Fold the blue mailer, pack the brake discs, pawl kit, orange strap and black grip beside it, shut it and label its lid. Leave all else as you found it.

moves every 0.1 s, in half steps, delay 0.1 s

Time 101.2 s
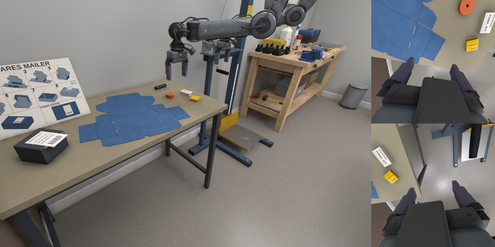C532 R565579567500600500573500568094e651506547 L494580487500600500574500568094e579513459

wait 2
Re497498512
hold
Re495494518
Re491492522
Re491492520
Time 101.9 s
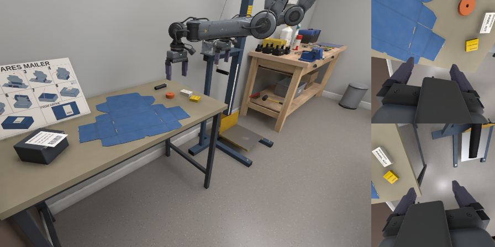C532 R565579567500600500573500568094e651506549 L494580487500600500574500568094e579513459

hold
hold
hold
B503502503
B509506512
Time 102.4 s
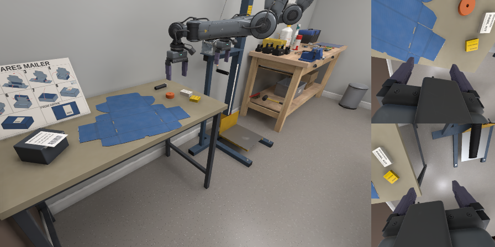C532 R565579567500600500573500568094e650505552 L494580487500600500573500568094e579513459

B518512523
B526518533
B533524542
B540529550
B545533557
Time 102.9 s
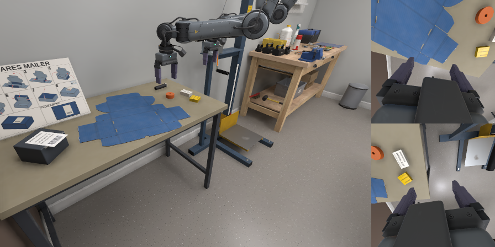C532 R541579560500600500565500576094e630505554 L479580472500600500565500576094e569513455

B549536562
B551539567
B553540569
B553540569
B552539568
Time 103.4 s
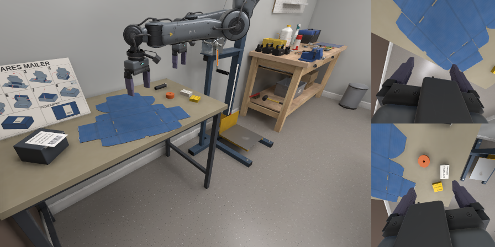C532 R491579535500600500544500590094e581505552 L453579435500600500544500590094e545513441

B550538565
B547535561
B543531555
B537527547
B530522539
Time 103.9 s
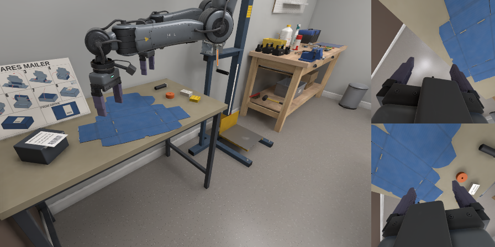C532 R452579501500600500522500598094e534505538 L438579395500600500522500597094e526513421

B523516529
B515510519
B507505509
hold
hold
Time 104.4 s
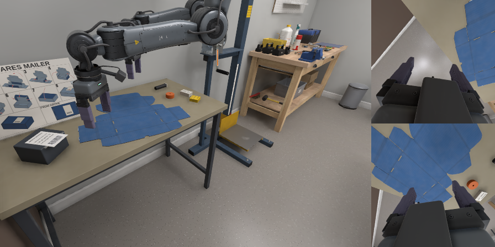C532 R440579487500600500514500599094e516505529 L435579380500600500514500599094e519513412

hold
hold
hold
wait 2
R500506500 L500506500
R500516500e500516500 L500516500e500516500
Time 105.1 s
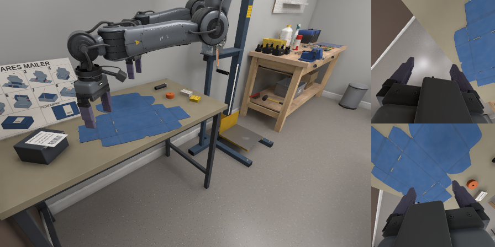C532 R441579488500600500514500599094e516505529 L435580381500600500514500599094e519513412

R500530500e502534500 L500530500e500534500
R502542500e500542500 L500542500e500542500
R500550500e496540500 L500550500e498540500
R498550500e496538500 L500548500e498540500
R500542500e500540500 L500542500e500540500
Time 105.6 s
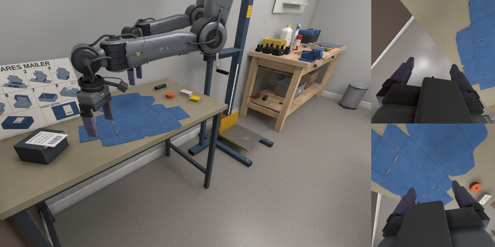C532 R441588488500600500514500599094e516512529 L435589381500600500514500599094e519521412

R500538500e500540500 L500540500e500540500
R500540500e500540500 L500540500e500540500
R500540500e500540500 L500540500e500540500
R500538500e500540500 L500540500e500540500
R500538500e502540500 L500538500e500540500
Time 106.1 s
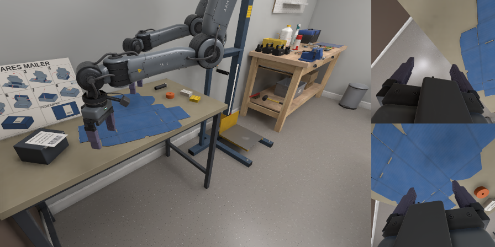C532 R441600488500600500514500599094e515523529 L435601381500600500514500599094e519532412

R500538500e502540500 L500538500e500540500
R502538500e500540500 L500538500e500540500
R500540500e500540500 L500540500e500540500
R500536500e502542500 L500534500e502540500
R500522500e504538498 L500522500e502538500
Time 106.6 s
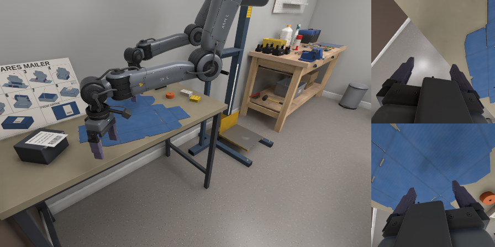C532 R441611488500600500514500599094e516535529 L435611381500600500514500599094e519543412

R500510500 L500510500e502520500
hold
hold
hold
hold
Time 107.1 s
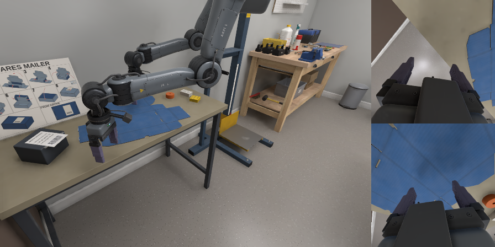C532 R441614488500600500514500599094e516539529 L435614381500600500514500599094e519547412

R516502495502510504460 L489502524498510506460
R535504488506520508460 L478504551493522512460
R553508484507530512460 L473508575491532516460
R559510481509536514500 L464508586491538520500
R563510477509538516460 L458506592491540524460
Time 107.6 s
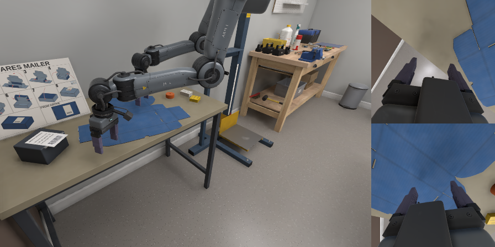C532 R449615485493600505532497595078e523543532 L430615393490599496532507594074e523548414

R563508477507538516460 L458506594491540524460
R567510477507538516460 L458506594489540522460
R565510477509538514460 L458506592489540522462
R563508477509538514467 L458506592491542524500
R561510477509536516500 L458506592491540522500
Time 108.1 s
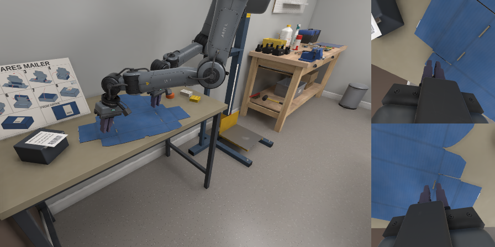C532 R467617478483597518564497577011e530546539 L419617419468594494562526574002e525549414

R557520483507530512500 L460512588491532518500
R545530488506522508500 L462518576495522514500
R526534491 L476530549498512508500
R512530495 L491538524
R504518496500500500500 L498526508
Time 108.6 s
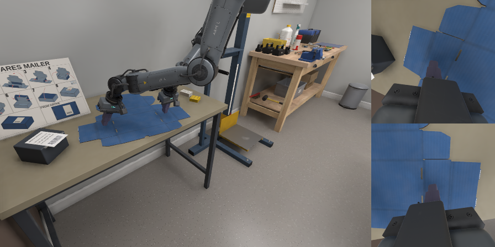C532 R478624474479594527579500562000e528545537 L410623438455589498573538557000e518547415

hold
L500500498
hold
R500502502 L500502500
R500508502 L500508500
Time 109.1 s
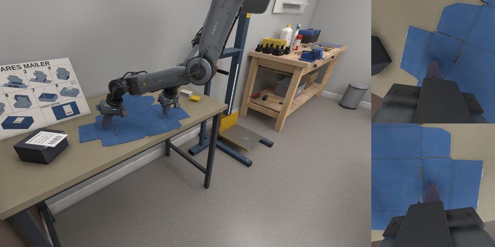C532 R479625474479594527579500562000e529545536 L410625438455589498573538557000e517547416

R500512500 L500512500
R500512498 L500512500
R500510498 L500510500
R500506500
R502508502 L502506500
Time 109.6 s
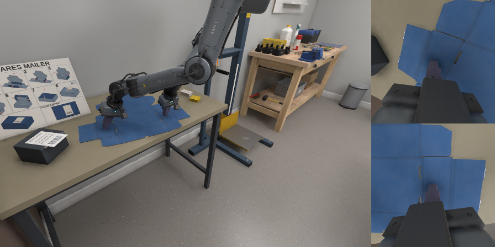C532 R479627474479594527579500562000e529545535 L410627438455589498573538557000e516547416

R510508508 L514506497
R517508517 L528506491
R527508529 L547506486e544510492
R532508536 L557508483
R532508538 L561508485
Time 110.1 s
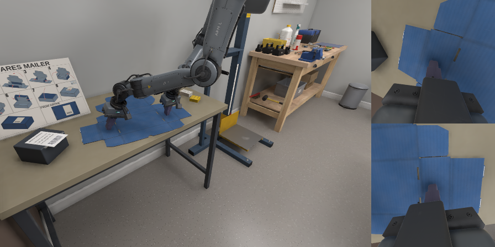C532 R481627477478594526578501562000e530546539 L416627436455589498572538558000e522548415

R532508536 L559508485
R525508527 L549508488
R517508521 L534506492
R513508515 L522508495
R510506510 L512506499
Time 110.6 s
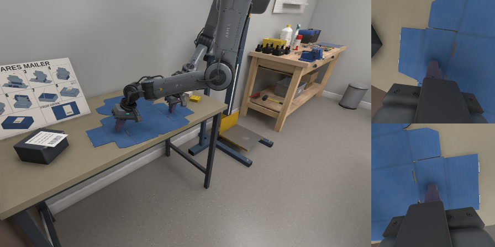C532 R486627483478594526578501562000e533546546 L426627433454589498572538558000e533549411

R506496508 L506494498
R504484510 L502482500
R495468524 L479468513
R486460543 L453460526
R481460565 L434458535
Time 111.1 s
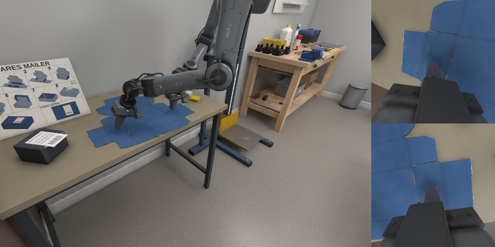C532 R487623487479594527578500562000e533546550 L424622435455589498573538557000e533549411

R481462573 L428462539
R483470575 L424470541
R481478575 L424478541
R483488565 L438486533
R488494545 L457492524
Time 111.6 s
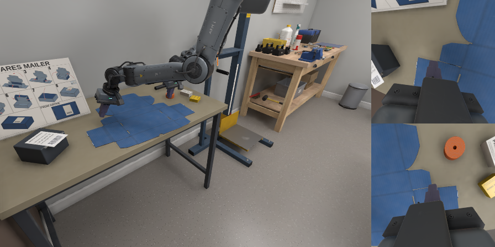C532 R482614507479594527579500562000e539544566 L404614446455589498573538558000e514546418

R495498522 L480498509
R500500506
L500500500
hold
hold
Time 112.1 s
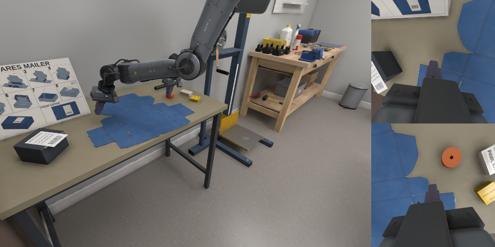C532 R481614511479594527578500562000e541543570 L400613448455589498573538558000e508544420

hold
Le498498492
Le489496469
Le480492453
Le476488449
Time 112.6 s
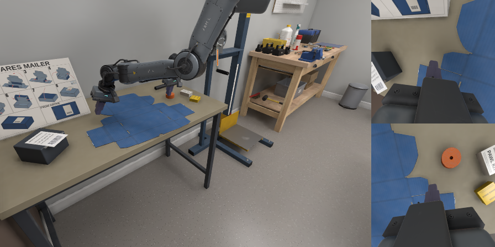C532 R481614511479594527579500562000e541543570 L400613448455589498573538557000e507544418

Le472486451
Le470482455
Le468478458
Le466476462
Le462474464
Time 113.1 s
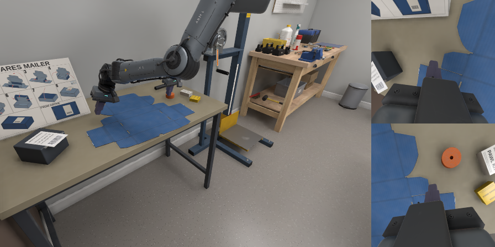C532 R481614511479594527578500562000e541543570 L400613448455589497572538557000e499539405

Le459470468
Le459466474
Le459464478
Le457462482
Le457460486
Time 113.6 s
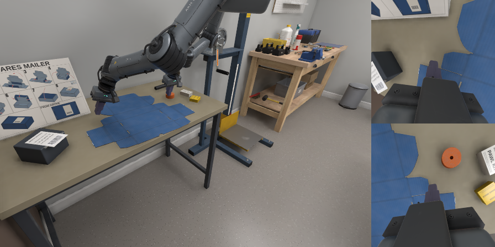C532 R481614511479594527578500562000e541543570 L400613448455589498572538557000e489531396

Le456458490
Le456458494
Le462462498
hold
hold
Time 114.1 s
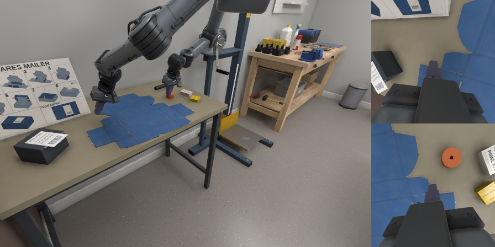C532 R481614511479594527578500562000e541543570 L400613448455589498573538557000e477520394

hold
hold
hold
R498554496500502500500 L498554502500502500500
R498600492 L498600504
R504578494e493508474 L504578502500502500500
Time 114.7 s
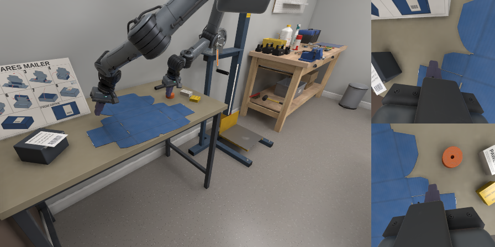C532 R480618511479594527579500561000e541543568 L400618448455590498573538557000e477520397

R500532496e494502492 L504532502
R492506496e496502496 L506506506
R488504493e498502494 L513502513
Re496502494 L515496513
R490504496498502502500 L508488506
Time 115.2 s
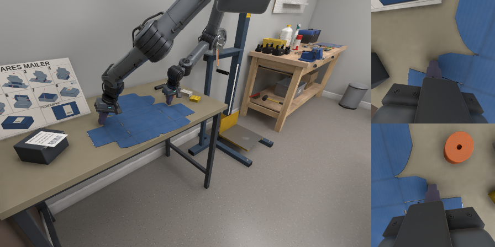C532 R481628510480594528579499561000e540544564 L402628450455589498573538557000e478524403

L506478506e495490484
L508472508
L512464511
L517460515
L527460523504502496500
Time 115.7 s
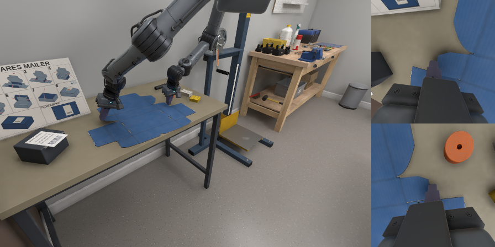C532 R481628510481594528580498561000e540545563 L403621451455589498573538557000e478522398

L535464530506502494500
L542472534506502492500
L548484538506500490500
L554504543506500490500
L556522545506502490500
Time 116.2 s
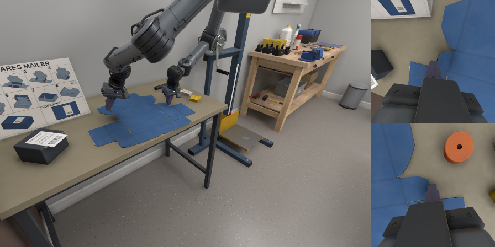C532 R481628510481594528580498561000e540545563 L411611457458591501574534558000e479522393

L544528536506500492500
L535536528506500494500
L535546528504500496500
R492504496 L533548526
L519538515e503508518
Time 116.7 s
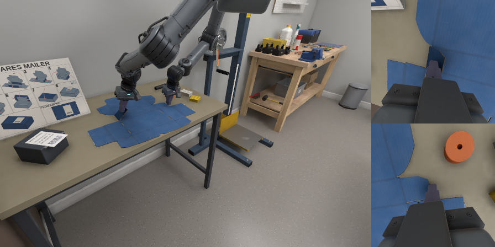C532 R481628510480594528580499561000e540545563 L424621467464593505577526559000e483527398

L506526502
R488504491 L496516496
R484504489 L498516496
R482498489
R482490489
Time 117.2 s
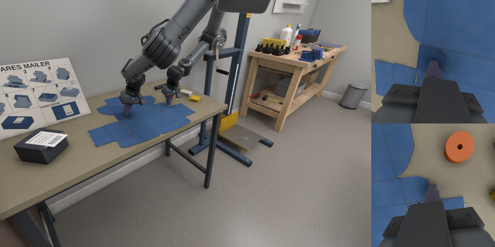C532 R480628510481594528580498561000e540545563 L427626469464593506577526559000e484528401

R486478489
R492468492
R487460485
R479456481496500504500
R471458475489498514500
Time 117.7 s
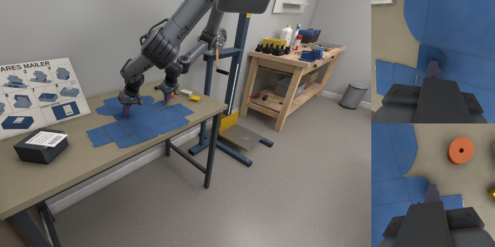C532 R478622508480594528580498560000e539545563 L426626469463593505576527559000e483528401

R463462468481498523500
R454470462477500529500
R450482458477500531500
R452498462477500529500e463484514
R454516464475500529500e464486506
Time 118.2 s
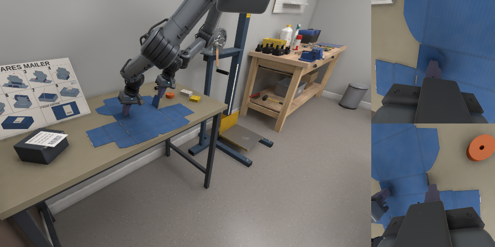C532 R467613500462591514577523559000e534542568 L426626469463593505576527559000e483528401

R458530466475500531500e472492497
R463540468477500531500e481500485
R469540473485500519500e485506471
R475534477
R487530487
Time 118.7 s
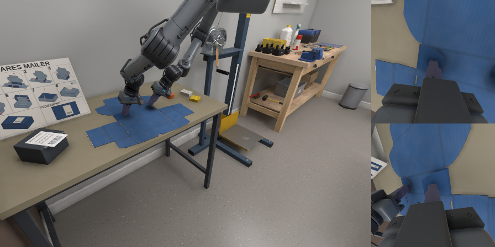C532 R455621491440580497568552552000e527541565 L426626469463593505576527559000e483528401

R498526496
R506516502
R506508502
hold
hold
R510480502 L510488498
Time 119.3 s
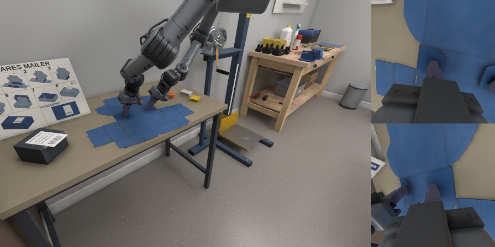C532 R453625489440580497568553551000e526542560 L426626469463593505576527559000e483528401

R520452501 L509458488
R544436498506500492500e499488530 L494438458500500502500
R570438493513500485500e495488524 L481436427498500504500
R593456488517500479500e494494510 L478452403496500504500
R607474491519500477500 L481468395496500504500
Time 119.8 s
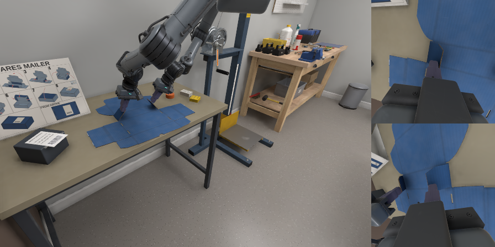C532 R462613489445583500570547554000e526540566 L425615460463593505576528558000e484525390

R611480491519500477500 L479476391496500504500
R611484489517500477500 L481480391496500504500e515458429
R609492481517500477500 L489488391496500506500e519458431
R606504467519502477500 L501498392496500506500
R596522448519502477500 L523520397496500504500
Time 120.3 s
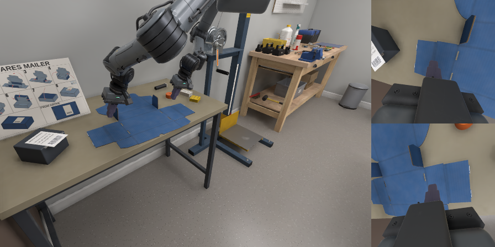C532 R491608485463592514577522560000e524540563 L420608431459591501575533557000e488515369

R581540436517500479500 L540538406498500504500
R561556439513500483500 L547558426498500504500
R542566450509500488500 L541568446
R521566471 L525566473
R509556486 L512556491
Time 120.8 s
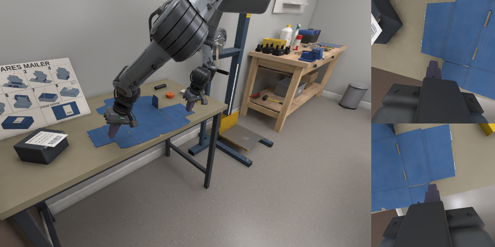C532 R511620470479594527580500561000e533547541 L429620408456590499574537556000e498511358

R502536496 L504536500
R498518498 L504518502
R494506496 L510506506
R492504494 L517502513
L517496513
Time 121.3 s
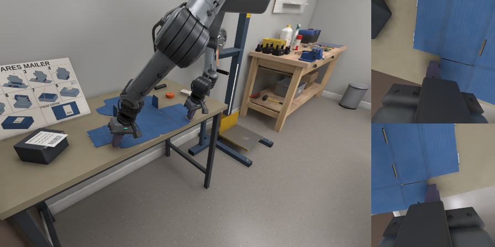C532 R512628468480594528580499561000e537548536 L431628407455589498573538556000e499515361

R494504496 L510488506
R494504496 L508478506
L510472508e499482486
L514466511e499478484
L521462515
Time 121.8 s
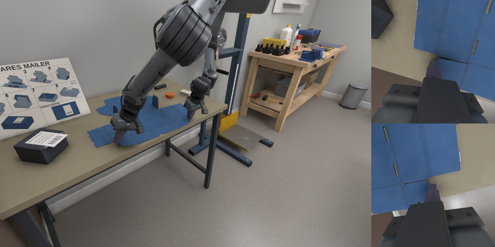C532 R511628468480594528580499561000e537548535 L433624409455589498573538556000e500513358

L529460521502502496500
L537464528504502494500
L544472534506502492500
L552484538508500490500
L556502543508500490500
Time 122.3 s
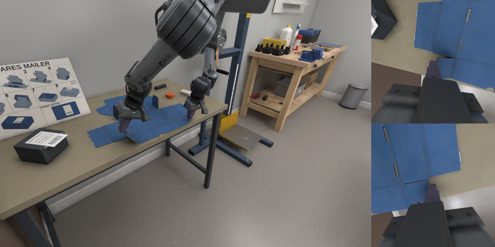C532 R511628468480594528580499561000e537547535 L440613414457590499574536557000e502508354

L558522543506502490500
L546530536506500492500
L539536530506500492500
L535544526
L533548524
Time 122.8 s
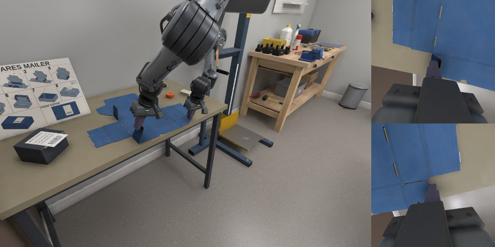C532 R511628468480594528580499561000e537548535 L453618424464593505577526558000e503513356

L521540513
L506528502
R488504491 L498518498
R484502489 L498516496
R484498489
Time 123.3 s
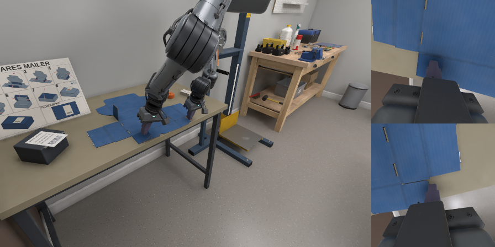C532 R511628468480594528579498561000e537547535 L458626428464593506577526559000e505518360

R484490489
R484478489
R488466489
R485460487
R477456483496500504500
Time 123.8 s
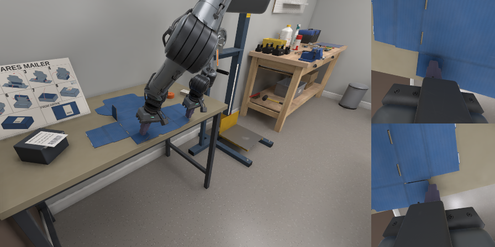C532 R510624467480594528579498561000e535547535 L457626427464593505576527559000e504518360

R469456475489500514500
R461460470481500523500
R454472464477500529500
R450484462477500531500
R452498464477500531500
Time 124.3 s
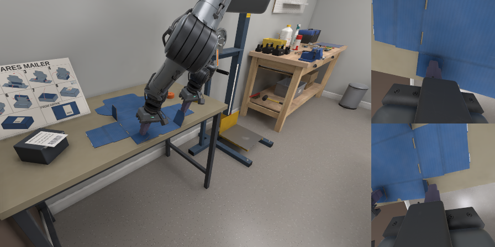C532 R502614460467593518578516560000e526545537 L457626427464593505576527559000e504518360

R452514466477500529500
R456530466475500531500
R461540470477500531500
R467540474485500519500e501498472
R473536479 Le494502506
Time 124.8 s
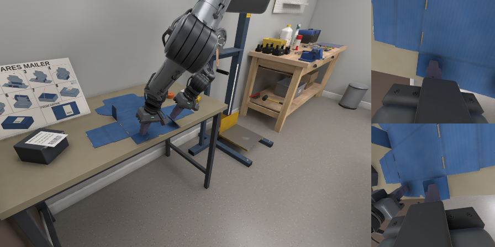C532 R488619450442581499569550552000e520542532 L457626427464593505577527559000e504518360

R486530489
R500524498
R504516502
hold
hold
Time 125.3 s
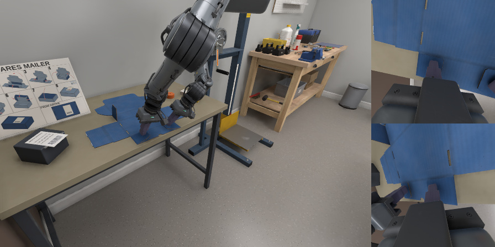C532 R484625447439579497567553551000e523542527 L457626427464593505577527559000e504517360

R506496504500500498540 L508508502
R504486504502498498540 L508500502500506498500
R502476504504488496540 L508488502496522496500
R496468504508478494540 L504478500492536494500
R488468509512466493540 L498472498492544492500
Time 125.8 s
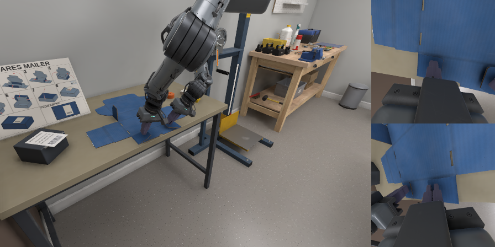C532 R485622448441580496566552554013e521542530 L458625427466594506581526552000e503516359

R481470511516454491540 L502474494490546492500
R479478517519450489540 L504476490490544492500
R475484521519450489537e502498552 L507478488490544492500
R473492521519448489500e506500540 L509480482490544494500
R469498521519448489500e511504527 L513484481490544492500
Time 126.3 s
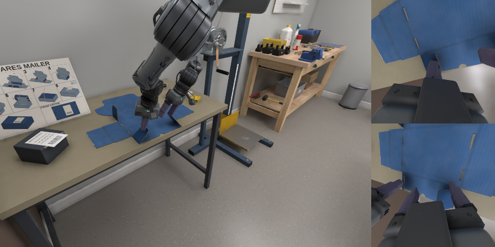C532 R480615451452587486541536584085e519541544 L459618425476597510597523512000e499509356

R471504521519450487500e511504513 L515490477490544492500
R473504521519450487500e504502500 L513494477490546492500
R471506523519450489500 L513498475490546492500
R471506523519450489500 L511500474490544494500
R473508521519450487500 L509500472490544494500
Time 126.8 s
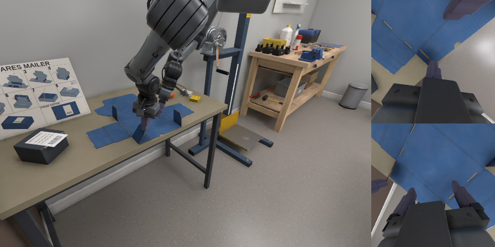C532 R472616457470594483499517599094e520542547 L462615419488599509594515468000e497504354

R475512519519450487500 L505500472490544492500
R475516517519450487500 L497502472490544492500
R477520517519452489500e452472460 L491502478490544494500e475490511
R481524515517456489500 L483500479490540494500e473492515
R483530511514464491500 L479500483492532494500
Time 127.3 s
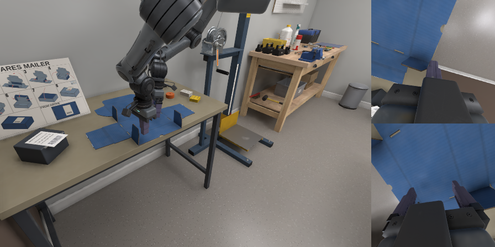C532 R465619463487599490454503589094e511537538 L463615412497600504572505431000e493501355

R492532508508480494500 L477502487496518496500
R496532504502494498500 L478502491
R498526504 L482500493
R498520502 L486500497
R500514500 L490502498
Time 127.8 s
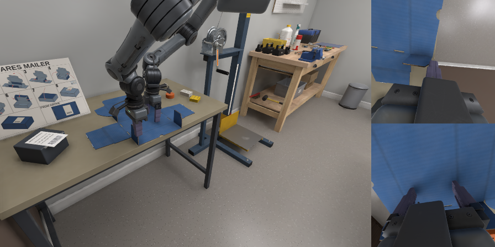C532 R462627465494600495439500579094e505533531 L457615408500600500561500421000e489501358

R500510500
R502514500
R502518500
hold
hold
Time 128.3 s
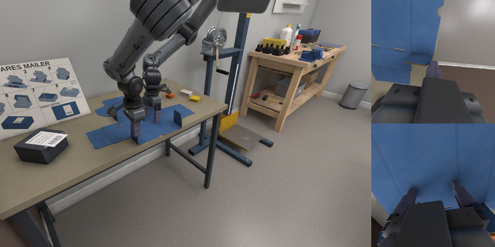C532 R462628465494600495439500579094e505533530 L456615408500600500561500421000e489501358

L506500494
L511500488500498502500
L504500496
L491498512
L483490519
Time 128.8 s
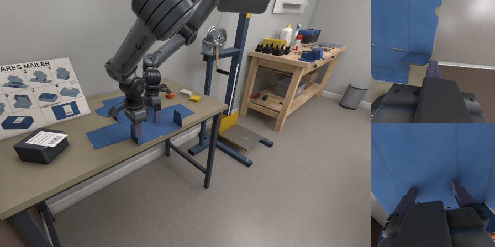C532 R462628465494600495439500579094e505533530 L457615407500600500562500421000e490501357

L481480519
L475476531
L468474541
L464480546
L464492546
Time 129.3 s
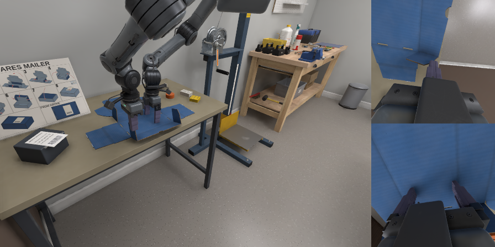C532 R462628465494600495439500579094e505533530 L452610413500600499562499421000e485501361

L464502548
L464508548
L466516548
L468522547
L472526539
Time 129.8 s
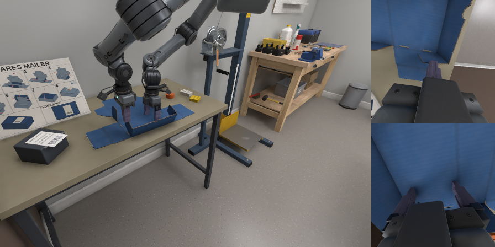C532 R462628465494600496439500579094e505533530 L442609426500600500562500421000e478504372

L481524527
L489516514
hold
hold
L512494501510500508536
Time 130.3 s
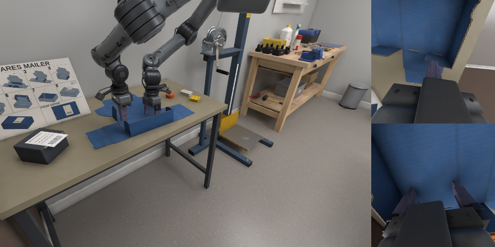C532 R462628465494600495439500579094e505533530 L437613432500600500561500421000e474507380

L528482499519500515500
L550474492529500521500
L563472489535500528500
L571480483537500528500
L571492479537500528500
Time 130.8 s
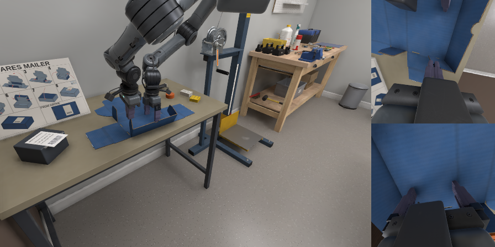C532 R462628465494600495439500579094e505533530 L446607431485597519560524423011e488503360

L571504475539500530500
L569514473539500530500
L563528479535500530500e555504478
L553540486531500527500e534528500
L530548505521500517500
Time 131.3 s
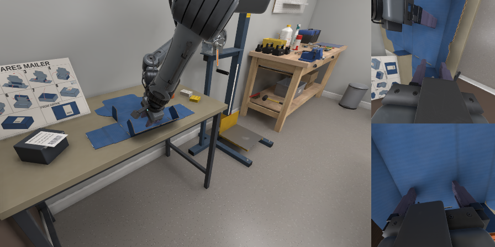C532 R462628465494600495439500579094e505533530 L464610426462579549548562438036e510498345

L507552520
L491544526
L489532518500498500464
L494516508
L500506502498500500500
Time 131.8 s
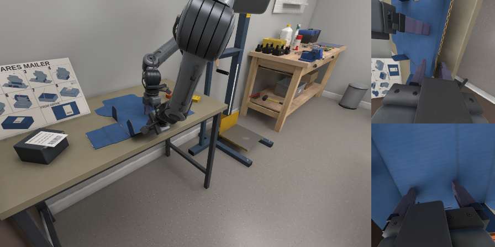C532 R462628465494600495439500579094e505533530 L466622430456570556544571445036e510510351

hold
hold
hold
hold
hold
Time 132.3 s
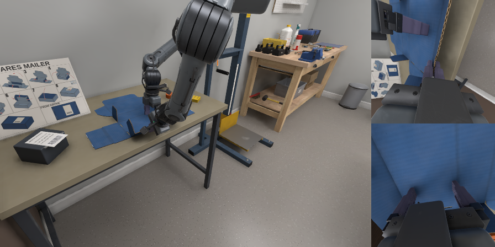C532 R462628465494600495439500579094e505533530 L466622430456571556544571444007e510510351

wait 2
R500514500498500502460
R496494508500500502460
R489470520500500504460 L500498500
R474450543502500510500 L498496502490500492500
R463448568507500512460 L494494508479500483500
R454460580509502514460e489488562 L492494510473500479500
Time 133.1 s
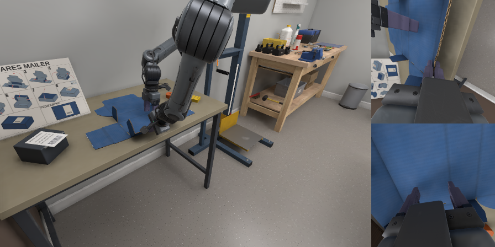C532 R460623469490599496439497579067e505534537 L466622430458573553545568442007e509509351

R452472586511502515460 L492494510473500477500
R454480590511502515500 L494496510471500477500
R460482590509502514500 L496496510471500477500
R488490588507502512500 L494496510471500477500
R514498581506500510500 L494498510471502475500
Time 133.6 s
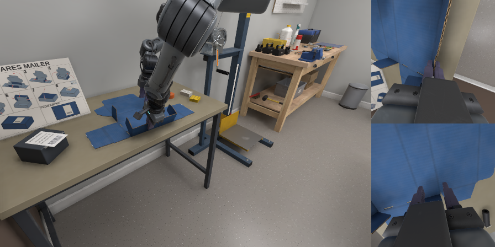C532 R448614493477597506442482579041e504531555 L464620433475591532557541428007e501507354

R533508560504500506500 L494500510469500475500
R536510538 L493500512469500475500
R523506515 L492502510471500475500
R508502504 L492502510473500477500
L496502506481500485500
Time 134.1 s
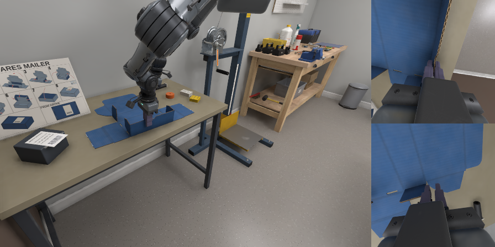C532 R454615507472596508443476579014e510530569 L462619435496600506561507421007e486513369

L500504502
hold
hold
R504502496e494498498 L502506498
R508500492 L500508500
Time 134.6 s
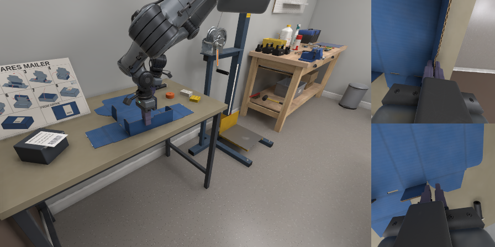C532 R454615507472596508443477579014e510531569 L461619436502600498562498421007e482514376

R511490484
R517482479
R523476469
R532474459
R534478454
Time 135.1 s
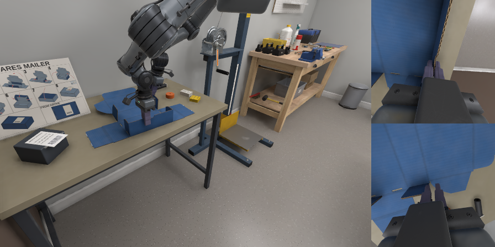C532 R457612503472596509444476579013e511532567 L461619436502600497560497420007e482514376

R538488454
R542496448
R549504440
R555518434
R557530439
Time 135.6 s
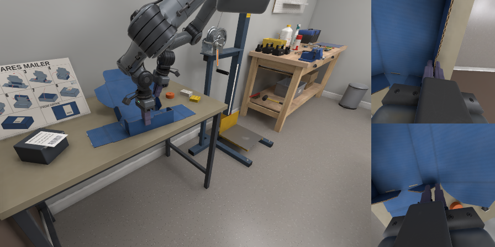C532 R466608491471595509444476579013e515537558 L461619436502600497560496420007e482514376

R548534452
R534528467
R517514483 L502508502
R510510492
hold
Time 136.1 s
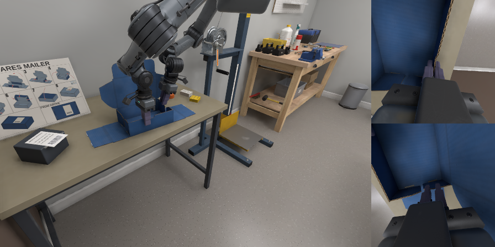C532 R476613479472596509443476579014e516540551 L461619436502600497560497420007e482514376

hold
R504498498491502480540e519512477
R506494496484504459540
R510494492488502459540
R515500489493500470540e531512427
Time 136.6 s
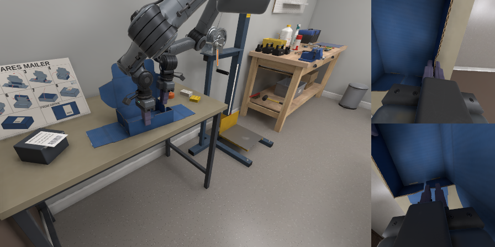C532 R476612478489599502442492581014e520542546 L461619436502600497561497421007e482514376

R517504483497500484540e537512444
R523506483500500492533e528510467
R515504489e517504485
R512506493500500500495e514504495
R510508494500500500500e510504500
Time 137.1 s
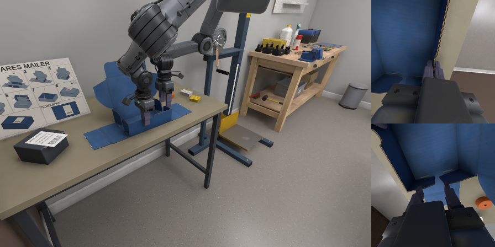C532 R479611474500600500441500581053e527544533 L460619436502600498563497422007e482514376

R506510500e508504502
R506512500e506502506
R502512506e504502508
Re506502506
hold
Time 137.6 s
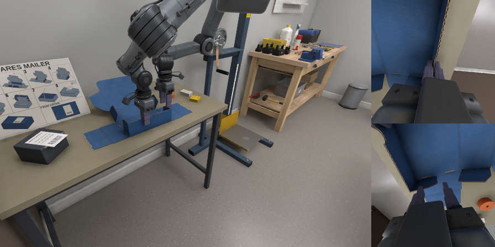C532 R480612473500600499441501581048e529545533 L460619437501600498563497422007e482514377

hold
R500504498505494512510
R496498494505486520500
R492500502504490504500e496500508
R491504512501496486500e516502461
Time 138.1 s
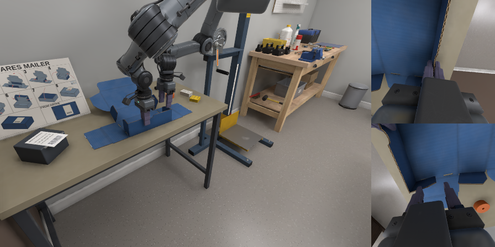C532 R479611472493600500436495577058e528545537 L460619436501600498563497422007e482514376

R491504514501500488500e516502467
R491504516502500496500e506502492
R491502516502500500500e504500504
R495502512502500500490e504502506
R498504506e500502508
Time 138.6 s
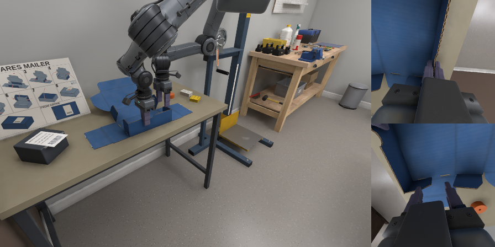C532 R476612475501600499435501576058e531546531 L460619436501600498563497422007e482514376

R500508504e496500510
R502508504e493500512
R502508506e493500512
Re496502510
R502506504
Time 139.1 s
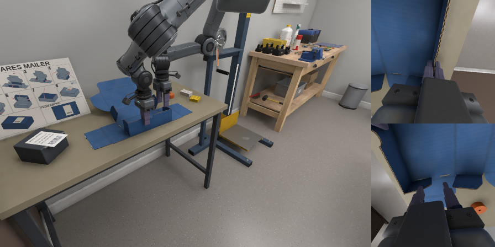C532 R476612475501600499435501576049e531546532 L460619437501600497563497422007e482514377

hold
R502506504
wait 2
Re485498511
Re465492516
R502506502e451486524
Re443482527
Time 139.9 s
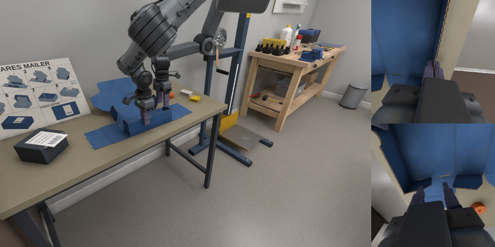C532 R476612475501600499435501576049e528545533 L460619437501600497563497422007e482514377

Re441478529
Re441474529
Re424464537
Re433462531
Re425454531
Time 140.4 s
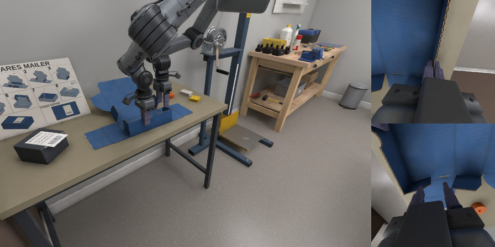C532 R476612475500600499435501576049e515539539 L460619437501600497563497422007e482514377

Re404438536
Re404438536
Re404438536
Re404438536
Re404438536
Re404438536
Re406440536
Re406440536
R502506506e406440536
Re320360540
Re306312503
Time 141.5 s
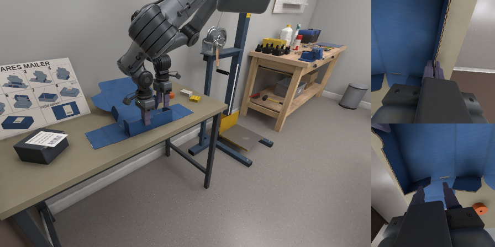C532 R476612473499600499435501576048e509536541 L461619436501600497562497422007e482514377

hold
R505508530504502496500
hold
hold
R495488512502500500464
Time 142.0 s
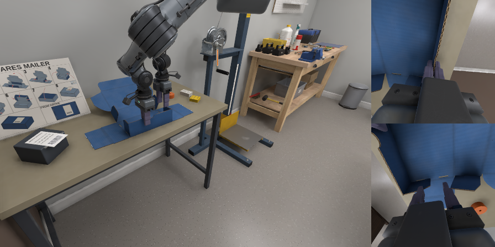C532 R476613475500600499436501577049e484512542 L461619436502600497562497422007e482515377

R487470523504500502500
R472462539505500512500
R462466552505502520500
R457476562507502524500
R453488564507502524500
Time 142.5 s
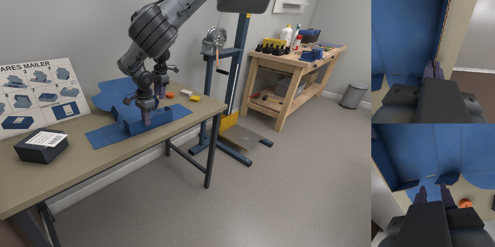C532 R469605485490599503437492577030e482508550 L461619436502600497562497422007e482515376

R455504560507504524500e500486538
R457516556505504522500e503490532
R468522543503500514500e503494524
R479522531502500506500
R494514510
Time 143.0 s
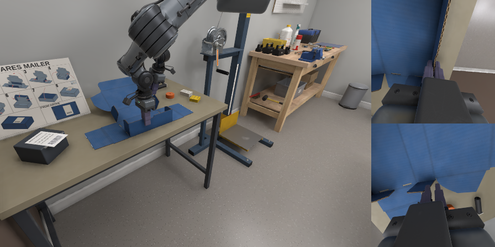C532 R459608499472596508441477578013e482504559 L461619436502600497562497422007e482514376

R508508492
R521500475
R532496463
R544500452500500500500
R551508446
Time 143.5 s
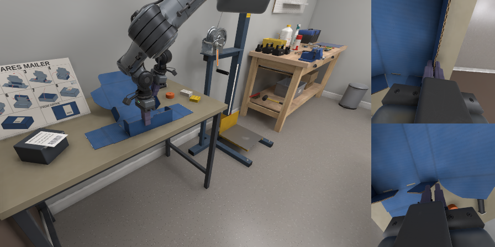C532 R462607494471596508442476578012e483506557 L461619436502600497562497422007e482514376

R555520440
R551528444e511530438
R544526452
R534518464
R521510479
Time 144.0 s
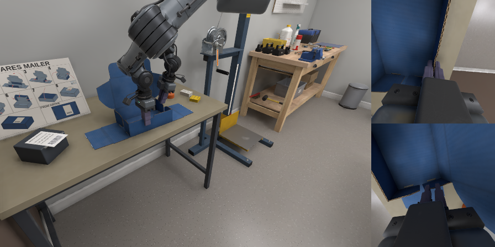C532 R474612480471595508442476578013e485514543 L461619436502600497562497422007e482515376

hold
hold
hold
R502496498493498478540
R502492496486496459540
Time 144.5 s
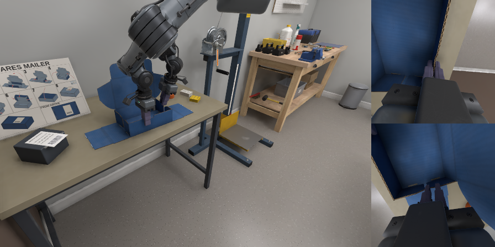C532 R476613478474596507441478578013e486515541 L461619436502600497562497422007e482515376

R500492494488496459540
R504498492493498470540
R506504492499500484528
R508508498500500494500
R508512498
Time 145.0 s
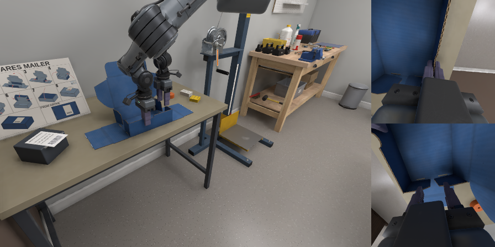C532 R477611475499600500437499578053e485513543 L461619436502600497562497422007e482515376

R506510500500500498496
R504512504
R502514506
R504514504
R502512506
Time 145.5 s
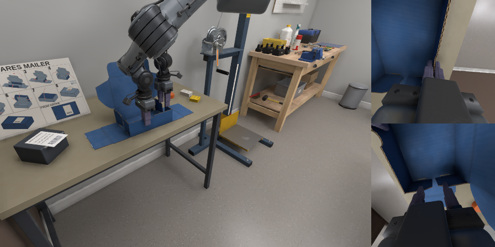C532 R478612474500600500437500577048e485514542 L461619436502600497562497422007e482515376

hold
R500510508
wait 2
R500512508
R498514510500498498500 L504508504500500498500
R485514517500490498500e496492506 L504508506500492498500
R471514527500482500500e490484510 L504508510500482498500
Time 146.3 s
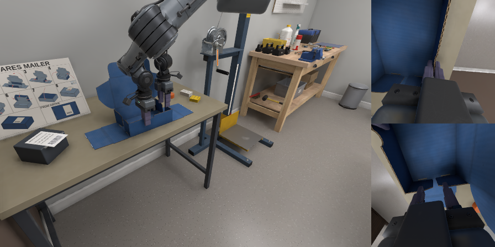C532 R478612474500600500436500577047e485514542 L461619436502600497563497422007e482515376

R456514536500472500500 L501508516500472498500
R448514540502466500500 L503508518500466500500
R440514539502464500500 L501508518500462500500
R438514535502462500500 L501508518500462498500
R436512535502462500500 L499508520500462498500e497510518
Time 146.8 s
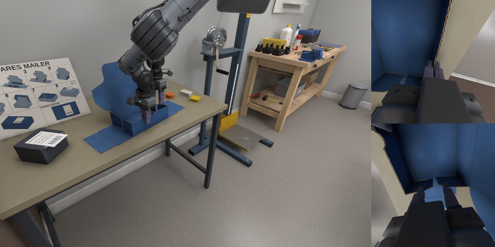C532 R467612480500600499418501557048e482508544 L460619440502600498580497441007e483517379

R434512533502464500500 L499506522500460498500
R435512529502464502500 L497506522500460498500
R437512525502466502500 L497506522500464498500
R447512520502472502500 L497506518500470498500
R459512516502480502500 L497506514500478498500
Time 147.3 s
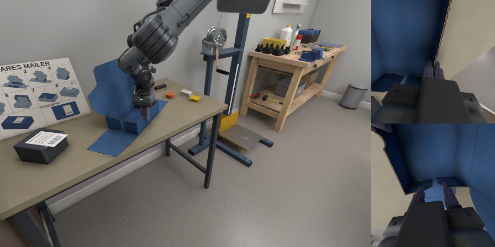C532 R450612486501600499403501525048e478502541 L458619447503600499596497472007e482520384

R477512511502490500500 L502506506500488498500
R490512510
hold
hold
L500500500500500500500
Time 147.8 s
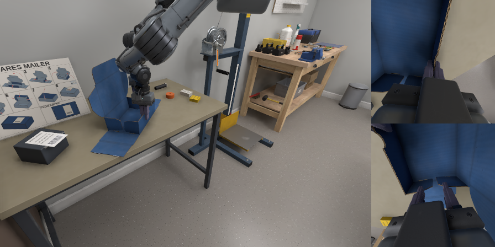C532 R445612487501600500401501515048e478501538 L458619449503600499598497482007e482521386

hold
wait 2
R499512512 L502500500500500500515
R501514518
R501514518
L502498500
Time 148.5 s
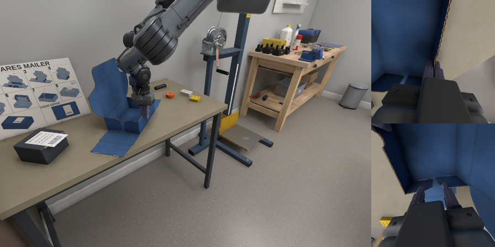C532 R445612488500600499401500515047e478500540 L457619449503600499598497482007e482521386

L502486500
L502472498
L498456490
L491446480500496498500
L483448467502480500500e490464463
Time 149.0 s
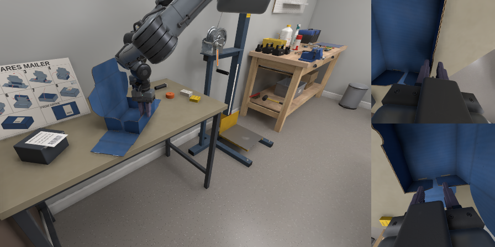C532 R445612489500600500401500515048e478500540 L458613448503600499598497482022e482519384

L482462455502462502478e496460454
L480476445502452502500
L477488441502448500500
L475496439502446502500
L475498439502448502500
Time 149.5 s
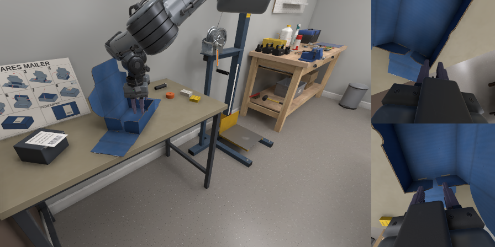C532 R445612489500600500401500515048e478500540 L453604435502600501598498517016e483511372

L475498439502448502500
L475500439500448502500
L475502439500448502500
L473504441502448504500
L473508441502448504500
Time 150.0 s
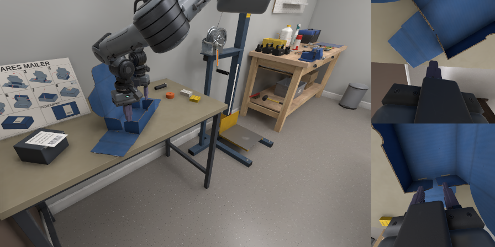C532 R445612489500600500401500515048e478500540 L445604418498600502578500563000e489508362

L471512441502448502500
L471518445502448502500
L470522447502448502500
L470528451502450502500
L468534452500456504500
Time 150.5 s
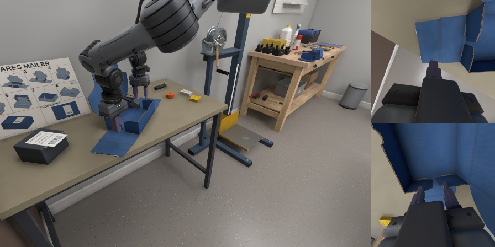C532 R445612489500600500401500515048e478500540 L437608402495600502538500593000e493507358

L468538456500474502500
L468540460
L471534469
L481528477500500502500
L489516487
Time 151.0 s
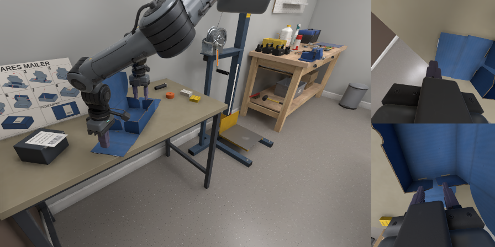C532 R445612489500600500401500515048e478500540 L429618390494600502517499598000e491511363

hold
hold
hold
L502522502
R500516506 L500544502
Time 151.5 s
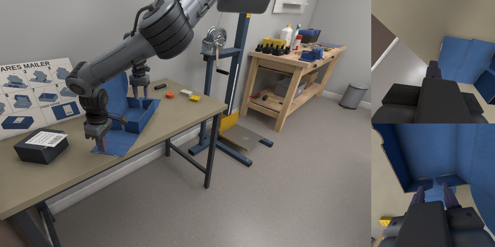C532 R445612489500600500401500515048e478500540 L427620388493600502517500598000e491511364

L502544506
R500518506 L500530502
L500520500
R502520506 L500512502
L502506510e494498504
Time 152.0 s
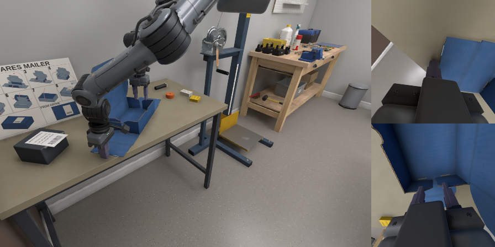C532 R445612489500600500401500515047e478500540 L427629389493600502517500598000e490516369

L503500518
L505494520
L504486508
L502476510
L503468514
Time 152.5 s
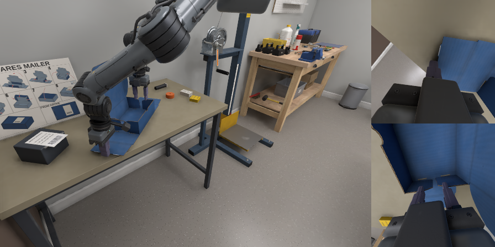C532 R445612489500600500401500515047e478501540 L428627391493600501517501599000e489515369

L503462520
L505458528
L506458540
L508464546
L508482546
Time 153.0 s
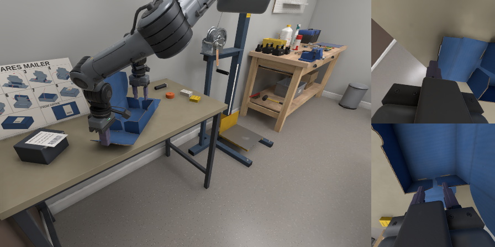C532 R445612489500600500401500515047e478501540 L429616396493600500517501598000e490511364

L506498544
L508508546
L510504548
L510480545506500504500
L510458547508500508520
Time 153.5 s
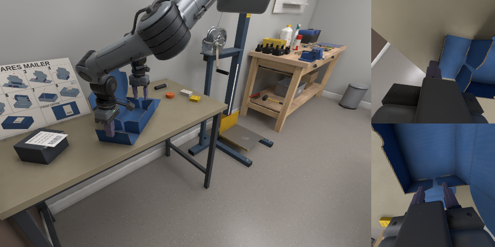C532 R445612488500600500401500515047e478501540 L430614406492600502517500599000e489513366

L508454544510500510500
L506462546512500511540
R504516506 L504474546512498511539
R504512504 L502486548509498512540
L502498546509498512532
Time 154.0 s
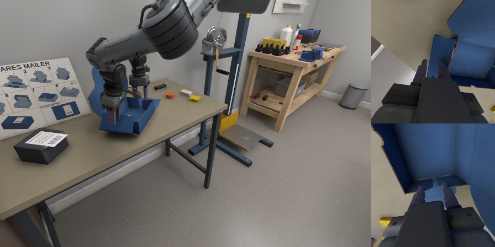C532 R445612488500600500401500515047e478501540 L432604419482598510517493598039e493511361

L502510544510500510500e508508500
R502514504500500500500 L504520546510500510500e508512504
L504524546510498510500
L505518530506498506500
hold
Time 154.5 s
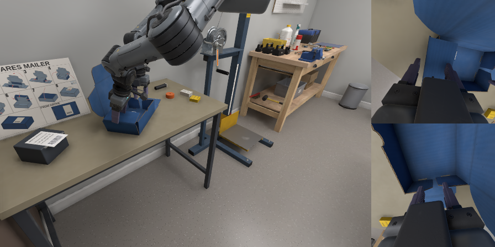C532 R445612488499600499401500515048e478501540 L433607431472594518517486598064e496514362

hold
L496510500502500506500
L492520504501498512494
L496522510501498512500
L499520520501498512488
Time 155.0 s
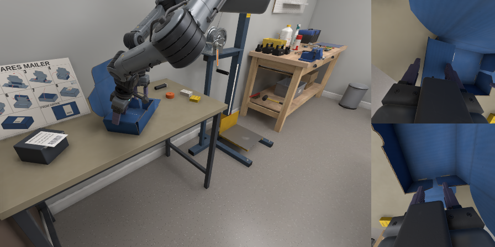C532 R445612488499600500401500515048e478501540 L431610432467592519517486598064e498516362

L503520520501498514500
L505524518501498514493
L504530508501498512500
L504538502502498510490
L502544494495498512500
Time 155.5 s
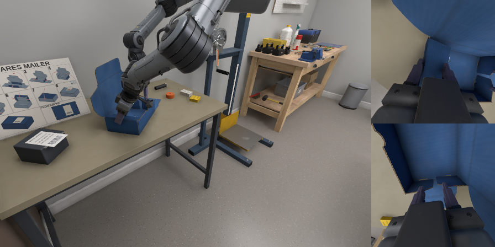C532 R445612488501600499401501515047e478500540 L432613436455587522517485597049e501519363

L503554488489498512480
L501564480484498507500
R502500504500500500500 L502500504500500498500
L502500504502500496510
hold
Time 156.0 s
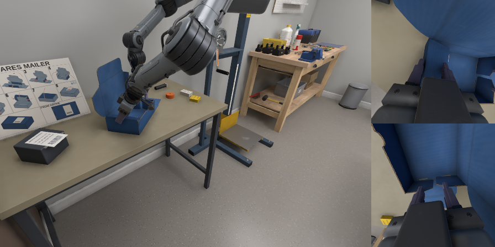C532 R445612489502600499401502515048e478501540 L432612437450583523518484597040e504519361

L502510500494500500509
hold
L502508498
L502504498
L502502498
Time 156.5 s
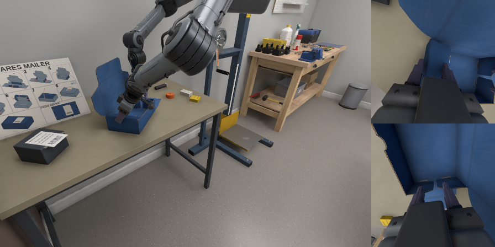C532 R445612489501600499401501515049e478500540 L431612437450584522518485597048e504520362

hold
hold
hold
hold
hold
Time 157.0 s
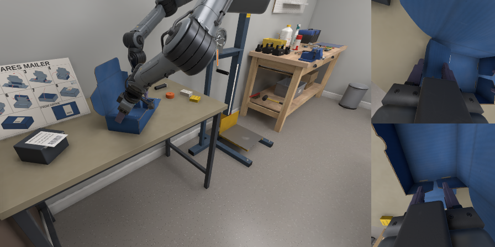C532 R445612489501600499401501515049e478500540 L431612437450584521518486597048e504520362

L504508500
R502502500500500500507 L504510500
R502502502500502500500 L502514498
R500500506502506500500 L502516498
R498500510 L504516498
R495502514500502500500
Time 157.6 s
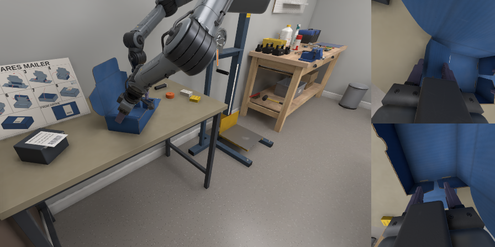C532 R445611489500600500401500517056e478500540 L431612437450583522518485597048e504520362

R497506512
R500510508
R500514504
R502516504
R500518506
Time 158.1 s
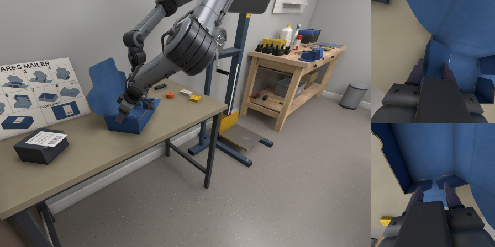C532 R444611490500600500401499517055e478500541 L431612437450583523518484597048e504520362

R498518506 L504514498498500498504
R498518506 L504512500502500496500
L504506502508498494509
L504502504514498495500
L500494504518500497505e502488490
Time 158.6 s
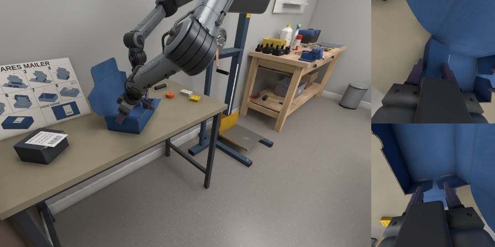C532 R445612490499600500402499517054e478501541 L432613438451583526517480596056e504520362

L500492502520500497500
L500494502522500497500
L502496502518500497500
L502496502514500497500
L500496500
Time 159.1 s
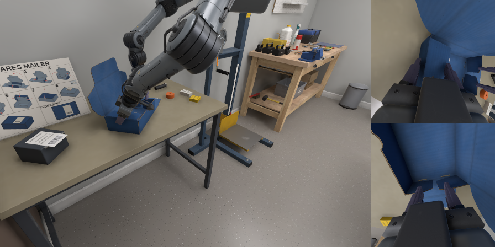C532 R445612490500600500402499517054e478500541 L432612438454579541516462591061e506518359

L500498500
hold
hold
R500516506 L500506502490500502497
R502514506 L498514500478500505500
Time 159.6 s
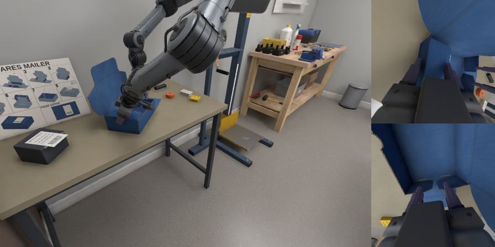C532 R445612490500600500402499517054e478500541 L432611438454578543515459590061e506517359

L498518498474500505491
L500520494474500505485
L500520494474500505500
L502520496476500503495
L500518496484500501497
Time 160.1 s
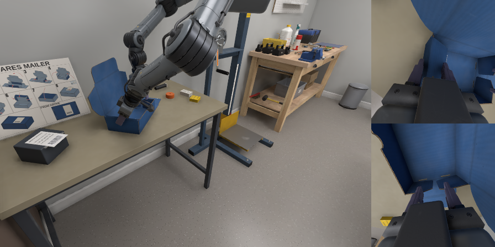C532 R445612490500600500401500517055e478500541 L432615437451583525517481597046e504521363

L500516496492500502500
R500514504
hold
L500502498
hold
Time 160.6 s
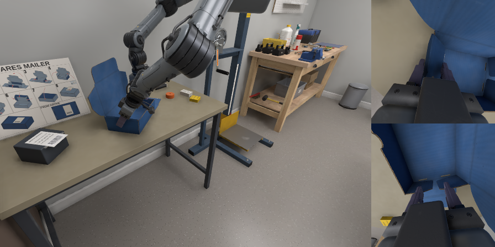C532 R445612490500600500401500517055e478500541 L432618437450584519517489598043e504522365

hold
hold
L502508498498500500497
L502514494494500500500
L500518490490500502485
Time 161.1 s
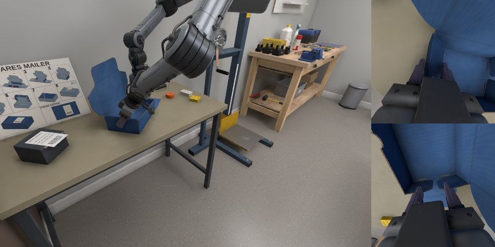C532 R445612490500600500401500517055e478500541 L432619437450585518517489598043e504523365

L499520486486500503464
L499520482484500501500
L500520490488500501500e489506512
L500522492
L500524492
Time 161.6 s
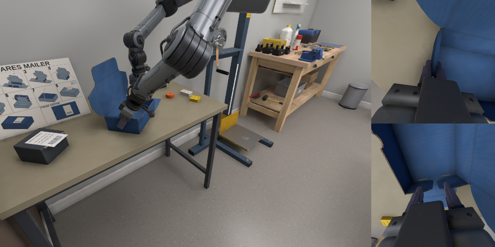C532 R445612490500600500402500517054e478500541 L431622434448585510517499598014e503524367

hold
hold
hold
R502512502 L500528494498500500509
R502510500 L500534494
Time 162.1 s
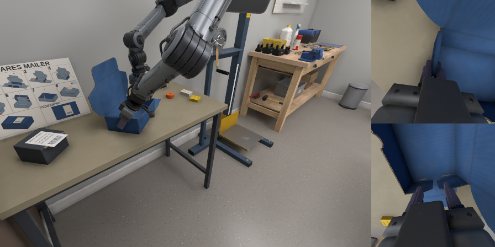C532 R445612490500600500402500517054e478501541 L431622434448585509517500598013e502524367

L500538494
L502540492498500498500
L502538494498500498509
L504530494
L502530494
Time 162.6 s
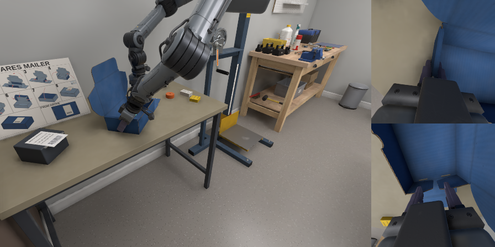C532 R445612490500600500402500517055e478501541 L431626433450586509518500598014e502525369

L502532496
L502532496
L500534496
L500536496
L500536496
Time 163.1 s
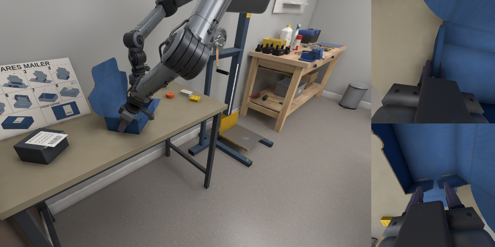C532 R445612490500600500402500517055e478501541 L431626433451587508517500598014e502525370

L500536496
hold
L500528496
L500520496
L500514496
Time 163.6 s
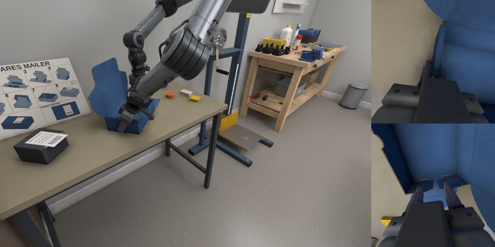C532 R445612490500600500402500517055e478501541 L431626433451587508517500599014e502526370

L500510496
L500510496
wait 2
L502508496500500504490
L502506498
L502506498
hold
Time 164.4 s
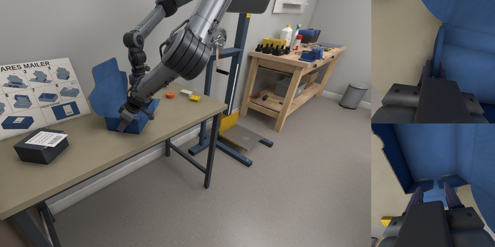C532 R445612490500600500402500517055e478501541 L431626433450586508517501598014e502525369

hold
R502510502500500500510
R502502504
R500494506
R494494504
R490498502 L502506498
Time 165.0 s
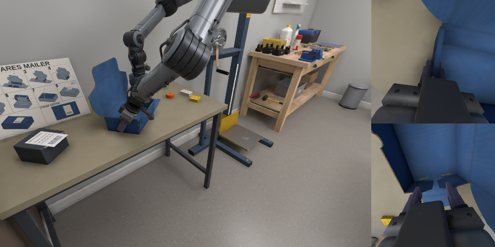C532 R445611490500600500402500517065e478500542 L431626433450586508517500599013e502525369

R492500500
R496502500
R500506500500498500500
R502508500
R502510500
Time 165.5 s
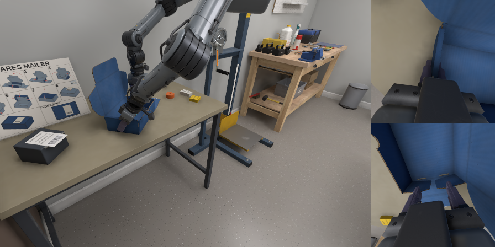C532 R443611491500600500401500517065e478500541 L431626433449586508517500599013e502525369

R502512500
hold
L502506498500500504510
L502502498500500504504
R502512500500500500496 L502498498
R504514500
R504516500500500500490
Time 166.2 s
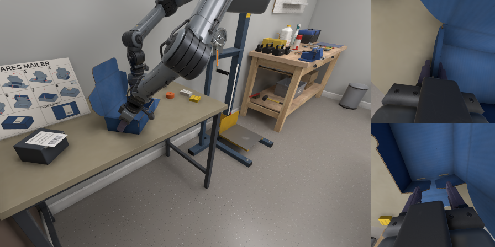C532 R443611491500600501401500516064e478500541 L431625433449586508517501599017e502525369

R506518498
hold
R508516498498500498500
hold
hold
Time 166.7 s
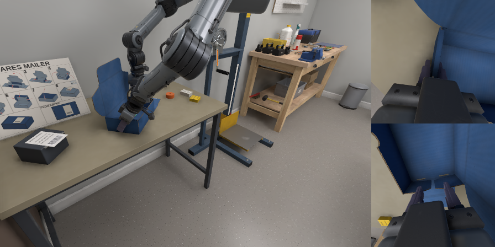C532 R443612491500600500401500516053e478501540 L431625433448585508517501599017e503525369

hold
hold
hold
L502502498500500500483
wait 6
R508516500 L502502496
L502502496500500502500
hold
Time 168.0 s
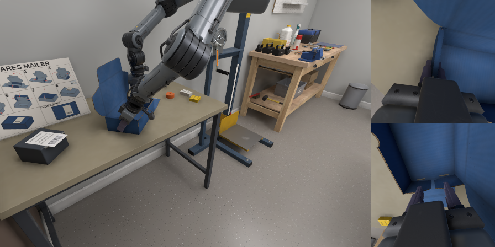C532 R443612491500600500401500516053e478501540 L431625433449586508517500599013e503525369

hold
L502506496500500502509
L502512496
L502516496
L502522496
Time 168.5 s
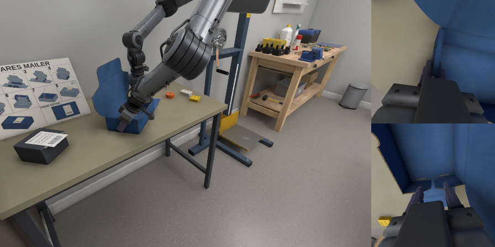C532 R443612491500600500401500516053e478501540 L431625433449585509517500599014e503525369

L504524496498500502509
L504528496
L502528496
L502530496
L502534496
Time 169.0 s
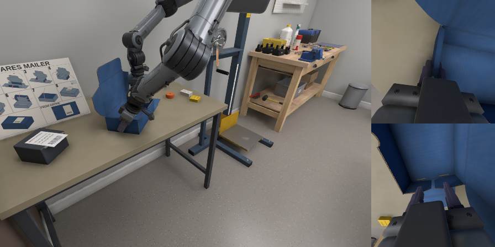C532 R443612491500600500401500516053e478501540 L431626433450586508517501599014e503526370

L502536496
L502536496
L500538496
hold
L500536496
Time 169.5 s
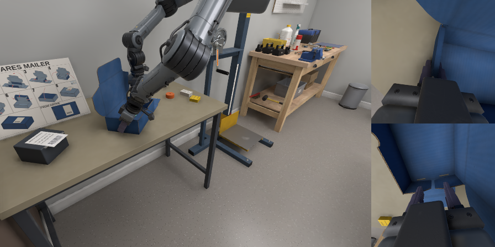C532 R443612491500600500401500516053e478501540 L431627433451587508517501599014e503526370

L500528496e498504510
L500520496
L500514496
L500508496
L500508496
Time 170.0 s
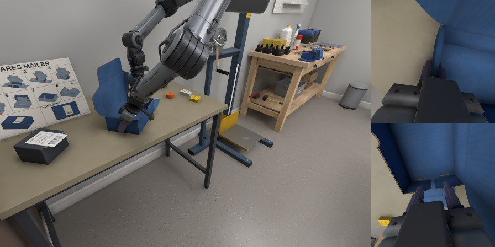C532 R443612490500600500401500516053e478501540 L431626433451587508517501599015e502525370

R506516500
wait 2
L502510498500500504490
R508514500
R508504500
R508492502
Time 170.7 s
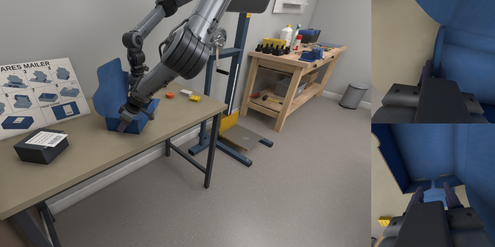C532 R443612491500600500401500517053e478501540 L431626433450586508517501599014e502525370

R508478506
R503466514500504500500
R507470526498520502500
R510480535496540506460e503492564
R512490541496548506460
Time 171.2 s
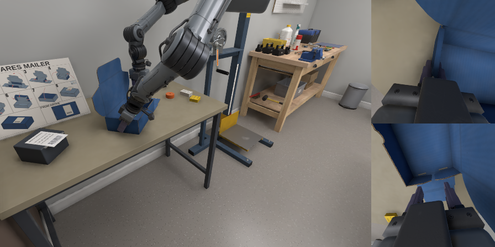C532 R445605495499600499404499527054e477498548 L431626433450586508517501599013e502525370

R512496541496550506460
R512498543496552506500
R512500543496552506500
R510504543496552506460
R512506543496552506470
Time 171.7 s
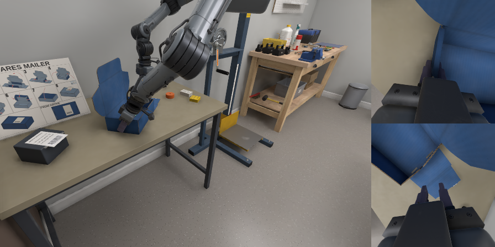C532 R448604506492600498428496569023e482500565 L431626433450586508517501599013e502525370

R510508543496552506500
R510512543496552506500e526512541
R508516540494550506500e526512537
R506520540496550506500e529516531
R506522538496552506500e529520525 L502510498500502506500
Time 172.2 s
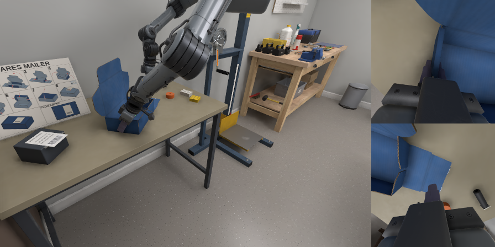C532 R450607518485599499470497595000e490504577 L431626433450586508517501599013e502525370

R504526534496552508500e529522521
R504530534496550508500e527522517
R503530532496544506500
R503530530498526504500
R503532530
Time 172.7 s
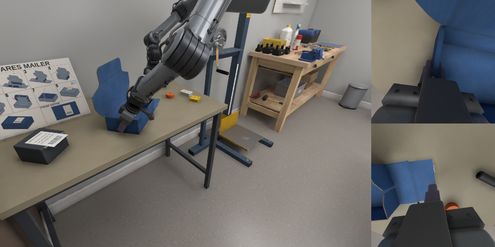C532 R450614527480598503515500599000e497509583 L431626433450586508517501599013e502525370

R501528526500502500500
R501520518
R502512508
R502504502
hold
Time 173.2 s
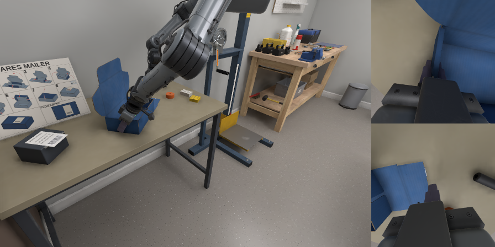C532 R451619533480598504517500599000e500511584 L431626433450586508517501599013e502525370

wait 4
R504502500
hold
hold
R502500498
hold
R500512498
R500534498
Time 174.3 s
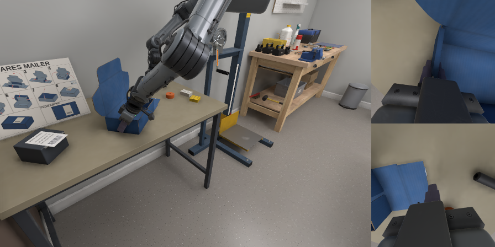C532 R451619532479598504517500599000e500511584 L431626433450586508517501599013e502525370

R502544498
R502538498500498500500
R500526500
R502516498
R504510494e494500492
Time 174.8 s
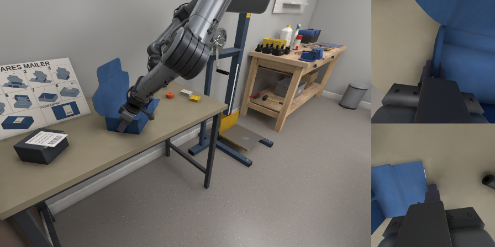C532 R450628532479598503516500599000e500515580 L431626433450586508517501599013e502525370

R501504484
R501500480
R501494482
R500482490
R498470490
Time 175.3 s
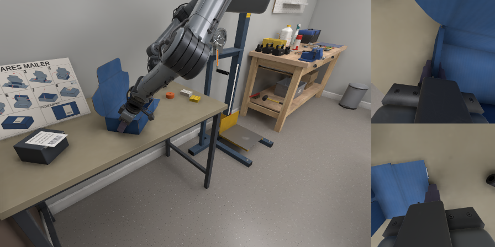C532 R450628530480598504516499599000e499515578 L431626432450586508517501599013e502525369

R497462484
R497458476
R496456466
R496458456
R494470454e481494481
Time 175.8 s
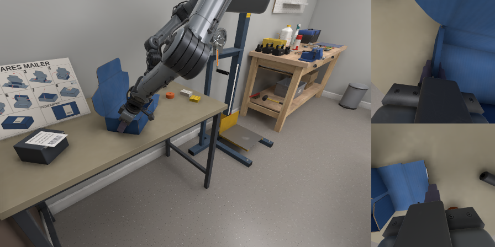C532 R450618527480598505516499599000e498512580 L431626432450586508517501599013e502525369

R496490456e483498475
R496502456
R496508452
R496492458496500502500
R496466456496500506500
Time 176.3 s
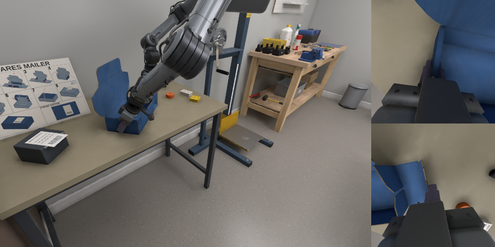C532 R448615517479598504516499599000e494512574 L431626432450586508517501599013e502525370

R494454456494500510520
R492456456494500510500
R490468457494500510540e490494492
R488480455494500510540e491498486
R488492457494502510540e495504484
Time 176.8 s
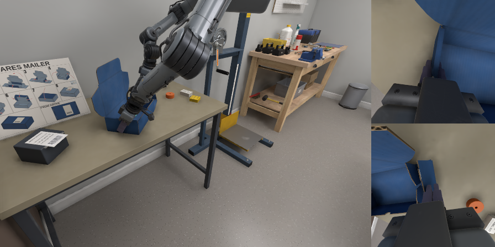C532 R446605505472596499516506599013e492512572 L431626432450586507517501599013e502525370

R488502457493502512536e497508482
R490514457495500512500e497510478
R490524455494502510500e499514472
R492524466496502508500
R497514486
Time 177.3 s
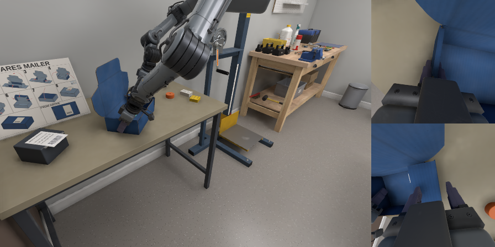C532 R442606492463593494516513598064e491514566 L431626432450586507516501599013e502525370

hold
L502512504502502504500
hold
hold
R496510496494500504500
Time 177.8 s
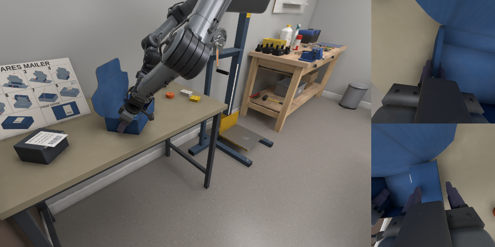C532 R442608490461592494516514598064e491515564 L431626432450586508516501599013e502525370

R488518491490500510500
R491516488489500512500
R495508482489500512494
R497504478491502512500
R499506480496502510488
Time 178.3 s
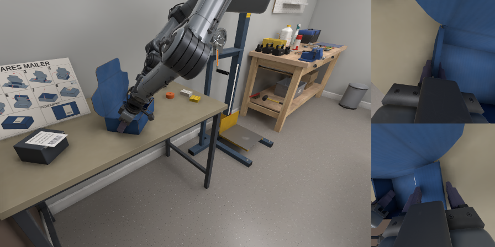C532 R439611487453587486515524596064e492515565 L431626432450586508516501599013e502525369

R500514490506502508500
R502524500516502507492
R504530500516502507500
R504534500514500505493e496510464
R504536504510500502500
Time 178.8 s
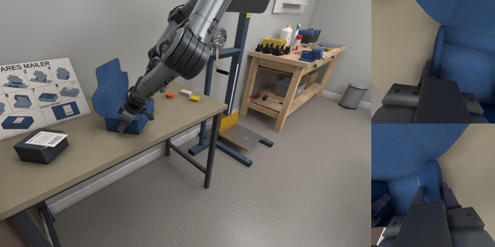C532 R439615486446584496516515598042e492518560 L431626432450586508516501599013e502525369

R502532502508500500490
R504530506512500497487
R506528506514500497490
R506524508512500497478
R508524508510500496500
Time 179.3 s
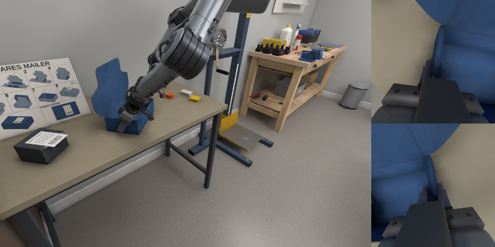C532 R439621489447584506516503599020e492521553 L431626432450586508516501599013e502525369

R506520500
R506524502
hold
hold
hold
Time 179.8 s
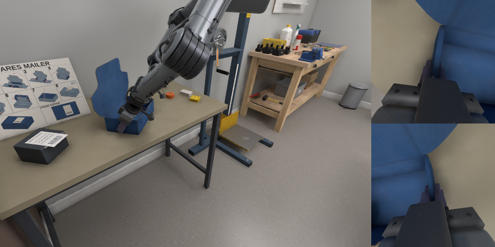C532 R439622490447585508516501599013e493521552 L431626432450586508516501599013e502525369

R506528500502498498509 L504510504502502504509
R506534500
R506538500
R506540500
R506540500500500498509
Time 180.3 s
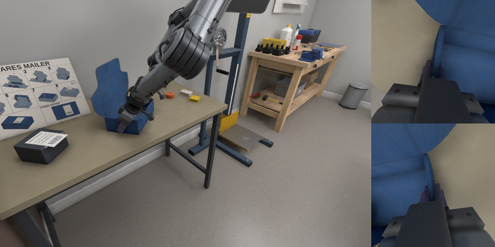C532 R439624490448585508515500599015e493522551 L431626432450586508516501599014e502525369

R504500498500500500509 L504502500500500500500
hold
L502502500
R500502500
hold
hold
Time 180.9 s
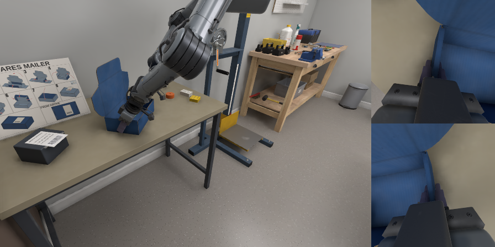C532 R440625490448585508516500599014e493522550 L431626432450586508516501599014e502525369

R500508500
R500512500
R502516500
R502520500
R502524500
R502526500
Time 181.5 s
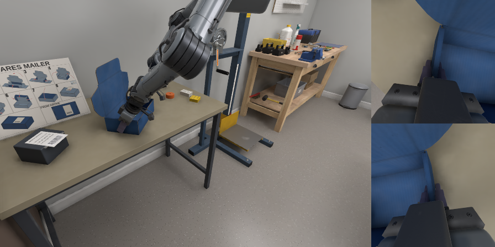C532 R440625490449586509516499599015e494523550 L431626432451587507516501599014e502525369

R500528500
R500532502
R500532502
R500534502
R500536502
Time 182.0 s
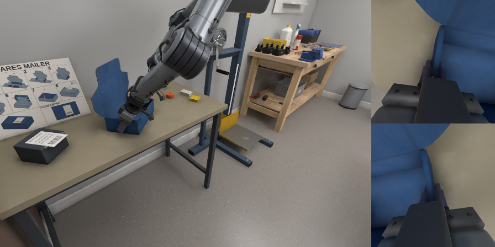C532 R440626490451587508516500599015e494523549 L431626432450587507516501599014e502525369

hold
R498536502
hold
R498528502
R498520502
R498514502
R498508502
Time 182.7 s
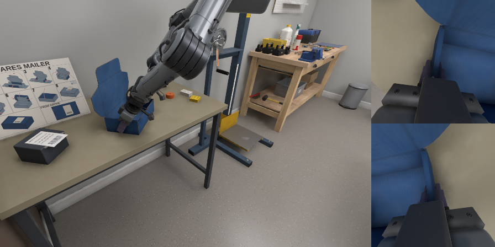C532 R440626490451587508516500599015e494523549 L431626432450587507516501599014e502525369

hold
hold
hold
R498506500502498506490
R500500500
hold
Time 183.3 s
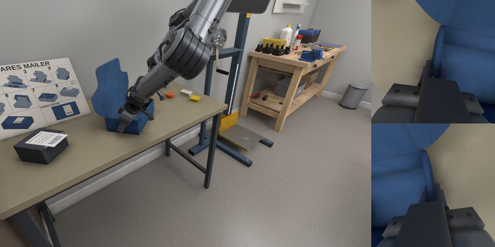C532 R440626490450586508516500599015e494523550 L431626432450586507516501599014e502525369

hold
R500504500500500504493
R500504500500500504494
R500504500502500504494
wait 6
R500508500500500504509
R500514500e494498490
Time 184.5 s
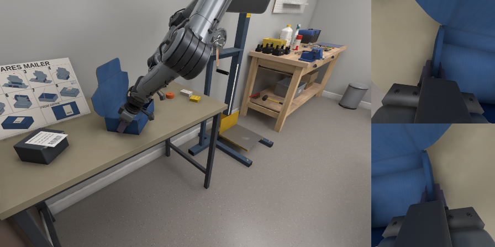C532 R440625490450586508516500599013e494523550 L431626432450586508516501599014e502525369

R500518500e497498486
R500522500
R500526500
R500528500502498504509
R500530500
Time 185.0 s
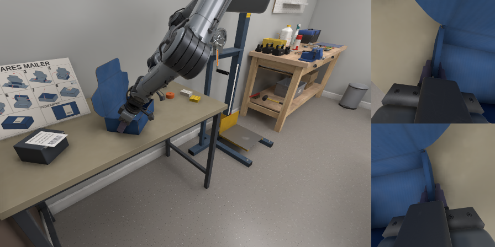C532 R440626490450586508516500599014e494523549 L431626432450586507516501599014e502525369

R500532500
R500534502
R498536502502500508500
R498538502
R498538502
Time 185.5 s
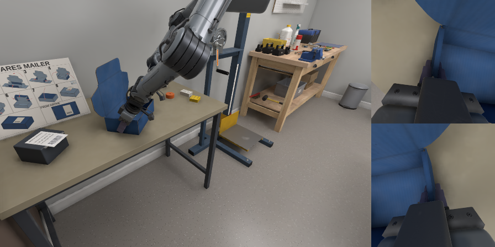C532 R440627489451587508515500599015e494523549 L431626432450586507516501599014e502525369

R498538502
R498536502
R498530502
R498522502
R498514502
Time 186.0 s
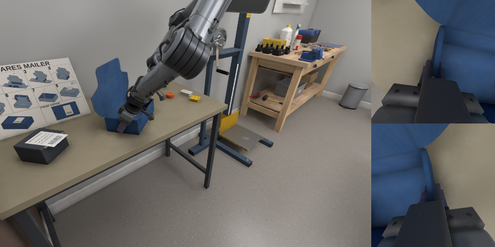C532 R440627489451587507515500599015e494523549 L431626432450586507516501599014e502525369

R498508502
R498506502
R498508500
hold
hold
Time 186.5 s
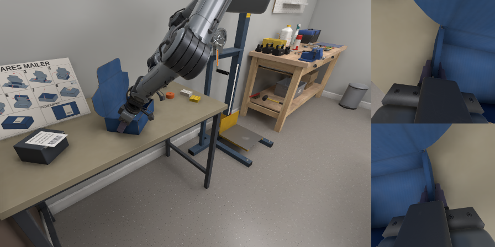C532 R440626490450586508516500599014e494523549 L431626432450586507516501599014e502525369

R500502500502498506490 L502498500500500502490
R500496500502498506518 L502496500500500502518
R500496500 L500496502
hold
R498498500500500502500
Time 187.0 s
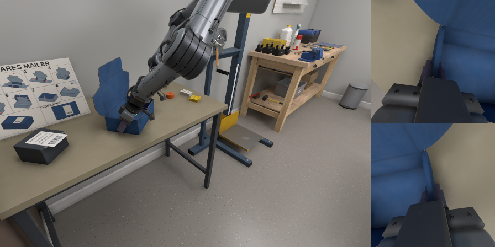C532 R440625490448585509516500599013e494523550 L431625432449586507516501599014e502525369

hold
hold
hold
hold
hold
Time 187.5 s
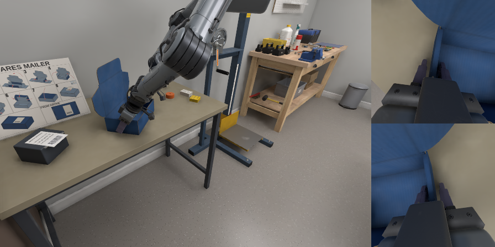C532 R440625490448585508516500599032e494523550 L431625432450586507516501599032e502525369

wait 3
R500498500 L502496498
R504482498 L506472498
R508462498e493488522 L512446495
R510448500 L517426487
R514440503500500496500 L519416477500502500540
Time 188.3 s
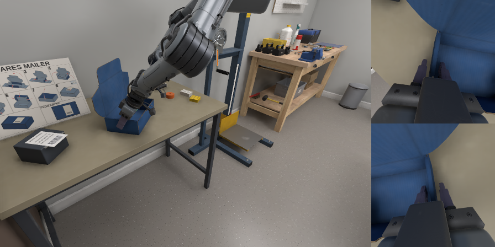C532 R441619490448585508515500599032e493521553 L433617431450586507516501599032e503522365

R520440507499500488500 L522420461502506502540
R521444515497500480500e519508533 L523430445502514504540
R525450527497500476500e521510529 L523442431504528508540
R526456539497500476500e521510527 L522452421507540514531
R530468547497502474500e517508527 L522462413509546516500
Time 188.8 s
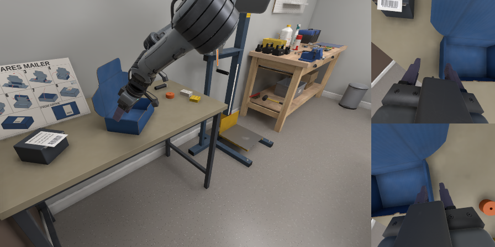C532 R447603494461592506515500599032e497522562 L439597417447583518531500595071e510504348

R530478551497502474500 L522468415509546516500
R524486547497500478500 L517474427507540514500
R520492539497500484500 L513480443505530512500
R513498523 L507490468504516506500
R506502506500500496500
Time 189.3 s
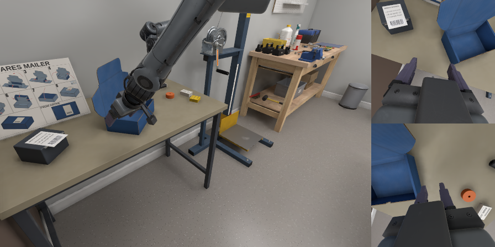C532 R453598506478597503515501599032e501522570 L444590398448574542562500578080e518482336

R500502500
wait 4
R498500500
hold
hold
hold
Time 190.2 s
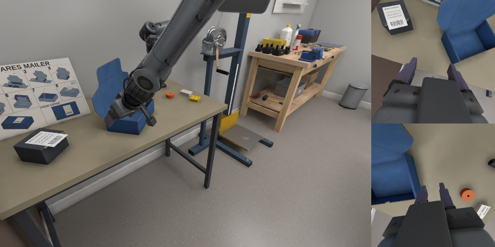C532 R453598506479598503515500599032e500522570 L444590398448574542563500578080e518481336

B499501503
B497505511
B493509523
B488512535
B483515545
B479519554
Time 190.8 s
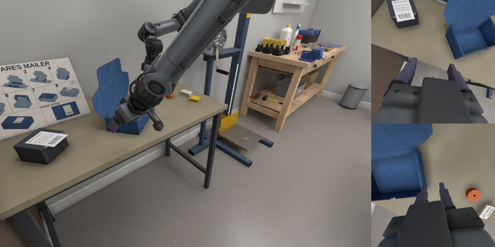C532 R454598496479598501509500600032e497522563 L451590387445574539558500582080e530481330

B476523563
B475526569
B476530573
L500500500 B477532576
B477533577
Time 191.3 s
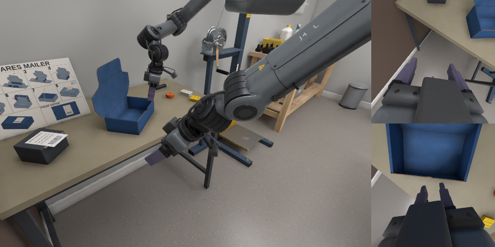C532 R464598457479598496484500599032e490522532 L488590350438574524536500593080e578481314

B478533575
B479532571
B481529566
B483526559
B486522551
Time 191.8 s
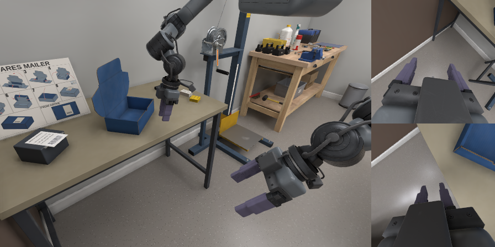C532 R485598412481598491458500591032e489522492 L538589317433574506509500600080e634481308

R498500502 B489518541
B492513530
B495508518
hold
hold
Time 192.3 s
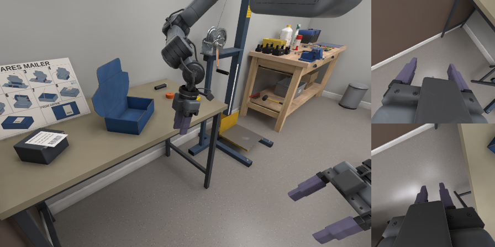C532 R500599393482598488445500584032e492522472 L566590306433574497495500600080e662481310

hold
hold
hold
hold
R500500504
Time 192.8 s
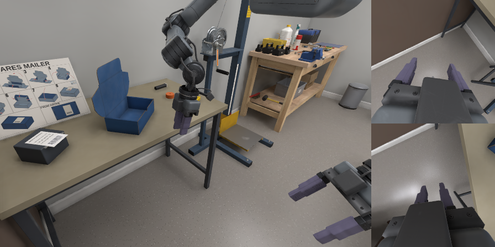C532 R500598393482598488445500584032e492522473 L565590306433574497495500600080e662481310

R497502528
R491504556
R488506584
R485506599
R485508607
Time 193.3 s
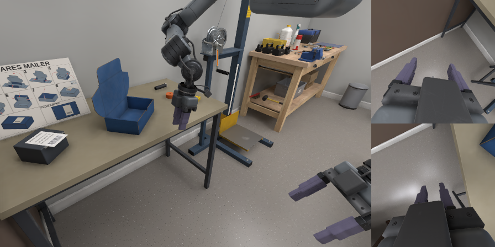C532 R498599404482598488445500584032e491522484 L565590306433574497495500600080e662481310

R485508607500502500500
R485508607500514500500e499468602
R487508606500526500540e504466594
R487510606500538500540e512468589
R485510607500548498540e516466583
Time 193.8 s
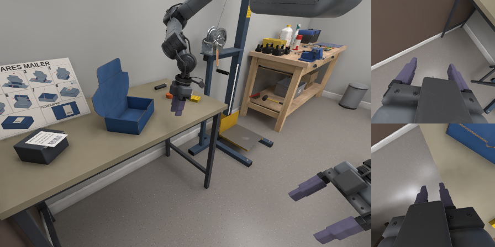C532 R494601434481598490454500589032e490515512 L565590306433574497495500600080e662481310

R485510607500552498540e516462579
R485510605500552500534
R485512605500550500500
R485512607500550500500
R485512607500552500500
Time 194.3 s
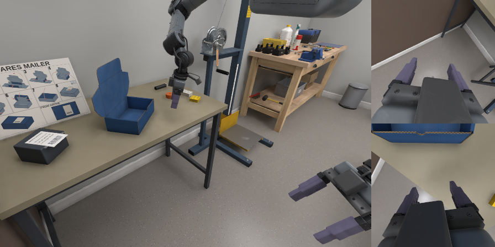C532 R491604463479598500500500600082e495505534 L565590306433574497495500600080e662481310

R485512601500550500500
R488508580500538500500
R491506556500526500500
R494506544500522500500
R494504544500522500500
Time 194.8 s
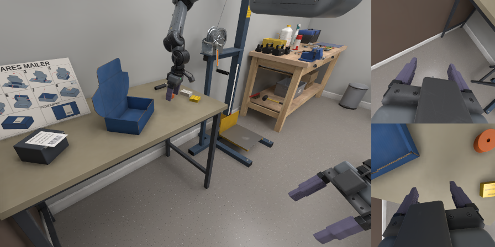C532 R487607487481598508539500592082e499493545 L565590306433574497495500600080e662481310

R496504544500520500500e525494523
R494506542500520500500e539506530
R498508544502520498500e539508528
R492504544500520500500e543508526
R492504544500522500500e545510526
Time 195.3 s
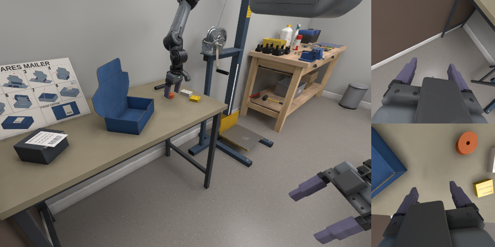C532 R486608499483598512557500582082e506492551 L565590306433574497495500600080e662481310

R494506550500524500500e551512526
R491506562500530502500e565518527
R488508580502538500500e575522527
R486510589502542500500e579528522
R484510591500544502500e579532514
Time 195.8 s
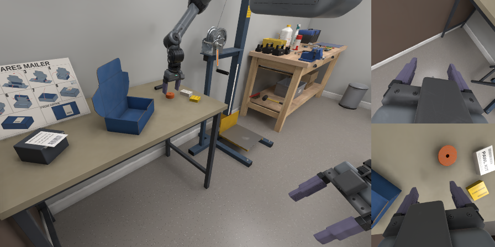C532 R484610515487598516577500564082e522496559 L565590306433574497495500600080e662481310

R488508584500540500500e566532505
R493506566502532500500e546528498
R494504538502518500500e526518497
R497502514500506500500
hold
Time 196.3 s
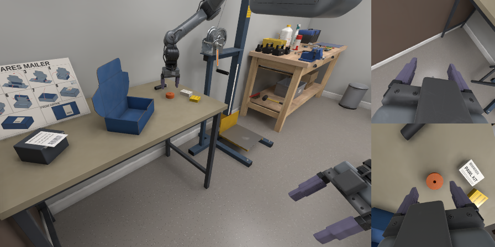C532 R481612535493598519593499537082e538503560 L565590306433574497495500600080e662481310

hold
R500522502e510520490
R500544506e523542481
R502556504e531556471
R500558502e532558467
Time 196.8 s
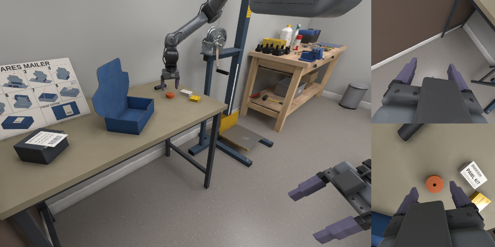C532 R481617536493598519593500536082e540508558 L565590306433574497495500600080e662481310

R500548500e525546469
R502532500e515526481
R500516502
hold
hold
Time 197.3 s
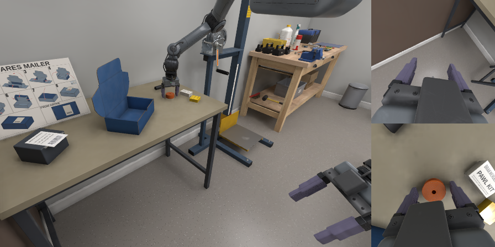C532 R481628536493598519593500537082e545518551 L565590306433574497495500600080e662481310

R500500500500500500460
R500500500500500500460
R500500500500500500460
hold
R500500500500500500460
R500500500500500500460
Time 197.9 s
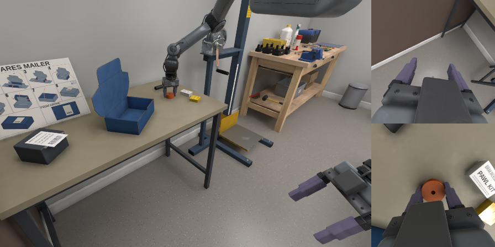C532 R481628536493598519593500537055e545518551 L565590306433574497495500600080e662481310

R500500500500500500490
R500500500500500500490
R500500500500500500490
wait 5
R500470498e520504499
R498440494e532504499
R489420481500496500500e520506497
R476412463502490500500
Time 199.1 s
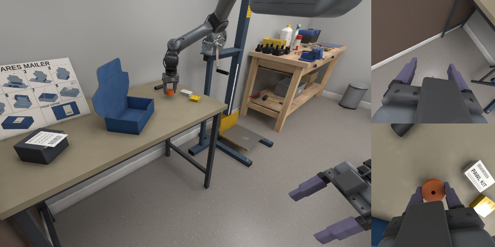C532 R481619535493598519593500537054e549518551 L565590306433574497495500600080e662481310

R461424438502480500500
R450446420500468500500
R444464409500462498500
R444474405500462498500
R442480405500462500500
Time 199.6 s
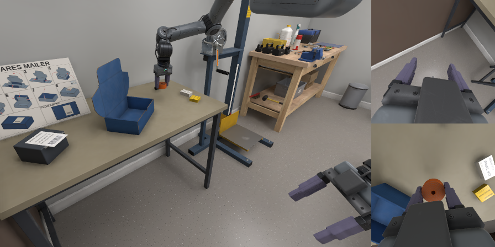C532 R469603515488598517580500560054e539521547 L565590306433574497495500600080e662481310

R444486405500462500500
R442488401498462500500e422504456
R442490401498462500500e420494456
R442490405500462500500e430502447
R444492405500462500500
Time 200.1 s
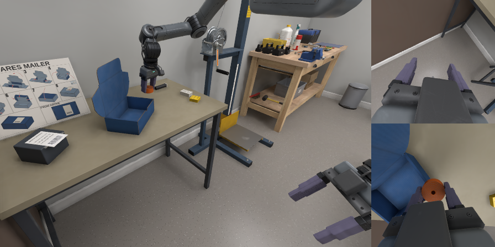C532 R453600489483598511554500584054e518524535 L565590306433574497495500600080e662481310

R444494403498462500500
R442492401498462500500
R442494403500464502500
R444500405500468502500
R448522410500480500500
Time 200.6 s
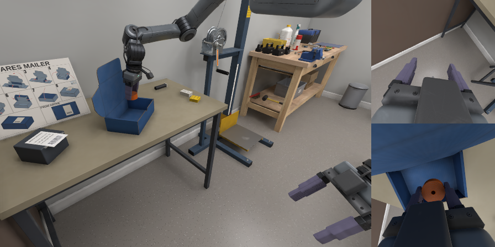C532 R437598462480598504521500598054e503526516 L565590306433574497495500600080e662481310

R452546418
R469576441
R483596467
R494596490
R498580500
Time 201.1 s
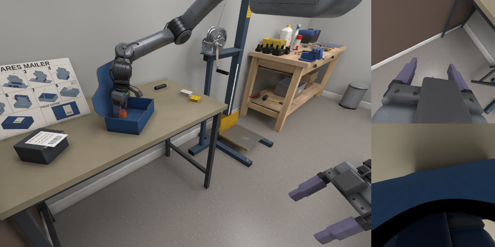C532 R428616446480598504515499599054e495526496 L565590306433574497495500600080e662481310

R500556502
R500532502500502502514
R502514502
hold
hold
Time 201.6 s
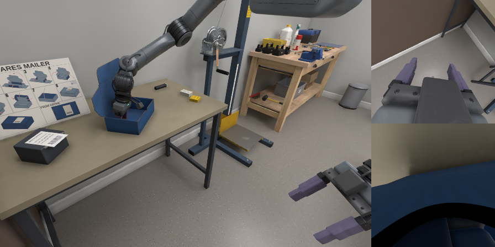C532 R427627446479598504515500599054e496527490 L565590306433574497495500600080e662481310

R500502502
hold
hold
hold
R500472500
R502442500
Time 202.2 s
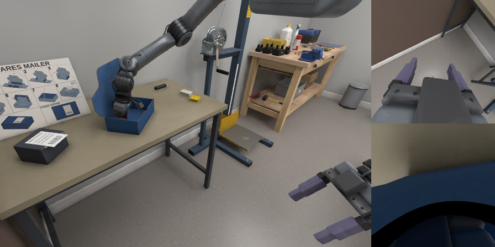C532 R427627446479598504516500599068e496527490 L565590306433574497495500600080e662481310

R502418504
R508406510498500498500
R519406527
R534420548e516500555
R551448566502502500500e527502567
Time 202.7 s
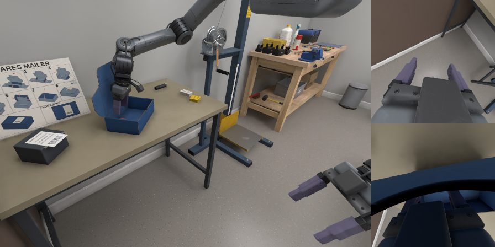C532 R430605449479598503515501599068e498527501 L565590306433574497495500600080e662481310

R560476579502504500500
R568496583500508498500
R568504585500510498500e542486588
R566506585500512498500e536470594
R564506585500512498500e542466590
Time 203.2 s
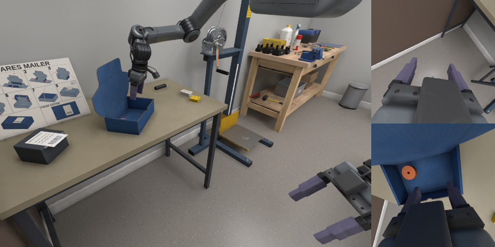C532 R446598469479598504520500598068e508527523 L565590306433574497495500600080e662481310

R566508583500512498500
R568508583500512500500
R566508583500512500500
R564508583500512500500e563458567
R564508583500512500500e571460561
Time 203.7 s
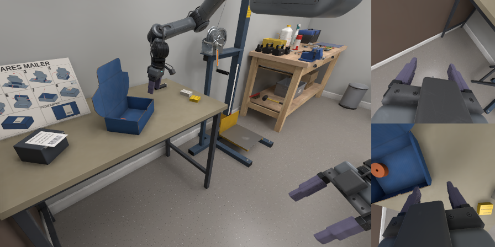C532 R464600492480598506532500595068e523516546 L565590306433574497495500600080e662481310

R566510583500512500500
R566514583500510500500
R564516583500512500500
R564518583500512500500
R566520581500512500500e591472518
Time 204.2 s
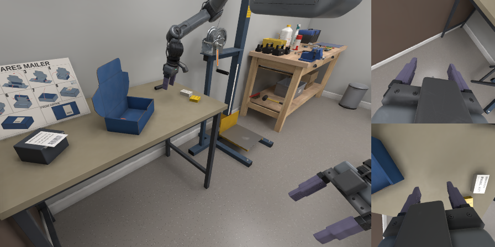C532 R482603515481598508542500591068e543504561 L565590306433574497495500600080e662481310

R564522583502512500500e614498499
R564524581502512500500e629518478
R565524577500512500500e626524464
R559522571500510500500e608524457
R547518560500508500500e580522460
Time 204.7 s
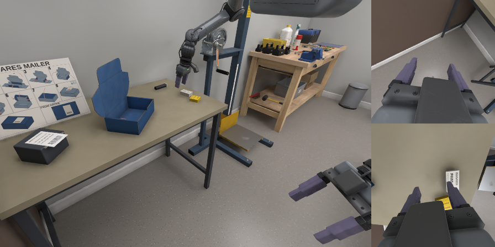C532 R500609537482598511552500585068e574504559 L565590306433574497495500600080e662481310

R534512544500506500500e556516467
R517506523502504500500e527508481
hold
R498500500
hold
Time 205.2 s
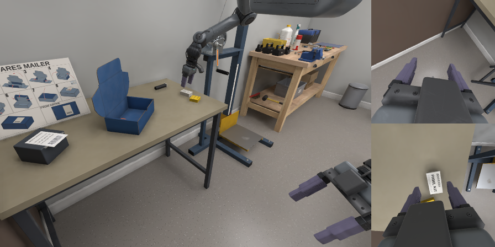C532 R508612547483598512556500583068e586507552 L565590306433574497495500600080e662481310

R502504500
R502522502e507520484
R502542502500498500500e509538470
R504556500e499536474
R502558500
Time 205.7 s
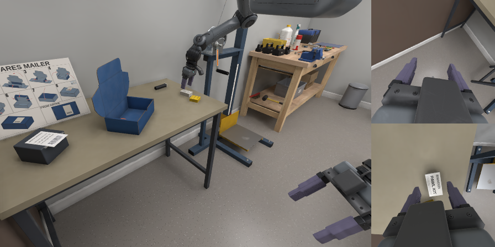C532 R508617547483598512556500583068e587511548 L565590306433574497495500600080e662481310

R500546502
R500532500
R500516500
hold
R500500500
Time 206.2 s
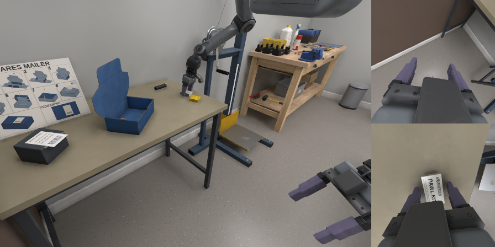C532 R508628547483598512556500583068e585516545 L565590306433574497495500600080e662481310

R500500500500500500460
R500500500500500500460
R500500500500500500460
hold
hold
R500500500500500500460
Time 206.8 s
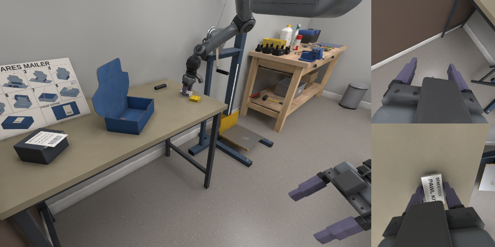C532 R508628548483598512556500583047e585516545 L565590306433574497495500600080e662481310

R500500500500500500490
R500500500500500500490
R500500500500500500490
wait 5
R498472498
R496442494
R485422483500498500500e518488501
R469418469500496500500e508506490
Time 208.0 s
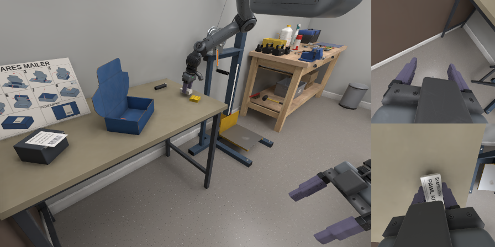C532 R508621547483598512556500583043e587514546 L565590306433574497495500600080e662481310

R450430450500492500500e480520495
R437448435500486500500
R427464429500484500500
R425476425498484498500
R426482421498484500500e408532498
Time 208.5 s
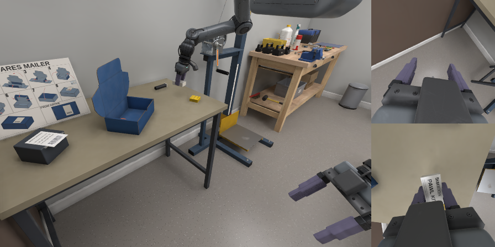C532 R494605533481598510547500588043e579519546 L565590306433574497495500600080e662481310

R425484423500484500500e402522500
R427486425500484500500e400524489
R427486423500484500500e399526481
R428488421500484500500e386506491
R426490421500484500500e374482500
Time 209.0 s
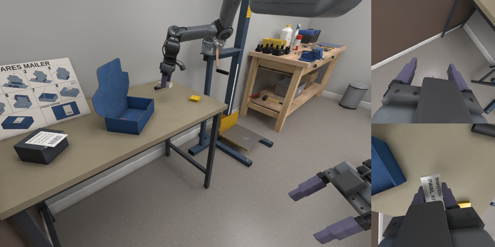C532 R474600511480598507533500594043e553527544 L565590306433574497495500600080e662481310

R425490423498484500500e370470496
R427492425498484500500e385480477
R429496425500484500500
R429502423500486500500
R433524427
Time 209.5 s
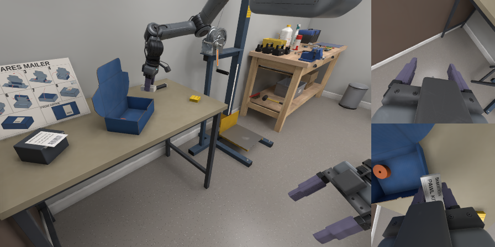C532 R454598490480598504519500598043e522524538 L565590306433574497495500600080e662481310

R441548437
R460576456
R479592475
R494590490
R500578498
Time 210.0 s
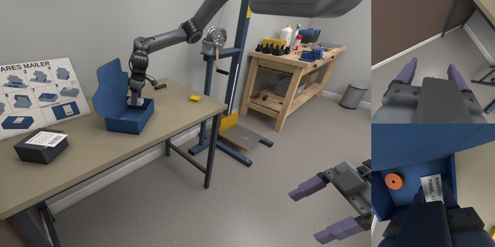C532 R440614476480598504516499599043e511529522 L565590306433574497495500600080e662481310

R500554502
R502530502500500500513
R502514502500500500500
hold
hold
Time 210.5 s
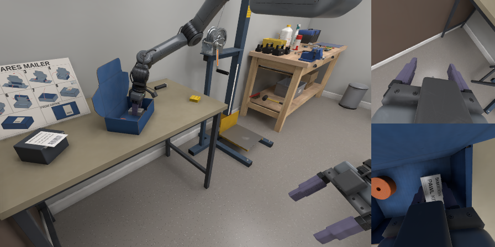C532 R440627476480598504515500599043e511531518 L565590306433574497495500600080e662481310

hold
hold
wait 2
R502472500
R502442500
R502416504e501486526
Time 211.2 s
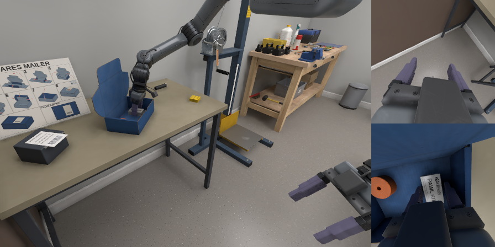C532 R440624475480598503516500599056e512531519 L565590306433574497495500600080e662481310

R510404508e501484528
R531406521500498500500
R554424535500492498530
R574454549500476498500
R586480556500460498500
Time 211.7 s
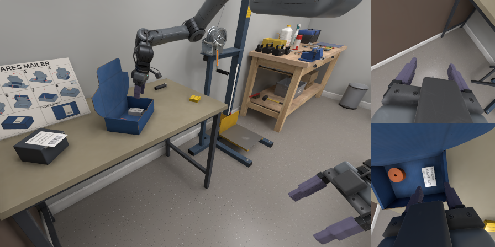C532 R447601480479598502513500599056e516527529 L565590306433574497495500600080e662481310

R595498558500452498500
R596506556500450500500
R594508556500450500500
R591508558500450500500
R589510558500450500500
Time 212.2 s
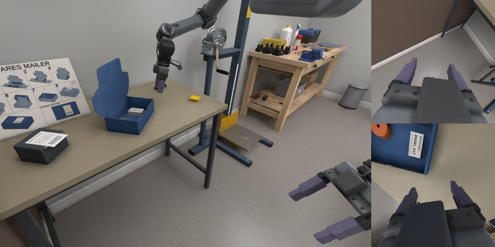C532 R472599495480598494470500595086e534512554 L565590306433574497495500600080e662481310

R592512556500450500500e582446542
R592516556500452500500e603472521
R592520556500452500500e620494501
R592526556500450500500e623504488
R590528556500450500500e613508477
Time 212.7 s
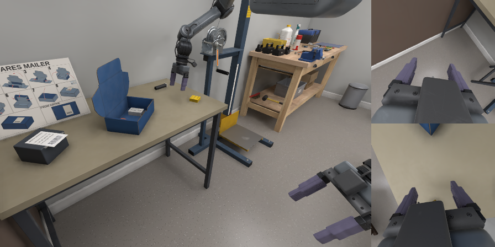C532 R496603511485598485430500571086e560500563 L565590306433574497495500600080e662481310

R586530554500452500500e600510469
R578530550500456500500e584512466
R564526539502464500500e561510471
R549518528502474500500e541506478
R525510515500486500500e521504487
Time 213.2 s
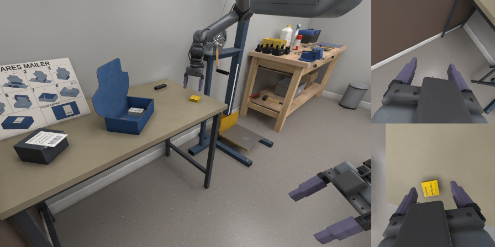C532 R518611524492598481407500536086e585503555 L565590306433574497495500600080e662481310

R508504506
hold
hold
R500522502500504500500e507524482
R500544502500510500500e514546463
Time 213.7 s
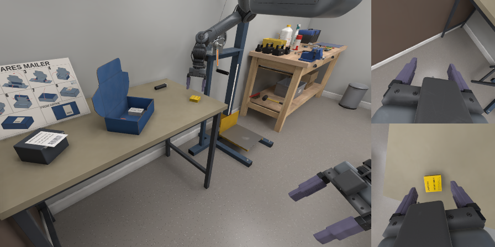C532 R522612526494598480405500531086e588503553 L565590306433574497495500600080e662481310

R502556498500510500500e506546464
R500558498500506500500e493536478
R500548502e489528485
R500532502
R500516500
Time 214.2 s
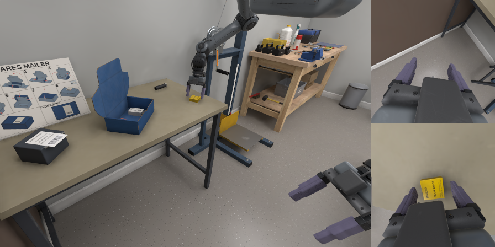C532 R522626527493598480407500536086e588514546 L565590306433574497495500600080e662481310

hold
hold
R500498500500500500460
R500500500500500500460
R500500500500500500460
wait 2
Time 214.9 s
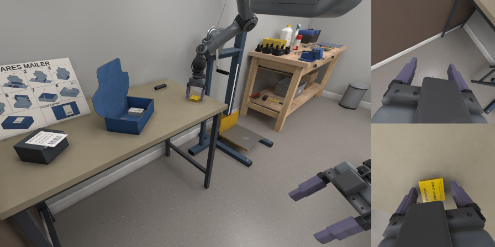C532 R522628527492598480407500536086e587515545 L565590306433574497495500600080e662481310

R500500500500500500460
R500500500500500500460
R500500500500500500490
R500500500500500500490
R500500500500500500490
R500500500500500500490
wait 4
R500474500
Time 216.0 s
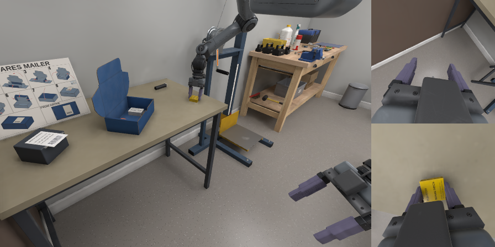C532 R522628527492598480407500536054e587515545 L565590306433574497495500600080e662481310

R496446496
R485426485e516484503
R471420471500504500500e517514479
R456432452500518500500e508538462
R445450439500534498500e487546467
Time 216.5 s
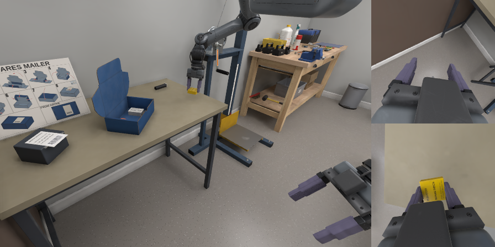C532 R517611522491598481408500539054e591512545 L565590306433574497495500600080e662481310

R435464431500540500500e467548474
R431476429500542500500e455548480
R433482427500542500500e443544485
R431484427500542500500
R431486427498542500500e423542484
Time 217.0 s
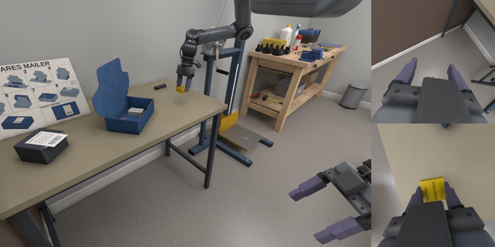C532 R500603503485598486430500571054e582525538 L565590306433574497495500600080e662481310

R431488425498542500500e410534490
R431490427500542500500e396524495
R431490427500542500500e384516495
R431492427500542500500e374510488
R431492425498542500500e373508474
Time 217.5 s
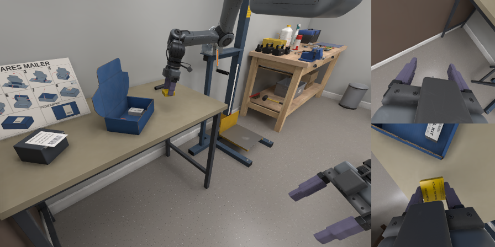C532 R481600483481598493463500593054e556534535 L565590306433574497495500600080e662481310

R431492427498542500500e376504456
R431494427500542498500e378500444
R431494427500542500500e383494435
R431492425500540500500e381478438
R433498427500532500500e389468441
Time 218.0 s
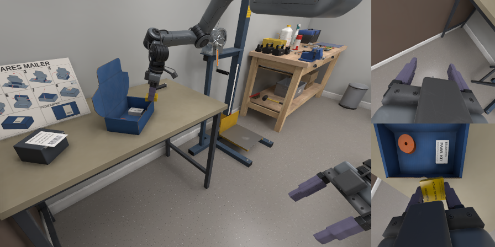C532 R462598462479598501502500600054e522534523 L565590306433574497495500600080e662481310

R431506431500522500500e415474436
R441530435498510500500e451492438
R451554442e476500447
R468578460e492504464
R481590479e499504478
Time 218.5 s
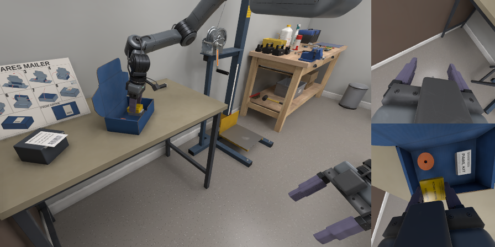C532 R445607445480598504515499599054e502529506 L565589306433574497495500600080e662481310

R494586492e503506484
R500572498e505508486
R504550498e504508490
R504530498498500500518
R502514500500500500500
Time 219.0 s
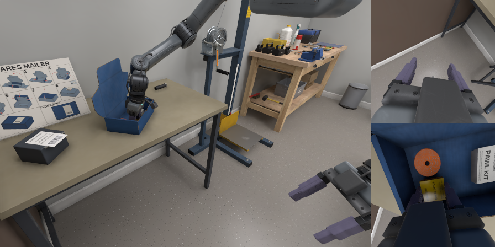C532 R444626444480598503515500599054e502531501 L565590306433574497495500600080e662481310

R500504500
hold
hold
hold
hold
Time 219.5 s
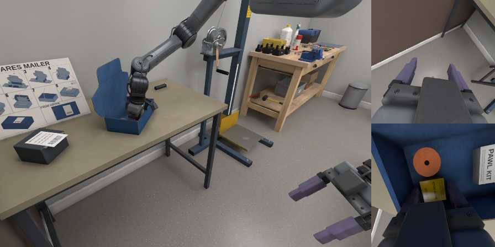C532 R444627444480598504515500599072e502531500 L565590306433574497495500600080e662481310

hold
R500472500
R500442500
R500418504
R501408512
R502408534e499488532
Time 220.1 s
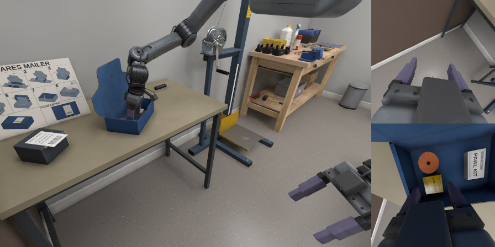C532 R444613444479598503515500599072e503531503 L565590306433574497495500600080e662481310

R507420558e500484546
R510448583500496498500
R514476597500492498481
R515494605500484500500
R513504607500478500500
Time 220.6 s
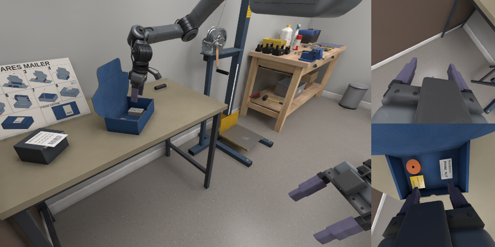C532 R446598464479598502511500599072e505526519 L565590306433574497495500600080e662481310

R513508607500474498500
R513506603500474500500
R513506603500474500500
R515508605500474500500
R513508605500474500500
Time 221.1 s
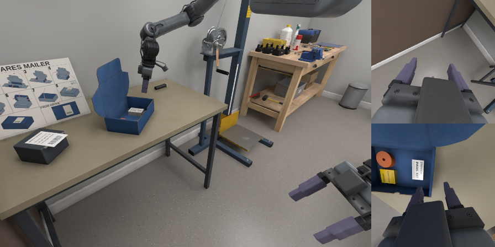C532 R451600493480598497486500599053e513511545 L565590306433574497495500600080e662481310

R513510605500474500500
R513510603500474500500
R513512603500474500500
R513514603500474500500
R513516603500474500500
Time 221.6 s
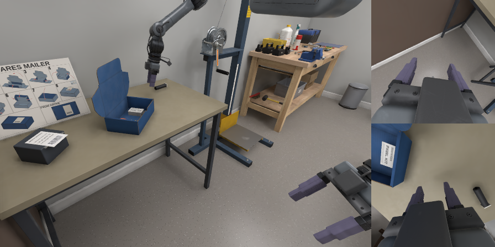C532 R454603521481598492462500592053e518491558 L565590306433574497495500600080e662481310

R513518603500474500500
R513520603500476500500e524498511
R513520603500476500500e524510507
R515520603500474500500
R514520599500474500500
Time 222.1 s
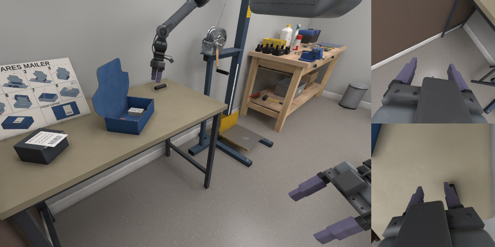C532 R458608550484598487440501580053e523487562 L565590306433574497495500600080e662481310

R512518591500478502500
R511514575502482502500
R510512554502486500500
R503506528
R500502510500498500500
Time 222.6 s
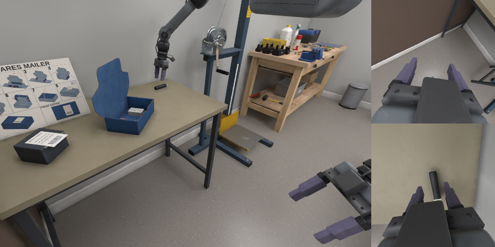C532 R461612570486598485427500568053e521489561 L565590306433574497495500600080e662481310

hold
hold
R502522502500498500500
R502544506500496500500
R502556502
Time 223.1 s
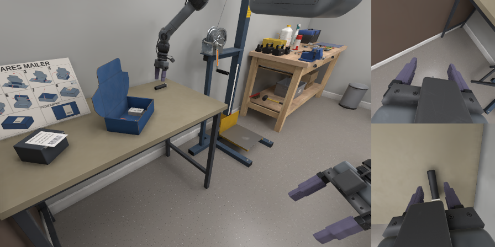C532 R461615571486598484426500567053e520491559 L565590306433574497495500600080e662481310

R500558502502498500500
R500550500
R498534498
R500516500500500500500
R500504502
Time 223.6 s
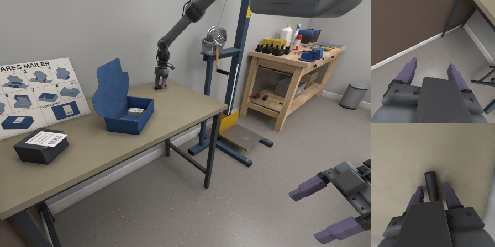C532 R461627571486598484425500566053e516506550 L565590306433574497495500600080e662481310

hold
R500500500500500500460
R500500498500500500460
R500500500500500500460
hold
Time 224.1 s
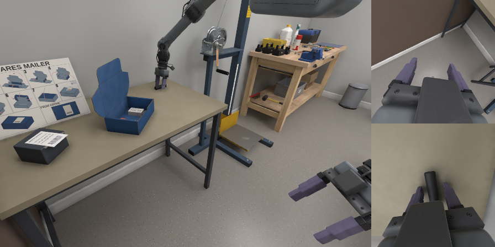C532 R462628571486598484425500566046e515506550 L565590306433574497495500600080e662481310

R500500500500500500461
hold
hold
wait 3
R500472498
R498444496
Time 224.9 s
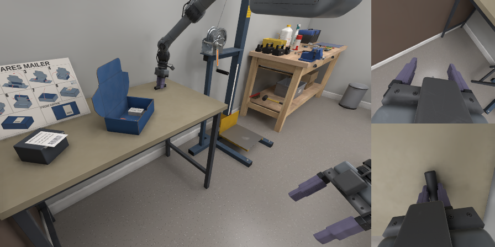C532 R462627571486598484425500566024e515506550 L565590306433574497495500600080e662481310

R495430486500502500500
R492430466
R489436443498508500500e521444531
R483450423498520500500e527472521
R482464407500530500500
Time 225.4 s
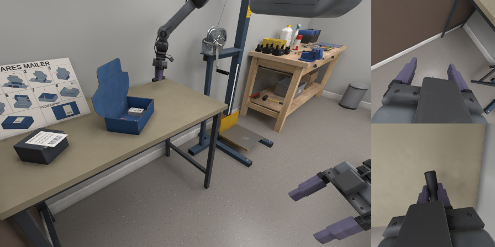C532 R459609562485598485429500570025e521489561 L565590306433574497495500600080e662481310

R479474399500534500500
R477480397500534500500
R477484395498534500500
R479486395498534500500
R479488395500532500500
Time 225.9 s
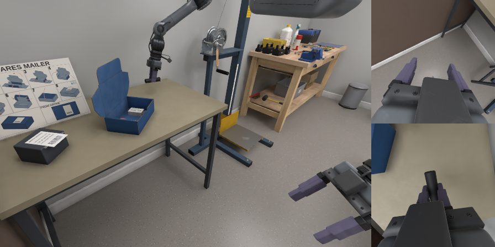C532 R453603534481598490455500589025e524491561 L565590306433574497495500600080e662481310

R479488395500532498500
R477488395500534498500
R477490395500534500500e466550454
R479492395498534500500e465556444
R479492395500534500500
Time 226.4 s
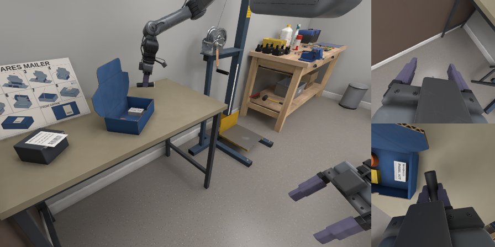C532 R447600505480598497485500599025e516503552 L565590306433574497495500600080e662481310

R479492395500534500500
R477492393500530500500
R477496395500526500500
R477508397500518500500
R480532405500508500500
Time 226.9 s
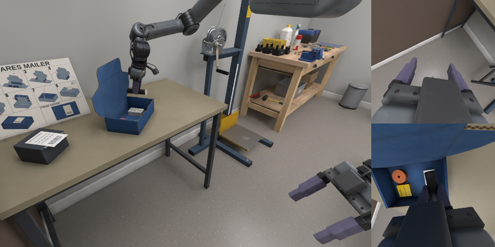C532 R441599476480598502513500599025e507520530 L565590306433574497495500600080e662481310

R485560425
R492586452
R497596478
R498588494
R500568502
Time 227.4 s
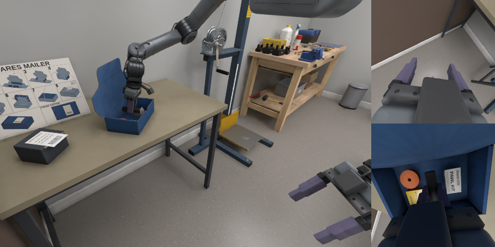C532 R438618461480598503515500599024e503528512 L565590306433574497495500600080e662481310

R500544504
R500524504500500502515
hold
R500502502
hold
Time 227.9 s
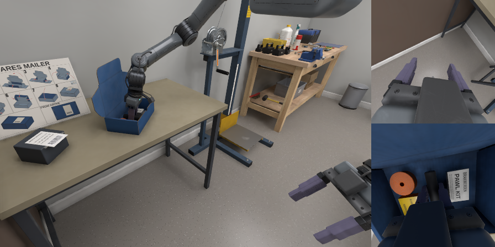C532 R438627461479598503515500599036e504530509 L565590306433574497495500600080e662481310

hold
hold
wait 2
R500474500
R502444500
R504418500
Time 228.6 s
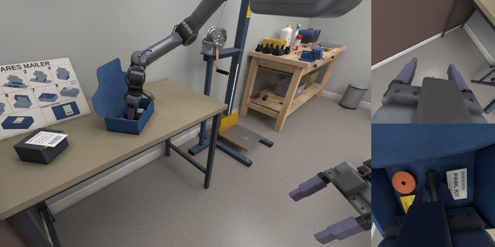C532 R438623461479598503515500599039e504530510 L565590306433574497495500600080e662481310

R514406501
R532404499500500498500
R550414500e509498516
R566430501e499484528
R574448499e476456545
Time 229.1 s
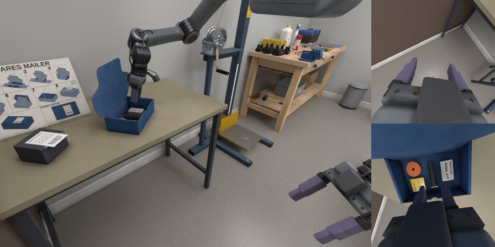C532 R446598461479598503515501599039e507528517 L565590306433574497495500600080e662481310

R570468501e466446544
R556482503e472456533
R534494502e485476515
Re494492504
hold
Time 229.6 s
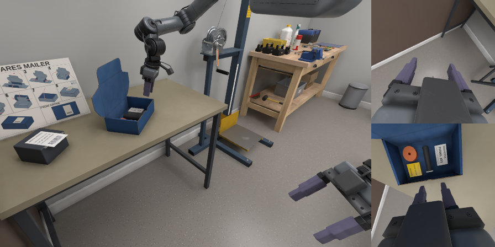C532 R460592461479598503515500599039e501518526 L565590306433574497495500600080e662481310

hold
B500499499
B502496493
B506491482
B510484469
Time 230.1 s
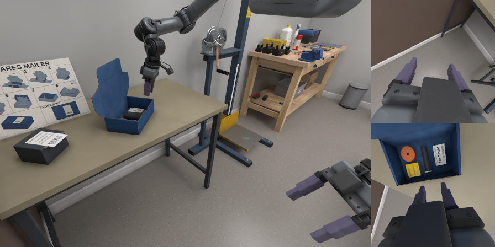C532 R460592463480598503517500599039e501518527 L563590307433574498496500600080e660481310

R496498502 B513476457
B516470446
B518466437
B516462431
B515459427
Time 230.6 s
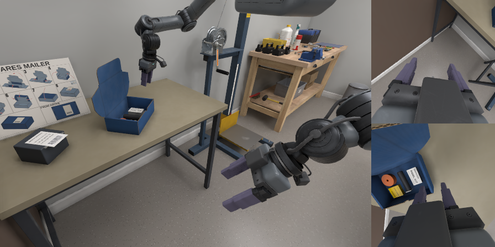C532 R451592498481598507535500594039e504518550 L522589325434574511516500599080e623481309

B517458426
B519459426
B520461429
B519465435
B517469443
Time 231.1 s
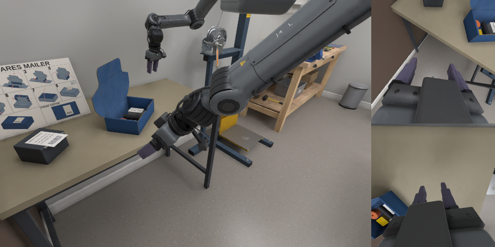C532 R453592550484598512560500580039e519518586 L474590364439574529542500591080e566481321

B514474452
B510480463
B507487475
B504494488
hold
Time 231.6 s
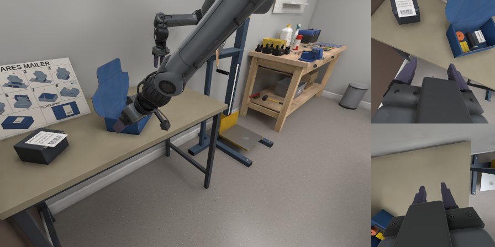C532 R460592577486598514571500571039e531518604 L453590390444574537555500583080e534481335

hold
hold
hold
hold
hold
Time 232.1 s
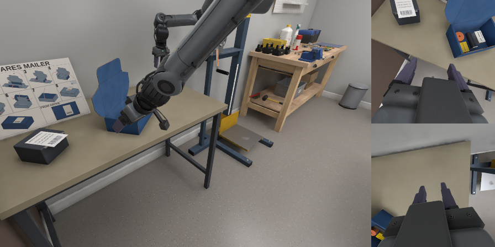C532 R460592576486598514571500571039e532518604 L453590389444574537555500583080e533481335

R493496476502490506540e492490506 L489496512
R484492447502478510500e484482509 L477494523500502500500
R477488425503468514500e482490503 L466490534500504500500
R476488411503462518500e488504491 L460488538
R476488403503460520500e495518484 L460488542500502500500
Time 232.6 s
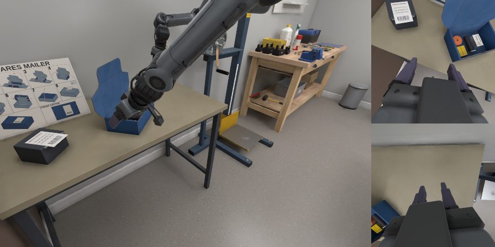C532 R456590564475596513556504582047e529516605 L447588395445574538557500582080e531483336

R474486403503460520500e501524480 L460488542500504500500
R472486403503460520500 L458488544500504500500
R472486403503458520500 L456488544500504500500
R472486405503458520500 L458488544500504500500
R472486405503460522500 L458488542
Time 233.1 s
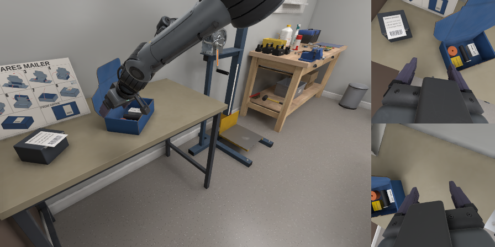C532 R449587537454589502520508598079e527521600 L436585407446574540559500580080e525492340

R474486403503460522500e466492492 L458492542500504500500
R472486405503458520500e457492488 L456494542
R464488406503458520500e455494480 L454496542500504498500
R458492410503460520500e453498474 L454500540
R445496423503466518500e451500468 L456502538498502500500
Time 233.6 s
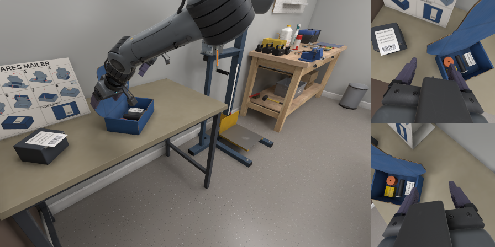C532 R441583511441579485480504598079e517521596 L424583419448574542562499578080e516500346

R437502439501474514500e454504462 L460504536
R442506457500484508500e462504462 L467504531500502500500
R453508474 L477506521
R475504487 L487502511
L498502504
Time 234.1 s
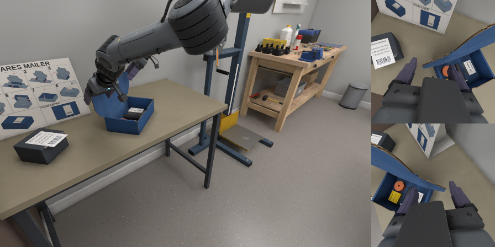C532 R426584498437574476464500593079e506522587 L415584427448574542563500577080e507506354

hold
hold
R498500500
hold
R494504494 L498504508
R487512481 L493512526
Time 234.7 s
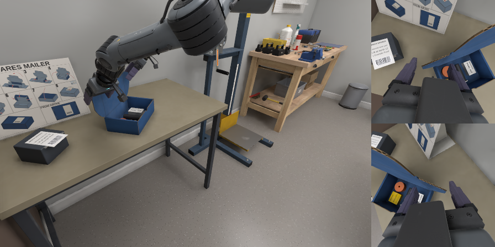C532 R426584498437574476464500593079e506522586 L415584427448574542563500577080e507507354

R493514478 L501514528
R517508485 L521506515
R538504492500504500486 L538504498500496500486
R542504492500508500500 L540502494500492500500
R534504492500516500466 L536502498500484500466
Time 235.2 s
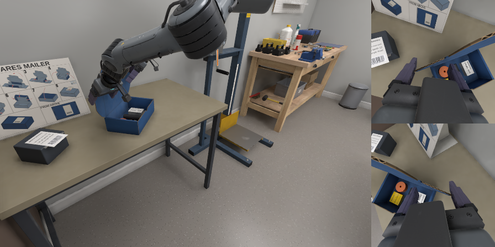C532 R428586494437574477465500594080e506524583 L418587431448575541562500578080e508509355

R529504489500522500500 L530502501502478500500
R523502479498526500465e489512471 L527502513502474500460
R517502475498532500500e480510459 L521504519502468500460
R507500478498536500466e474510451 L513504521502466500460
R505500480500538500500 L511502523502464500460
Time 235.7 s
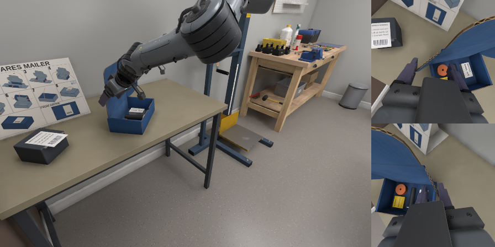C532 R435587491434574492487500599029e505527578 L426587431439574528543501590069e514511353

R503500482500536500500 L509502520500464500460e495530526
R501500482500536500500 L503500518500464500460
R499500488500528500500 L500498510500472500500
L500500506502486500500
R500500496
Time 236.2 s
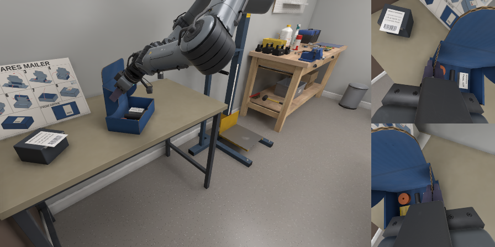C532 R436587488435574514520499598006e498528564 L428588435434575508512500599007e513518360

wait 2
R500500498498500500507 L500500502500500500507
R502500498
R508504496500500504500 L506504500500500504500
R516510495502500508500 L516510499502502508500
R526518493501500512507 L526518497501502512500
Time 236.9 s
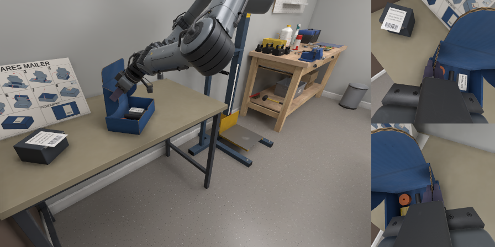C532 R436588487434574514521500598006e497528564 L428588435433574507510500599006e514519360

R530524493501500514500 L530524495501500514507
R530530493503498514507 L530530495501500516500
R528534495503498516500 L528534495501500516500
R526538497503500516500 L526538495503500516500
R522540499503500516500 L522540497503500516500
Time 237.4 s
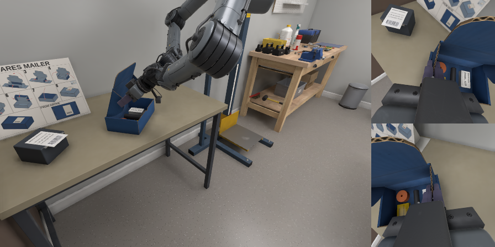C532 R444594485424564515521501598007e487520557 L436594434423564509511499599007e518521360

R518540499503500516500 L520540497501498516500
R514540499503500518500 L516540499501498518500e509528528
R510538498503500516500 L512538499501500516500
R508534498501500514500 L510534498501500514500
R504520498 L506522500
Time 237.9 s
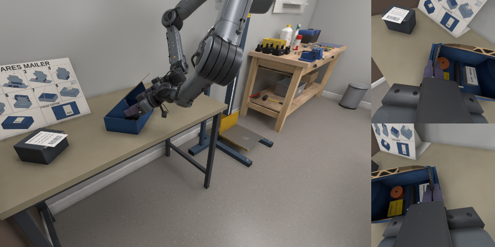C532 R449604485415550517520502598007e485520541 L441604433414550510511498599007e522528366

R502508500 L502508502500500502500
hold
hold
R500500500502500500490 L500500500500500500517
hold
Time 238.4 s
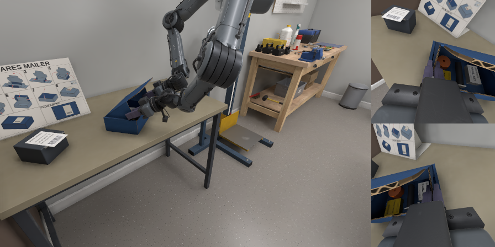C532 R450607485413547517520502598007e487521539 L441607433412547510511498599007e523530368

R498500498500500500500
hold
hold
R500500500
hold
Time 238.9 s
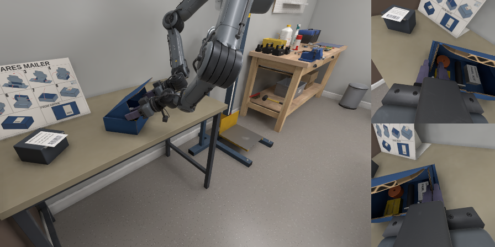C532 R449607485413547517520502598006e487521538 L441607433412547510511498599024e523530368

hold
L508496498
L520488495
L531482487
L535476478
L533472469500504500500
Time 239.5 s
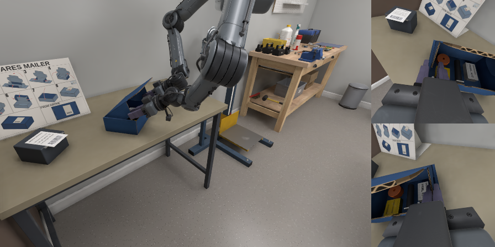C532 R449607485414547517520502598006e487521539 L446604431412547510511498599024e525529366

L528472463496510498500
L518474457490520494500
L506476454484536489500
L498476452481546485540
L492474450481548485540
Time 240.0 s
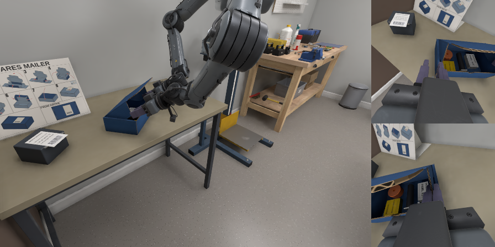C532 R450607485413547517520502598006e487521539 L451597420419554523531506595024e527514351

L484474459481548485540
L471472473481550483540
L460472490479550483540
L454476506479548483536
L451480518479548483500
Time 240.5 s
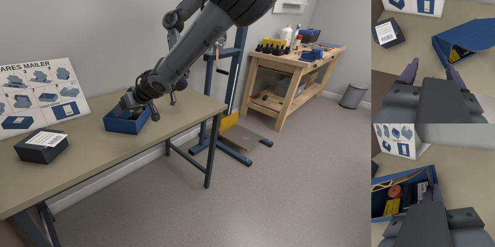C532 R450607485413547517520502598006e487521538 L444590413443570543571515569080e523491340

L451482522479548483500e433496521
L453482526479548483500
L453482528479548483500
L456486534481548483500
L458488538481548485500
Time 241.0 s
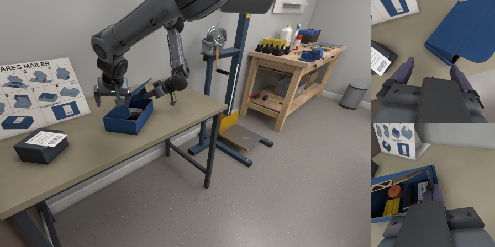C532 R450607485413547517520502598006e486521538 L432585419476585546595512528094e505491347

L464494544479550485500
L472498549479550483500
L480502551479546485500
L488506551481542487500
L494510546486530489500
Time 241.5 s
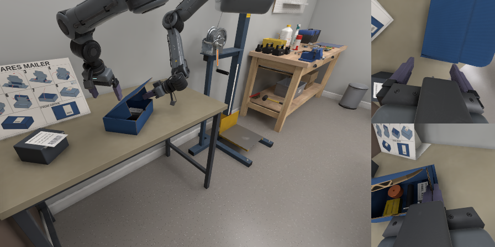C532 R450607485413547517520502598006e486521538 L425584432507594533598499482094e479490369

L498508536492514496500
R500502498500500500518 L501516520
L502532508
L500536502
R500500500 L500526500
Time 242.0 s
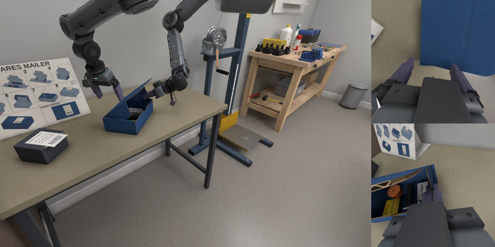C532 R449607485413547517521502598007e487521538 L424590438513595527596494472094e471492383

R516490501 L500514500
R544474502
R565462515
R566456537498500500500
R558448555496494498500 L500508500
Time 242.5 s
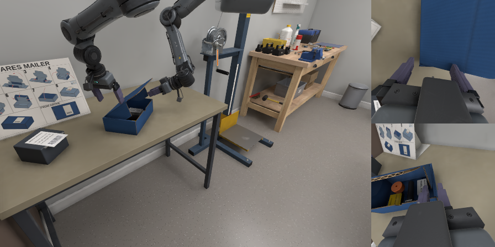C532 R460601487413547517520502598024e483517536 L424592438514595527596494472094e471493385

R547438562490486496500 L500520500
R532426546486480493476 L500528502
R515412513484478491500e462410548 L500528502
R501408478484478491500e468410533 L497522486
R492412458486478491500 L494514460
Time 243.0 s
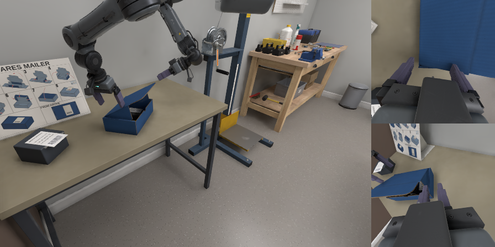C532 R469581496415553497504513599016e471496549 L424597438514595527596494472094e471496387

R485422439486478493500 L494524452
R479434425484478493500 L497554474
R478446419484478491500 L500558496
R474458417484478491500 L502530504
R468468410484478493500 L498504500
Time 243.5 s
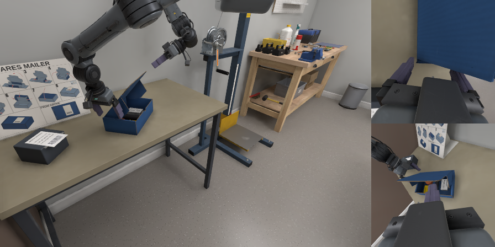C532 R464563478423557472486527595000e467479554 L423607432514595528596494472094e472500390

R460478406486480495500
R460492418490484496500
R463504436
R474508459e503524484
R489506481
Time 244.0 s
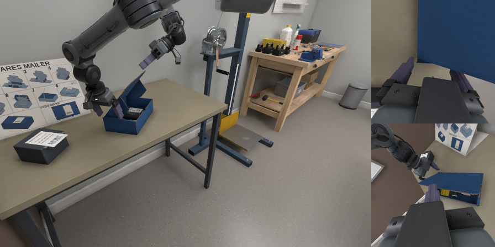C532 R454560457429557458475535590000e468482555 L423607432513595527596495472094e472500390

hold
hold
hold
R498514498500500504500 L498508504
R494526496502502508500 L496514508
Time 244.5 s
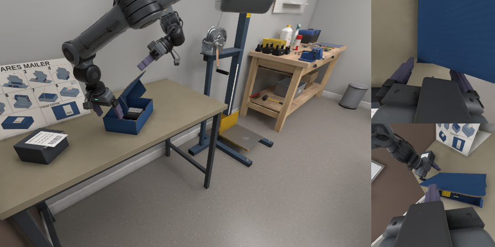C532 R453560456429557458475535590000e468483553 L423607432513595527596495472094e472500390

R492528496502502510500 L498518506500502500500
R492526498502500510500 L500520502
R490516500 L500520502
R490510502 L500516500
R496512502 L498510500
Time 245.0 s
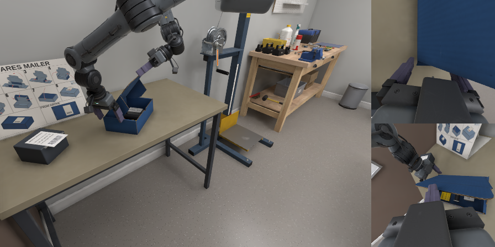C532 R451566455425552459472533590000e466479541 L423612433514595527596494471094e471503395

R504520500 L500512500
R508528500 L500512500
R510532500
R508538500e503512468
R506542498e505518468
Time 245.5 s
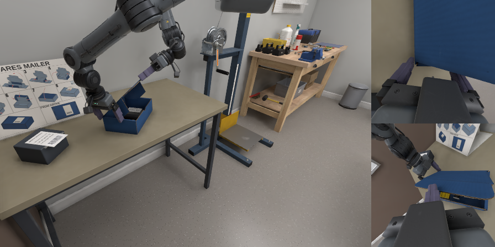C532 R454572455425552459472533590000e466481537 L422612433515595527596493472094e471503397

R502546498e509528478 L504512502
R496552498
R486554499e513542489
R472552499500502502500e516556511
R470548503e515552517
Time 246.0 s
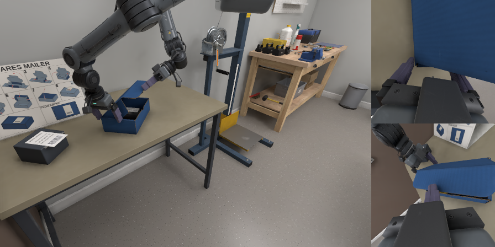C532 R455584455425552459473532591000e469488531 L421612432513595527596494473094e471503397

R474540503e513540513
R472532503e511532517
R474524505e511530523
R484516505e509524518
R496506504e505514514
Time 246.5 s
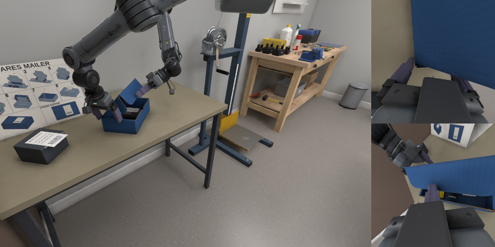C532 R448593455425552459473533590000e472499536 L421612432514595527596494472094e471503397

R516488501e503510516
R536470498e505512520
R546456494e501500514
R546450494500500500540
R532454493504492500540
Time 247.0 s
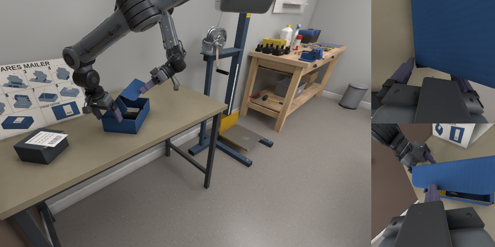C532 R454585454425552459473532591000e473501541 L422612432514595527596494472094e471503397

R516466495508484498540
R502472494516470499540
R496476492522456499540e497480576
R487480487524450499540e506490582
R483486487524448497526
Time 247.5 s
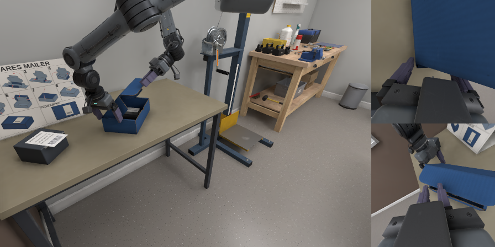C532 R456577452438559448449520584031e471495551 L422612432514595527596494472094e471503397

R479490487526448497500
R476492489526448497500e478436493
R476496489526448497500e477432475
R476498491526450497500e482440465
R474502493526450497500e486450459
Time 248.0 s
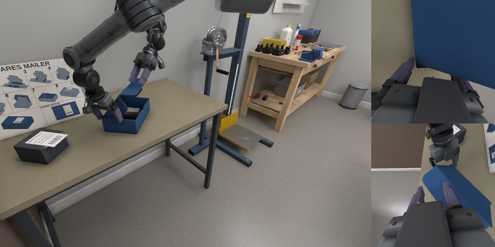C532 R449574448467573441415504553050e468483555 L422612432514595527596494472094e471503397

R476506495524452497500e488456449
R480508497520458497500
R486510497516468499500
R494508500510482498500
hold
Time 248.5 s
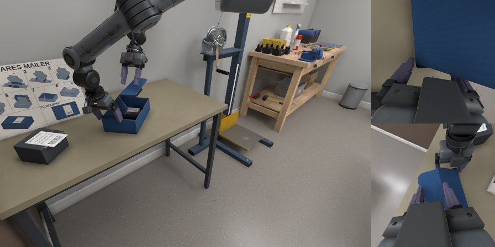C532 R443576447490584447402499518050e465472543 L422612432514595527596494472094e471503397

hold
hold
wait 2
R506502502
hold
hold
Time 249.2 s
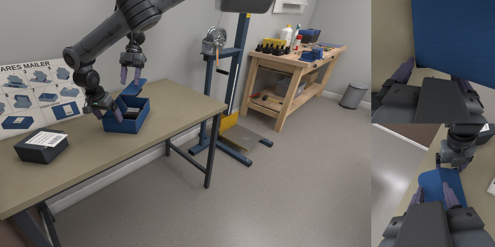C532 R443576447491585448401499517050e465472542 L422612432514595527596494472094e471503397

hold
R494516506500492500500
R484530509500484500500
R488532507
R496530504
R496528504e504530500
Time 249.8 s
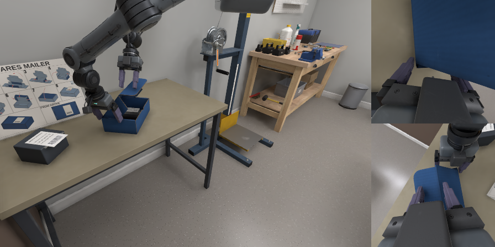C532 R441581448494585447400499510050e465475541 L422612432514595527596494472094e471503397

R492524504e504528500
R490520504e504520498
R492518504502500502500
R500528502501500512500
R510540500501500522500e506532500
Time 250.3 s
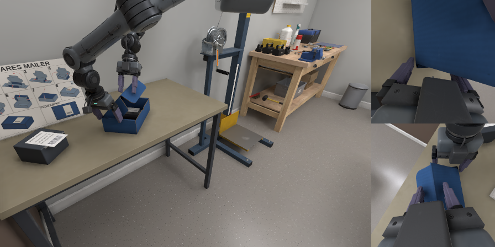C532 R439586448495585447400500510050e466481540 L422612432514595527596494472094e471503397

R516546501503500526500e510542504
R510544502503502526500e512544505
R504538502503502520500e512536503
R500530502503500514500e510530498
R500524502502500510500e508526500
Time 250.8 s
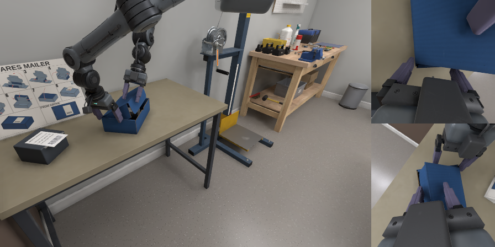C532 R442596448478583449403480509051e469490541 L422612432514595527596494472094e471503397

R502524502500502508500e510526502
R508526502502502508500e512528503
R512526503502500506507e512530503
R518526503500500498500e510526502
R524524501500500490500e506514496
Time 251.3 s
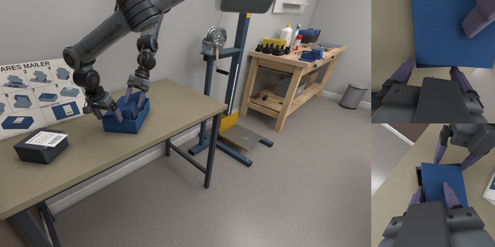C532 R443602448471581449405472509051e471497542 L422612432514595527596494472094e471503397

R530522501499500484500
R534520500499500482500
R532520499499500480500
R522518499499500482500
R512516501499500486500
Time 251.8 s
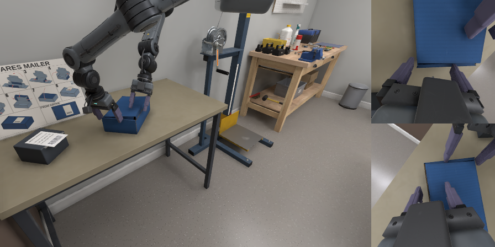C532 R449607448482584448402484509058e473501542 L422612433515595527596494472094e471503397

R508514500498500490500
R506512500
R504510500
R504508500
R504504502 L506510500
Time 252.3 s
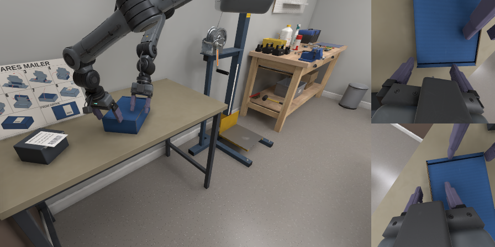C532 R450610448487584448401491509058e474503541 L422612433515595527596494472094e471503397

R502484510 L506500498
R499462524 L506488496
R482454549e484458551 L504472490
R467462573e487456561 L503460484
R462472584e493462566 L511462478
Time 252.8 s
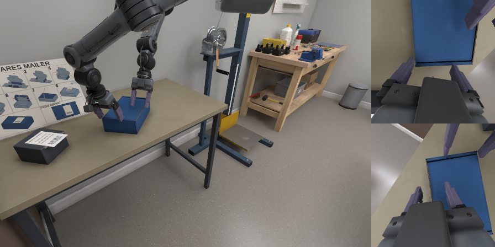C532 R449604453488584448401491509058e472498547 L423609432514595527596494472094e472501392

R464482588e499470566 L519466477e510474448
R462488590e505474564 L521470471
R460488590e507476558 L519470471
R462494586e510480550 L521474471
R464498580e510484543 L519476473
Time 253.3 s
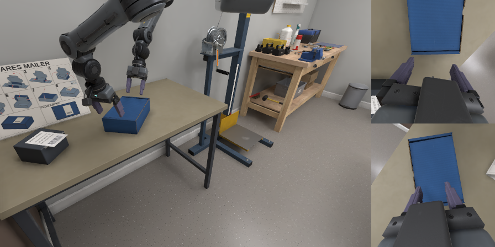C532 R439598478488584448401491509058e472489565 L427599424513595527596495472094e475495378

R471500565 L515480477
R476500549 L511486484
R487500527 L506494492
L504498498
hold
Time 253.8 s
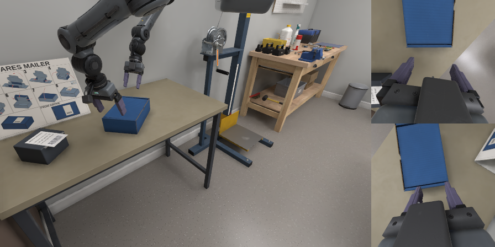C532 R432598493488584448401491509058e474487573 L431595419513595527596495472094e479492371

hold
hold
hold
R498500500
R498500498
R498500498
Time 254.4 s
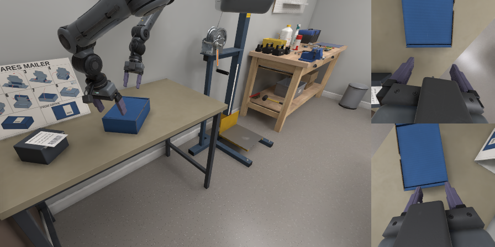C532 R432598493488584448401491509058e474487573 L431595419513595527596495472094e479492370

hold
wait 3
Re498500502 Le500506496
Re498502506 Le502510492
R500498500e500506510 L500498498e502512490
Re499508512 Le502512490
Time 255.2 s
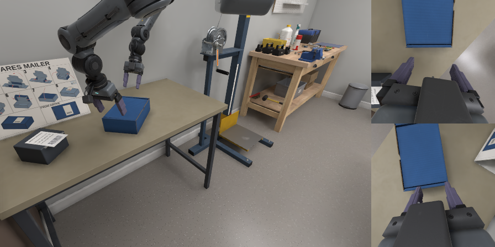C532 R432598493488584448401491509058e474487573 L431595419513595527596495472094e479493370

Re499510512 Le502516490
Re499510512 L500498502e502518490
Re499510512 Le503520488
Re501514514 Le503522488
Re501514514 Le502524490
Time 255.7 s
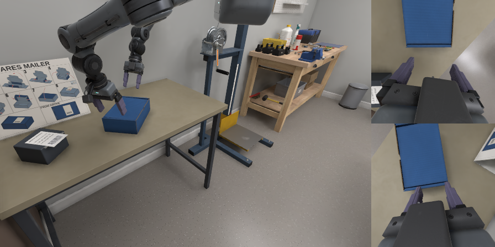C532 R432598493488584448401491509058e474490577 L431595419513595527596495472094e480497366

Re501514512 Le502522490
R500500500e501514512 Le502522490
Re504514510 Le502522492
Re504514510 Le502522494
Re502512508 L500502500e502520494
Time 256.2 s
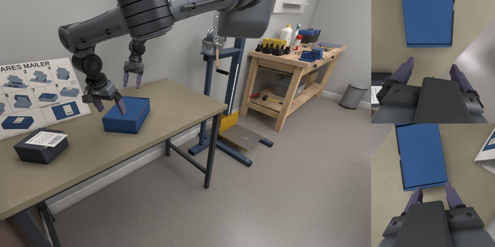C532 R432598493488584448401491509058e474494580 L431594419513595527596495472094e481504364

Re502512506 Le500516496
R500500500e502510504 Le500512496
R500502500e502508504
hold
hold
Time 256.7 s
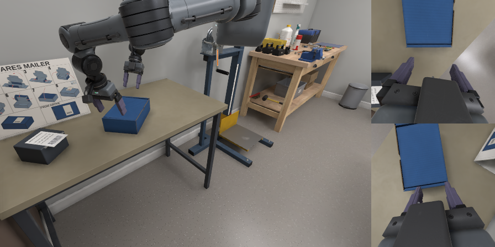C532 R432598493488584448401491509058e475497582 L431595419513595527596495472094e481508362

hold
hold
R498502502500500500460 L500488498501496514460
R496502504500500498460 L496474494501494530460
R498502502498500496460 L489472475502490542460
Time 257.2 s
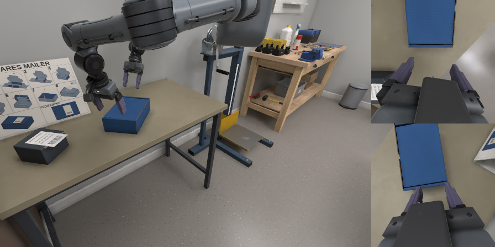C532 R431598494488584448401492509058e475497582 L431593419505596528596502473094e483507360

R496504504498500496500 L480478463502488550500
R496504506498500496460 L476492453504488554500
R496504506498500496463 L472502451503488556460
R494502506498500496500 L470508447503488556465
R494502506498500496500 L470510447501488556500
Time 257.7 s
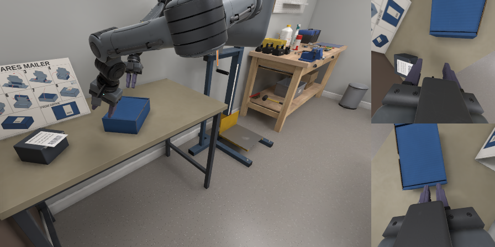C532 R430599495491584446401496510018e475498582 L425589408458586528586548484054e506506343

R494504506498500496500 L470512447501488556500
R496504506498500496500 L470512449503488556500
R496502504498500496500 L468514446503488558500
L464516450501488558500
R498500502 L458520458501486556500
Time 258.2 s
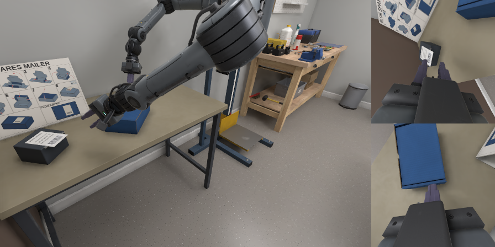C532 R429599496494583445400500510000e475498582 L416593394418552523552585494031e520510338

L453524470501488556500
L453526482500490548500e452592550
L456526494500492538500e453582554
L460520500501494522500
L472518503500498508500
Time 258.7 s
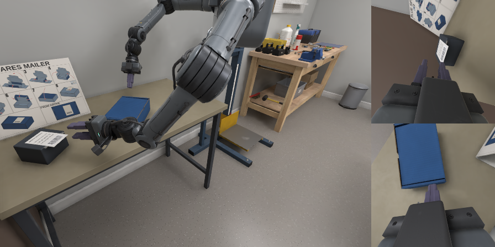C532 R429599496494583445400500510000e475499582 L404598388402514515514599499031e511530348

L484510501
hold
hold
hold
L492514502
L482528503
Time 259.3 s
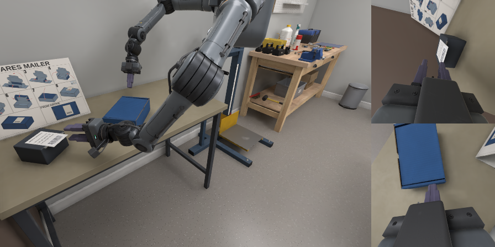C532 R429599496494583445400500510000e475499582 L401600388402512514512599498031e508534352

L470536507
L462536506
L454532506
L450524506
L458514506
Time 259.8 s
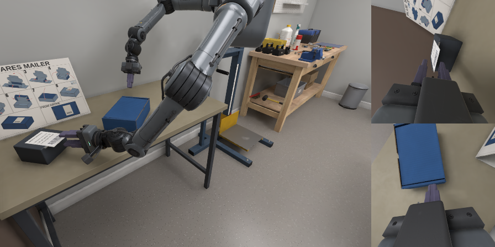C532 R429599496494583445400500510000e475499582 L392609390402512514512599498031e503542361

L468506505
L484504501
hold
hold
L500500500500500500470
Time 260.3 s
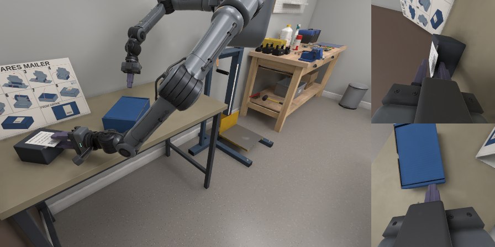C532 R429599496494583445400500510000e475499582 L385611391402512514512599498031e499545366

L500500500
hold
hold
hold
hold
hold
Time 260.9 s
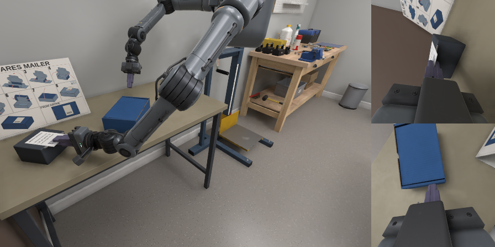C532 R429599496494583445400500510000e475499582 L385610391402511514511599499000e499545366

hold
hold
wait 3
L512504499
L524504497
L544504494
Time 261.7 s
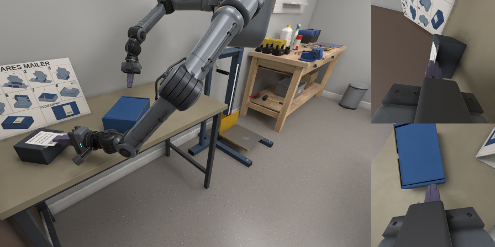C532 R428599496494583445400499510000e475499582 L385610391402511514511599498000e500545366

L554502492e521484471
L564498491e526480465
L572494491
L586488500
L596482512500500498500
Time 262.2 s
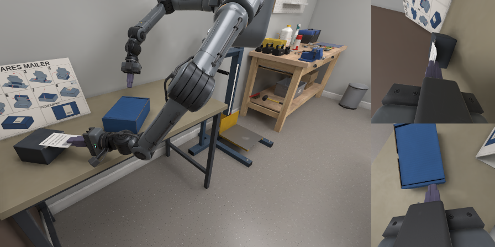C532 R428599496494583445400500510000e475499582 L400609389402512514512599498000e507541357

L580472538500500496500
L555464567498500496500
L536460586498498494500
L532462592500498492500e492496502
L530466591500498492500e486504509
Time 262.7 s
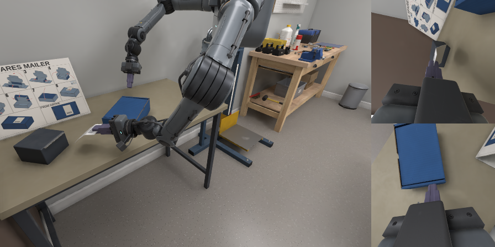C532 R428599496494583445400500510000e475499582 L420602401402517513517599498000e514536350

L528468591498498492500e485516517
L528472595498500492500e483526525
L528480597500500492500
L528484597500498492500
L528490597498498490500
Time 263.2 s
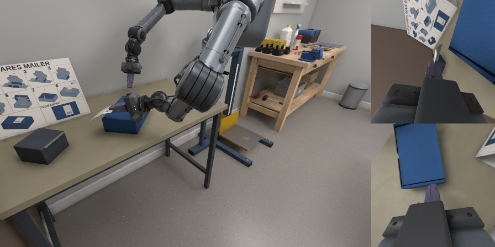C532 R429599496494583445400500510000e475499582 L428594427404525511525597497000e510541356

L527496599498498490500e499568568
L527500599498498492500e522584579
L528502593500498494500e540586584
L524502585500498494500e548578586
L519502571e547560576
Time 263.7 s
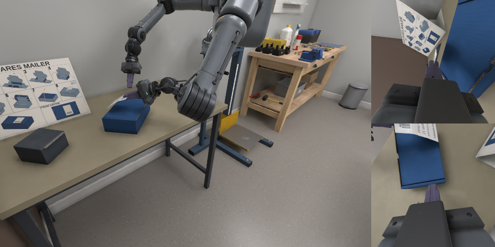C532 R429599496494583445400500510000e475499582 L436592454406533509533594497000e513561375

L514500553e537542560
L507500526e521522531
Le506506508
L500500500
hold
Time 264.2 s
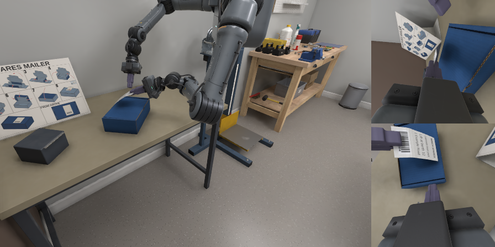C532 R429599496494583445400500510000e475499582 L439593465407534509534594497000e520570388

hold
hold
R495498480 L502502498
R488494455 L504506498e516504501
R487496433 L506508498e524508503
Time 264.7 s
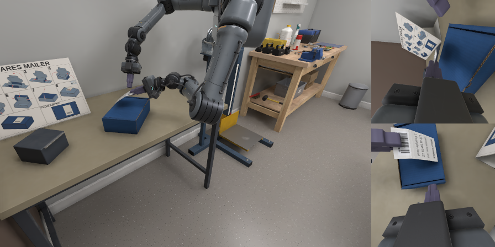C532 R428599495494583445400500510000e475499581 L439593465407534509534594497000e521570387

R492502422 L508510500e522508503
R494508418 L506512500
R494508420 L504512498
R495506436e484510445 L502510498
R496504452e490504457 L502510500
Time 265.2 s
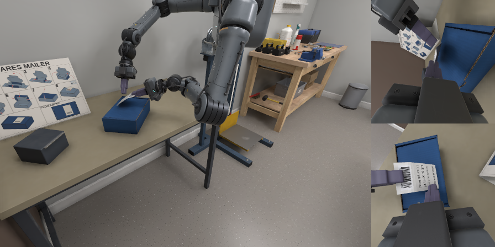C532 R425600474495583445400500509000e469503565 L441596465406534509534594497000e525572388

R497516468 L506520502
R499530476 L510530500
R499534482 L512532499
R499530488 L510526498
R498524496 L504516500
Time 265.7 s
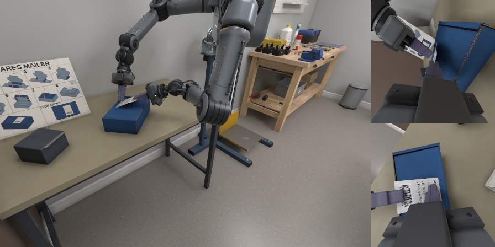C532 R425605465495583445400500509000e467507555 L443602465407534509534594497000e527572388

R500520500 L502506500
R500516500
R500518500
hold
L502498500500500500514
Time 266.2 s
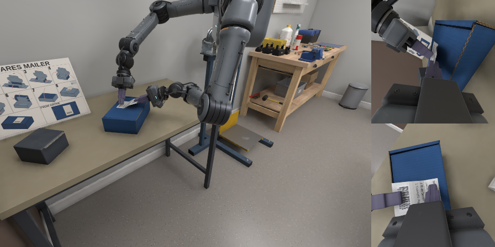C532 R424609464495583444400500509000e467510554 L443604465406534509534594497000e527572388

L504496500
L504494500
hold
hold
hold
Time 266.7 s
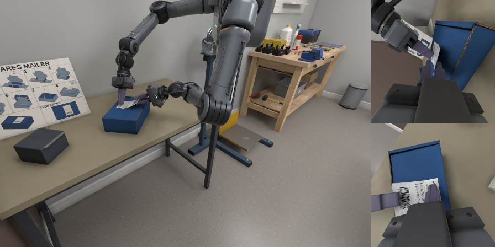C532 R424609464495583444400500509000e467510554 L443603465407534509534594497014e528572388

L502500498
L514498497
L532494495e528504495
L554486490e560508493
L571478485e586506492
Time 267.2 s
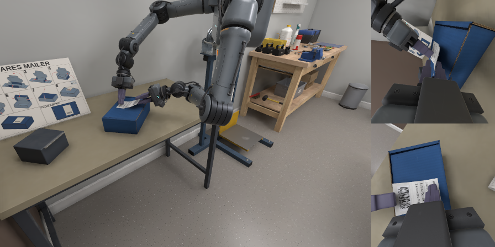C532 R424609464495583444400500509000e467510554 L447603465407534509534594497014e530573388

L577470480e603498489
R502514500502502500528 L571464475e603490487
R504498500 L555466474e577486483
R510484498500500500500 L541472478e553486484
R536476496 L521482489e530492491
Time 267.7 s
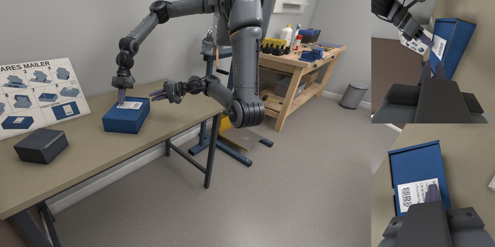C532 R425609464494583445401500510000e467509554 L465595459407535509535594497014e555572384

R562484497 L506494498
R564500497e501494518
R548510494
R524516495
R508520500
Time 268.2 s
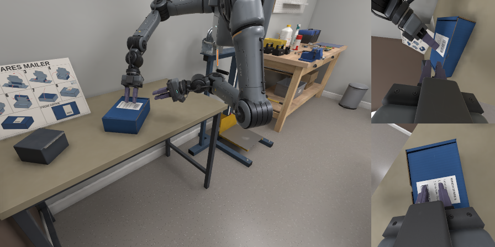C532 R438606463494583444401500510028e468507560 L468592458407534509534594497014e558571383

R500518500
R500514500
R500516500
R500518500 L500500498
R500522500
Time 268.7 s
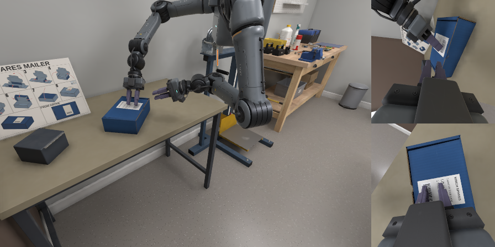C532 R439609463494583444400499510027e468509560 L468592458406534509534594497014e558571383

R500524500
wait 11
L502500496
hold
hold
hold
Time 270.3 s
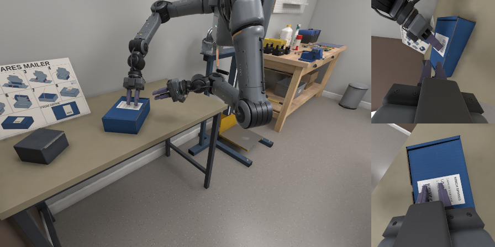C532 R439609463494582444400499510027e468510560 L468593457406534509534594497014e558570383

R502502508 L500490492500500500540
R501478520502500498540 L501480486500500500540
R498454546502500498540 L501474484500500500540
R495446574500500498540e513450565 L501470480500500500540e515486485
R494452588500500498540e521452573 L501466478500500500540e527484485
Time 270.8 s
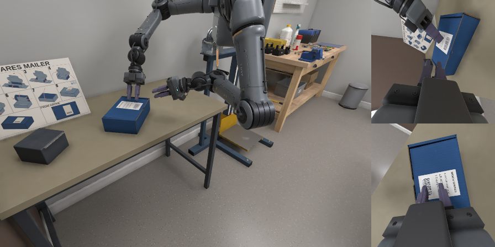C532 R438603470494583445400499510028e469506565 L468588454407534509534594497018e559570381

R498458588500500500540e527460573 L501468478500500500540e521486487
R498462584500500500540e531464569 L501470478500500500540
R494464580500500500540e531470563 L499470478500500502540
R495472566500498498540e528476547 L499476484e499494488
R498480548500498498540e521482533 L501482488500500500500e502496492
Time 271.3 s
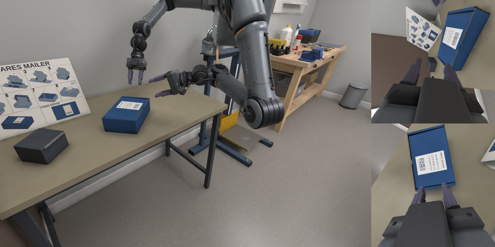C532 R437591493494583445401499510051e477495585 L468579448406534509534594497067e563566376

R499490526500500500536e511490519 Le502498496
hold
L500500498
hold
hold
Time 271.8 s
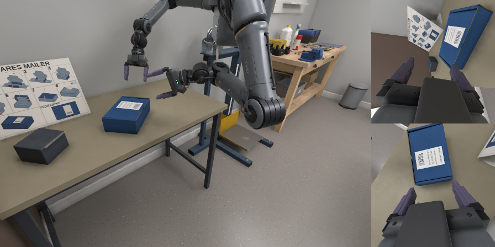C532 R437589498494583445400500510094e480492589 L468577447407534509534594497094e563565375

hold
hold
hold
L500502502
hold
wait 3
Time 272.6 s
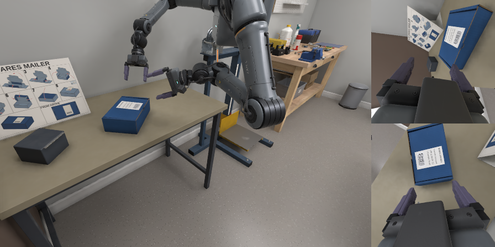C532 R437590498494583445400500510094e480492589 L468578447406534509534594497094e563565375

hold
hold
hold
hold
hold
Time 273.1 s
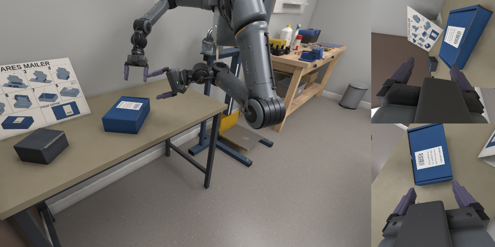C532 R437590498494583445400500510094e480492589 L468578447406534509534594497094e563565375

done
